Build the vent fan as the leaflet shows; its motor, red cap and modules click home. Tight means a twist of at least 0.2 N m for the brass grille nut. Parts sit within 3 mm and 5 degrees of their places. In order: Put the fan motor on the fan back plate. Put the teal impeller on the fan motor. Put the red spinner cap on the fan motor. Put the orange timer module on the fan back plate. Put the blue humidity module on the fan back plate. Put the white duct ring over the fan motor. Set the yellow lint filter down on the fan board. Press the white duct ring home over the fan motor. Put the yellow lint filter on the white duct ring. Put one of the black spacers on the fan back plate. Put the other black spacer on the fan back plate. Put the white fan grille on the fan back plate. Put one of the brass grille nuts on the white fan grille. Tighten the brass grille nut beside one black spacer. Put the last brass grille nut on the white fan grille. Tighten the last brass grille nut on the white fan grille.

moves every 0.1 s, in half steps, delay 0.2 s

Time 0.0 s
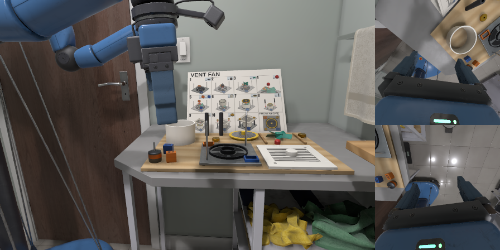C514 R488518340505600500512500401094e408474354 L466518469510599497549493413094e384485469

hold
R496498500 L498500500
R492498500 L494500500
R482498501498490500500 L478502497
R468496500496476500500 L458508491500502500500
R456494499494454500500 L439512488500504500500
R448492499492432500500 L427514488500506500500
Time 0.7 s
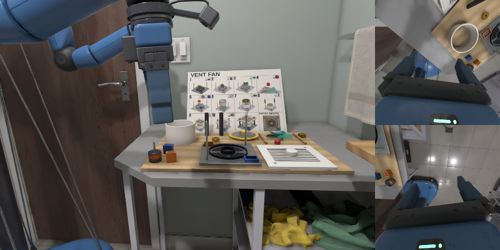C514 R484518340505600499520498402094e404476354 L461519469510599497548493413094e379486469

R450492499490422499500 L423514487500506500500
R454494499488418501500 L425516485500506500500
R458496499488418501500 L437514488
R462496500488418503500 L454510491500504500500
R466496500488418505500 L472506494
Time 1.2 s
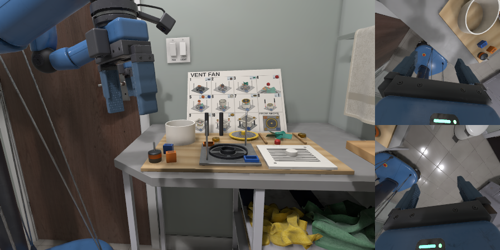C514 R472516340507600494576491435094e394481356 L442523465510599497544493411094e362486469

R466496500486418505500 L486504497
R466496498486418507500
R466496500485418509500
R468496500485418509500
R468496498485418509500
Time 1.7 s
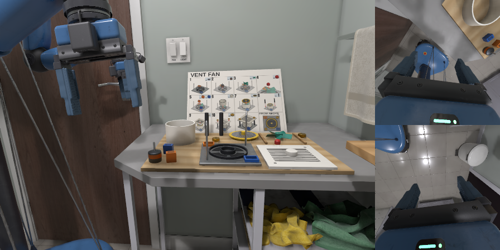C514 R461515340510599487598493518094e381484359 L437524464510599497543493410094e354484470

R468496498485420511500
R468496498483420511500
R470496500483420513500
R468496500483420515500
R468496498483420515500
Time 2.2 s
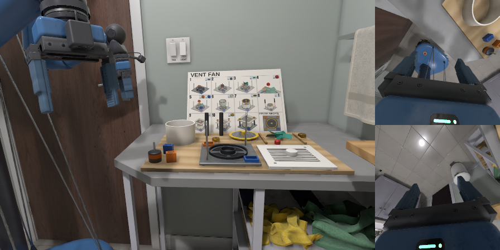C514 R453514340512598481563507577094e373485360 L437524464510599497543493410094e354484470

R468496498483420517500
R468494498483420519500
R468494498483420519500
R468496500483422519500
R466496500481422521500
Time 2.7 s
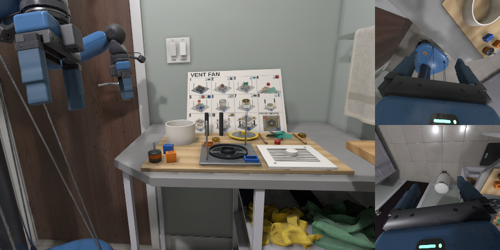C514 R443512339513596475481528594094e362486362 L437524464510599497543493410094e354484470

R464496498481422523500
R464496498483422523500
R464494500480422525500
R462494500480424525500
R458494497480424527500
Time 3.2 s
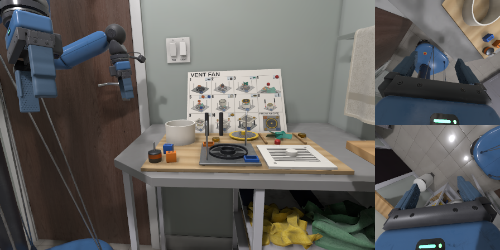C514 R434511340514594468417529548094e351485362 L437524464510599497543493410094e354484470

R454494499480424529500
R450494499482430529500
R448494499482436527500
R452494499487454521500
R458494499493480512500
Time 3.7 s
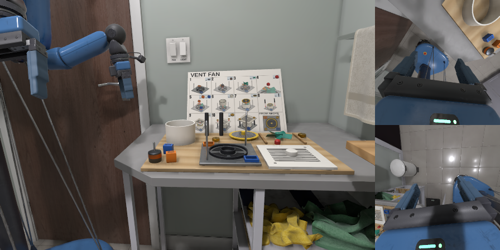C514 R420509339514591461402506479094e337482361 L437524465510599497543493410094e354484470

R470496500498494504500
R484498501500500502500
hold
hold
hold
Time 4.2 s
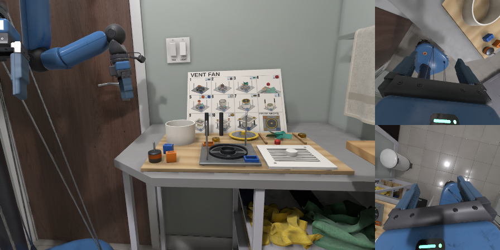C514 R413508339513591460405500470094e330480360 L437524464510599497543493410094e354484470

hold
hold
B500499502
B500496507
B501491513
B502486520
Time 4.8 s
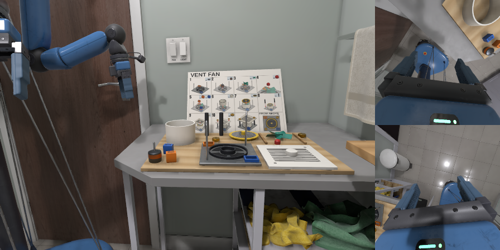C514 R414508340513591460405500470094e331480360 L437524465510599497544493410094e353484469

B502482526
B503478533
B504474539
B504470544
B505466550
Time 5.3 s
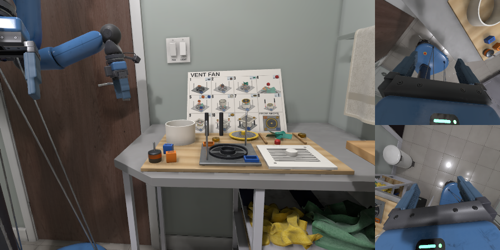C514 R423508337517591462409500459094e338480347 L432524464510599498553493416094e348484459

B506463555
B506460560
B506458564
R501500498 B507455568
B508453571
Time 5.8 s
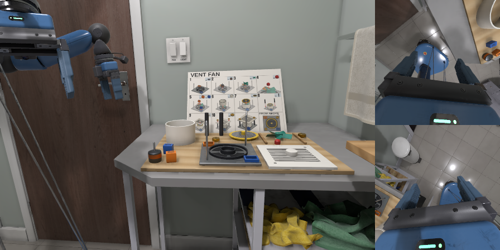C514 R440508334524591466418500442094e352480330 L423524460510599500569493428094e343484442

B509451574
B509449577
B509447579
B510446581
B510446582
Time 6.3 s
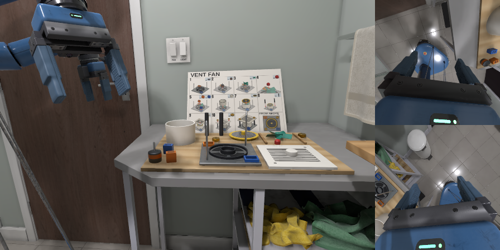C514 R464508337533591474438500421094e380480308 L413524453510599503586493450094e341484413

B510446582
B509446581
B509446582
B509447581
B509448578
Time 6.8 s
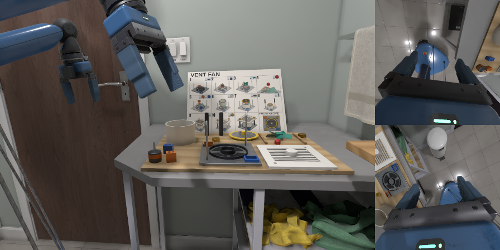C514 R492508349540591487469500405094e427480293 L403524440508599506598493483094e351484375

B509450576
B509451574
B508453570
B507456566
B506459562
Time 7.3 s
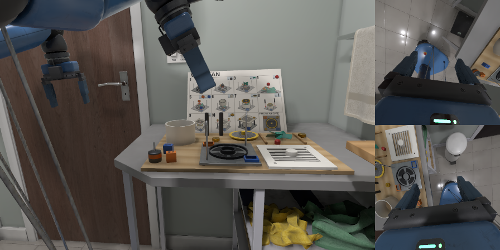C514 R511509366542591499498500400094e464480294 L399524428506599508599493512094e368484350

B506462558
B505465553
B505468548
B504471543
B503476537
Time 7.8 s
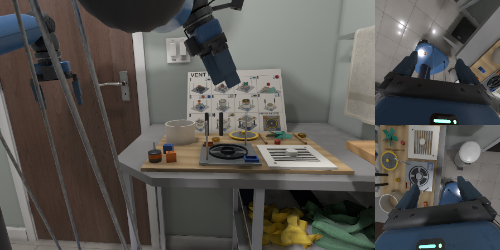C514 R521509382541591508520500402094e491480301 L399524418504599510594493534094e385484336

L498500500 B502480530
B502484524
B501488518
B501493511
hold
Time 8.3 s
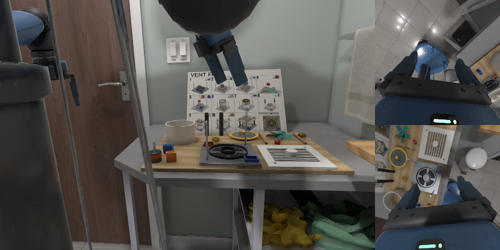C514 R524509391540591513531500405094e504480307 L399524413503599510590493544094e395484330

hold
hold
hold
hold
hold
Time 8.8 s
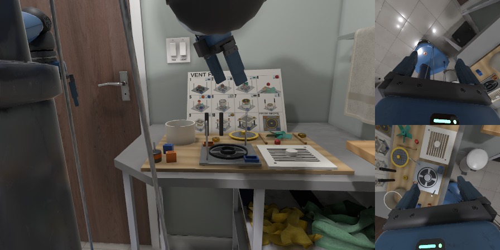C514 R524508392540591513531500405094e505480308 L398524413503599510589493544094e395484329

R500496500
R494492502500498500500
R477492506500490500500
R459496511500484502500
R437510515500482504500
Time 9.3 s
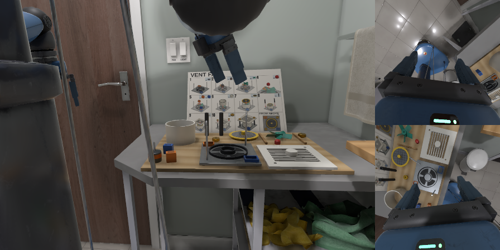C514 R522507392539591514535500406094e506480308 L399524413503599510589493544094e395484329

R422526520500480504497
R414536521500482506500
R412544521498488506480
R414550521498496506500
R416556519498502506483
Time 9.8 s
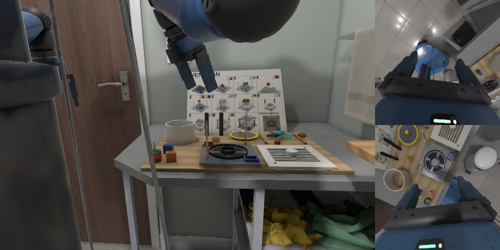C514 R501515397533592519549501413083e515482317 L399524413503599510589493544094e395484329

R418560518498506504500
R424564516498508502500
R433570515500510502500
R441574513500512500500
R453570510500510500500
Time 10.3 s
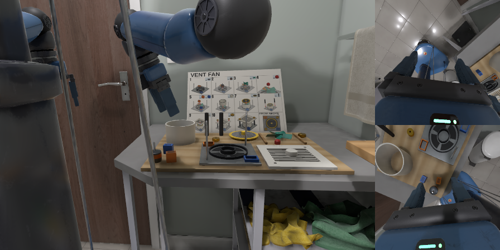C514 R480532403533593516544500410066e511485331 L399524413503599510589493544094e395484329

R467562507500506502500
R482548503500504502500
R492534501500502500500
R498524500
R498514500
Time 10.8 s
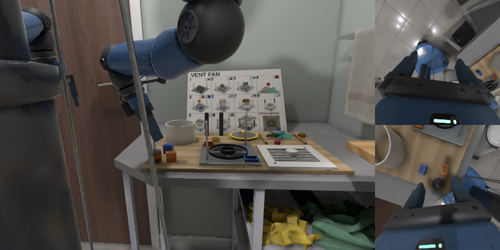C514 R472548404534593514538500408066e506486338 L399524413503599510589493544094e395484329

R498506500
R500504500
hold
hold
hold
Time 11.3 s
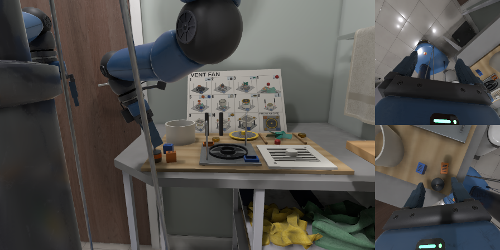C514 R472550404534593514538500408066e506486338 L399524413503599510589493544094e395484329

R500504500
R500510502
R502526504
R504542504
R502542502
R500530500
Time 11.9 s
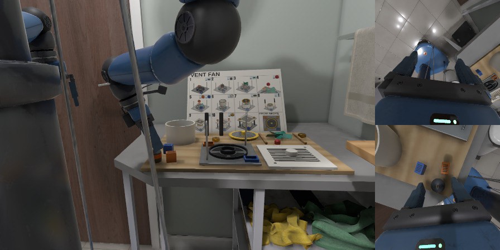C514 R472556405534593514538500408066e505486339 L399524413503599510589493544094e395484329

R500516500
R500506500
hold
R500500500
hold
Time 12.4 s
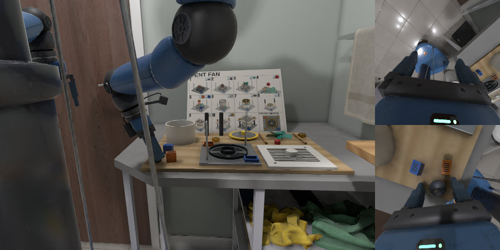C514 R472561405534593514538500408066e504486340 L399524413503599510589493544094e395484329

hold
R500500500500500500460
R500500498500500500460
R500500500500500500460
R500498500500500500460
R500498500500500500460
R500500500500500500490
R500496500500500500490
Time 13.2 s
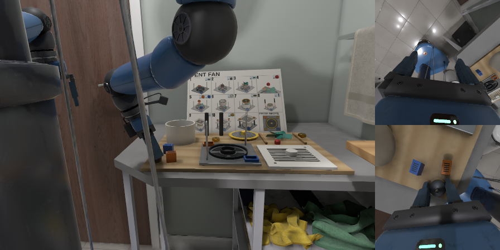C514 R472561405534593514538500408039e504486340 L399524413503599510589493544094e395484329

R500492500500500500490
R502476500500498500500
R506450500500496502500
R520428502498492502500
R538416505498486504500
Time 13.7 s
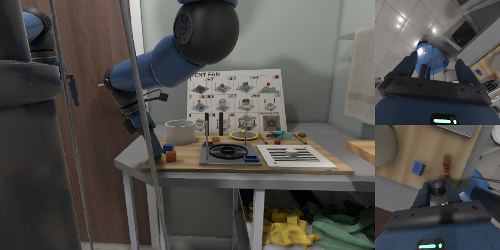C514 R472557405534593514539500408038e505486339 L399524413503599510589493544094e395484329

R558420507498484504500
R576432508498486504500
R589450511498488502500
R597466514500488500500
R601482516502488500500
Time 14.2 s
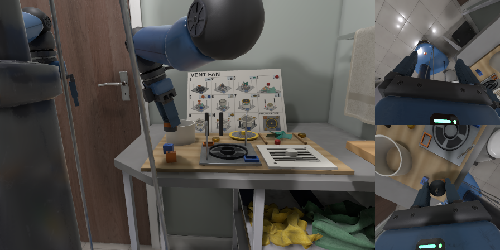C514 R487536407527595516551500414038e510485329 L399524413503599510589493544094e395484329

R603498516504488498500
R601518514504490496500
R595538514504492494500
R581554511503490492500
R559564509502490494500
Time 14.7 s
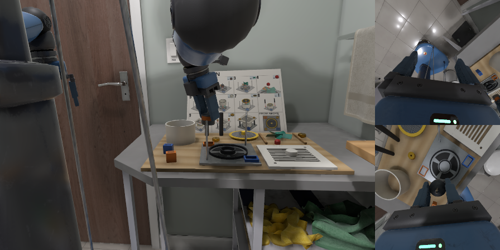C514 R515536410525595520560501420038e505483319 L399524413503599510589493544094e395484329

R536560507502492496500
R518550503502494496500
R506536500
R502522500
R500512500
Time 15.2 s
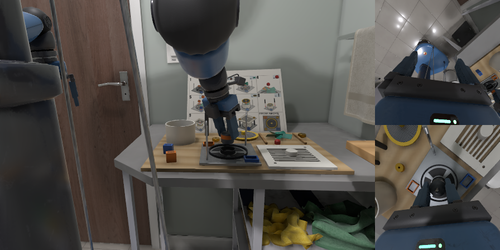C514 R527552412528593524565500424038e500483320 L399524413503599510589493544094e395484329

R500506500
R500504500
hold
hold
hold
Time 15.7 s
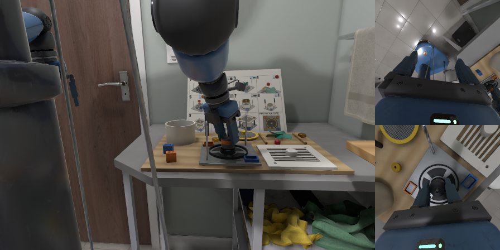C514 R527554412528593524565500424038e500483320 L399524413503599510589493544094e395484329

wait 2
R500500500
R500504500
R500508500
R500510500
R500512500
R500514500
R500514500
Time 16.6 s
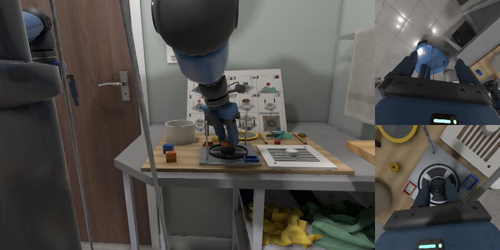C514 R528556412528593524565500424039e500484321 L399524413503599510589493544094e395484329

R500516500
R500522498
R500528498
hold
R500528498
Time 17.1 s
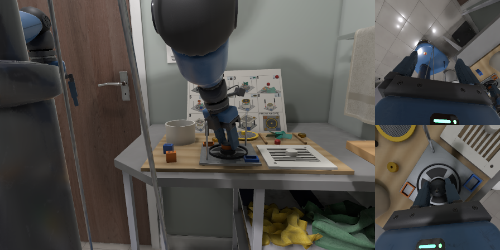C514 R528558412529592525565500424038e501484322 L398524412503599510589493544094e395484329

hold
hold
R500514498
R500502498
R500498500
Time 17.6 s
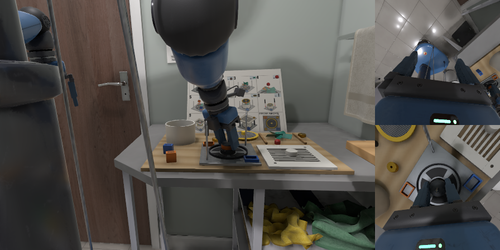C514 R528558412529592525565500424039e501484321 L399524412503599510589493544094e395484329

R500496500
R500494500
hold
hold
hold
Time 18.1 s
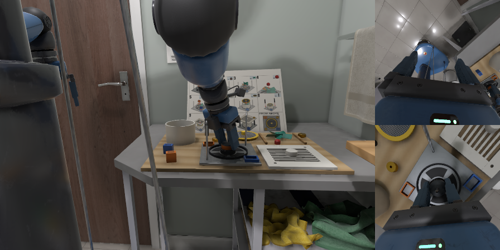C514 R528558412528593524565500424039e500484321 L399524413503599510589493545094e395485329

R500496500500500500512
hold
hold
hold
hold
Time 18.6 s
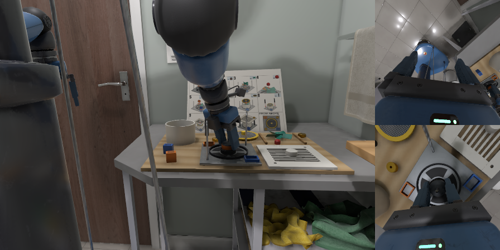C514 R528558412528593524565500424039e500484321 L399524413503599510589493544094e395484329

hold
hold
R500496500
R500490500
R504478502500502500500
R511470507500504500500
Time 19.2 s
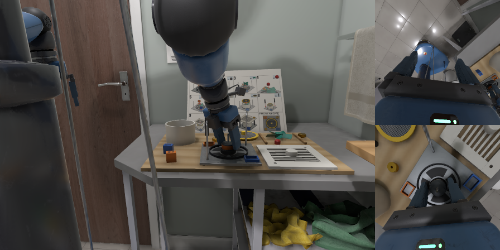C514 R528557412528593524565500424050e500484321 L399524413503599510589493544094e395484329

R532468523500508500500
R555472539500512500500
R570476552500514500500
R580480559500514498493
R585484561500514496500
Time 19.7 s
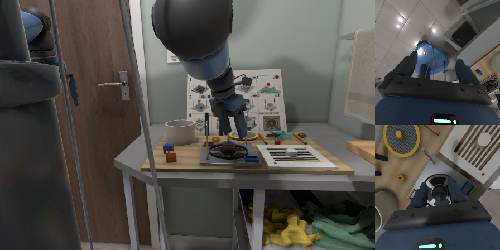C514 R537549419529593523560501420050e500485331 L399524413503599510589493544094e395484329

R585488561502512496487
R583490561502510498500
R583492561502508498500
R583496563500508496500
R581502561500508498500
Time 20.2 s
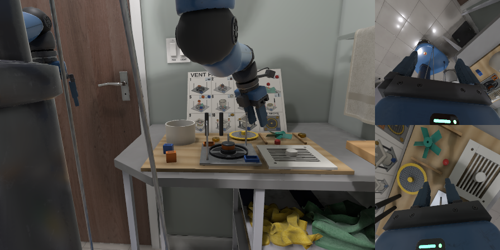C514 R558546434533592520551500414038e507486349 L399524413503599510589493544094e395484329

R574506556502506498500
R562508547502504498500
R547510534500504498500
R532512523
R517512513
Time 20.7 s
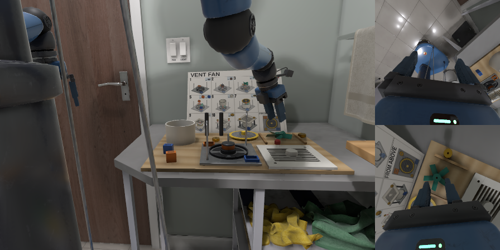C514 R581547450536591518545500411037e522478373 L399524413503599510589493544094e395484329

R507510507
R502506502
R502502500
hold
hold
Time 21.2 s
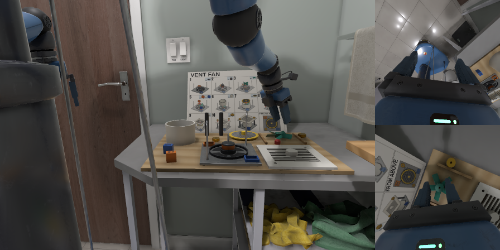C514 R585550453537591518544500410037e524476376 L399524413503599510589493544094e395484329

hold
R498504500
R498512500
R500528498
R500542498500502500500
R500540498
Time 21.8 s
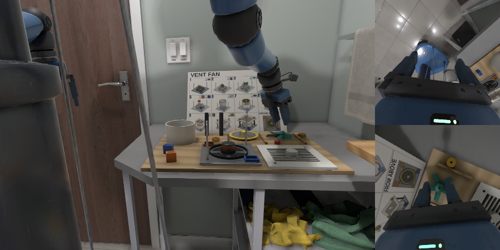C514 R585552453537591518544500410037e525476377 L399524413503599510589493544094e395484329

R500530500
R500516500
R498506498
hold
R500500500
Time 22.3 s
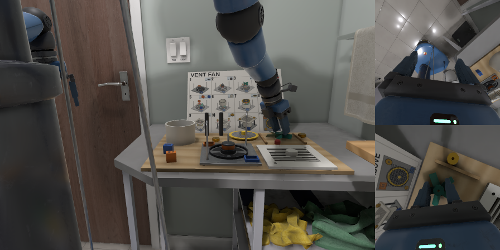C514 R585561453537591518543500410037e526474380 L399524413503599510589493544094e395484329

hold
hold
R500500500500500500486
hold
hold
hold
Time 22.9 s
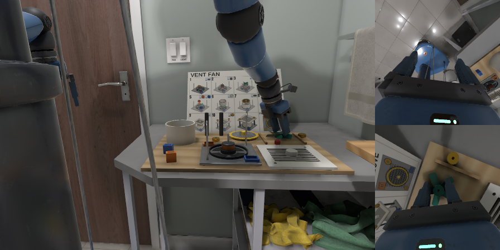C514 R585561453537591518543500410037e526474380 L399524413503599510589493544094e395484329

hold
hold
hold
R500496500
R500488498
R496468496
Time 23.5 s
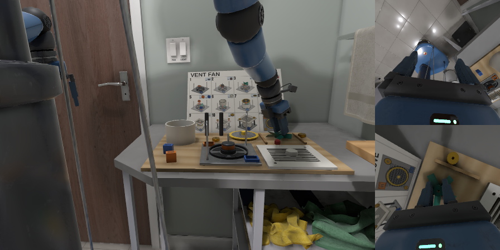C514 R585561453537591518543500410026e526474380 L399524413503599510589493544094e395484329

R491446491
R477430484500498500500
R462422473
R449424464500496500500
R441430457500494500500
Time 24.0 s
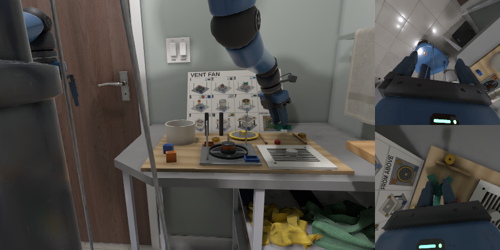C514 R581548450537591518544500410026e519480370 L399524413503599510589493544094e395484329

R438438453500494500500
R434444453500494500500
R430452450498494500500
R426458446498492500500
R424466444500490500500
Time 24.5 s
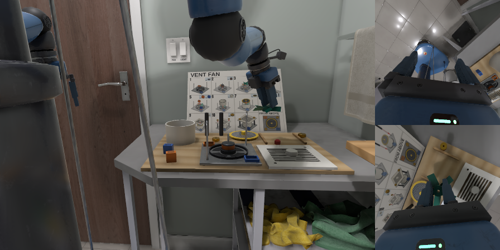C514 R564529438536591521549501413026e508485352 L399524413503599510589493544094e395484329

R422476444500490502500
R420490443500488502500
R420504443500486500500
R426526448498486500500
R437546457498486500500
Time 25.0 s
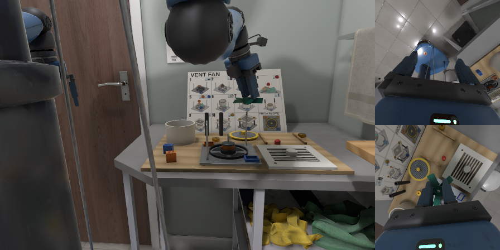C514 R542523423533591524558501418026e500485331 L399524413503599510589493544094e395484329

R456558468500490502500
R473560482500494502500
R487550491
R494538496500498500500
R498524498
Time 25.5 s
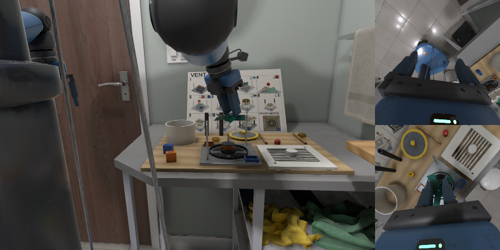C514 R530535414531591526565500424026e500483319 L399524413503599510589493544094e395484329

R500512500
R500508500
hold
R500502500
hold
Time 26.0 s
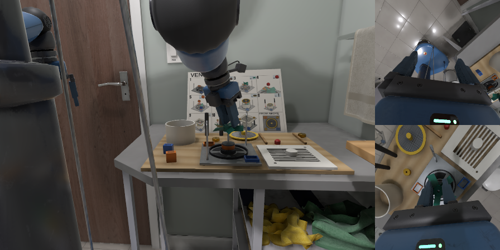C514 R529541413531591527565500424026e500483319 L399524413503599510589493544094e395484329

hold
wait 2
R502500500
R502504500
R502508502
R502510502
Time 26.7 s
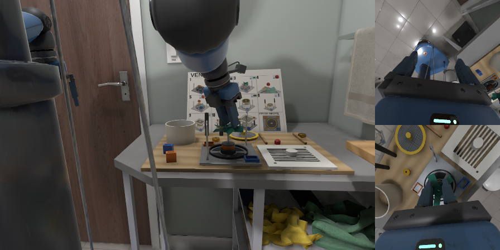C514 R529542414531591527565500424026e500483319 L399524413503599510589493544094e395484329

R502512500
R502514500
R500516500
R498520498
R500520500
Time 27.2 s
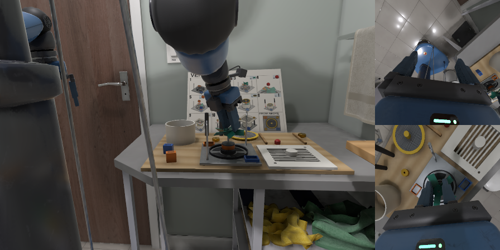C514 R530545414531591527565500424026e500483320 L399524413503599510589493544094e395484329

R500520500
R500512500
R500506500
hold
hold
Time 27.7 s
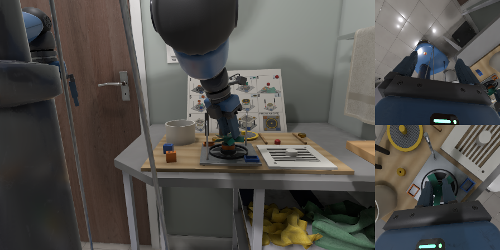C514 R530550414531591527565500424026e500483320 L399524413503599510589493544094e395484329

R500502500500500500512
hold
hold
hold
hold
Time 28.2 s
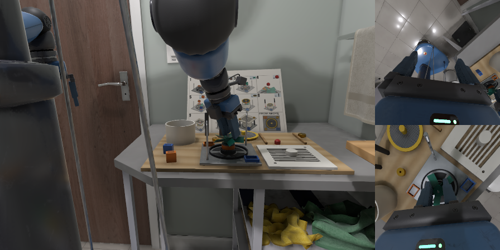C514 R530550414531591527565500424036e500483320 L399524413503599510589493544094e395484329

R500498500
R500496500
R500492500
R500478500
R502456500
R510434503500498500500
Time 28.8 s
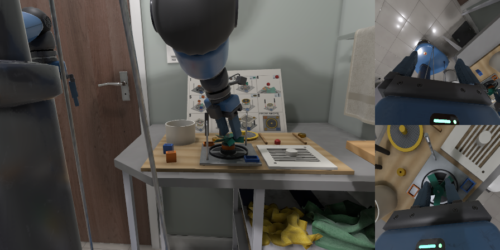C514 R530549414531591527565500424038e500483320 L399524413503599510589493544094e395484329

R521418510
R539422517498500502500
R556440527498504502500
R573468536500506500505
R585496541500504500500
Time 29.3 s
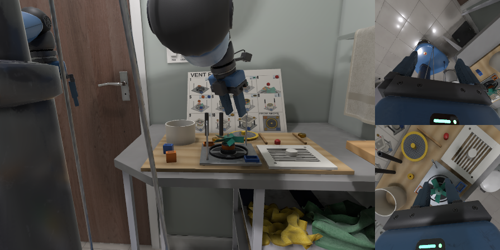C514 R536530416530592527566500425038e499485326 L399524413503599510589493544094e395484329

R589518541498502500508
R585534539
R579546536
R574556534
R564560531
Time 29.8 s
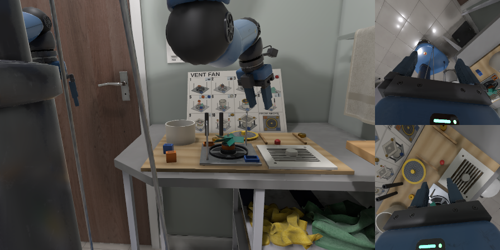C514 R560533427530592525564500423046e505486344 L399524413503599510589493544094e395484329

R548560524502498500500
R533552517
R519542510
R510530505500500498500
R502520500
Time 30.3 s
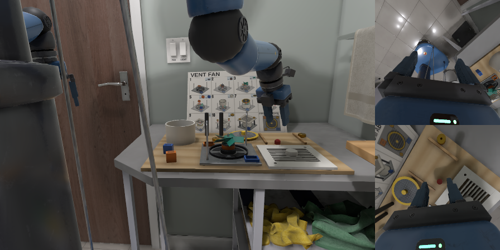C514 R574548434529592526564501423046e512485354 L399524413503599510589493544094e395484329

R500510500
R500504500
R500502500
R500502500
hold
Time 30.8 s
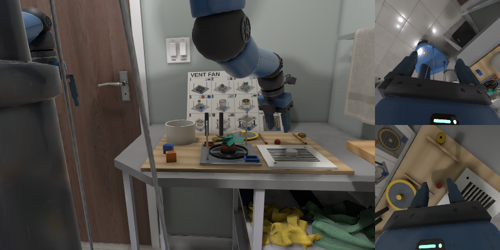C514 R575552434530592526564500423046e512484354 L399524413503599510589493544094e395484329

hold
hold
R500504500
R500510500
R500526500
R500542500
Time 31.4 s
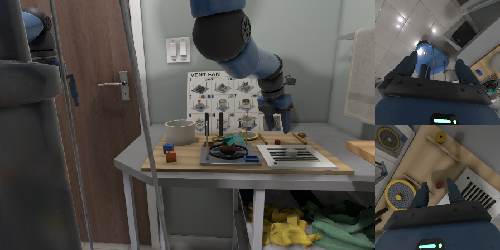C514 R575554434530592526564500423046e512484354 L399524413503599510589493544094e395484329

R500540500
R500530500
R500518500
hold
R500500500
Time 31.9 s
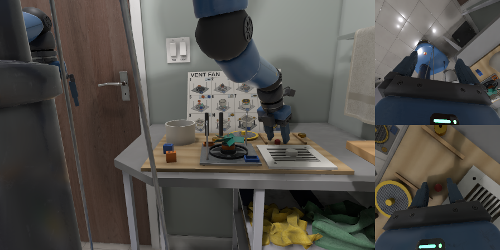C514 R575563434530592526564500423046e514484357 L399524413503599510589493544094e395484329

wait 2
R500500500500500500460
R500500500500500500460
R500498500500500500460
hold
R500500500500500500463
hold
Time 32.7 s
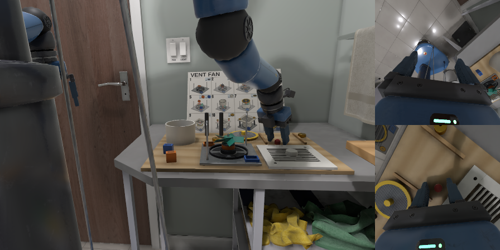C514 R575563434530592526564500423038e514484357 L399524413503599510589493544094e395484329

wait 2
R500500500
R500496500
R500486498
R498462498
R494440498
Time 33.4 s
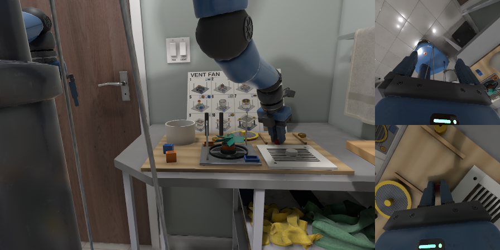C514 R575562434530592526564500423018e514484356 L399524413503599510589493544094e395484329

R485420493500502500500
R475406486
R460410479
R444420473
R428434466498496500500
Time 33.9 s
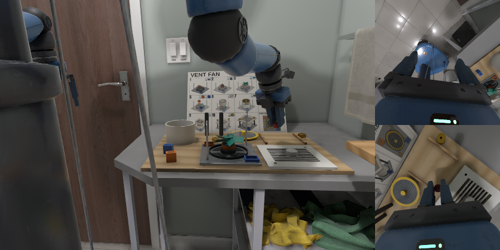C514 R571542432531592526564501423018e508485349 L399524413503599510589493544094e395484329

R419450461498494502500
R411470459500492502500
R407490456500490500500
R407510456500486500500
R411528459500484502500
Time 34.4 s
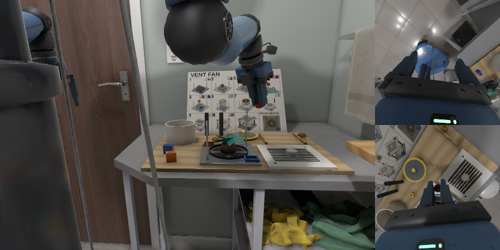C514 R549528422529592527567500426018e499485332 L399524413503599510589493544094e395484329

R428544466500486502500
R448552476500490500500
R467550485500494500500
R483542493500496502500
R492528497
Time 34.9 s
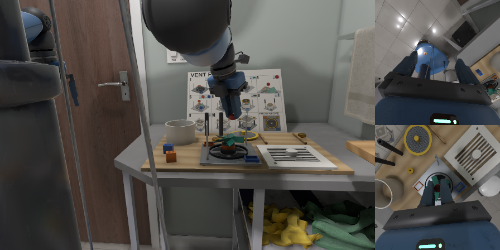C514 R530536414526592530575500434018e498483318 L399524413503599510589493544094e395484329

R498516500
R500508500
R500504500
hold
hold
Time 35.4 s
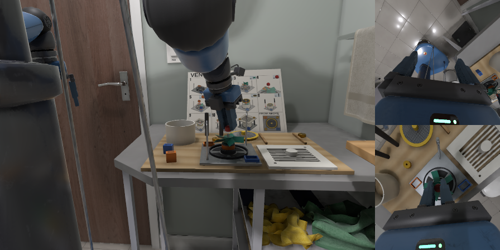C514 R528544413525592530576500435018e499483317 L399524413503599510589493544094e395484329

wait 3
R500502498
R500506498
R500510500
R500510500
R500512500
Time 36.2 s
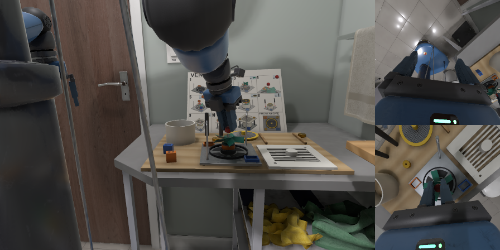C514 R528545413525592530576500435018e499483317 L399524413503599510589493544094e395484329

R500514500
R500516500
R500516500
R500524498500498500500
R500530498
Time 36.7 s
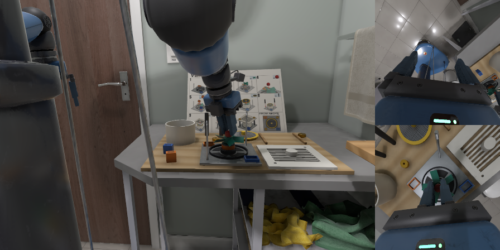C514 R528547413525592531576500435018e499483317 L399524413503599510589493544094e395484329

R500532498
hold
hold
hold
R500514498
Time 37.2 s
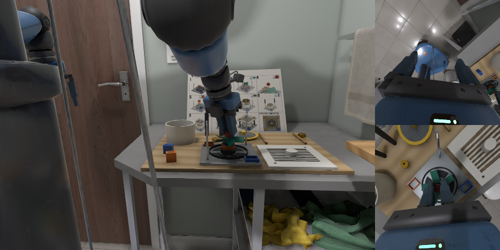C514 R528548413526591532577501436018e499482317 L398524412503599510589493544094e395484329

R500502498
R500498498
R500496500
hold
hold
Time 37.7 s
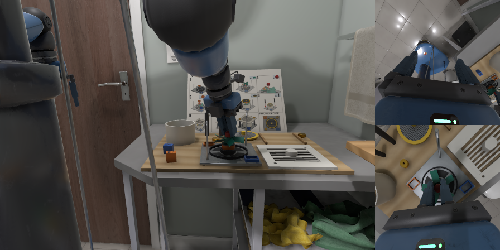C514 R528548413525592531577500436018e499483317 L399524413503599510589493545094e395485329

R500494500500500500512
hold
hold
hold
R498496498
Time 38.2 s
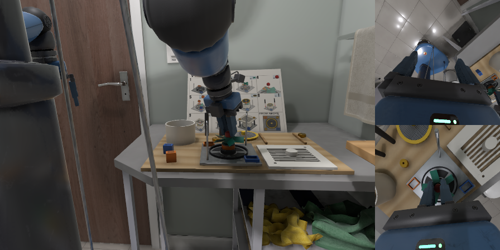C514 R528548413525592530577501436018e499483317 L399524413503599510589493544094e395484329

hold
R500500498
R500496500
R498486502
R494474504
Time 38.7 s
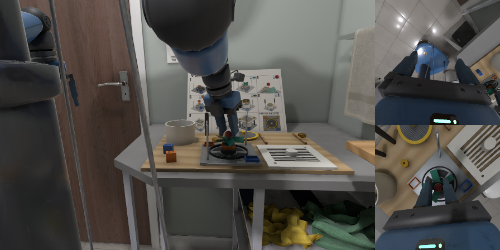C514 R528547413525592531577500436030e499483317 L399524413503599510589493544094e395484329

R477470506500504506500
R455476512499510514500
R441486515498516520500
R439494511496522522500
R441500505494526522505
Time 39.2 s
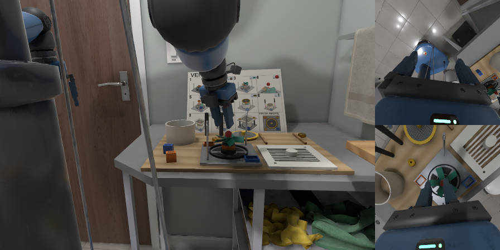C514 R521541415520594529573505432030e501483319 L399524413503599510589493544094e395484329

R444504500494528520500
R450504494493528517511
R453506488491528517500
R453508484491530515510
R453510482489530513500
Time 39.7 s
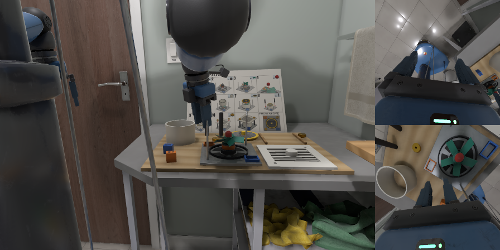C514 R505541415509598520551513415041e504484324 L399524413503599510589493544094e395484329

R454510478487530511500
R452512474487530511500
R452516470487528509500
R453520464488526505500
R459522467488518503500
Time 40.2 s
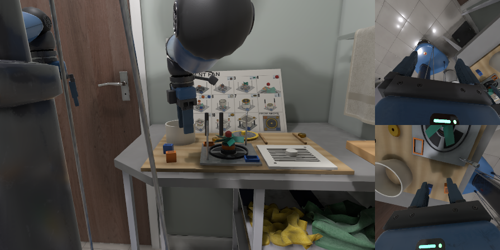C514 R492545409502600508523507403046e506485326 L399524413503599510589493544094e395484329

R470522474492508503500
R481518482
R491514491
R496510498
hold
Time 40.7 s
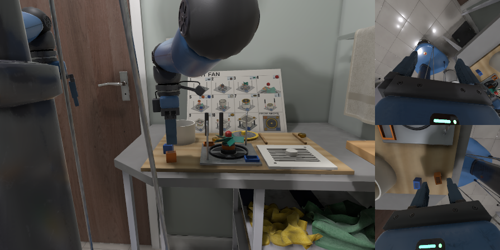C514 R483550402500600501512501401046e508485326 L399524413503599510589493544094e395484329

hold
hold
R500500500
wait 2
R500504500
R500510500
R500528500
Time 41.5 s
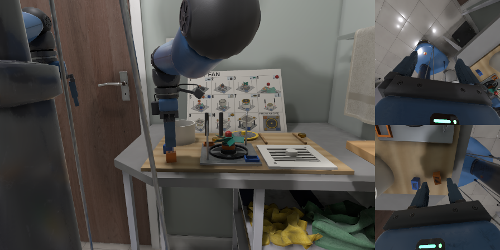C514 R483551402500600501512501401046e508485326 L399524413503599510589493544094e395484329

R500544502
R500540502
R500528500
R500516498
R500508500
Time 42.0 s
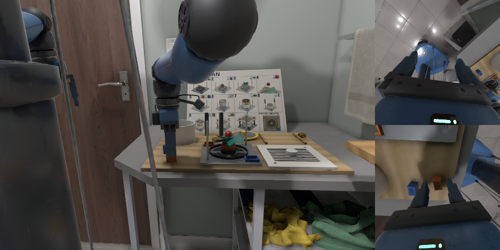C514 R483560402500600500512500401046e507485328 L399524413503599510589493544094e395484329

hold
hold
hold
R500500500500500500460
R500500500500500500460
R500498500500500500460
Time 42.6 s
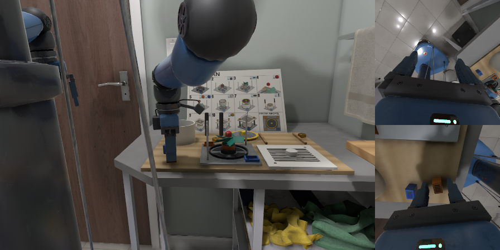C514 R483562402500600500512501401046e507485328 L399524413503599510589493544094e395484329

R500498500500500500460
R500500498500500500473
hold
R500498500
R500496500
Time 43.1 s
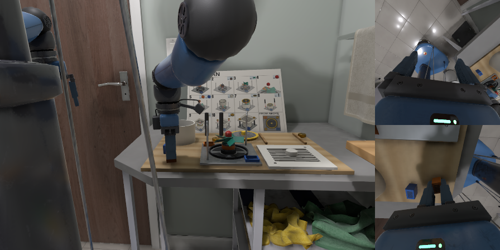C514 R483562402500600501512501401019e507485328 L399524413503599510589493544094e395484329

R504486502500502500500
R507474507
R521466518500506500500
R539466533500514500500
R554472548500516500500
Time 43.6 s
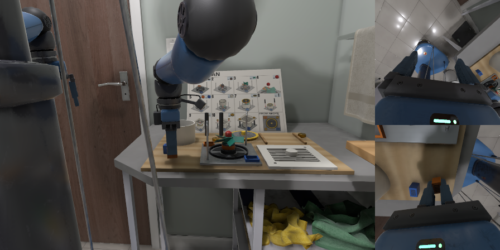C514 R485557404500600501509501400019e507485328 L399524413503599510589493544094e395484329

R564478557500514498500
R569486560498514498500
R569492562500512498500
R564498555500510498500
R552504546500508500500
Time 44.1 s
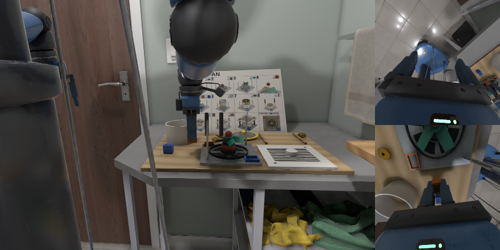C514 R503551419500600500496500400019e503486340 L399524413503599510589493544094e395484329

R539508535500506500500
R526512522500504498500
R515514513
R507512507502502500500
R504506502
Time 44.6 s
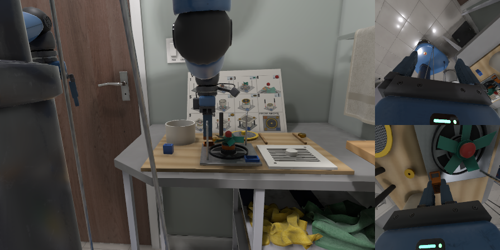C514 R513554428500600500491500400019e504486349 L399524413503599510589493544094e395484329

R500504500
hold
hold
hold
hold
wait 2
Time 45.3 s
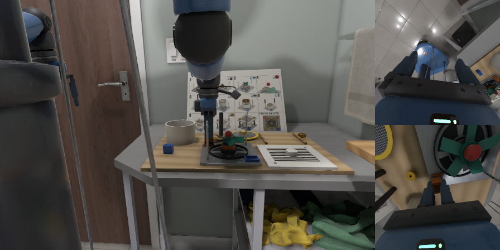C514 R513555428500600500490500401019e504486349 L399524413503599510589493544094e395484329

R500502500
R500506500
R500508500
R500510500
R500514500
R498516500
R498520500
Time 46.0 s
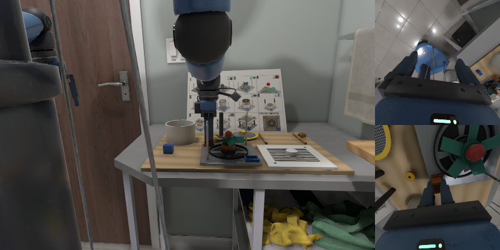C514 R513557428500600500490500401019e504485350 L399524413503599510589493544094e395484329

R498526500
R500530500
R500536500
hold
hold
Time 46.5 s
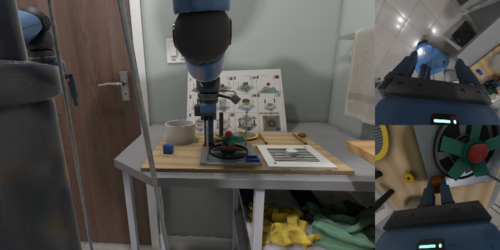C514 R513559428500600501490501401019e504485351 L399524412503599510589493544094e395484329

hold
R498516500
R498502500
R498498500
R498496500
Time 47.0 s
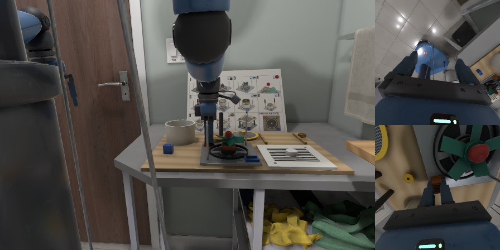C514 R513559428500600500490500401019e504486350 L399524412503599510589493544094e395485329

hold
hold
hold
R500496502
R500496502500502500511
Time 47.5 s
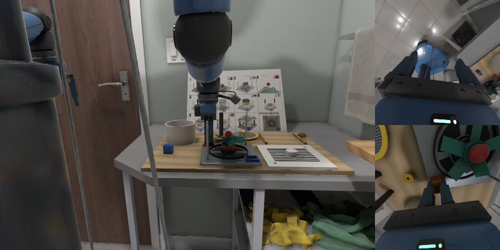C514 R513559428500600500490500400019e504486350 L399524413503599510589493545094e395484329

hold
hold
hold
hold
R500498498
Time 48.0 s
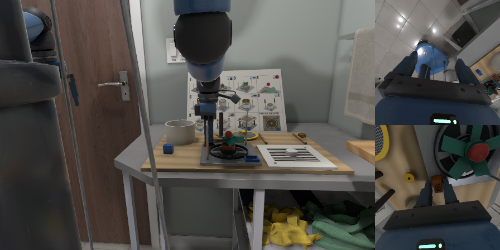C514 R513559429500600500489500401030e504485350 L399524413503599510589493544094e395484329

R500492498
R496480498
R490468497498500498500
R473466490494502494500
R453468484493506487509
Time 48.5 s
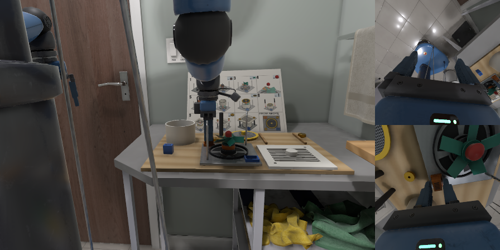C514 R512555428500600500489500401030e504486349 L399524413503599510589493544094e395484329

R439472479492510479500
R432478476490514473516
R430484476492516471500
R431490478496514472500
R437498481500508476500
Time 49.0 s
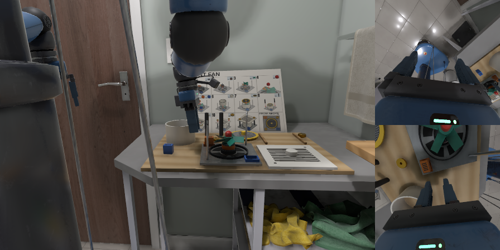C514 R497548423518598492480496402034e501485350 L399524413503599510589493544094e395484329

R445504484501504482500
R459508487501500490500
R473510492500498494500
R484512495500498498500
R494510498
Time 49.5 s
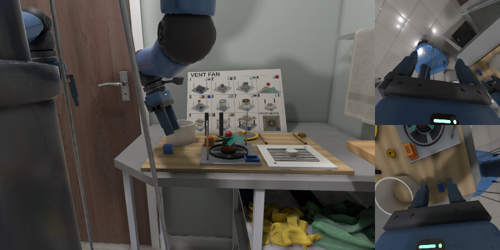C514 R483548419535593491474500403046e497485353 L399524413503599510589493544094e395484329

R498506500
hold
R500502500
hold
hold
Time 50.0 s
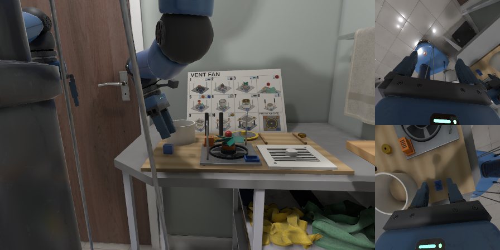C514 R481550419536593491475500403046e497485354 L399524413503599510589493544094e395484329

hold
R500504500
R500510500500498500500
R500526500500494500500
R502542500500492500500
R502540500500492500500
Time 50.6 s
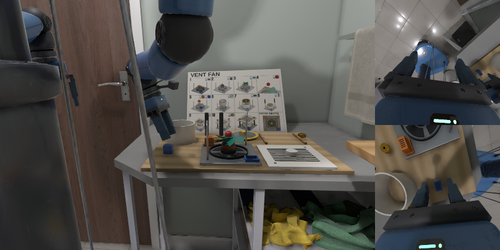C514 R481552419536593492476500403046e496485354 L399524413503599510589493544094e395484329

R500530502
R500518502500498500500
R500506500
R500500500
hold
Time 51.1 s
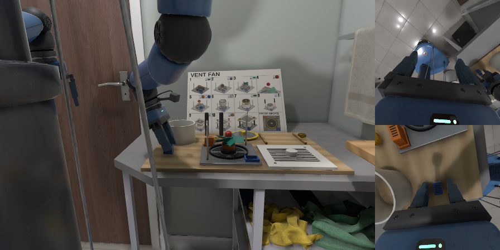C514 R481560419537593493481500402046e496485355 L399524413503599510589493544094e395484329

hold
R500500500500500500460
R500500500500500500460
R500500500500500500460
hold
R500500500500500500463
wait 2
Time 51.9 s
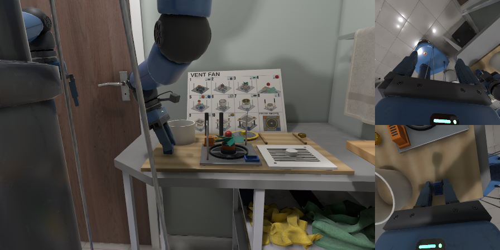C514 R481561419537593493481500402020e496485355 L399524413503599510589493544094e395484329

hold
R500496500
R500492498
R502474498500498500500
R504448498500496502500
R515426493500494502500
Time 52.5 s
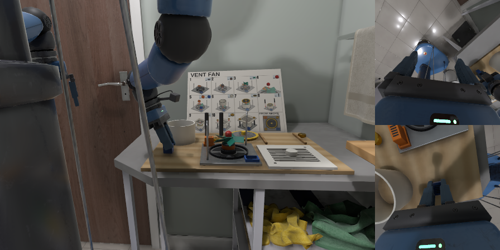C514 R481559419537593493481500402019e496485354 L399524413503599510589493544094e395484329

R529412488500488502500
R548414482500486502500
R566424475500488504500
R581440468500490502500
R591456465500492500500
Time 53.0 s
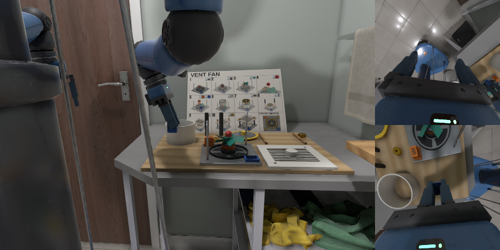C514 R489538416534594497491500400019e502486343 L399524413503599510589493544094e395484329

R595474461500496500500
R600490460
R600504460500502496500
R599518462500504496500
R595534461500506496500
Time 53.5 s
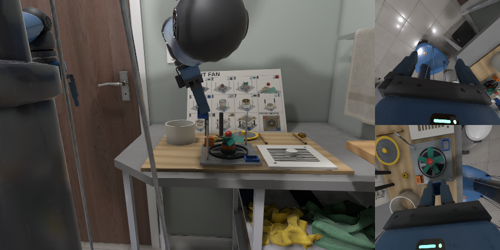C514 R515530405532595498495500400019e504485326 L399524413503599510589493544094e395484329

R589550463500506494500
R575560470500504494500
R556566478500502494500
R537564485
R521554492498500498500
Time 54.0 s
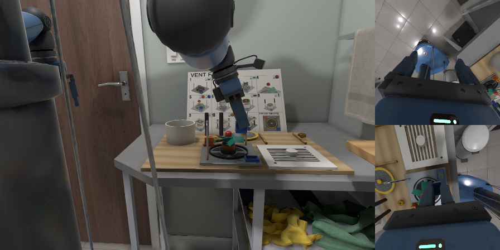C514 R536540396535594497491500400019e499483320 L399524413503599510589493544094e395484329

R508538497
R502522498500502500500
R500512500
R500508500
hold
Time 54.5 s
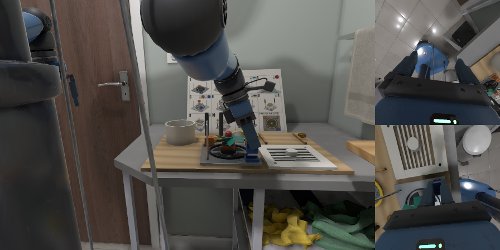C514 R542553394537593496490500401019e497484321 L399524413503599510589493544094e395484329

hold
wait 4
R500502498
R500506498
R500510498
R500512500
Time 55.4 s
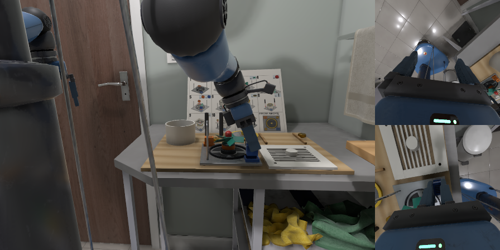C514 R542554394537593496490500401019e497484321 L399524413503599510589493544094e395484329

R500512500
R500514498
R500520500
R500524500
R500530498
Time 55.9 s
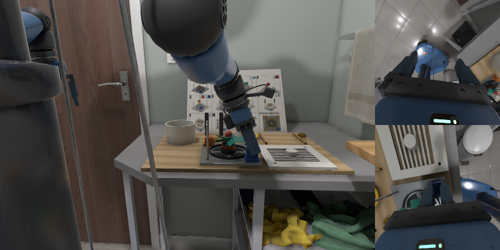C514 R542557394537593496490500401019e497484322 L399524413503599510589493544094e395484329

R500536498
hold
R500528498
R500528498500500502500
hold
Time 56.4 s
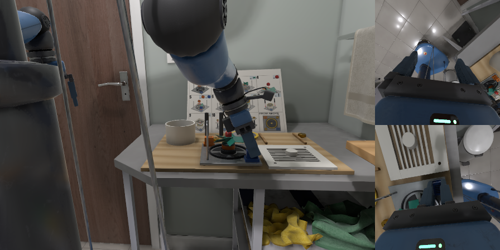C514 R542558394538592496490500401019e498484323 L398524412503599510589493544094e395484329

R500526498
R500514498
R500502498
R500498498
R500496500
hold
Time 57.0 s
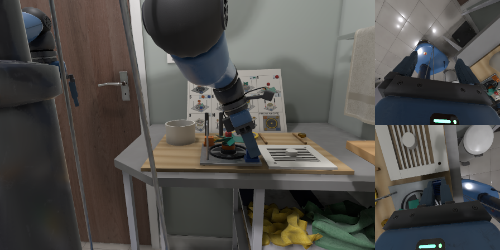C514 R542558394538593496490500401019e497484322 L399524413503599510589493545094e395485329

hold
R500496500500500502511
hold
hold
R500498500500500500500
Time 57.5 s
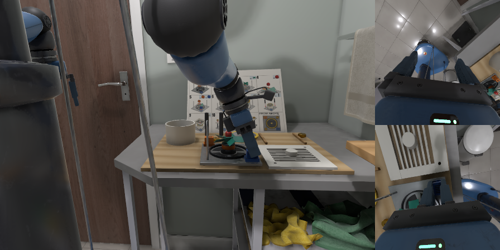C514 R542558394537593496490500401019e497484322 L399524413503599510589493545094e395484329

R498498498
R498500498
R500498500
R500496500
R498480502
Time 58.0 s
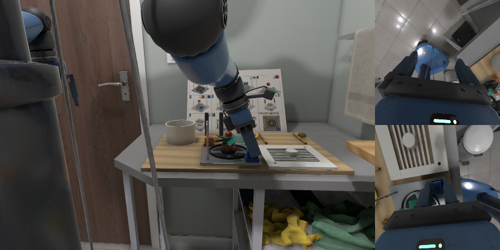C514 R542557394537593496490500401030e497484322 L399524413503599510589493544094e395484329

R496456504500496500500
R487438513500488500500
R472430528500478500500
R459436541500470500500
R452452550500466500500
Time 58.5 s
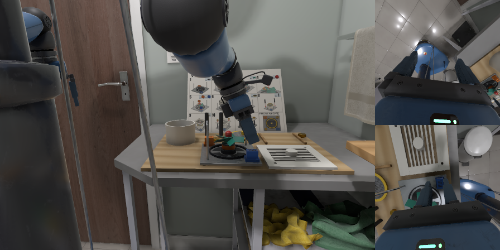C514 R539544397537593500499500400030e498483320 L399524413503599510589493544094e395484329

R450466554500466500500
R447474556500466500500
R443478556500464500500
R441482558500464500500
R439486559500466500500
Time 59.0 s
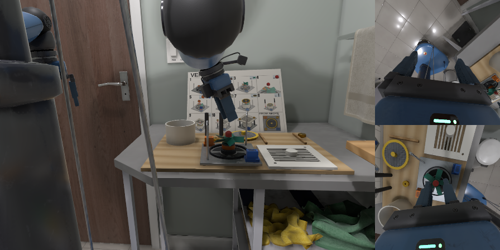C514 R526535411536593511529500404030e502484323 L399524413503599510589493544094e395484329

R437490563500466500500
R432494567502464500500
R428496571502464500500
R426498572500466500500
R426502572500470500500
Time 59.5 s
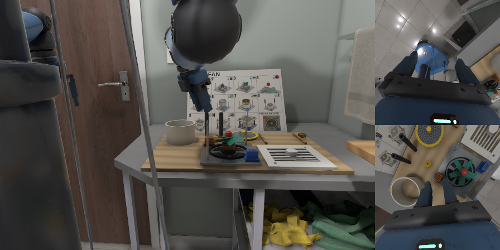C514 R506532431530592524562500422030e504486338 L399524413503599510589493544094e395484329

R426506570502472500500
R426510570502474502500
R431514565500478502500
R441516556500482500500
R454516543502486500500
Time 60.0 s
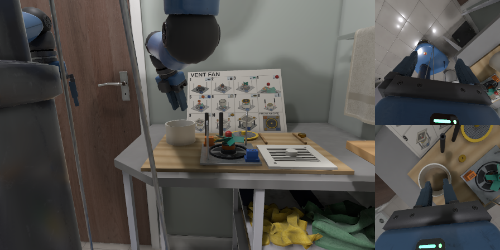C514 R486534451523592531580500441030e498484357 L399524413503599510589493544094e395484329

R470516530502492500500
R480514519
R489512509500498502500
R496508504
R500504502
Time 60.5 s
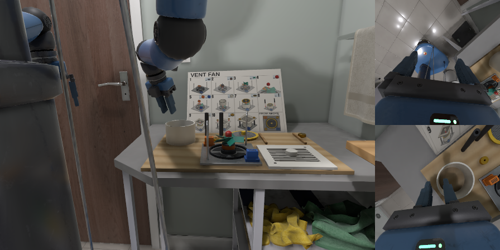C514 R477539458521592533585500447030e494482365 L399524413503599510589493544094e395484329

hold
hold
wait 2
R500504500
R500512500
R502528500
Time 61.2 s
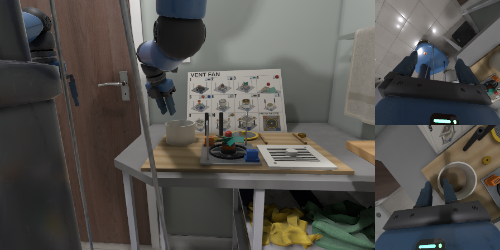C514 R477540459521592533585500447030e494482365 L399524413503599510589493544094e395484329

R502542500
R502540500
R500530500
R500516500
R500506500
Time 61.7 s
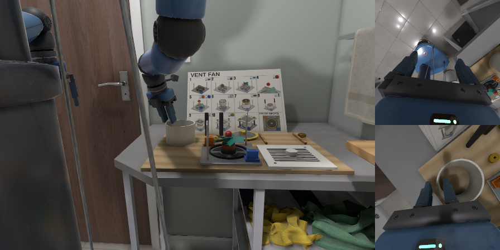C514 R478548459521592533585500447030e494482366 L399524413503599510589493544094e395484329

R500502500
hold
hold
R500498500500500500470
hold
hold
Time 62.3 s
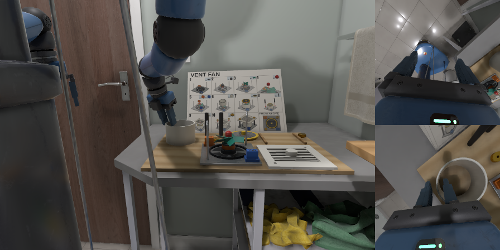C514 R478550459521592533585500447030e494482366 L399524413503599510589493544094e395484329

hold
hold
hold
hold
R500496500
R500488498
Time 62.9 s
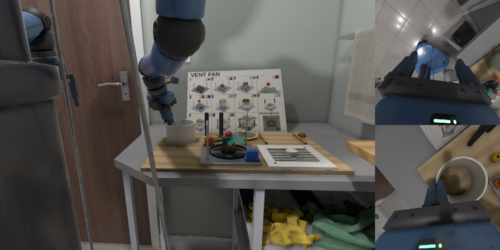C514 R478550459520592533585500447005e494482366 L399524413503599510589493544094e395484329

R504464496
R509440491500498500500
R522424478500496500500
R533416465
R544420453500496500500
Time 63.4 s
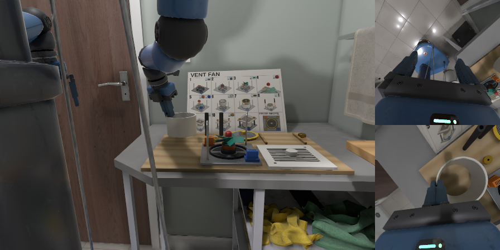C514 R479540457520592534585501448005e495483364 L399524413503599510589493544094e395484329

R552428448498496498500
R559438443498498498500
R563448439
R568464433
R572480429500502500500
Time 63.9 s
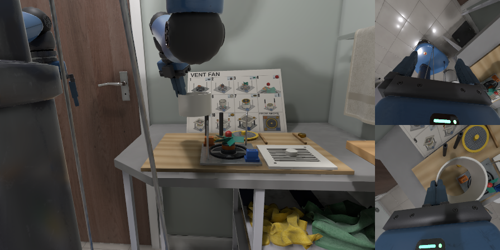C514 R494519441519592534587500451005e502486347 L399524413503599510589493544094e395484329

R570504429500504500500
R565530435500506498500
R552558448
R539576461
R524580476
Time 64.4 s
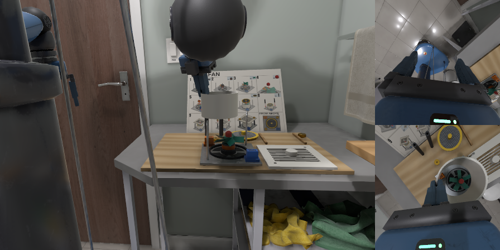C514 R512523423520592534585501448005e504485325 L399524413503599510589493544094e395484329

R513574487500498498500
R506558494
R502540498
R500524498
R500512498
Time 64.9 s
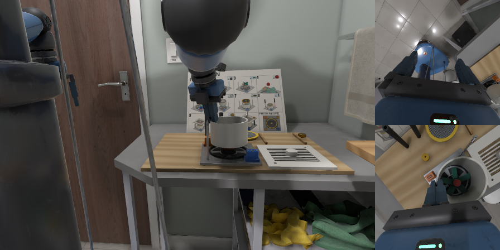C514 R516542420520592534586500449005e503483320 L399524413503599510589493544094e395484329

R500506498
R500504500
hold
hold
hold
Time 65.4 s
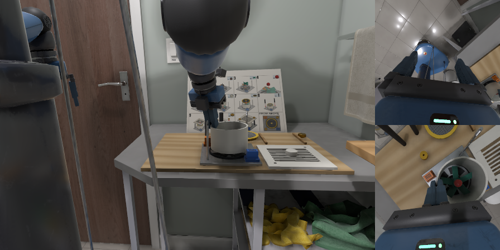C514 R516544419520592534586500449005e503483320 L399524413503599510589493544094e395484329

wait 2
R498502498
R498504498
R498508498
R500510498
R500512498
R500512498
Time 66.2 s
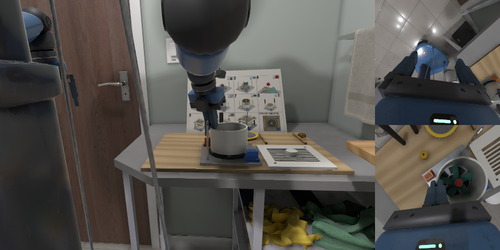C514 R516546419520592534586500449005e503483320 L399524413503599510589493544094e395484329

R502510498
R502508498
hold
R504506498
hold
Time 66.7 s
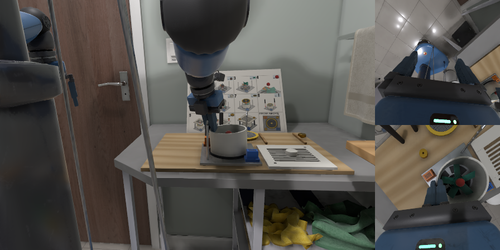C514 R515547419521592534586500449005e503483320 L398524413503599510589493545094e395484329

hold
R506506498500500502510
hold
hold
hold
hold
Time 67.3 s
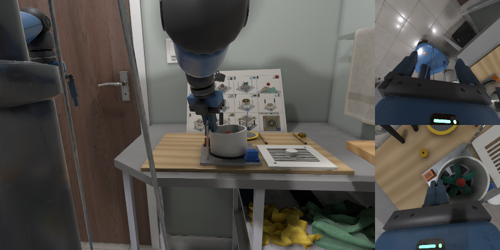C514 R515548419520592534586500449009e503483320 L398524413503599510589493544094e395484329

hold
R498496500
R498492500
R500482500
R502468500
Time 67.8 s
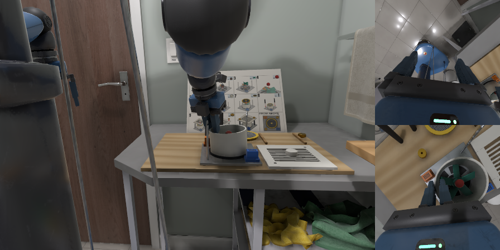C514 R516548419520592534586501449015e503483320 L399524413503599510589493544094e395484329

R509464509500502500500
R522470524500506500500
R541480545500510500500
R555490565500514500500
R564498573500516498522
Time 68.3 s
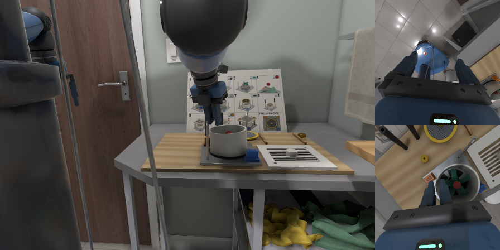C514 R519540423521592534584501446015e502485325 L399524413503599510589493544094e395484329

R568506578500514498500
R568512578500512500529
R566516576500512500500
R561520569502510498500
R552522558502508498500
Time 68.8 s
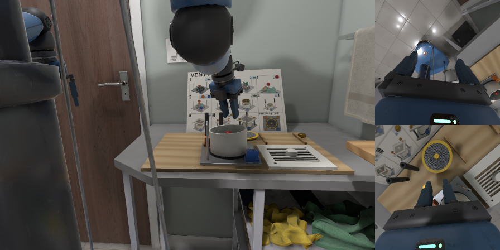C514 R536541441525592531577500436035e504486345 L399524413503599510589493544094e395484329

R539524545
R528522532500502498500
R517520519500502500500
R507514509
R502510502
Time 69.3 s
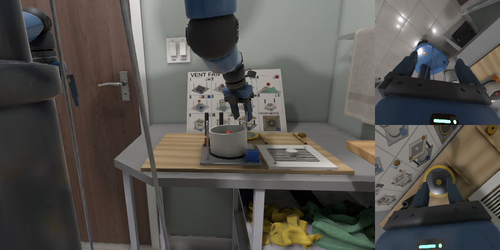C514 R550548457528592529573500431044e510483364 L399524413503599510589493544094e395484329

hold
R500502500
hold
hold
hold
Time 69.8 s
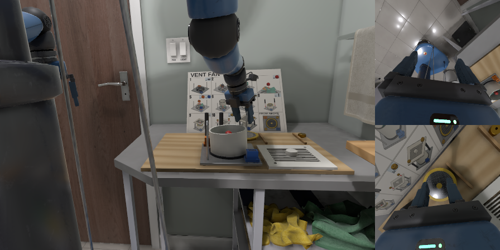C514 R551550457527592529573500431044e511482365 L399524413503599510589493544094e395484329

R500502500
R500510498
R500528498
R500542498
R500540500
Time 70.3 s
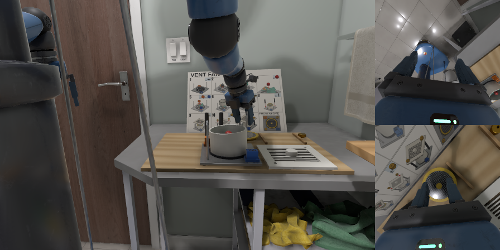C514 R551552457527592529573500431044e511482365 L399524413503599510589493544094e395484329

R500530500
R500516500
R500506500500502498500
hold
hold
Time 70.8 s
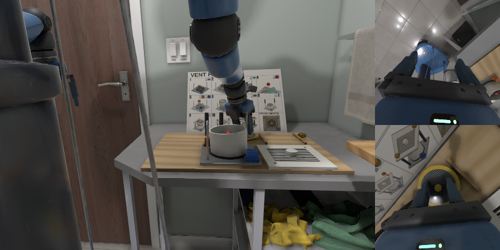C514 R551560457528591529572500431044e512482368 L399524413503599510589493544094e395484329

hold
R500500498500500500469
hold
R500500500
hold
hold
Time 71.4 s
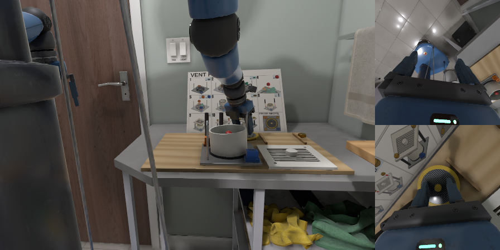C514 R551560457528591529572500431044e511482367 L399524413503599510589493544094e395484329

hold
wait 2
R500498500
R500494500
R498478498
R498456498
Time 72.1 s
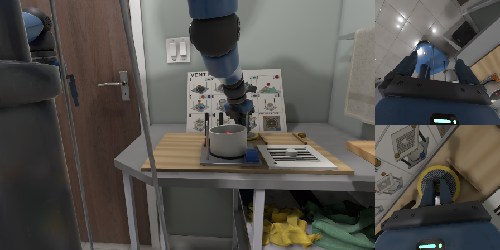C514 R551560457528591529572500431017e511482367 L399524413503599510589493544094e395484329

R496434494
R493416485
R488408475500498500500
R483408465
R478416454
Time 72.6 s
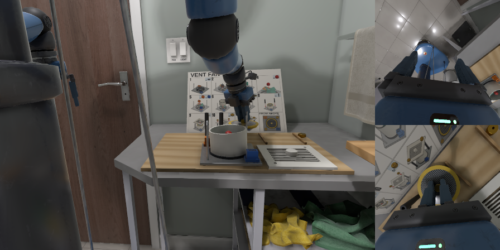C514 R549543455528591529572500431017e509484360 L399524413503599510589493544094e395484329

R474426444
R469438433500498500500
R462450423
R459470416500498500500
R457490412500496500500
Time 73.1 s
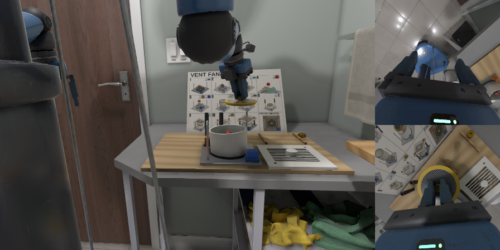C514 R542522440528591530573500432017e504486344 L399524413503599510589493544094e395484329

R459512414
R462538423498496500500
R471554439
R481560460500498502500
R490556479
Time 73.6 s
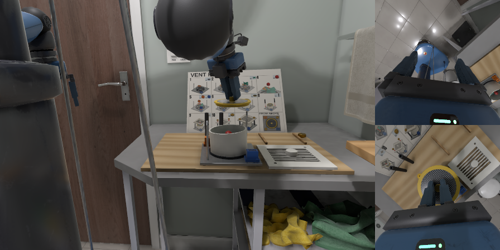C514 R530525417527591531576500434017e499483320 L399524413503599510589493544094e395484329

R495544492
R498530496
R500518498
R500510498
R500504500
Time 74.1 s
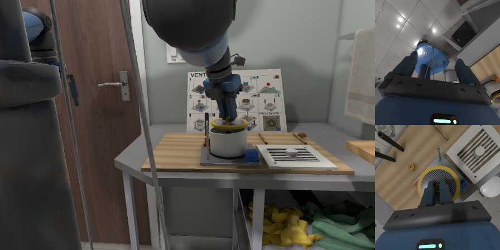C514 R528537413526591531576500435017e499482316 L399524413503599510589493544094e395484329

R500502500
hold
hold
hold
hold
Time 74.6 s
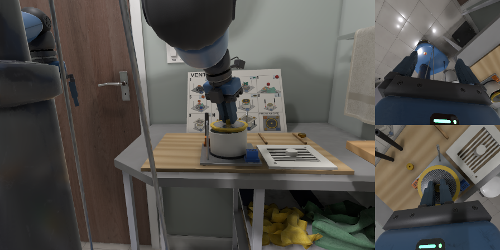C514 R528538413526591531576500435017e499482316 L399524413503599510589493544094e395484329

hold
R498504500
R498506500
R500510498
R500512498
R500514500
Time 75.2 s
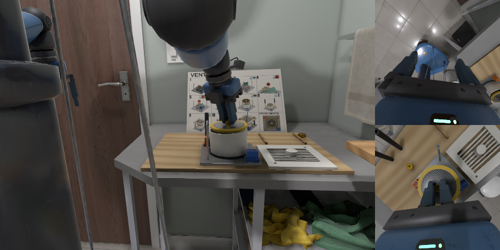C514 R528539413527591531576500435017e499482316 L399524413503599510589493544094e395484329

R500518500
R502516498
R502516496
hold
R502518498
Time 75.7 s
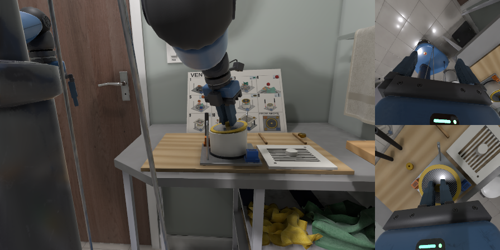C514 R528540413527591532576500435017e499482316 L398524413503599510589493544094e395484329

hold
hold
R502514496
R502510496
R502504496
R502496498
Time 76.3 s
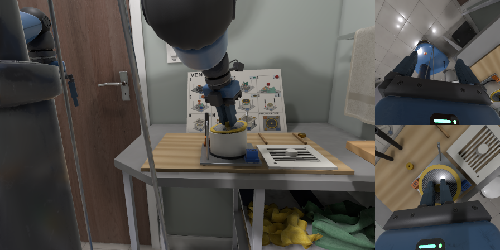C514 R528540413527591532576501435017e499482316 L399524413503599510589493544094e395484329

R502490498
R502490500
R500494500
hold
hold
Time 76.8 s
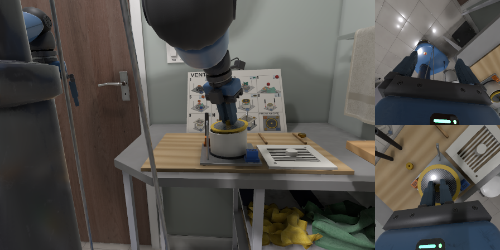C514 R528539413526591531576501435017e499482316 L399524413503599510589493544094e395484329

hold
hold
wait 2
R500494500
R498486500500498500500
R490468501500496500500
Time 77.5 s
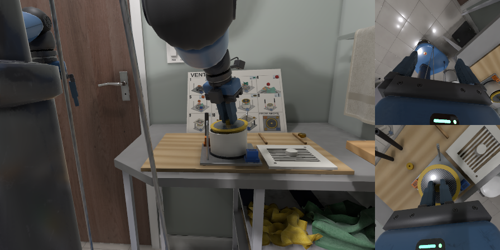C514 R528538413526591531576501435017e499482316 L399524413503599510589493544094e395484329

R478450502498492500500
R453448508498482502500
R429460512498472504500
R417484513496466504500
R411506515496464504500
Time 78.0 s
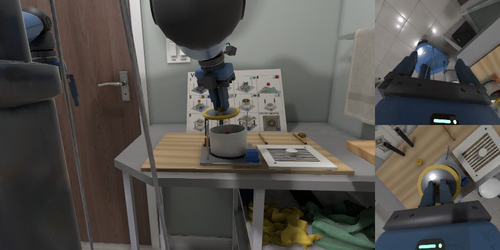C514 R518527415521592533584501446017e502482316 L399524413503599510589493544094e395484329

R409530515496464506500
R411550513496466506500
R421566512496472504500
R433580509496476504500
R451586506496482504500
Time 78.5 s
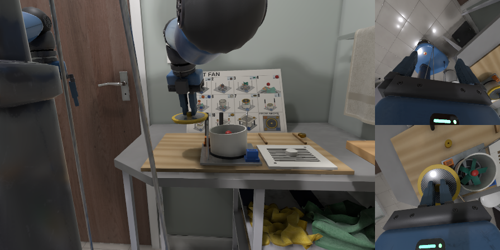C514 R494536419508594534597501475017e508484321 L399524413503599510589493544094e395484329

R470584502496490504500
R486570501498494502500
R494554500
R498540500
R500526500
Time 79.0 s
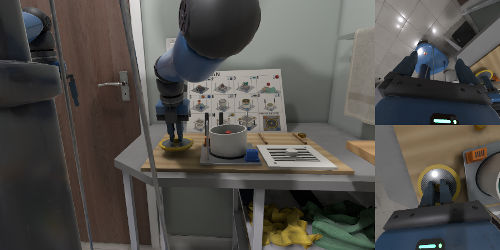C514 R486555420503595532599502485017e508485326 L399524413503599510589493544094e395484329

R500514500
R500506500
R500502500
hold
hold
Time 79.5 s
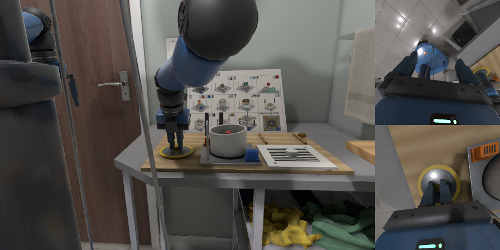C514 R486561420502595532599503485017e507485327 L399524413503599510589493544094e395484329

R500500498500500500514
hold
hold
hold
hold
hold
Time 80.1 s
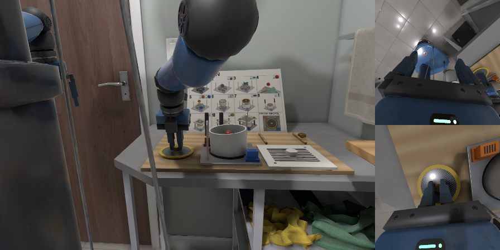C514 R486561420502595532599503485026e508485327 L399524413503599510589493544094e395484329

R500498500
R500494500
R502478500
R506458500500502500500
R522442500502508500500
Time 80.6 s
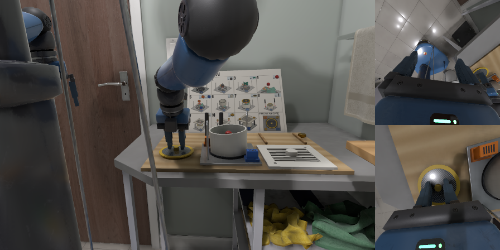C514 R486559420502595532599503485031e508485327 L399524413503599510589493544094e395484329

R546432500502518498500
R566432501502524496500
R578438502504528494500
R580452500504530494500
R574464500504528496500
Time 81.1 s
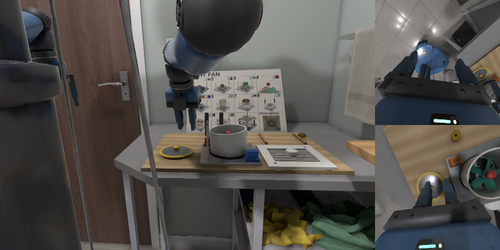C514 R500541420510594533595501468031e506484321 L399524413503599510589493544094e395484329

R562478501502524496500
R548490500500518496500
R532498501500512498500
R518504501500506500500
R508506501500504500500
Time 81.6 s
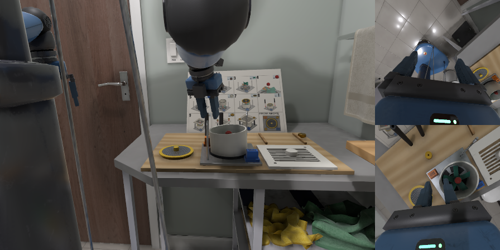C514 R515536419519593532586500450031e503484321 L399524413503599510589493544094e395484329

R502504500
R500502500
hold
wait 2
R500504500
R498512500500500498500
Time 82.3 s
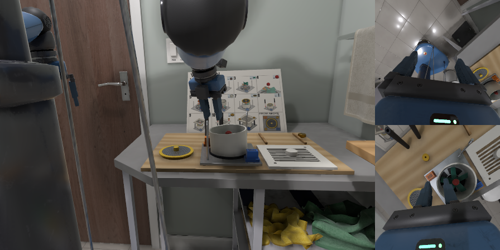C514 R516537420519593532586500448031e503484321 L399524413503599510589493544094e395484329

R496528500500498494500
R496544500501498492500
R498542498499500492500
R498530500
R498518500500500498500
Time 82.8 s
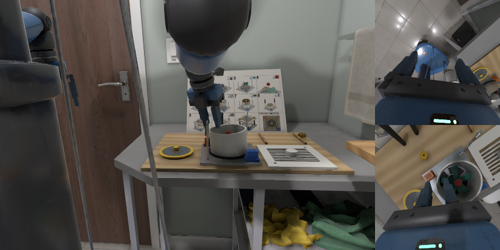C514 R516544419523592532586496449031e503484321 L399524413503599510589493544094e395484329

R500508498
hold
hold
hold
R500500500500500500470
hold
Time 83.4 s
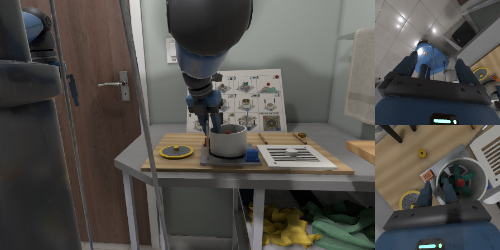C514 R515548419525592532586495449031e504484322 L399524413503599510589493544094e395484329

hold
hold
hold
hold
hold
R500498500
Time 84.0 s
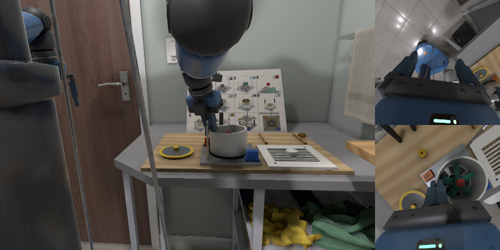C514 R515548419525592532586495449005e504484322 L399524413503599510589493544094e395484329

hold
R500498500500500500500
R500498500500500502500
R502498500502500506500
R504498500502500506500
R502500498500500504500
R502502500500500504500
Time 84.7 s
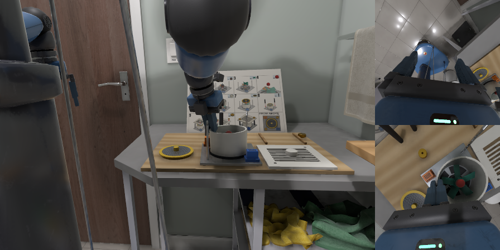C514 R516548419521592532586498449005e503484321 L399524413503599510589493544094e395484329

R502502500
hold
hold
R502502500500500500510
hold
hold
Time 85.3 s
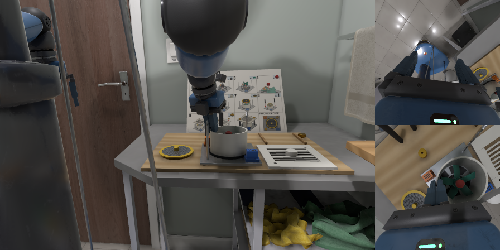C514 R516548419520593533586500449005e503484321 L399524413503599510589493544094e395484329

hold
hold
hold
R498496500
R498492498
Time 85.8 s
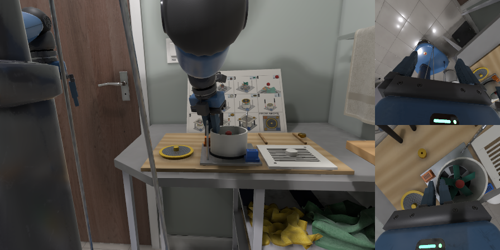C514 R516548419519593532586500449015e503484321 L399524413503599510589493544094e395484329

R500482498
R500470500
R486468501500496500500
R464478501500488500500
R442492499500478500521
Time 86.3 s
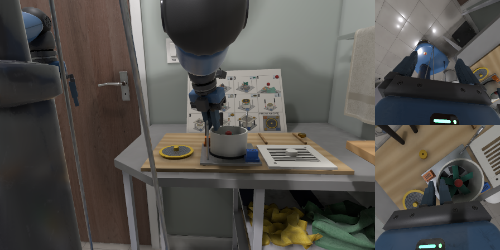C514 R516543419519592533586500449015e503484320 L399524413503599510589493544094e395484329

R420506500498470500500
R412516499498466502529
R418524499500468502500
R432526501500474500500
R450526500500482500500
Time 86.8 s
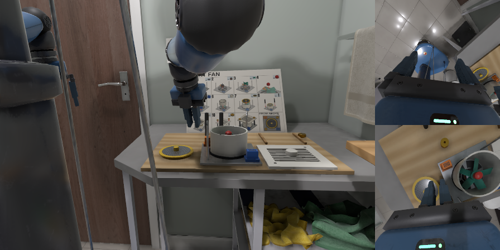C514 R499543419512593535595500469020e507484321 L399524413503599510589493544094e395484329

R470522500500488502500
R484516499500494502500
R492510499
R498506500
hold
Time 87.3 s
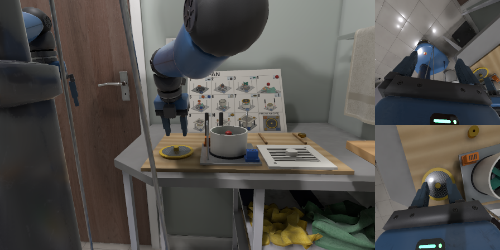C514 R486550420506593537599500484044e510484324 L399524413503599510589493544094e395484329

hold
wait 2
R500504500
R500510498
R500528500
R500542500500498500500
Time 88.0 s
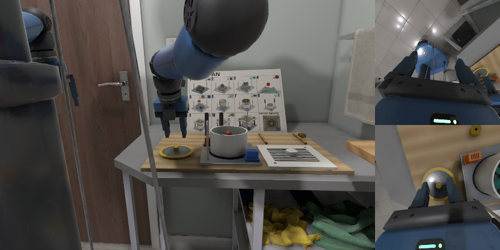C514 R486551420506593537599500484044e509484324 L399524413503599510589493544094e395484329

R500540500
R500530500
R500516500
R500506498
hold
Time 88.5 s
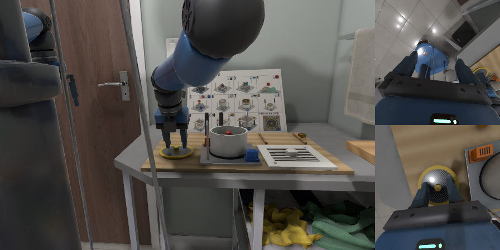C514 R486560420506593537599500485044e509484326 L399524413503599510589493544094e395484329

hold
R500500500
hold
R500500500500500500469
hold
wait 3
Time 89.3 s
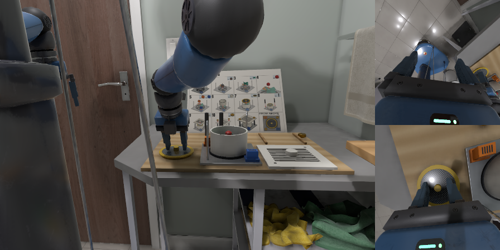C514 R486561419506593537599500485044e509484325 L399524413503599510589493544094e395484329

hold
hold
hold
hold
R500494500
R500486500
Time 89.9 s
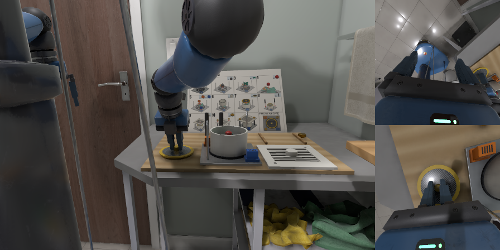C514 R486561419506593537599500485017e509484325 L399524413503599510589493544094e395484329

R502464500
R506440498
R516420497500502500500
R530410496500506500500
R549412492500510500500
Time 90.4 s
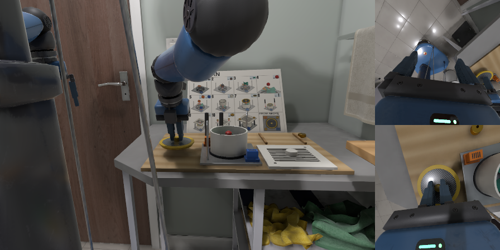C514 R488548419506593537599500484017e509484322 L399524413503599510589493544094e395484329

R565420491500514500500
R579436488500520500500
R591452487500526498500
R599476486500530498500
R599498486500530498500
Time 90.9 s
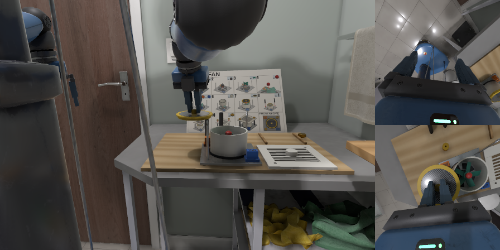C514 R507528416511593536595501469017e505482316 L399524413503599510589493544094e395484329

R585522489500526498500
R563540491500520498500
R539544495500512498500
R520540498500506500500
R508528501
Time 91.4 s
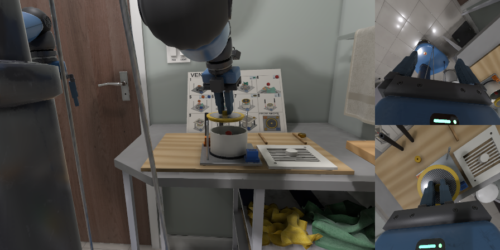C514 R527534413519593533587500450017e497482316 L399524413503599510589493544094e395484329

R502516500
R500508500
R500506500
R500502500
hold
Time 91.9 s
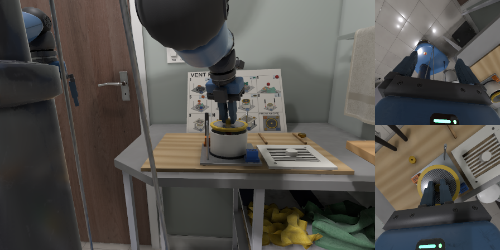C514 R528539413519593533586501449017e497482316 L399524413503599510589493544094e395484329

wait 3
R500502500
R500504498
R500508498500502500500
R500510500
R500512500
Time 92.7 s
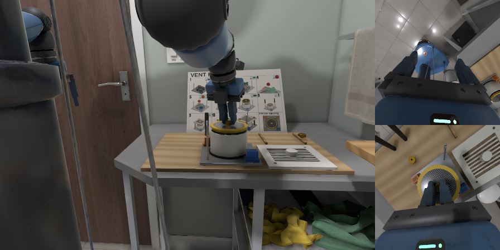C514 R528539413519593533586501449017e497482316 L399524413503599510589493544094e395484329

R500512500
R500508500
R500506500
hold
hold
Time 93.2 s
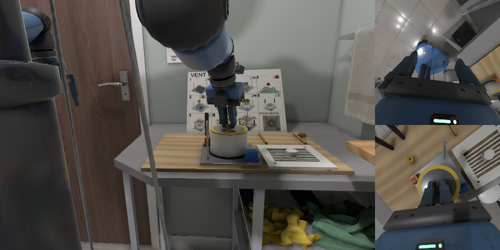C514 R528542413519593533586501448017e497482316 L399524413503599510589493544094e395484329

R500504498498500500512
hold
hold
hold
hold
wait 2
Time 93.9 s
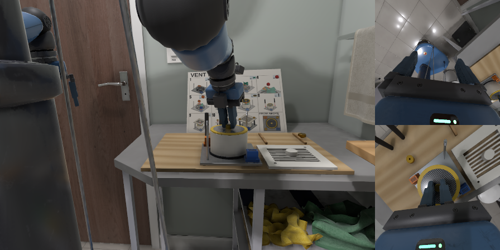C514 R528542413519593532586500448017e497482316 L399524413503599510589493544094e395484329

R500500500
hold
R500494500
R500488502
R498478506500498500500
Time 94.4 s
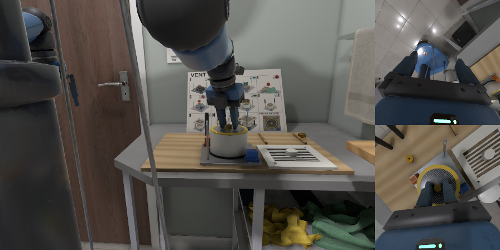C514 R528542413519593532586500448029e497482317 L399524413503599510589493544094e395484329

R495468514500496500500
R491466535500494500500
R485466561502490498500
R479472583502486498500
R476478594502486500512
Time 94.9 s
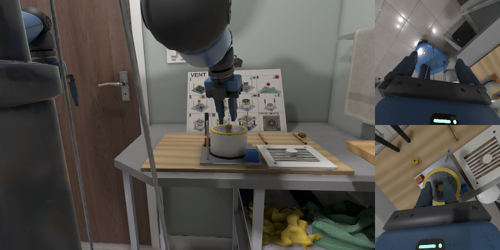C514 R526535419518593533588500452029e500484323 L399524413503599510589493544094e395484329

R474484600502486500500
R474488598502486498514
R476492598504488498500
R476496594504490500500
R477502582504492500500
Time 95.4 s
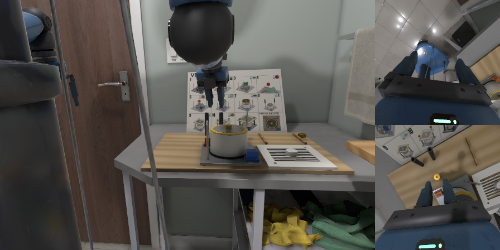C514 R520530442515592537593499463033e503486342 L399524413503599510589493544094e395484329

R480508571502494500500
R488512551
R491512535502498500500
R494512520
R497510508
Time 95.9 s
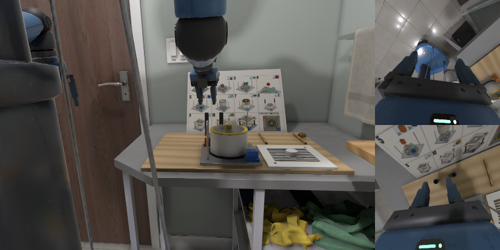C514 R515532465513591539595500469043e504483363 L399524413503599510589493544094e395484329

R500506500
hold
R500502500
hold
hold
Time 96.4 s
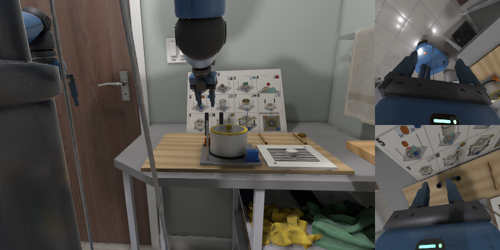C514 R514534467513591540595500469043e504483363 L399524413503599510589493544094e395484329

hold
R502504498
R502510498
R502528500
R502542502
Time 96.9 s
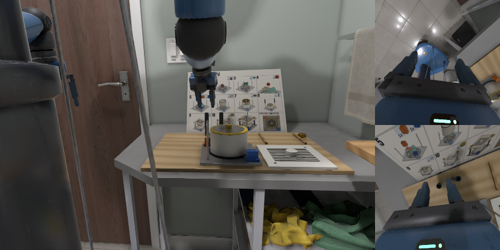C514 R515536467513591540595500469043e504483363 L399524413503599510589493544094e395484329

R502540502
R500530500
R500516500
R500506500
hold
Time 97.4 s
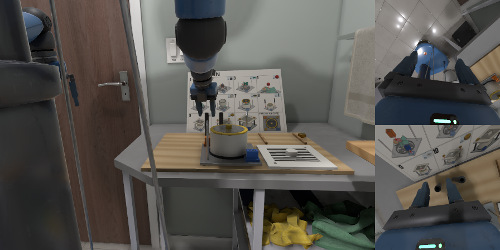C514 R515545467513591540595500469043e504483364 L399524413503599510589493544094e395484329

hold
R498500500
hold
hold
hold
R500500498500498500468
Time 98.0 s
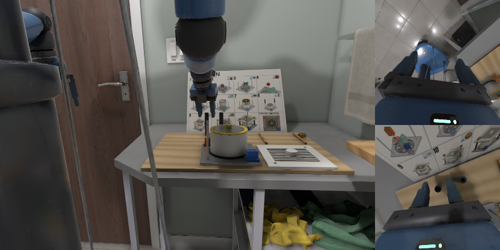C514 R515545467513591540595500469043e504483364 L399524413503599510589493544094e395484329

hold
R502498500500500500500
hold
hold
hold
hold
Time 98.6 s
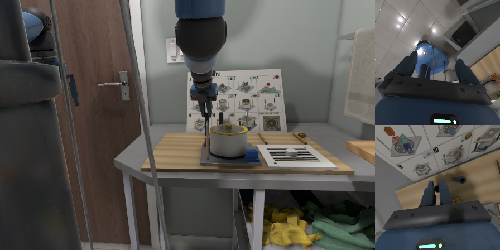C514 R515545467513591540595500470015e504483364 L399524413503599510589493544094e395484329

hold
R498498500
R500494500
R500478500
R500458498
R507440489500502500500
R520426472500506500500
R532424452500510500500
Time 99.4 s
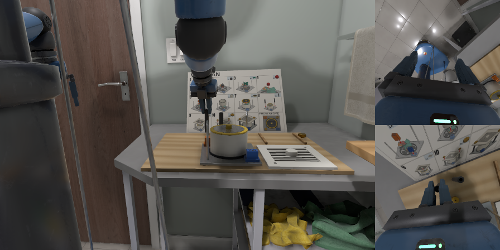C514 R515540467513591540595500470015e504483364 L399524413503599510589493544094e395484329

R543432437500512500500
R550440430500514500500
R554446424498516500500
R556454422498520500500
R557460420500522498500
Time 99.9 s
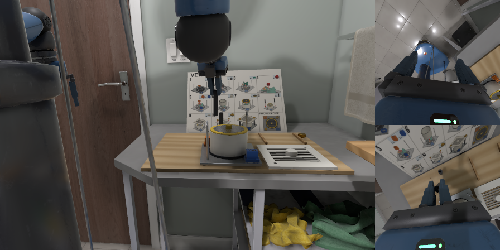C514 R526519451516591539592501460015e505485350 L399524413503599510589493544094e395484329

R555468420500522498500
R552478428498520500500
R543488441498518500500
R532498454498514500500
R522506470500510500500
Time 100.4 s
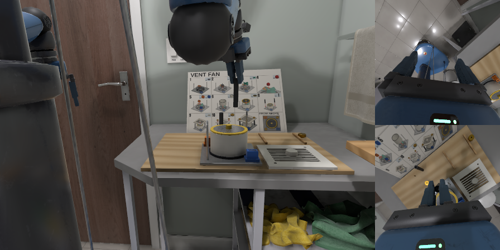C514 R540510430523591535582501443015e502486338 L399524413503599510589493544094e395484329

R513510485500506498500
R504510494
R500506498
R500502500
hold
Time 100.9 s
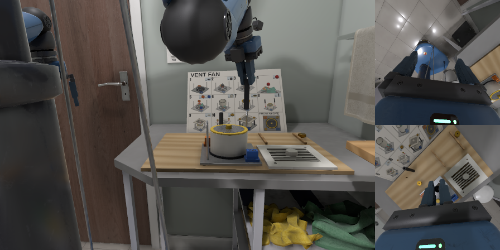C514 R544512424526591533578500438015e501486335 L399524413503599510589493544094e395484329

hold
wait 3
R502500502
R502502504
R503502508
R505504510
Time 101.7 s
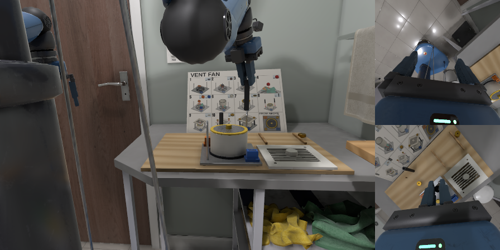C514 R544512425526591533579500438015e501486335 L399524413503599510589493544094e395484329

R505506508
R504508506
R502510504
R500512500
hold
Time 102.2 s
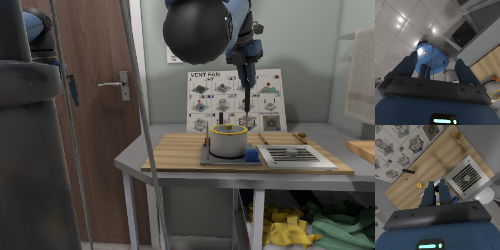C514 R545514427526591533579500438015e502486337 L399524413503599510589493544094e395484329

hold
hold
R500504500
R500512500
R500530500
R500548500
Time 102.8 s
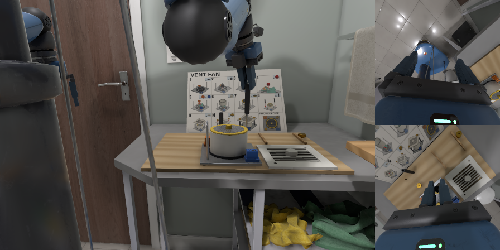C514 R545515427526591533579500438015e501486337 L399524413503599510589493544094e395484329

R500560500
R500564498
R500566500
R500566500
R498554498
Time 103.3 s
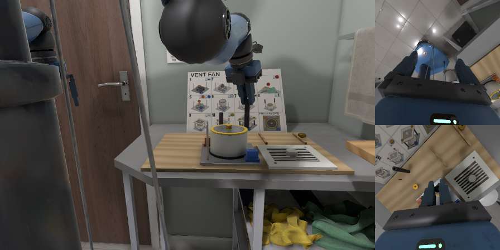C514 R545531427526591533579500438015e500486334 L399524413503599510589493544094e395484329

R498540498
R500524500
R500510500
R500504500
hold
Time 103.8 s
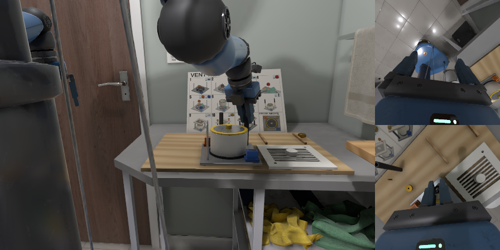C514 R545542427526591533579500438015e500486333 L399524413503599510589493544094e395484329

hold
R500504500500500500511
hold
hold
hold
hold
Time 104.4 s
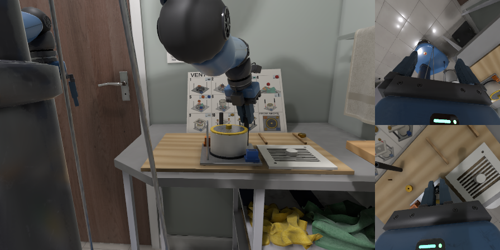C514 R545543427527590533579500438026e500486333 L399524413503599510589493544094e395484329

hold
hold
R500494498
R500488500
R500472500
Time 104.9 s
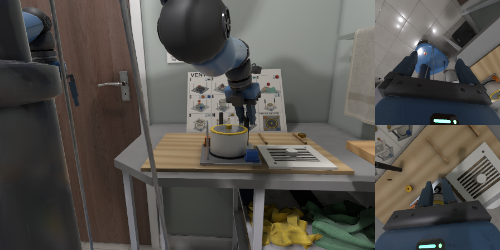C514 R545543427527590533579500438026e500486333 L399524413503599510589493544094e395484329

R500454500
R498444504
R495442512498498502500
R485450535498492502500
R475464558498486500510
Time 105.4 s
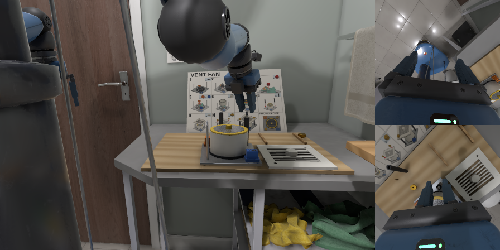C514 R545530428526591533579500439026e501486335 L399524413503599510589493544094e395484329

R468480578498484500500
R463494589498482502516
R460508593500482504500
R461516587500484502500
R468520574498488502500
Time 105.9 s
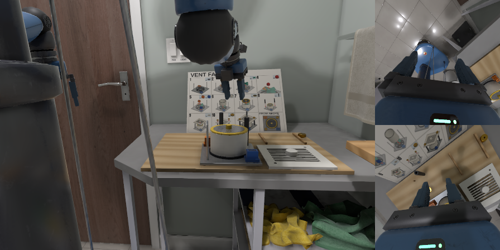C514 R536526450520592535587500451042e506485352 L399524413503599510589493544094e395484329

R475524558498492502500
R483524541500494500500
R488522527502496500500
R493518513
R498512506
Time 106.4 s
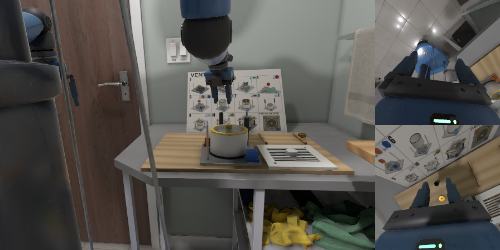C514 R530532465516592535591500458042e507483365 L399524413503599510589493544094e395484329

R500506502500498500500
R500502500
hold
hold
hold
R500504500
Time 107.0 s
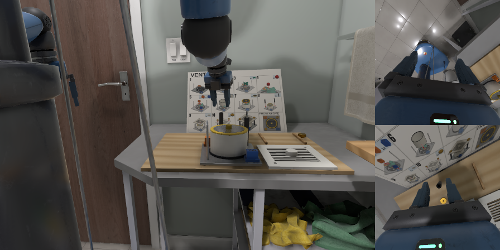C514 R529534465516592536591500459042e507483365 L399524413503599510589493544094e395484329

R500512500
R502528500
R502542498
R502540500
R500530500
R500516500
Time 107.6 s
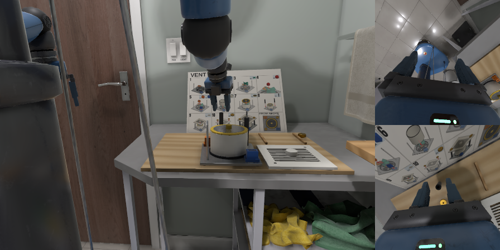C514 R529540465516592536591500459042e507482366 L399524413503599510589493544094e395484329

R500506500
hold
R500500498
hold
hold
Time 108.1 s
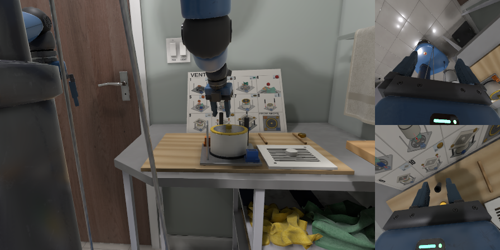C514 R530545466516592536591500459042e507482366 L399524413503599510589493544094e395484329

R500500500500500500469
hold
hold
hold
hold
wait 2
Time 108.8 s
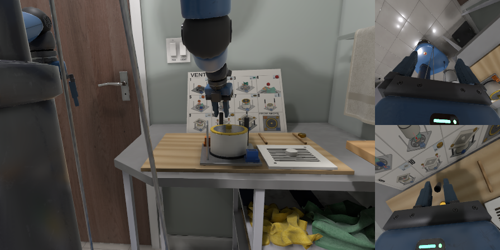C514 R530545465516592536591500459016e507482366 L399524413503599510589493544094e395484329

hold
R500498500
R500494500
R500488500
R500470498
R498452496500502500500
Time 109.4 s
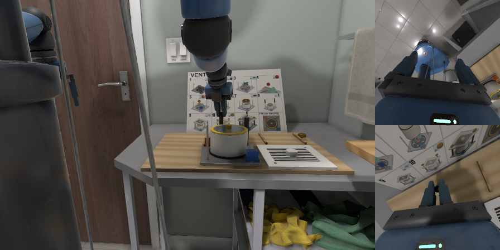C514 R530544465516592536591500459014e507482366 L399524413503599510589493544094e395484329

R494440479500504500500
R487436459500508500500
R483440436498512502500
R478446420498516502500
R475452412498518500500
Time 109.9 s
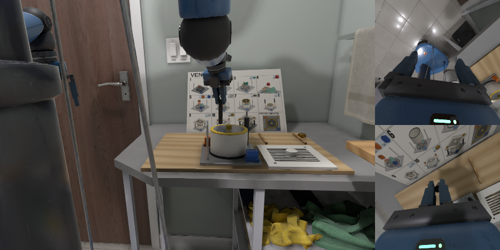C514 R527528457518592535589501454014e506484358 L399524413503599510589493544094e395484329

R475458408498520500500
R475462408498520500500
R475466406498522500500
R474470404500522500500
R474474404500520500500
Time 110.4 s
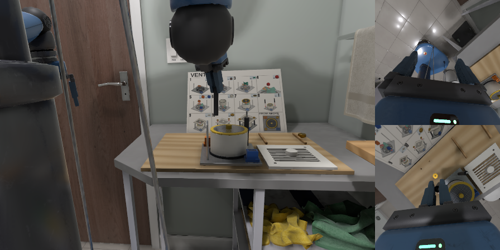C514 R521517434523592531580500440014e503486342 L399524413503599510589493544094e395484329

R474476404500516500500
R473480406500514500500
R475488414500510500500
R480494426
R484502445
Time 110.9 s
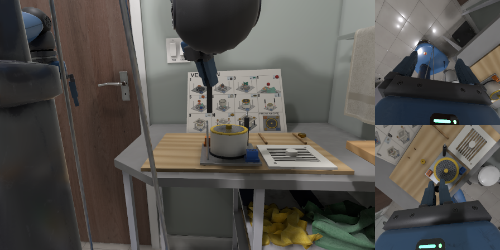C514 R512510406528592528568501427014e507482315 L399524413503599510589493544094e395484329

R489506463
R492508479
R495510490
R498508494
R500504498
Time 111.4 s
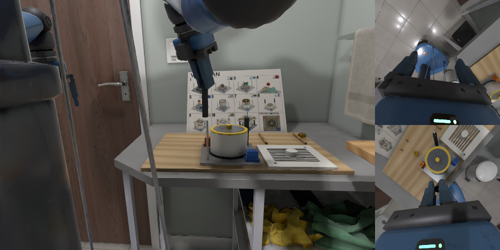C514 R509511396528592527568501427014e513478306 L399524413503599510589493544094e395484329

hold
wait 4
R500500502
R502502504
R505504508
R507504511500498498500
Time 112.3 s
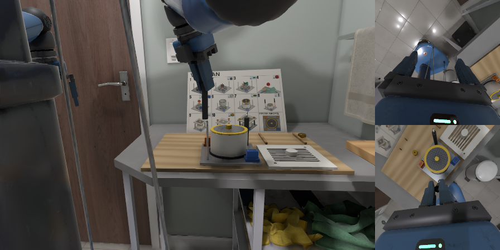C514 R509512396528592527568501427014e513478306 L399524413503599510589493544094e395484329

R505504508
R504508504
R502512502
R500510500
R500506498
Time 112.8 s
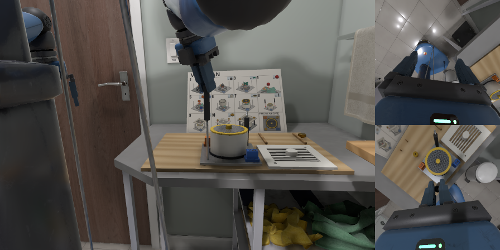C514 R511514399529592527569500428014e511479307 L399524413503599510589493544094e395484329

hold
R500500500
hold
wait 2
R500504500
R500512500
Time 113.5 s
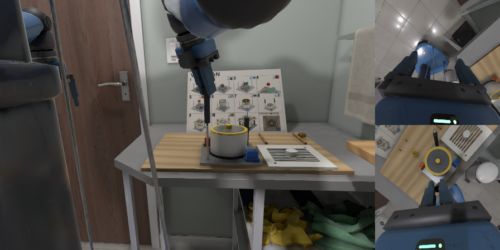C514 R511515399529592527569500428014e511479306 L399524413503599510589493544094e395484329

R500530500
R500548500
R500560500
R498564500
R498566500
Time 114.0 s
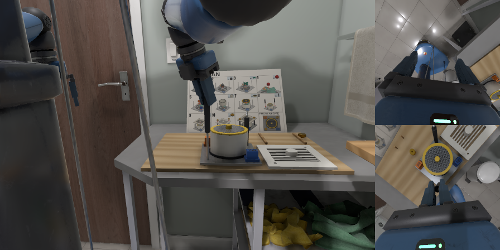C514 R511525399529592527569500428014e511478305 L399524413503599510589493544094e395484329

R500564500
R500554500
R500540500
R500524500
R500510500
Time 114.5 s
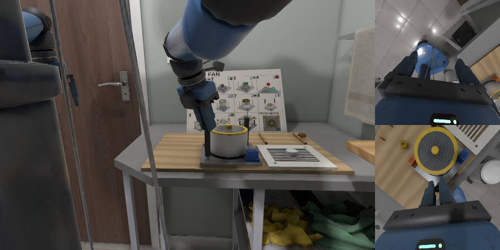C514 R511541399529592527569500428014e511478305 L399524413503599510589493544094e395484329

R500502500
hold
hold
R500502500500500502512
hold
hold
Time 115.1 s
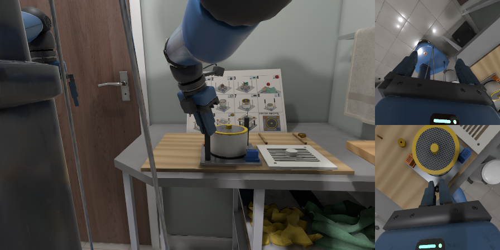C514 R511543399529592528569500428014e511478305 L399524413503599510589493544094e395484329

hold
hold
hold
hold
R500494498
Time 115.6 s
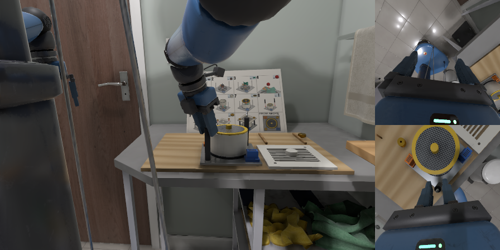C514 R511543399528592528569500428026e511478305 L399524413503599510589493544094e395484329

R500478498
R500458500
R502450502498502500500
R508450503498504500500
R525456508500508500500
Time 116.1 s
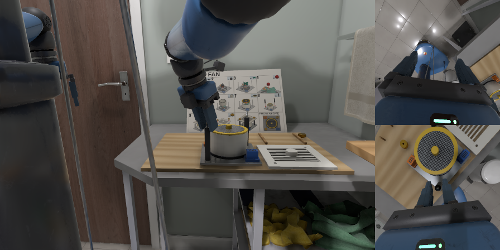C514 R511536399528592527569500427026e511478305 L399524413503599510589493544094e395484329

R551470518500514500500
R574484526498518500500
R590496529498518500500
R598508528500514500516
R600516524500508500500
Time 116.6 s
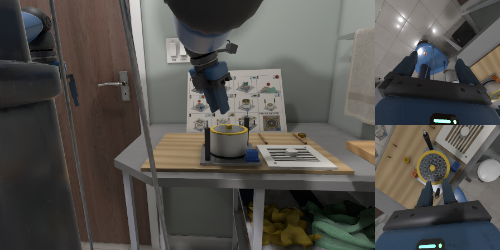C514 R524528403531592523560500420026e500481312 L399524413503599510589493544094e395484329

R599522518500506500530
R599528512
R596534506500502500500
R594538500500502498500
R585542493500504498500
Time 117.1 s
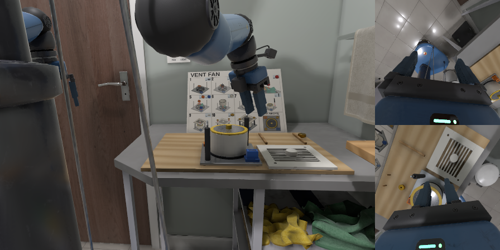C514 R552534408531593521554501416049e495485327 L399524413503599510589493544094e395484329

R569544487500506498500
R553540488
R535534489500504498500
R519526491
R508520495500502500500
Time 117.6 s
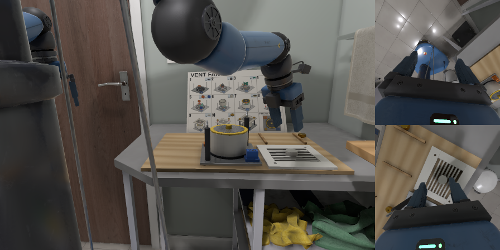C514 R571545405532593520551501414056e498486336 L399524413503599510589493544094e395484329

R504512498500502500500
hold
R500502502
hold
hold
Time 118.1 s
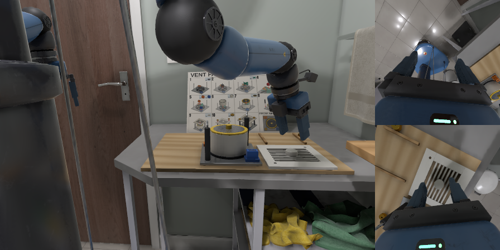C514 R573549404533593519550500413056e498486336 L399524413503599510589493544094e395484329

hold
R500502500
R500506500
R498520500
R498534498
R500542498500502500500
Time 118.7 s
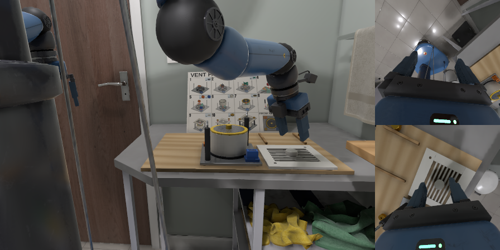C514 R573550404533593519550500413056e499486336 L399524413503599510589493544094e395484329

R500542500
R500532500
R500520500
R500510500
hold
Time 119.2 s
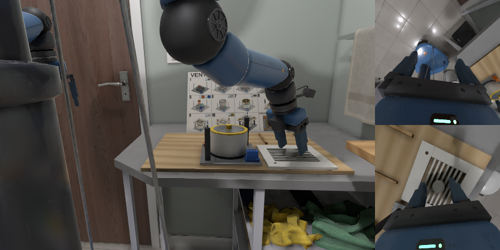C514 R573560404533593519549500413056e500486338 L399524413503599510589493544094e395484329

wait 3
R500500500500500500460
R500500500500500500460
R500500500500500500460
hold
hold
R500500500500500500460
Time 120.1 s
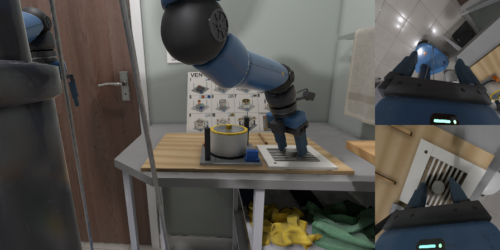C514 R573561404533593519549500413045e500486338 L399524413503599510589493544094e395484329

R500500500500500500469
hold
R500498500
R500494500
R500476500500502500500
R498450500
R494426500500506500500
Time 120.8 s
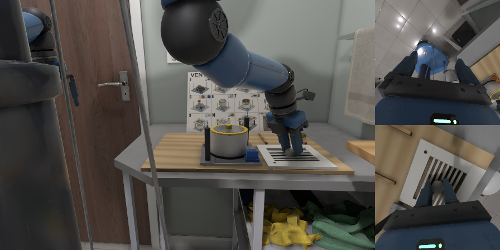C514 R573560404533593519549500413030e500486338 L399524413503599510589493544094e395484329

R492408499500510500500
R488400501500512502500
R480400504500514502500
R469404508498514500500
R455410510498510500500
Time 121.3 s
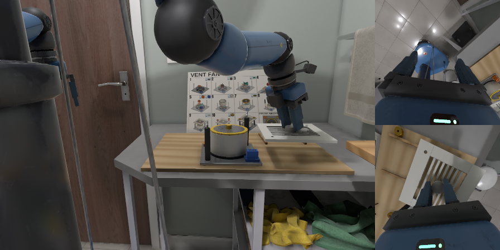C514 R571537405534593516541501409030e498486335 L399524413503599510589493544094e395484329

R439424515
R422444520
R410470525500494500500
R404496526500488500500
R412518523502486500500
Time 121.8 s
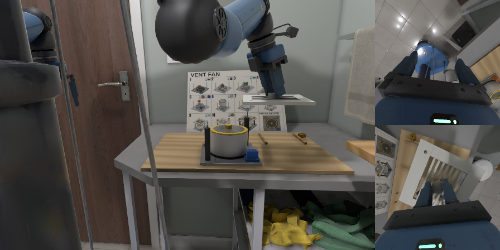C514 R557518408535593513536500407030e499486333 L399524413503599510589493544094e395484329

R428534520502486500500
R447538516500488500500
R463534509500490500500
R477526506500494502500
R488518503500496502500
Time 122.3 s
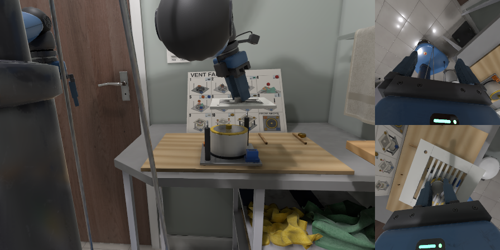C514 R536523414534592518546500411030e500485327 L399524413503599510589493544094e395484329

R496510502
R498504500
hold
hold
hold
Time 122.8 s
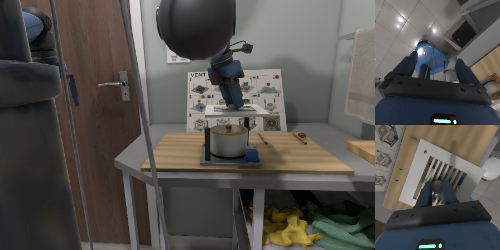C514 R532528415533593519549500413030e501485326 L399524413503599510589493544094e395484329

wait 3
R498500498
R494502496
R489502491
R485500489
R483502487
R485504487
R491506493
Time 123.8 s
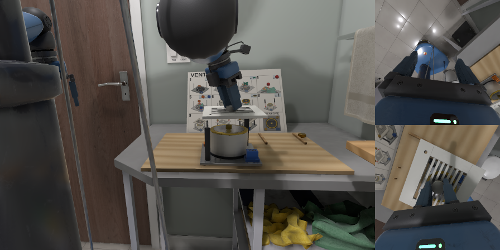C514 R530528413533593519549500413030e501484323 L399524413503599510589493544094e395484329

R496510498
R500514500
R500516500
R500518500
R500518498
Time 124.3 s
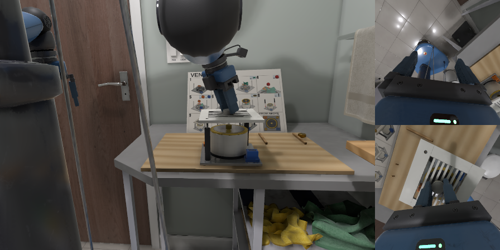C514 R528531412533593519549500413030e501484322 L399524413503599510589493544094e395484329

R500514498
hold
hold
R500500500
hold
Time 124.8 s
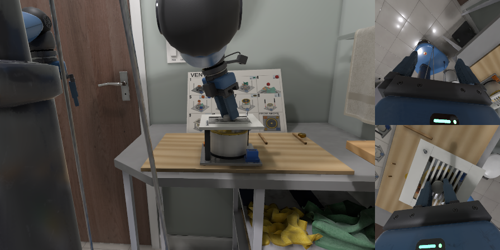C514 R528535412533593519549500413030e501484322 L399524413503599510589493544094e395484329

hold
R500502500500500500510
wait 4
R500500500
R500496500
R500492500
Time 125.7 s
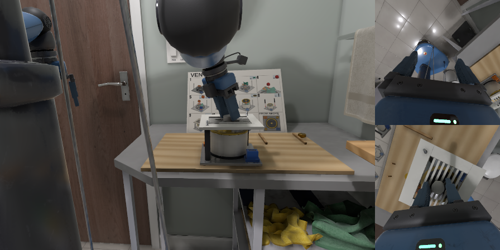C514 R528535412533593519549500413040e501484322 L399524413503599510589493544094e395484329

R500482502
R500468506
R500460524498498504500
R500458552493494511500
R498468576489492517503
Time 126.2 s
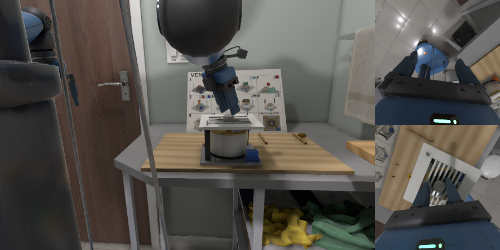C514 R528529414532593518550500413040e502484325 L399524413503599510589493544094e395484329

R497482592482490523500
R494502594480488526510
R489524587480488528500
R484550569480490528512
R482572549480490528500
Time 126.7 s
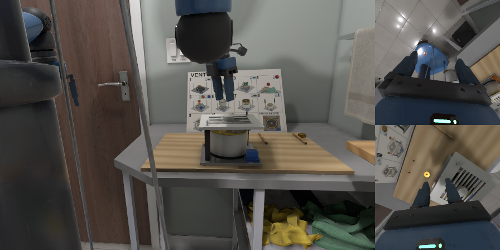C514 R527527438509600505558499419050e507484358 L399524413503599510589493544094e395484329

R482582529482492527500
R481582513486494521500
R484572503491496513500
R490556497495496508500
R494536496498498504500
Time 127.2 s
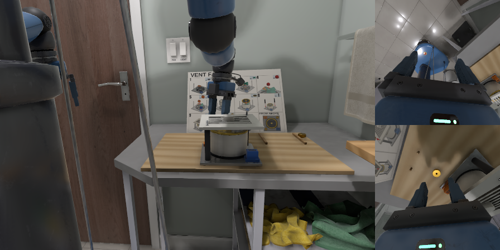C514 R522548446487598489564500423052e511479376 L399524413503599510589493544094e395484329

R496520496
R498512498
R498508498
hold
hold
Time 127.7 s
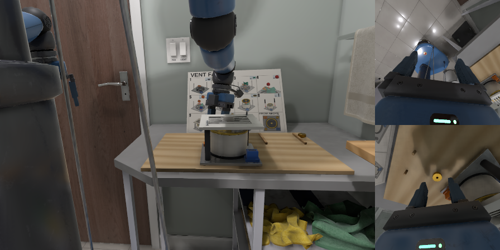C514 R521554445485598487565500424052e512478377 L399524413503599510589493544094e395484329

R500500500
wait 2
R500504498
R498510498
R496524498
R496536496
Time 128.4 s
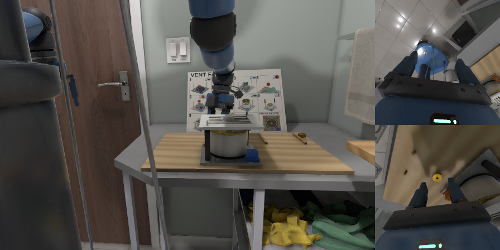C514 R521555445485598487565500424052e512478377 L399524413503599510589493544094e395484329

R496534496
R496524498
R498512500
R500504498
R500502498
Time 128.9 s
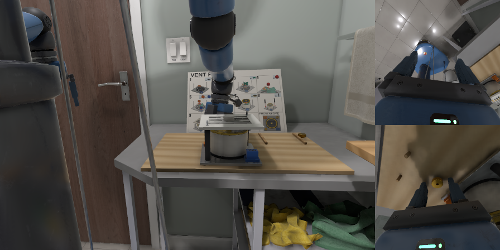C514 R520563444485598487565500424052e512477379 L399524413503599510589493544094e395484329

hold
hold
hold
R500500500500500502460
R500500500500500502460
R500498500500500500460
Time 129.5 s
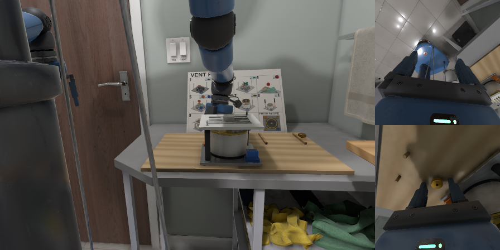C514 R520564444485598487565500424052e512477379 L399524413503599510589493544094e395484329

R500498500500500500460
R500500500500500500467
hold
R500498500
R502492500
R504474502502502500500
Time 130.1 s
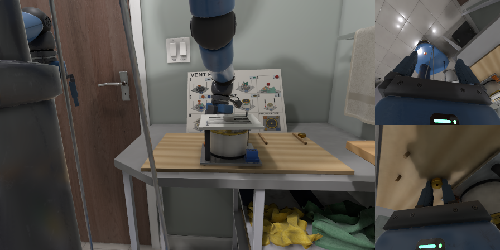C514 R520564444485598487565500424025e512477379 L399524413503599510589493544094e395484329

R506450506504506498500
R506426506506512498500
R504406500506520498500
R499398488506526498500
R492400471506528500500
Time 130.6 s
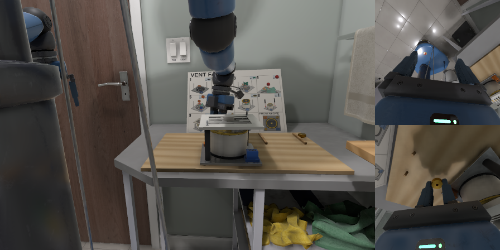C514 R521550445485599492559503419025e511480372 L399524413503599510589493544094e395484329

R482412452504528502500
R473430432500530502500
R469448415500530502500
R467466407498528504500
R466482401496526504500
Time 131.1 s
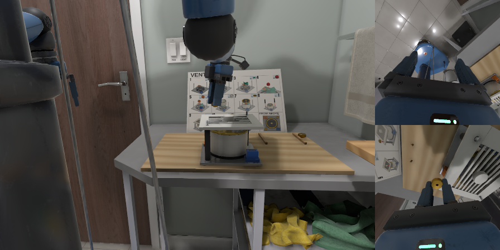C514 R517526433484599501535507406025e506485354 L399524413503599510589493544094e395484329

R466494399496522504500
R470506403494518504500
R473516414494512504500
R479522434494506504500
R488524455494502502500
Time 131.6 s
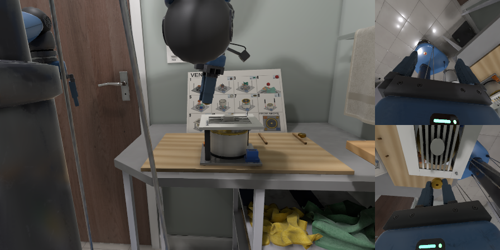C514 R508524406482598502514504401025e500485328 L399524413503599510589493544094e395484329

R492522473
R497518488498500500500
R498512494498500500500
R500506498
hold
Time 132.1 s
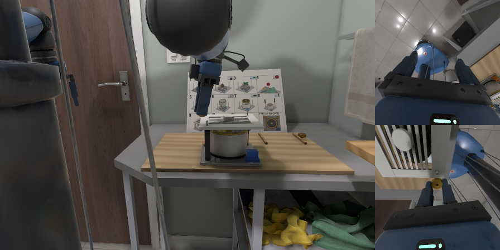C514 R505530397481598498512501401025e499484321 L399524413503599510589493544094e395484329

R500500500
hold
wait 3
R504500500
R508502501
R512504501
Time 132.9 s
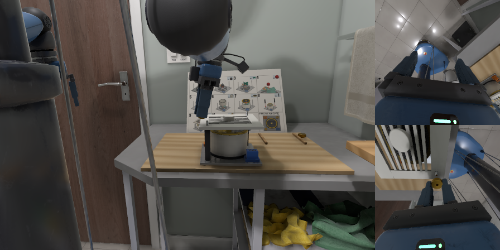C514 R505530397481598498512501401025e499484321 L399524413503599510589493544094e395484329

R514504499
R510506499
R504510500
R502514500
R500516500
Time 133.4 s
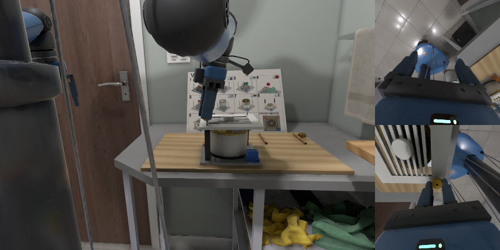C514 R508532397481598498512501401025e498484322 L399524413503599510589493544094e395484329

R500512500
R500506500
hold
R500504500
hold
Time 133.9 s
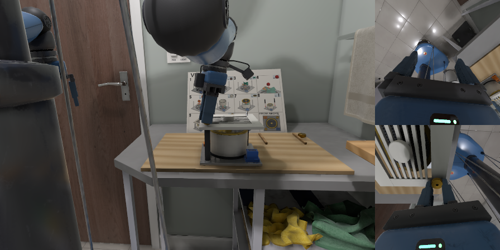C514 R508535397481598498512501401025e498484322 L399524413503599510589493544094e395484329

hold
R500506500500500500510
hold
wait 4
R498498500500498500500
R498496500500496500500
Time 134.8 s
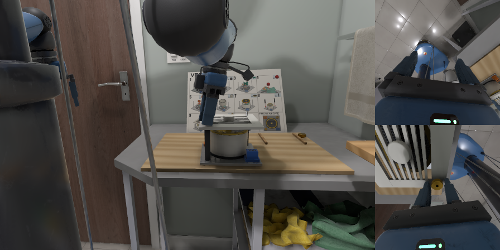C514 R508536397481598498512500401035e498484321 L399524413503599510589493544094e395484329

R500496500502488498500
R502498500504476496500
R502498500506470494500
R502498500506466494500
R502498500506464494500
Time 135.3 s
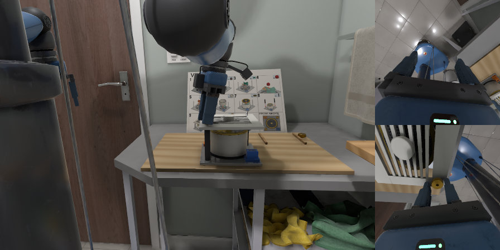C514 R508535397483598498525502403035e498484321 L399524413503599510589493544094e395484329

R502498500506464494500
R502500500506464494500
R502500500504464494500
R502502498504464494500
R502502500504464494500
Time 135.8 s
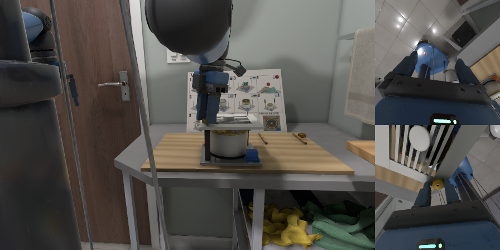C514 R508535397488599499554505416035e499483320 L399524413503599510589493544094e395484329

R502502500504464494500
R502502500504464494500
R502502500502464494500
R502502500502464494500
R502502500502466494500
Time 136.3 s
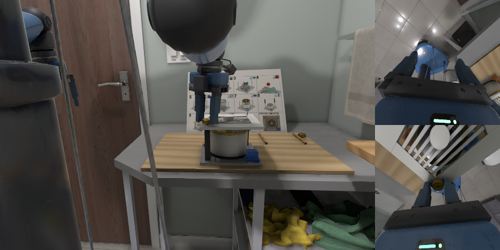C514 R509535397495600500582504443035e500483319 L399524413503599510589493544094e395484329

R500502500500472494500
R500502500500480496500
R502500500500488498500
R500500500
hold
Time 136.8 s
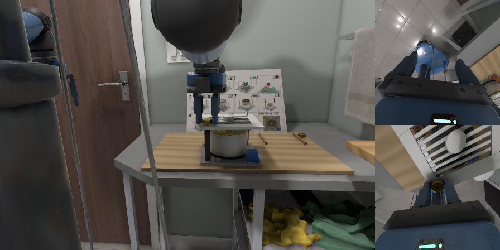C514 R509536397500600500594500467035e501483318 L399524413503599510589493544094e395484329

R500500500
R500500500500500500465
hold
hold
hold
hold
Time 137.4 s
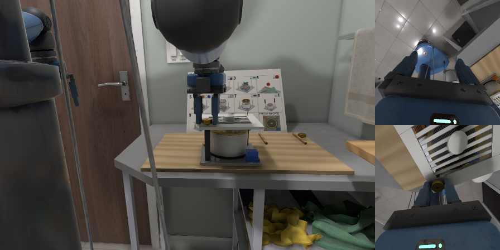C514 R509536397500600500595500468031e501483318 L399524413503599510589493544094e395484329

hold
R500500500500504500500
R500500500500516500500
R500500500500534500500
R500500500500564500500
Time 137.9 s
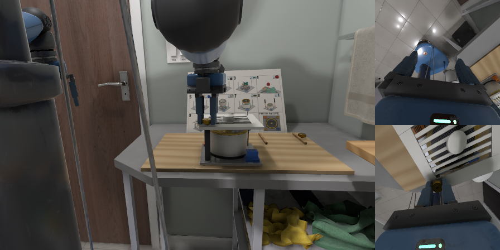C514 R509536397500600500593500463026e501483318 L399524413503599510589493544094e395484329

R500498500500590500500
R500498500500598500500
R500498500500600500500
R500498500500602500500
R500498500500602500500
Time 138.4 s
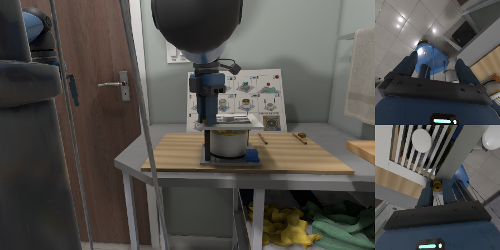C514 R509536397500600500537500407026e501483318 L399524413503599510589493544094e395484329

R500498500500602500500
R500498500500602500500
R500498500500602500500
R500498500500600500500
R500498500500600500500
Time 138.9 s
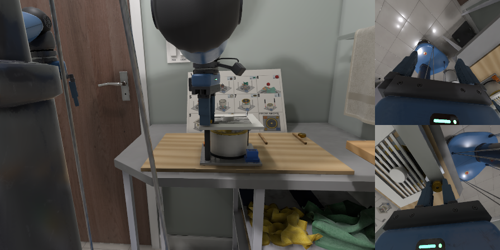C514 R509536397500600500443500418026e501483318 L399524413503599510589493544094e395484329

R500498500500602500500
R500498500500602500500
R500498500500602500500
R500498500500602500500
R500498500500602500500
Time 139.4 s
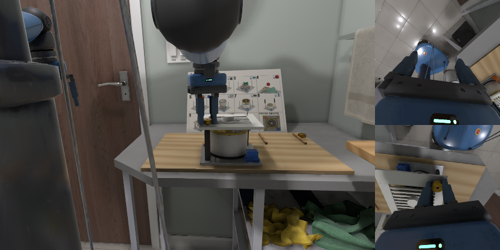C514 R509536397500600500400500501026e501483318 L399524413503599510589493544094e395484329

R500498500500602500500
R500498500500600500500
R500498500500600500500
R500498500500602500500
R500498500500602500500
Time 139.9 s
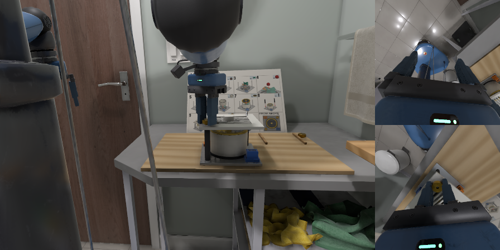C514 R509536397500600500444500583026e501483318 L399524413503599510589493544094e395484329

R500498500500602500500
R500498500500602500500
R500498500500600500500
R500498500500602500500
R500498500500602500500
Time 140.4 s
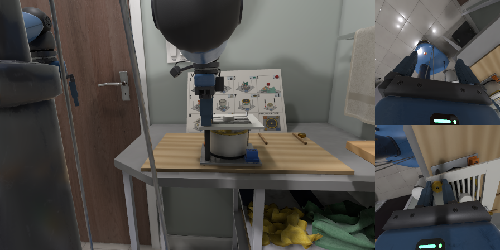C514 R509536397500600500538500593026e501483318 L399524413503599510589493544094e395484329

R500498500500602500500
R500498500500598500500
R500498500500580500500
R500498500500558500500
R500498500500532500500
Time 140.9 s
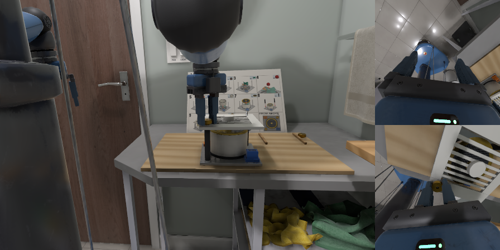C514 R509536397500600500596500527026e501483318 L399524413503599510589493544094e395484329

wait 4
R500496500
hold
hold
R500496500500500500510
hold
hold
hold
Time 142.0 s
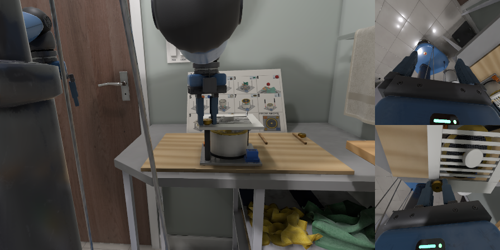C514 R509536397500600500599500513026e501483318 L399524413503599510589493544094e395484329

R500498498500492500500
R500498498500476500500
R500500500500450500500
R500500500500420500500
R500500500500404500500
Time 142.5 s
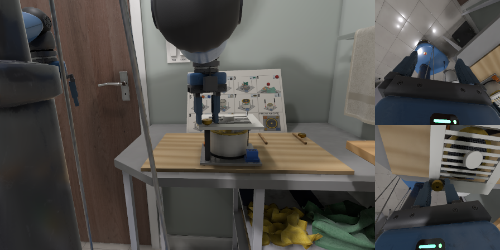C514 R509535397500600500598500522036e501483318 L399524413503599510589493544094e395484329

R500498500500398500500
R500498500500398500500
R500500500500398500500
R500500500500398500500
R500500500500398500500
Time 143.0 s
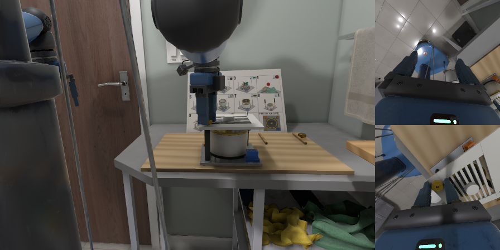C514 R509535397500600500536500593036e501483318 L399524413503599510589493544094e395484329

R500500500500396500500
R500500498500396500500
R500500498500398500500
R500500500500398500500
R500498500500398500500
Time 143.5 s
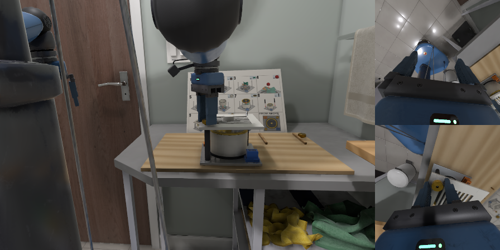C514 R509536397500600500441500581036e501483318 L399524413503599510589493544094e395484329

R500498500500398500500
R500500500500396500500
R500500500500396500500
R500500500500398500500
R500500500500398500500
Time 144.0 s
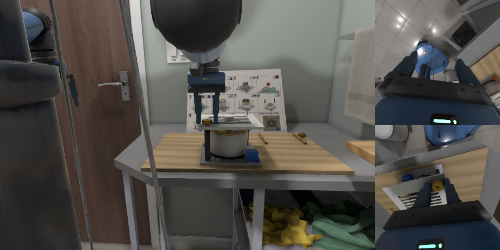C514 R509536397500600500400500505036e501483318 L399524413503599510589493544094e395484329

R500500500500398500500
R500498500502396500500
R500498500502396500500
R500500500500398498500
R500500500500398498500
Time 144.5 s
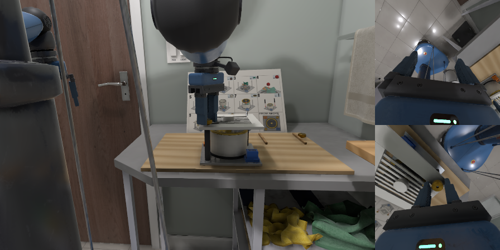C514 R509535397499600500449500414036e500483318 L399524413503599510589493544094e395484329

R500500500500398500500
R500500500500398500500
R500500500500398500500
R500500500500408500500
R500500500500430500500
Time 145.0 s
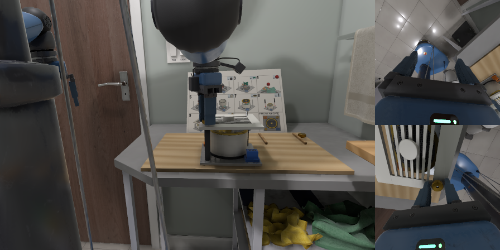C514 R509536397500600500544500410036e501483318 L399524413503599510589493544094e395484329

R500498500500456500500
R500498500500482500500
R500500500502496500500
hold
R500500500500500500486
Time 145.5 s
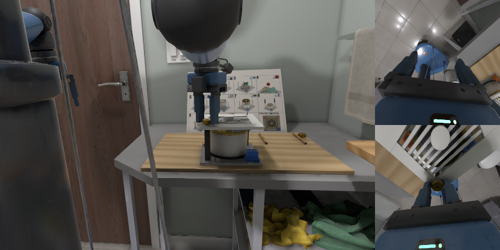C514 R509535397500600500580500439036e501483318 L399524413503599510589493544094e395484329

hold
hold
hold
hold
hold
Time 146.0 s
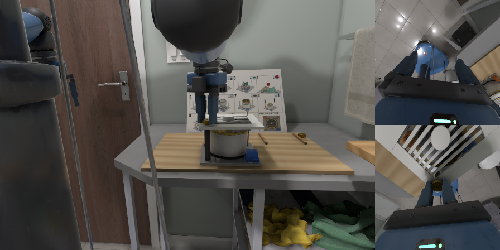C514 R509536397500600500580500440026e501483318 L399524413503599510589493544094e395484329

R500500500500510500500
R500500500500524500500
R500500500500550500500
R500500500500580500500
R500500500500596500500
R500500500500600500500
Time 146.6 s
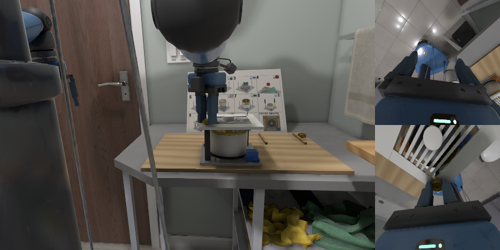C514 R509536397500600500559500419026e501483318 L399524413503599510589493544094e395484329

R500500500500602500500
R500500500500604502500
R500500500500604502500
R500500500500604500500
R500500500500602500500
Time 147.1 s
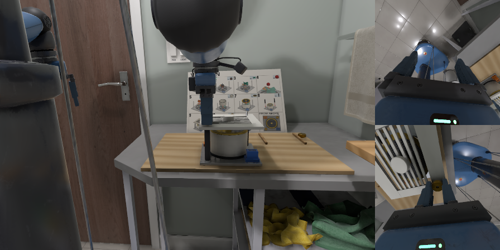C514 R509536397500600500466500406026e501483318 L399524413503599510589493544094e395484329

R500500500500602500500
R500500500500602500500
R500500500500604500500
R500500500500604502500
R500500500500602502500
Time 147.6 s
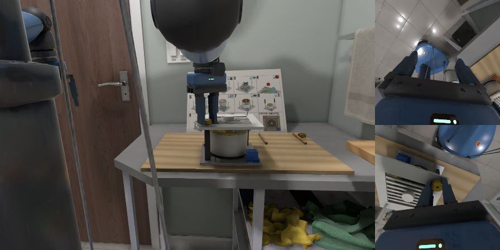C514 R509536397500600501403500477026e501483318 L399524413503599510589493544094e395484329

R500500500500602500500
R500500500500602500500
R500500500500604500500
R500500500500604502500
R500500500500602502500
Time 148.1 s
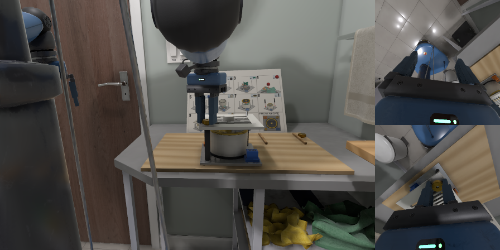C514 R509536397500600500427500569026e501483318 L399524413503599510589493544094e395484329

R500500500500602500500
R500500500500604500500
R500500500500604500500
R500500500500602500500
R500500500500602500500
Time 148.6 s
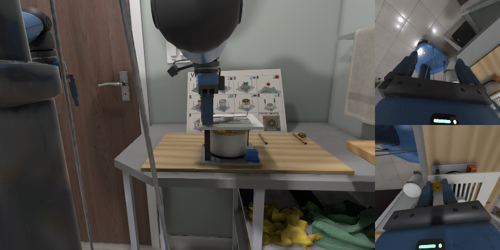C514 R509536397500600500518500598026e501483318 L399524413503599510589493544094e395484329

R500500500500604500500
R500500500500604502500
R500500500500590502500
R500498500500570500500
R500498500500544500500
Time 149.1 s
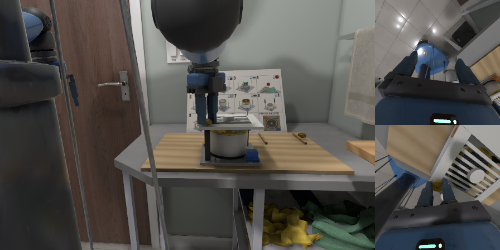C514 R509536397500600500592500540026e501483318 L399524413503599510589493544094e395484329

R500498500500518500500
hold
hold
R500498500500500500510
R500498500500500500509
hold
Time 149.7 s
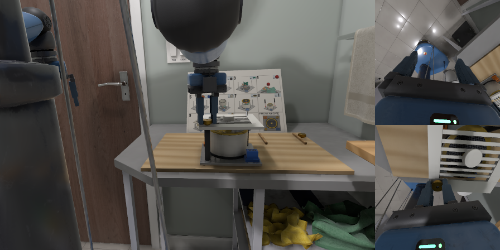C514 R509536397500600500599500514026e501483318 L399524413503599510589493544094e395484329

hold
R500500498500498500500
R500500498500484500500
R500500500500464500500
R500500500500436500500
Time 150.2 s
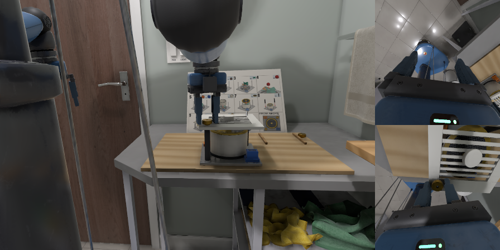C514 R509536397500600501598500519035e501483318 L399524413503599510589493544094e395484329

R500500500500410500500
R500500500500400500500
R500500500500398500500
R500500500500398500500
R500500500500398500500
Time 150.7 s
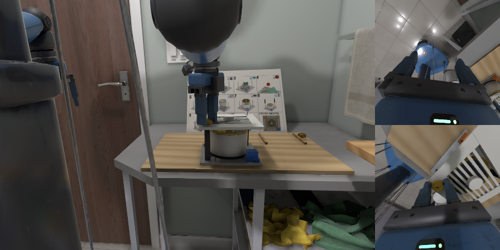C514 R509536397500600500553500585035e501483318 L399524413503599510589493544094e395484329

R500500500500396500500
R500498500500396500500
R500498500500398500500
R500500500500398500500
R500500500502398500500
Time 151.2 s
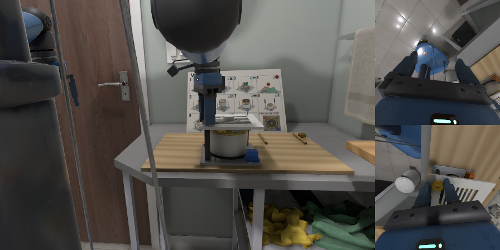C514 R509536397500600500459500591035e501483318 L399524413503599510589493544094e395484329

R500500500502398500500
R500500500500396498500
R500500500500396498500
R500500500500398500500
R500500500500398500500
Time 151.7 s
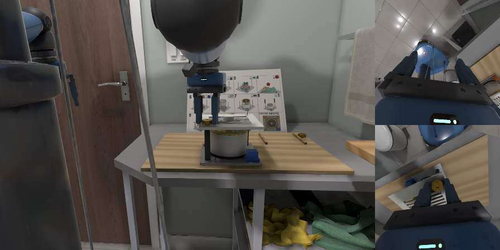C514 R509536397500600500403500525035e501483318 L399524413503599510589493544094e395484329

R500498500500398500500
R500498500500398500500
R500500500500396500500
R500500498500396500500
R500500500500398500500
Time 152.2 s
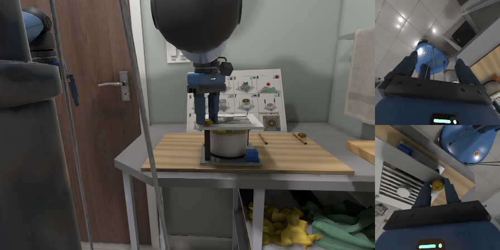C514 R509536397500600500426500433035e501483318 L399524413503599510589493544094e395484329

R500500500500398498500
R500500500502398498500
R500500500500398500500
R500498500500396500500
R500498500500400500500
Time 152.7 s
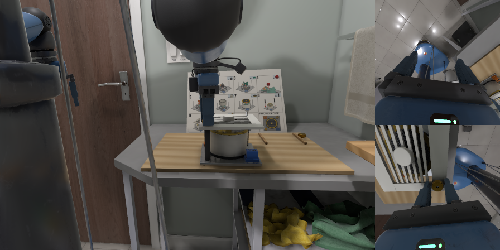C514 R509536397500600500525500403035e501483318 L399524413503599510589493544094e395484329

R500500500500420500500
R500500500500442500500
R500500500500468500500
hold
hold
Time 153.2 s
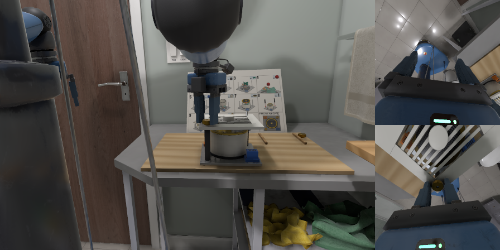C514 R509536397500600500579500439035e501483318 L399524413503599510589493544094e395484329

R500500500500500500487
hold
hold
hold
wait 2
R500498500500504500500
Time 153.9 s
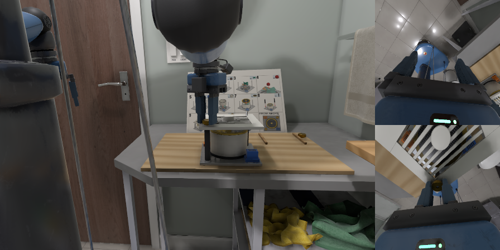C514 R509536397500600500580500440026e501483318 L399524413503599510589493544094e395484329

R500500500500516500500
R500500500500536500500
R500500500500564500500
R500500500500590500500
R500500500500600500500
R500500500500602500500
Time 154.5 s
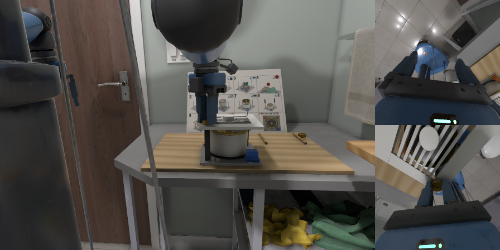C514 R509536397500600500559500419026e501483318 L399524413503599510589493544094e395484329

R500500500500604500500
R500500500500604500500
R500500500500602500500
R500500500500602500500
R500500500500604500500
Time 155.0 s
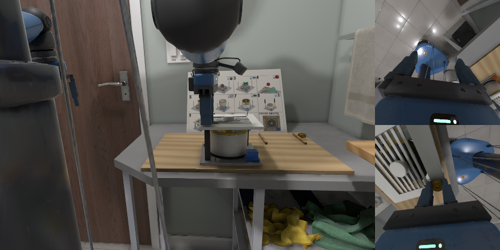C514 R509536397500600500457500410026e501483318 L399524413503599510589493544094e395484329

R500500500500604500500
R500500500500602500500
R500500500500602500500
R500500500500602500500
R500500500500604500500
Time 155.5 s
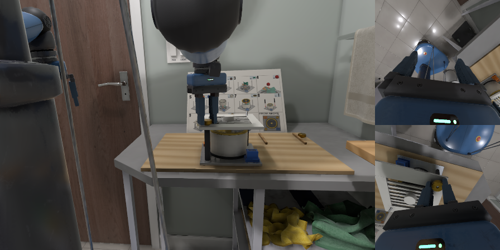C514 R509536397500600500403500477026e501483318 L399524413503599510589493544094e395484329

R500500500500604500500
R500500500500602500500
R500500500500602500500
R500500500500604500500
R500500500500604500500
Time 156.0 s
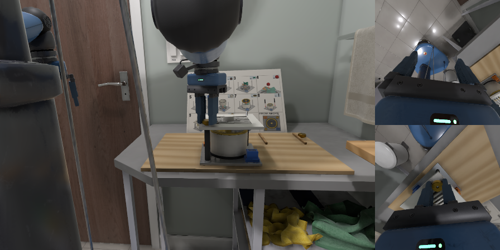C514 R509536397500600500435500576026e501483318 L399524413503599510589493544094e395484329

R500500500500602500500
R500500500500602500500
R500500500500602500500
R500500500500604500500
R500498500500604500500
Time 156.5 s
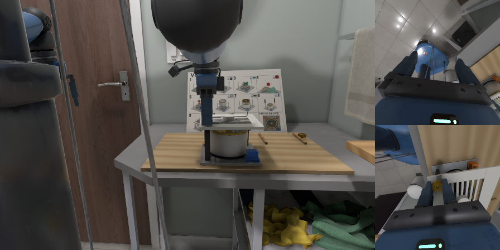C514 R509536397500600500528500596026e501483318 L399524413503599510589493544094e395484329

R500498500500602500500
R500498500500598500500
R500498500500580500500
R500498500500558500500
R500498500500532500500
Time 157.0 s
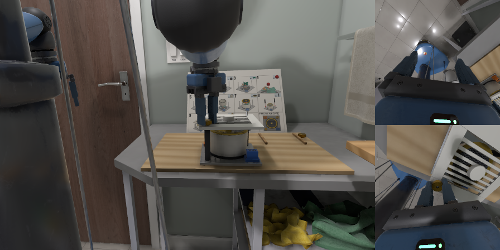C514 R509536397500600500592500540026e501483318 L399524413503599510589493544094e395484329

hold
hold
R500498500500500500510
R500498500500500500509
hold
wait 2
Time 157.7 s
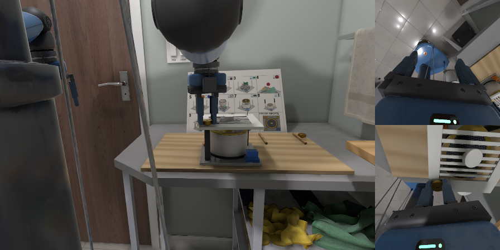C514 R509536397500600500599500513026e501483318 L399524413503599510589493544094e395484329

hold
R500500498500498500500
R500500500500484500500
R500500500500464500500
R500500500500436500500
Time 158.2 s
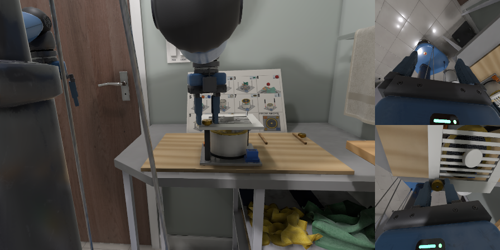C514 R509536397500600500598500519035e501483318 L399524413503599510589493544094e395484329

R500500500500410500500
R500500500500400500500
R500500500500398500500
R500500498500398500500
R500500498500398500500
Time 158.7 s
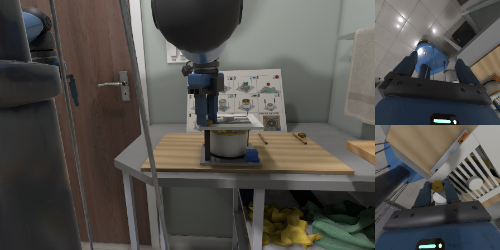C514 R509536397500600500562500579035e501483318 L399524413503599510589493544094e395484329

R500498500500398500500
R500498500500396500500
R500500500500396500500
R500500500500398500500
R500500500500398500500
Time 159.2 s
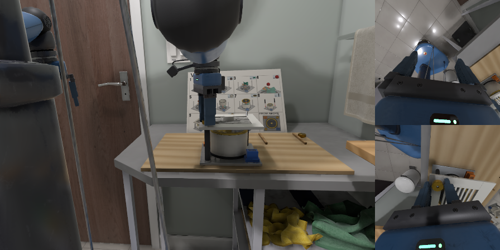C514 R509536397500600500458500591035e501483318 L399524413503599510589493544094e395484329

R500500500500398500500
R500500500500396500500
R500500500500396500500
R500500500500398500500
R500498500500398500500
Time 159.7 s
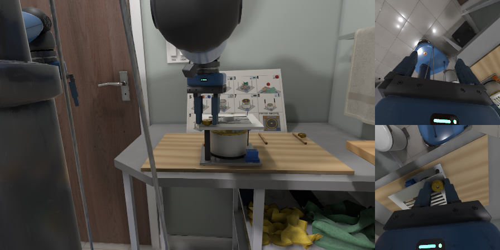C514 R509536397500600500401500515035e501483318 L399524413503599510589493544094e395484329

R500498500500398498500
R500500500500398498500
R500500500500396500500
R500500500500396500500
R500500500500398500500
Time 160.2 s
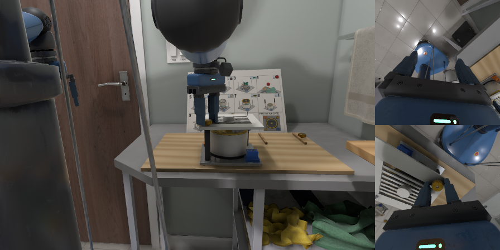C514 R509536397500600500433500426035e501483318 L399524413503599510589493544094e395484329

R500500500500398500500
R500498500500398500500
R500498500500398500500
R500500500502396500500
R500500500502400500500
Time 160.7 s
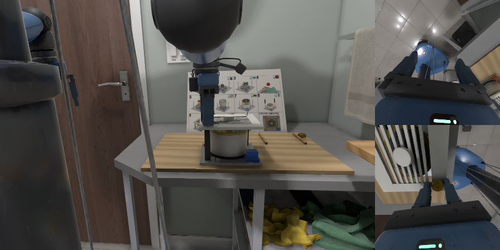C514 R509536397500600500525500403035e501483318 L399524413503599510589493544094e395484329

R500500500500420500500
R500500500500442500500
R500500500500468500500
hold
hold
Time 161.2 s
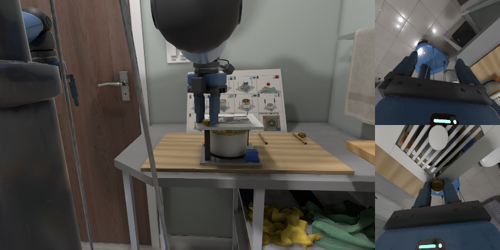C514 R509536397500600500579500439035e501483318 L399524413503599510589493544094e395484329

R500500500500500500465
hold
hold
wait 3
R500500500500504500500
R500502500500518500500
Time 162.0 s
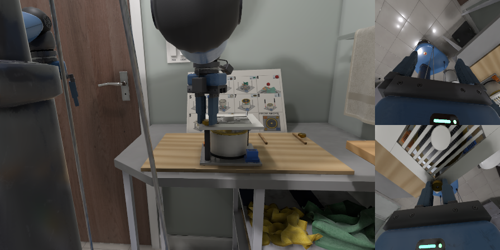C514 R509536397500600500580500440026e501483318 L399524413503599510589493544094e395484329

R500504500500534500500
R500504500500558500500
R500504500500580500500
R500504500500590500500
R500504500500590500500
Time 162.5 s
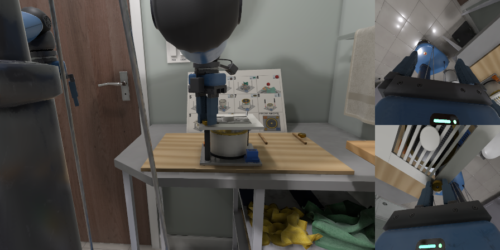C514 R509536397500600500554500416026e501483318 L399524413503599510589493544094e395484329

R500504500500590500500
R500504500500590500500
R500504500500592500500
R500504500500592500500
R500504500500590502500
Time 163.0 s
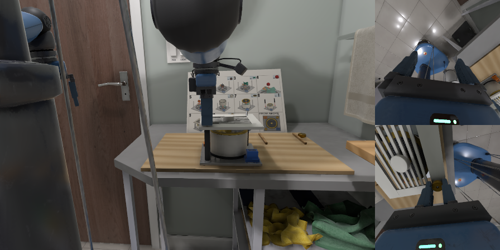C514 R509536397500600500480500402026e501483318 L399524413503599510589493544094e395484329

R500504500500590502500
R500504500500592500500
R500504500498588500500
R500502500500574500500
R500502500500558500500
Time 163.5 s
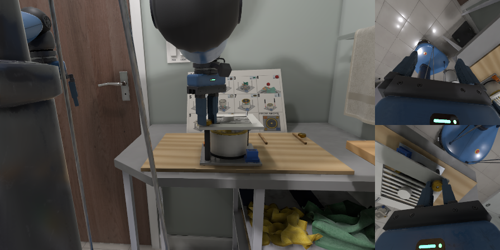C514 R509536397500600501409500459025e501483318 L399524413503599510589493544094e395484329

R500502500500536502500
hold
hold
R500502500500504500510
hold
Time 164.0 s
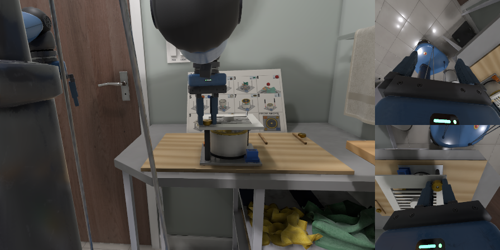C514 R509536397500600500400500492026e501483318 L399524413503599510589493544094e395484329

hold
hold
R500502500
hold
hold
R500494500
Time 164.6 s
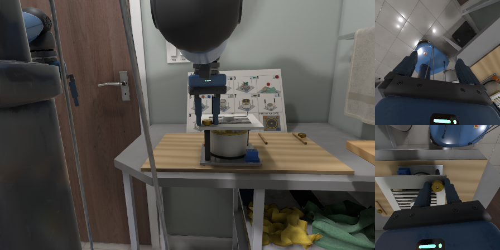C514 R509537397500600500400500493036e501483318 L399524413503599510589493544094e395484329

R500488500
R502478502
R508470505500502500500
R527472516500504498500
R550480528500504496500
R571488542500496494500
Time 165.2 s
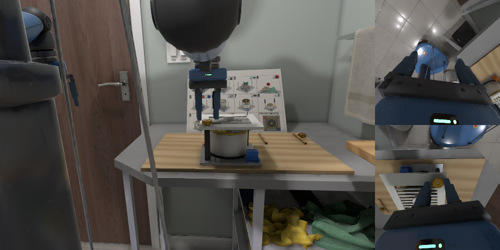C514 R511531398500600501400500494036e500483320 L399524413503599510589493544094e395484329

R584492551501486492500
R592496554501472490500
R594498556501462488503
R596500556499454486500
R596502554495446484506
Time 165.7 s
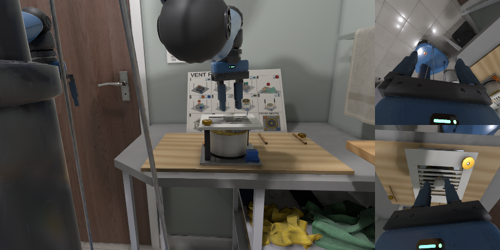C514 R533529411506600502402506480036e502486338 L399524413503599510589493544094e395484329

R594506554493440483500
R594508556491438483500
R594508556487436483500
R594510554485434483500
R594514554483436485500
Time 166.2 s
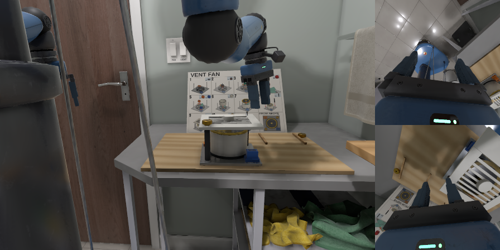C514 R559530425519598502428515433042e512484357 L399524413503599510589493544094e395484329

R592516556483440485503
R592518555483446485500
R590522553483450487500
R584528551485458491500
R575532544489468493500
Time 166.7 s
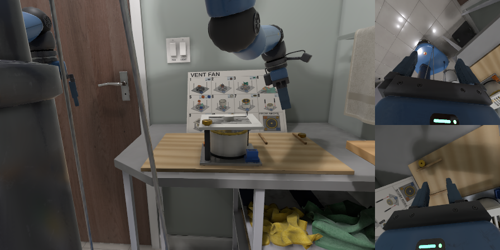C514 R586535440531595500477507403045e526476375 L399524413503599510589493544094e395484329

R554534532494482496500
R532532521
R513522511
R502510504
hold
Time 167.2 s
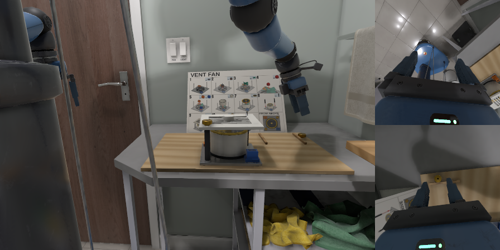C514 R601543449534594499497500400045e536466387 L399524413503599510589493544094e395484329

R498500500
hold
hold
hold
hold
R498500500
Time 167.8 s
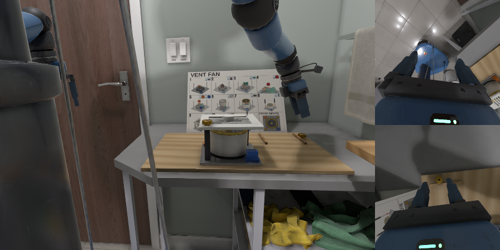C514 R601544449535594499497500400045e536466387 L399524413503599510589493544094e395484329

hold
hold
hold
R500506500 L500504500
R500518500e500518500 L500518500e500518500
R500532500e500536500 L500534500e500536500
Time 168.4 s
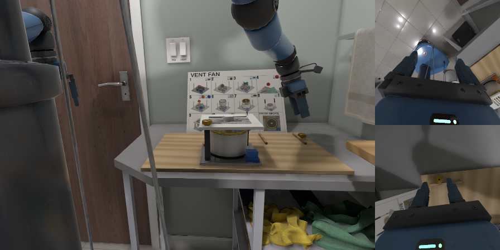C514 R601545449535594499497500400045e536466387 L399524413503599510589493544094e395484329

R500542500e500542500 L500540498e500542500
R502538500e500540500 L500538500e500540500
R500528500e498536498 L500530500e500534502
R500512500
hold
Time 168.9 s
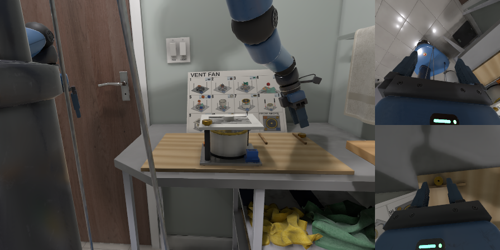C514 R601555449535594499497500400045e536476387 L399535413503599510589493544094e395495329

hold
hold
hold
R500504498
R502510498500500500492
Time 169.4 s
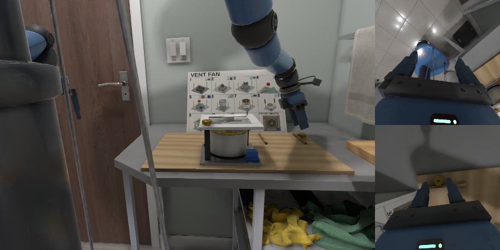C514 R601555449535594499497500400045e536476387 L399535413503599510589493544094e395495329

R508522497
R512530497
R512530499
R510526499
R506516498
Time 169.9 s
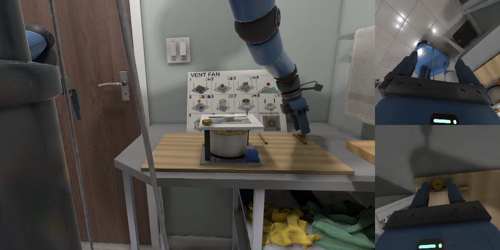C514 R603560448535594499497500400038e539474389 L399535413503599510589493544094e395495329

R502506500
hold
hold
hold
hold
R500500500500500500463
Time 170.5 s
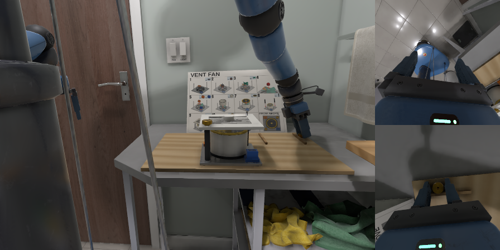C514 R604563448535594499497500400037e542469393 L399535413503599510589493544094e395495329

hold
hold
hold
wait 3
R498496500
R496490500
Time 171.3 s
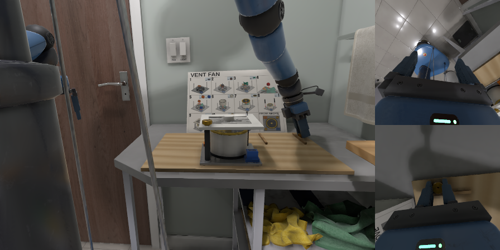C514 R604563448535594499497500400026e542469393 L399535413503599510589493544094e395495329

R486474499500496500500
R472456496500494500500
R461446489500488500500
R449444484498480500500
R439446479498474502500
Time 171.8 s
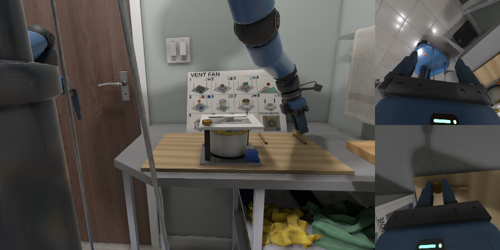C514 R600556448535594501500501400026e533480384 L399535413503599510589493545094e395495329

R432448474500470502500
R430452472500468502500
R428456472500466502500
R430460472500464500500
R430464472500464500500
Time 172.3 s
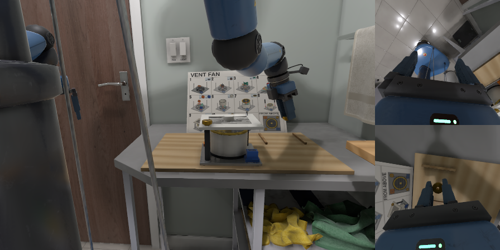C514 R582542442532594510527500404026e519491367 L399535413503599510589493544094e395495329

R430466470500466500500
R430470470500466500500
R428472470500464500500
R426474470500464500500
R428478468500468500500
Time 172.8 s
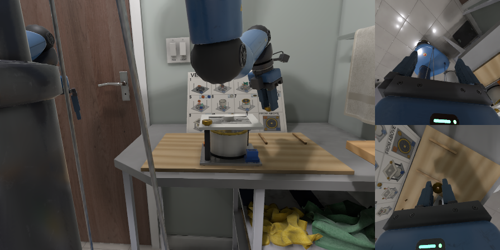C514 R564533435529594519554500416026e511495355 L399535413503599510589493544094e395495329

R434484471500472500500
R444492475500478500500
R457500481500486500500
R473504488500492500500
R486508495500496500500
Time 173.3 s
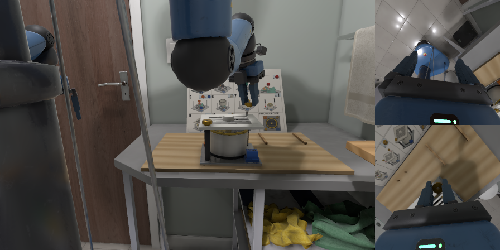C514 R544528426522594527577500436026e502496339 L399535413503599510589493544094e395495329

R494508498
hold
R500502500
hold
hold
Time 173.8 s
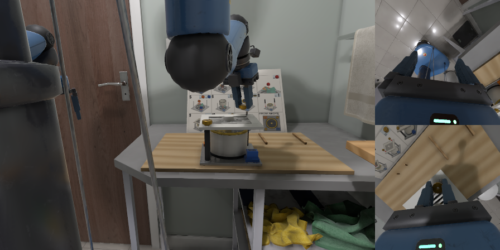C514 R542530425522594527579500438026e502496337 L399535413503599510589493544094e395495329

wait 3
R502500500
R504500502
R508502505
R511502507
R513504507
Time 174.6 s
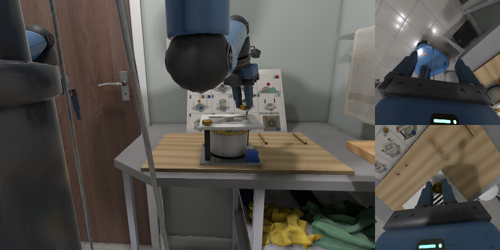C514 R543530426522594527579500438026e502496338 L399535413503599510589493544094e395495329

R512504505
R508506503
R502510500
R498514500
R500516500
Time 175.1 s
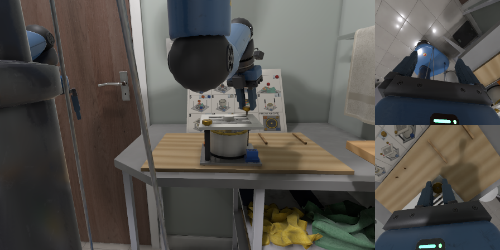C514 R545532427521594527578500438026e502496339 L399535413503599510589493544094e395495329

R500512500
hold
hold
R500504500500500500510
hold
hold
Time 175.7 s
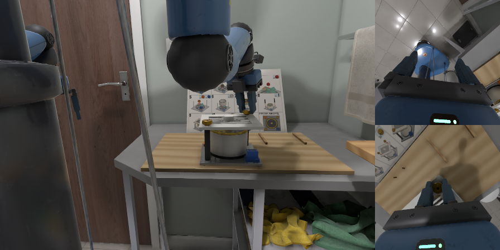C514 R545534427522594528578500438025e502496339 L399535413503599510589493544094e395495329

R500502500
hold
R500498498498500502500
R498496498491500507500
R496496498483500513500
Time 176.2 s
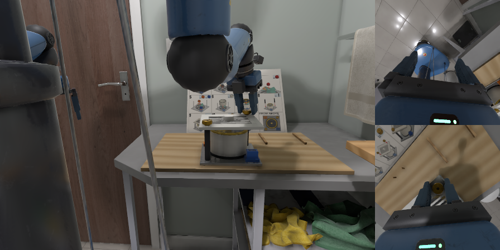C514 R545535427521594527578500438035e502496339 L399535413503599510589493544094e395495329

R498500498477500516500
R498506496474500520500
R498506496476500520500
R496504496479500516500
R496502496485500511500
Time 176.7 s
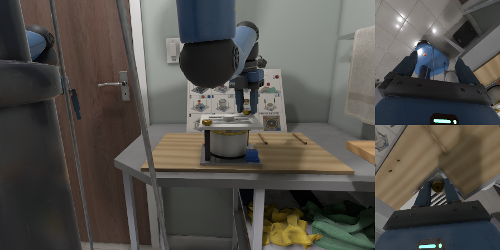C514 R544535426505600507578501438035e508496351 L399535413503599510589493544094e395495329

R498502498494500506500
R500500498498500502500
R500500498
R500500500
R500500500500500500465
hold
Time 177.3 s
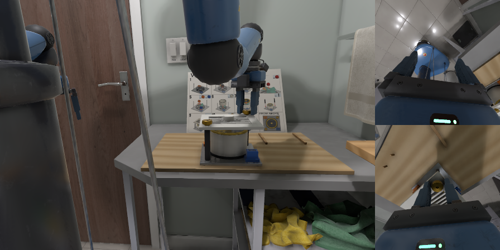C514 R544536425500600500578500438035e510495355 L399535413503599510589493544094e395495329

hold
hold
hold
hold
R500500500500502500500
R500500500500516500500
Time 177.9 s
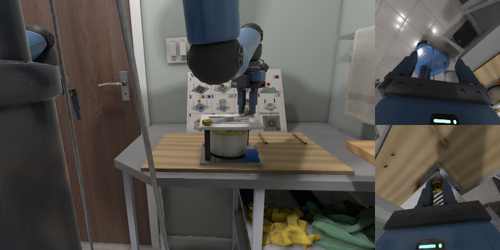C514 R544536425500600500579500438025e510495355 L399535413503599510589493544094e395495329

R500500500500536500500
R500500500500564500500
R500500500500588500500
R500500500500598500500
R500500500500602500500
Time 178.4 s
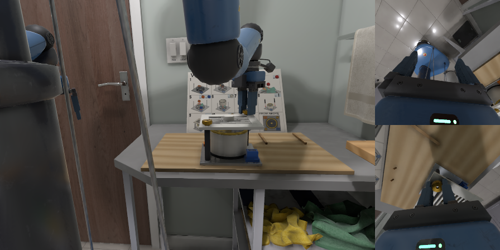C514 R544536425500600500550500413025e510495355 L399535413503599510589493544094e395495329

R500500500500602500500
R500500500500600500500
R500500500500602500500
R500500500500602500500
R500500500500600500500
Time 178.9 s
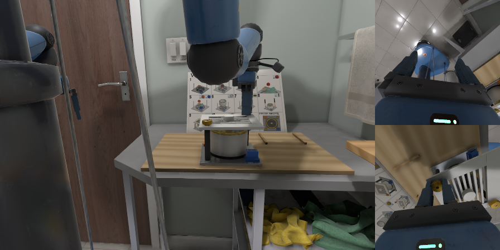C514 R544536425500600500457500410025e510495355 L399535413503599510589493544094e395495329

R500500500500600502500
R500500500500602502500
R500500500500602500500
R500498500500602500500
R500498500500602500500
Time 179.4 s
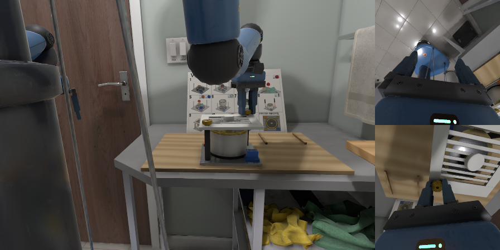C514 R544536425500600500400500495025e510495355 L399535413503599510589493544094e395495329

R500498500500602500500
R500498500500602500500
R500498500500602500500
R498498500500600500500
R498498500500600502500
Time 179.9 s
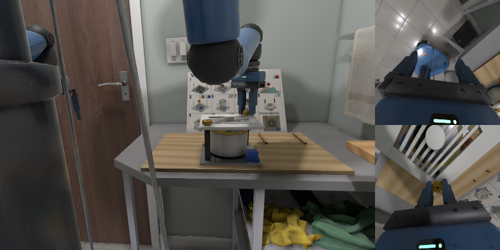C514 R544536425500600500440500580025e510495355 L399535413503599510589493544094e395495329

R498498500500602502500
R500498500500602500500
R500498500500602500500
R500498500500602500500
R500498500500602500500
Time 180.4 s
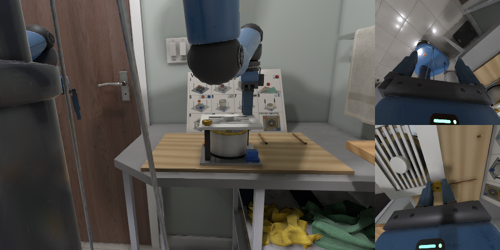C514 R544536425500600500523500597024e510495355 L399535413503599510589493544094e395495329

R500498500500602500500
R500498500500602500500
R500498500500600500500
R500498500500598500500
R500498500500580500500
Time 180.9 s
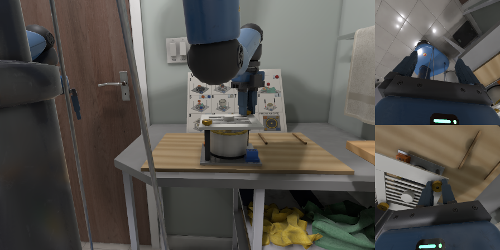C514 R544536425500600500597500525024e510495355 L399535413503599510589493544094e395495329

R500498500500558500500
R500498500500532500500
hold
hold
hold
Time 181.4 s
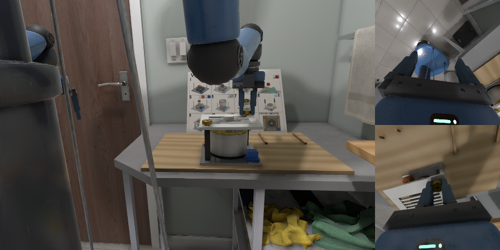C514 R544536425500600500598500479024e510495355 L399535413503599510589493544094e395495329

hold
hold
R500496500
hold
hold
R500496500500500500511
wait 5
R500500498500490500500
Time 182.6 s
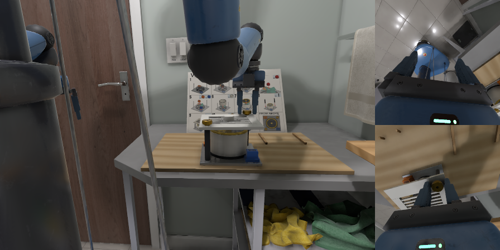C514 R544536425500600500598500480035e510495355 L399535413503599510589493544094e395495329

R500500498500476500500
R500498500500452500500
R500498500500422500500
R500500500500402500500
R500500500500398500500
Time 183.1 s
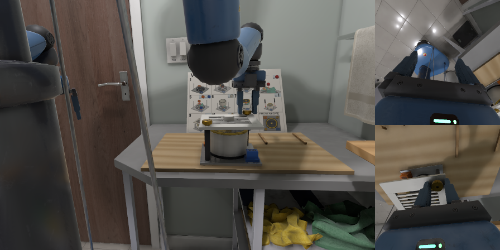C514 R544536425500600500600500508035e510495355 L399535413503599510589493544094e395495329

R500500500500398500500
R500500500500398500500
R500498500500396500500
R500498500500396500500
R500500500500398500500
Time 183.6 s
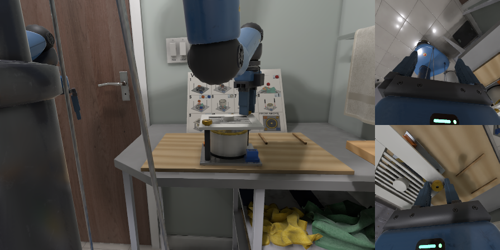C514 R544536425500600500549500587035e510495355 L399535413503599510589493544094e395495329

R500500500500398500500
R500500500500398500500
R500498500500398500500
R498498500500396500500
R500500500502396500500
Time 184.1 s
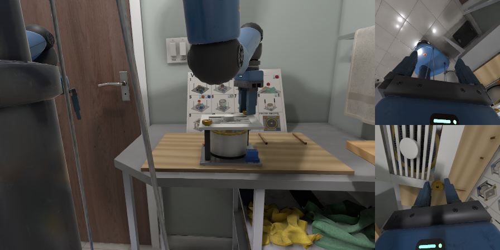C514 R544536425500600500454500589035e510495355 L399535413503599510589493544094e395495329

R500500500500398500500
R500500498500398500500
R500500500500398500500
R500500500500398500500
R500498500500396500500
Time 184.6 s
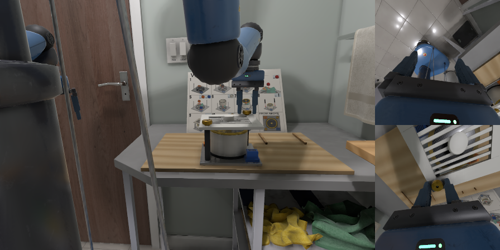C514 R544536425500600500400500510035e510495355 L399535413503599510589493544094e395495329

R500498500500396500500
R500500500500398500500
R500500500500398500500
R500500500502398498500
R500500500502398500500
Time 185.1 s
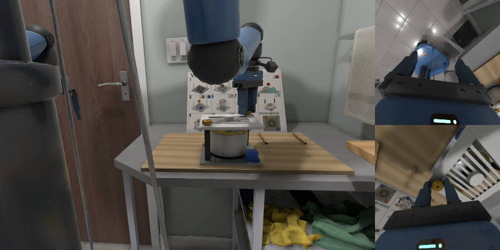C514 R544536425500600500437499422035e510495355 L399535413503599510589493544094e395495329

R500500498500396500500
R500498498500396500500
R500498500500410500500
R500500500500430498500
R500500500500456498500
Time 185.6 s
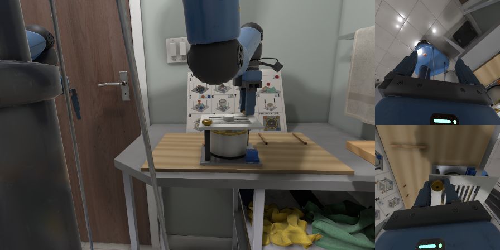C514 R544536425500600500522500402035e510495355 L399535413503599510589493544094e395495329

R500500500500482500500
hold
hold
R500500500500500500486
hold
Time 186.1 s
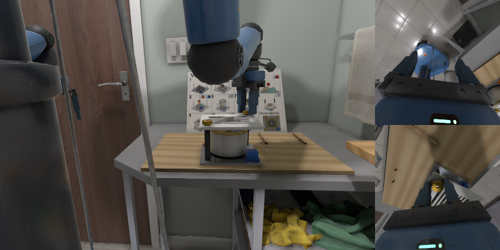C514 R544536425500600500555500416035e510495355 L399535413503599510589493544094e395495329

hold
hold
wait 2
R500498500500508500500
R500500500500524500500
R500500500500550500500
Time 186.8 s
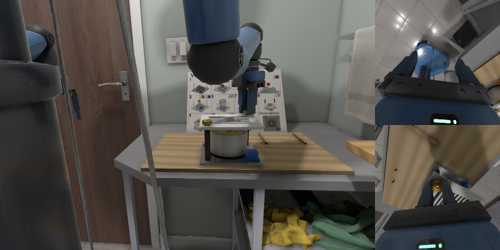C514 R544536425500600500554500416025e510495355 L399535413503599510589493544094e395495329

R500500500500580500500
R500500500500596500500
R500500500500602500500
R500500500500604500500
R500500500500602500500
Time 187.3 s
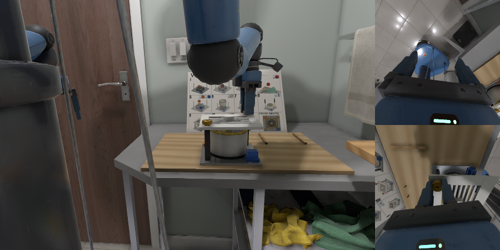C514 R544536425500600500491500400025e510495355 L399535413503599510589493544094e395495329

R500500500500602500500
R500500500500604500500
R500500500500604500500
R500500500500602500500
R500500500500602500500
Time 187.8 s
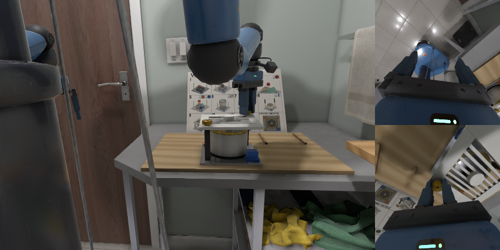C514 R544536425500600500411500453025e510495355 L399535413503599510589493544094e395495329

R500500500500602500500
R500500500500604500500
R500500500500604500500
R500500500500602500500
R500500500500602500500
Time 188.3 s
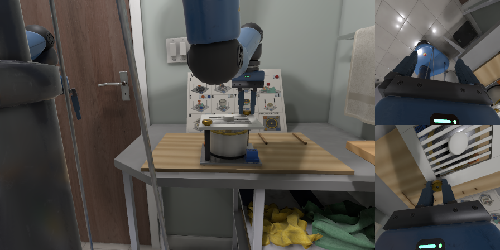C514 R544536425500600500413500549025e510495355 L399535413503599510589493544094e395495329

R500500500500604500500
R500500500500602500500
R500500500500602500500
R500500500500604500500
R500498500500604500500
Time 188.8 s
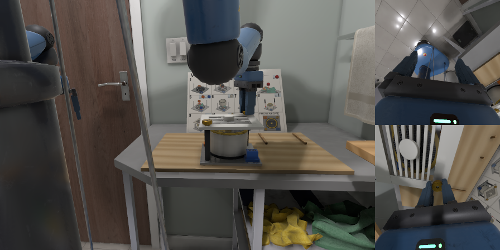C514 R544536425500600500492500600025e510495355 L399535413503599510589493544094e395495329

R500498500500602500500
R500498500500602500500
R500498500500602500500
R500498500500604500500
R500498500500604500500
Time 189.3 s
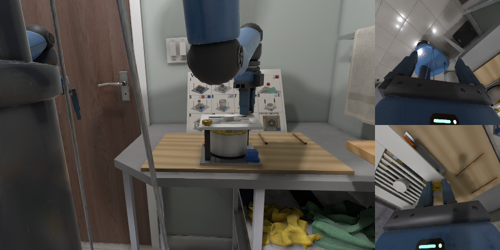C514 R544536425500600500579500561025e510495355 L399535413503599510589493544094e395495329

R500498500500590500500
R500498500500570500500
R500498500500544500500
R500498500500518500500
hold
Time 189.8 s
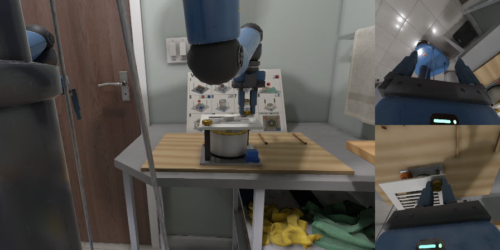C514 R544536425500600500599500488025e510495355 L399535413503599510589493544094e395495329

hold
R500498500500500500510
hold
hold
hold
R500500498500498500500
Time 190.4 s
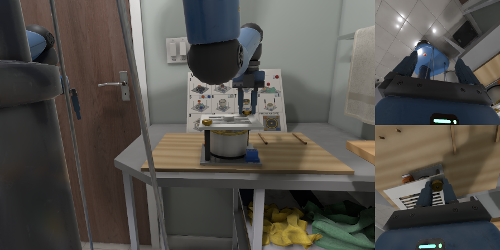C514 R544536426500600500598500480035e510495355 L399535413503599510589493544094e395495329

R500500498500484500500
R500500500500464500500
R500500500500436500500
R498500500500410500500
R498500500500400500500
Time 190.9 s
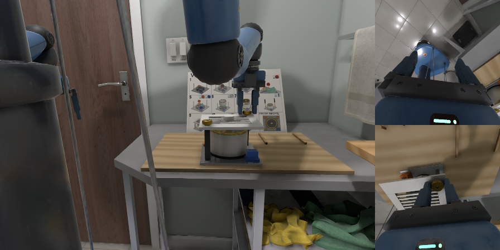C514 R544536425500600500600500509035e510495355 L399535413503599510589493544094e395495329

R500500500500398500500
R500500500500398500500
R500498500500398500500
R500498498500398500500
R500500498500396500500
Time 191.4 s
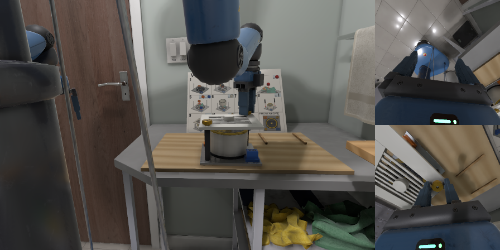C514 R544536425500600500557500582035e510495355 L399535413503599510589493544094e395495329

R500500500500396500500
R500500500500398500500
R500500500500398500500
R500500500500398500500
R500500500500398500500
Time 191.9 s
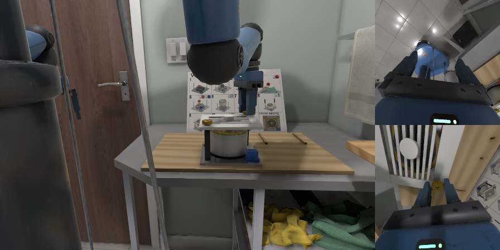C514 R544536425500600500453500588035e510495355 L399535413503599510589493544094e395495329

R500498500500398500500
R500498500500396500500
R500500500500396500500
R500500500500398500500
R500500500500398498500
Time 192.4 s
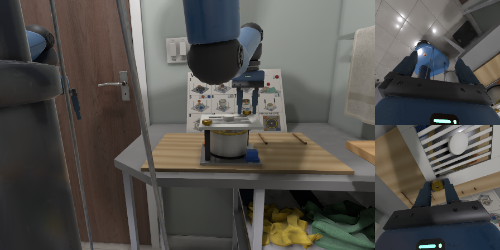C514 R544536425500600500400500509035e510495355 L399535413503599510589493544094e395495329

R500500500500398498500
R500498500500398500500
R500498500500398500500
R500500500500396500500
R500500498500396500500
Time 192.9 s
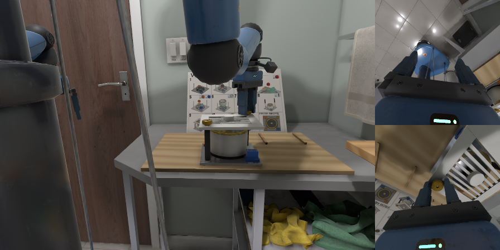C514 R544536425500600500437500422035e510495355 L399535413503599510589493544094e395495329

R500500498500398500500
R500500500500398500500
R500500500500400500500
R500498500500420500500
R500500500500442500500
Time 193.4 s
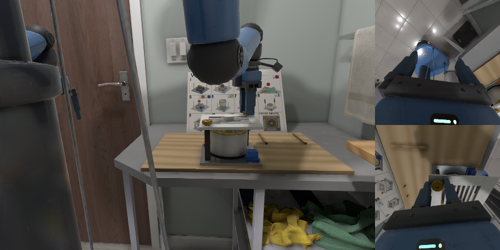C514 R544536425500600500521500402035e510495355 L399535413503599510589493544094e395495329

R500500500500468500500
hold
hold
R500498500500500500487
hold
R500500500
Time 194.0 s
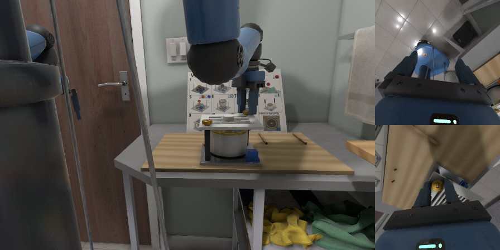C514 R544536425500600500555500417035e510495355 L399535413503599510589493544094e395495329

hold
R500500500500504500500
R500502500500518500500
R500502500500536500500
R500502500500564500500
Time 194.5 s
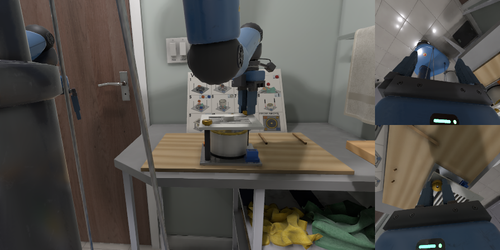C514 R544536425500600500554500416025e510495355 L399535413503599510589493544094e395495329

R500502500500590500500
R500502500500600500500
R500502500500604500500
R500502500500604500500
R500502500500604500500
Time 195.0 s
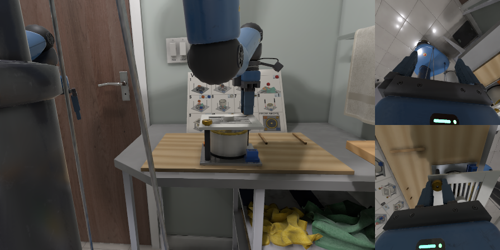C514 R544536425500600500481500402025e510495355 L399535413503599510589493544094e395495329

R500502500500604500500
R500502500500604500500
R500502500500604500500
R500502500500604500500
R500502500500604500500
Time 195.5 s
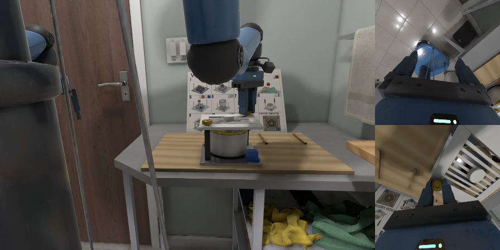C514 R544536425500600500408500462025e510495355 L399535413503599510589493544094e395495329

R500502500500604500500
R500502500500604500500
R500502500500604500500
R500502500500604500500
R500502500500604500500
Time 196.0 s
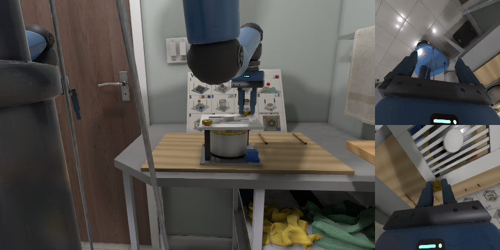C514 R544536425500600500412500548025e510495355 L399535413503599510589493544094e395495329

R500502500500604500500
R500502500500604500500
R500502500500604500500
R500500500500604500500
R500500500500604500500
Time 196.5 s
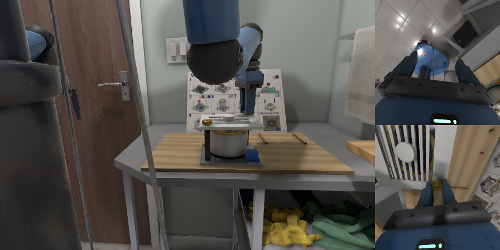C514 R544536425500600500502500600025e510495355 L399535413503599510589493544094e395495329

R500500500500602500500
R500500500500602500500
R500500500500604500500
R500500500500604500500
R500500500500598500500
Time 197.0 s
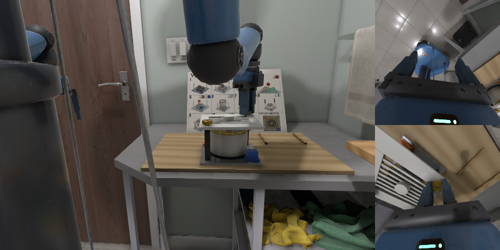C514 R544536425500600500585500553025e510495355 L399535413503599510589493544094e395495329

R500500500500580500500
R500500500500558500500
R500500500500532500500
hold
hold
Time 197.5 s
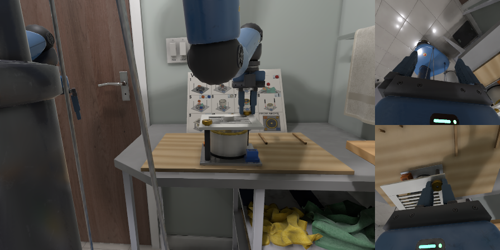C514 R544536425500600500598500481025e510495355 L399535413503599510589493544094e395495329

hold
hold
R500502500
hold
hold
R500502500500500500510
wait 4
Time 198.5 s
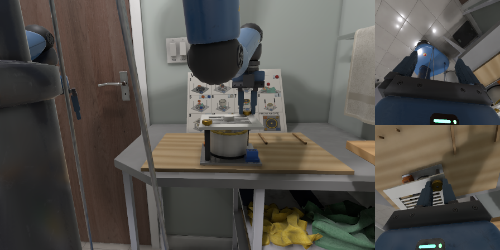C514 R544536425500600500598500480035e510495355 L399535413503599510589493544094e395495329

hold
R500500500500492500500
R500500500500476500500
R500498500502450500500
R500498500502420500500
R500500498500404500500
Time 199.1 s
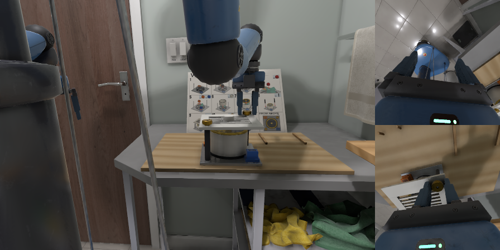C514 R544536425500600500599500488035e510495355 L399535413503599510589493544094e395495329

R500500498498398500500
R500500500500396500500
R500500502500396500500
R500500500500398500500
R500500500500398500500
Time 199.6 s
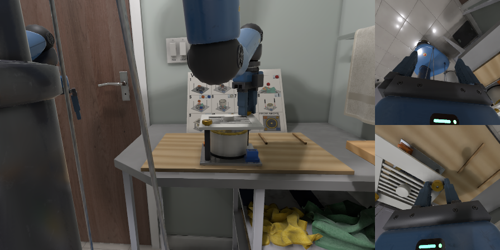C514 R544536425500600500572500570035e510495355 L399535413503599510589493544094e395495329

R500500498500396500500
R500498500500396500500
R500498500500398500500
R500500500500398500500
R500500500500396500500
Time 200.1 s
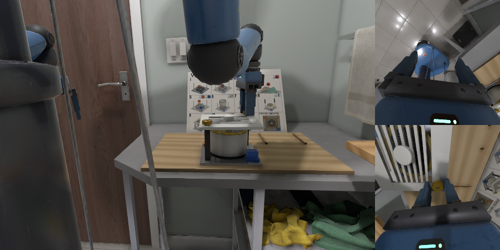C514 R544536425500600500471500596035e510495355 L399535413503599510589493544094e395495329

R500500500500396500500
R500500500500398500500
R500500500500398500500
R500498500500398500500
R500498500500396500500
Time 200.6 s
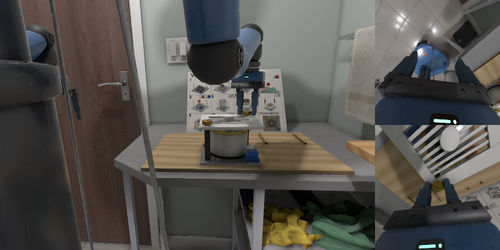C514 R544536425500600500407500537035e510495355 L399535413503599510589493544094e395495329

R500500500500408500500
R500500500500430500500
R500500500502456500500
R500498500502482500500
hold
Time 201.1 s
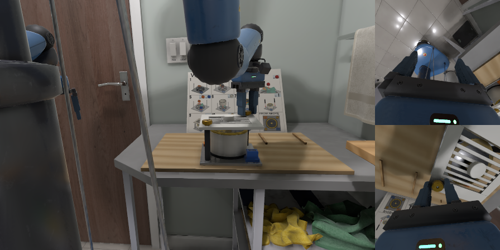C514 R544536425500600500414500449035e510495355 L399535413503599510589493544094e395495329

R500500498
R500500498500500500465
hold
R498500500
hold
R500500500
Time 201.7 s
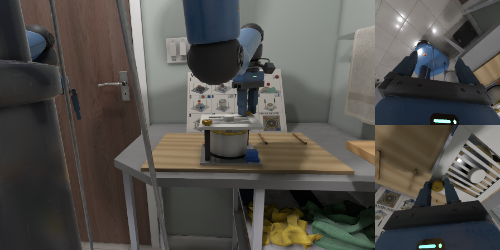C514 R544536425500600501416500445035e510495355 L399535413503599510589493544094e395495329

hold
R500502500498508500500
R500504500498524500500
R500504500500546500500
R500504500500572500500
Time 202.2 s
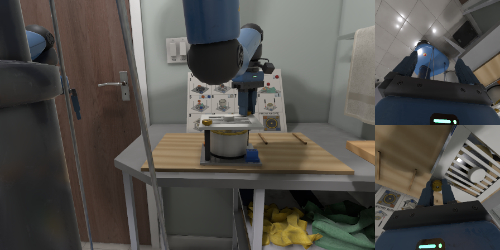C514 R544536425500600500414500449024e510495355 L399535413503599510589493544094e395495329

R500504500500586500500
R500504500500590500500
R500504500500592500500
R500504500500592500500
R500504500500590500500
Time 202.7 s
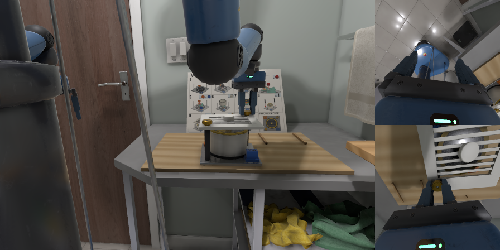C514 R544536425500600500402500519024e510495355 L399535413503599510589493544094e395495329

R500504500500590500500
R500504500500592500500
R500504500500592500500
R500504500500590500500
R500504500500590502500
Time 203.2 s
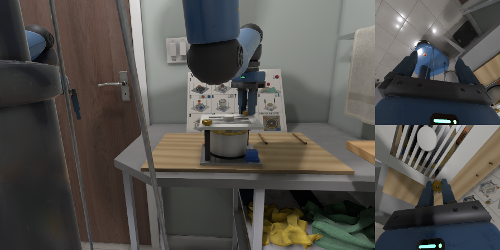C514 R544536425500600500444500583024e510495355 L399535413503599510589493544094e395495329

R500504500500582502500
R500504500500568500500
R500504500500546500500
R500504500500522500500
hold
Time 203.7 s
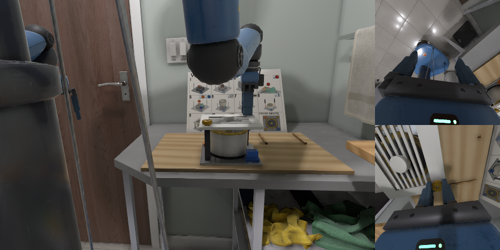C514 R544536425500600500518500598024e510495355 L399535413503599510589493544094e395495329

hold
R500504500500508500500
R500504500500512500500
R500504500500514500500
R500504500500514500500
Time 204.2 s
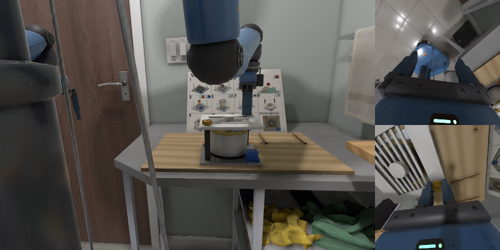C514 R544536425500600500528500596024e510495355 L399535413503599510589493544094e395495329

hold
hold
R500504500500504500512
hold
hold
hold
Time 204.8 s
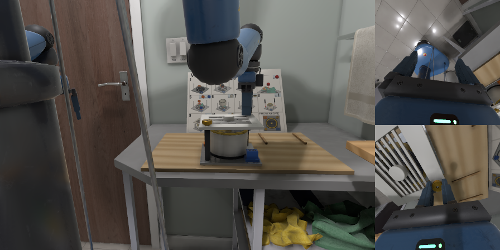C514 R544536425500600500534500594024e510495355 L399535413503599510589493544094e395495329

hold
hold
hold
R500494498
R500488500
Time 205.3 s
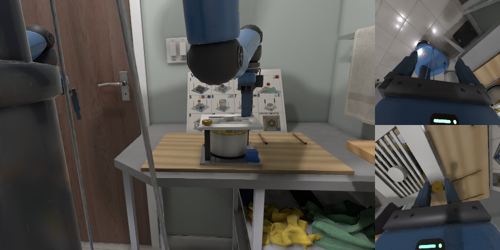C514 R544537425500600500535500594036e510495355 L399535413503599510589493544094e395495329

R500474498502500500500
R498458496506498498506
R495452484514494495500
R491454467525490492534
R485458457529486488500
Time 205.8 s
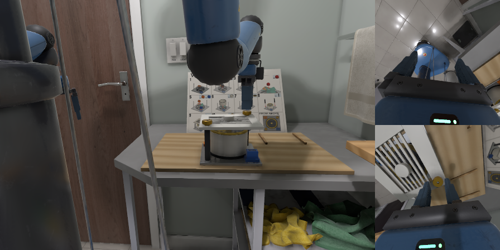C514 R543528424502600506533494594036e509495352 L399535413503599510589493545094e395495329

R484460453529486488500
R486466455521490492500
R489476463512494495500
R494488479
R499496492
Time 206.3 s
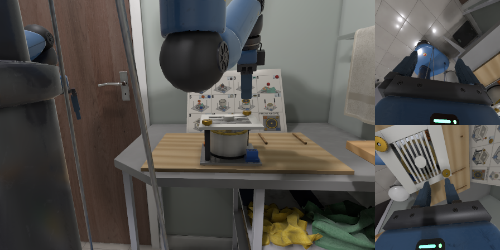C514 R539518412509595528522470593044e498496332 L399534413503599510589493544094e395495329

R500500498498500500500
hold
hold
hold
hold
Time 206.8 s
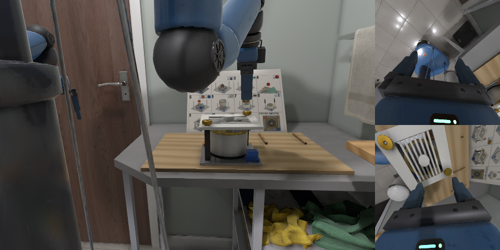C514 R539518411509595528522470593070e498496332 L399535413503599510589493544094e395495329

hold
R500500500
hold
hold
hold
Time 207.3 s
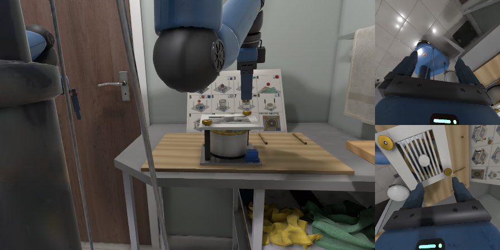C514 R539518411509596528522470593070e498496332 L399535413503599510589493544094e395495329

hold
hold
hold
hold
hold
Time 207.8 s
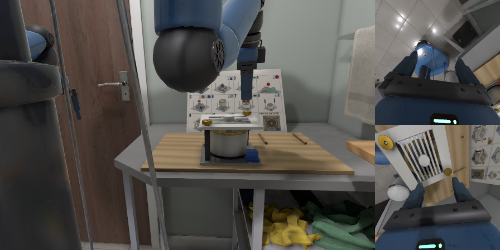C514 R539518411509595528522470593070e498496331 L399535413503599510589493544094e395495329

done
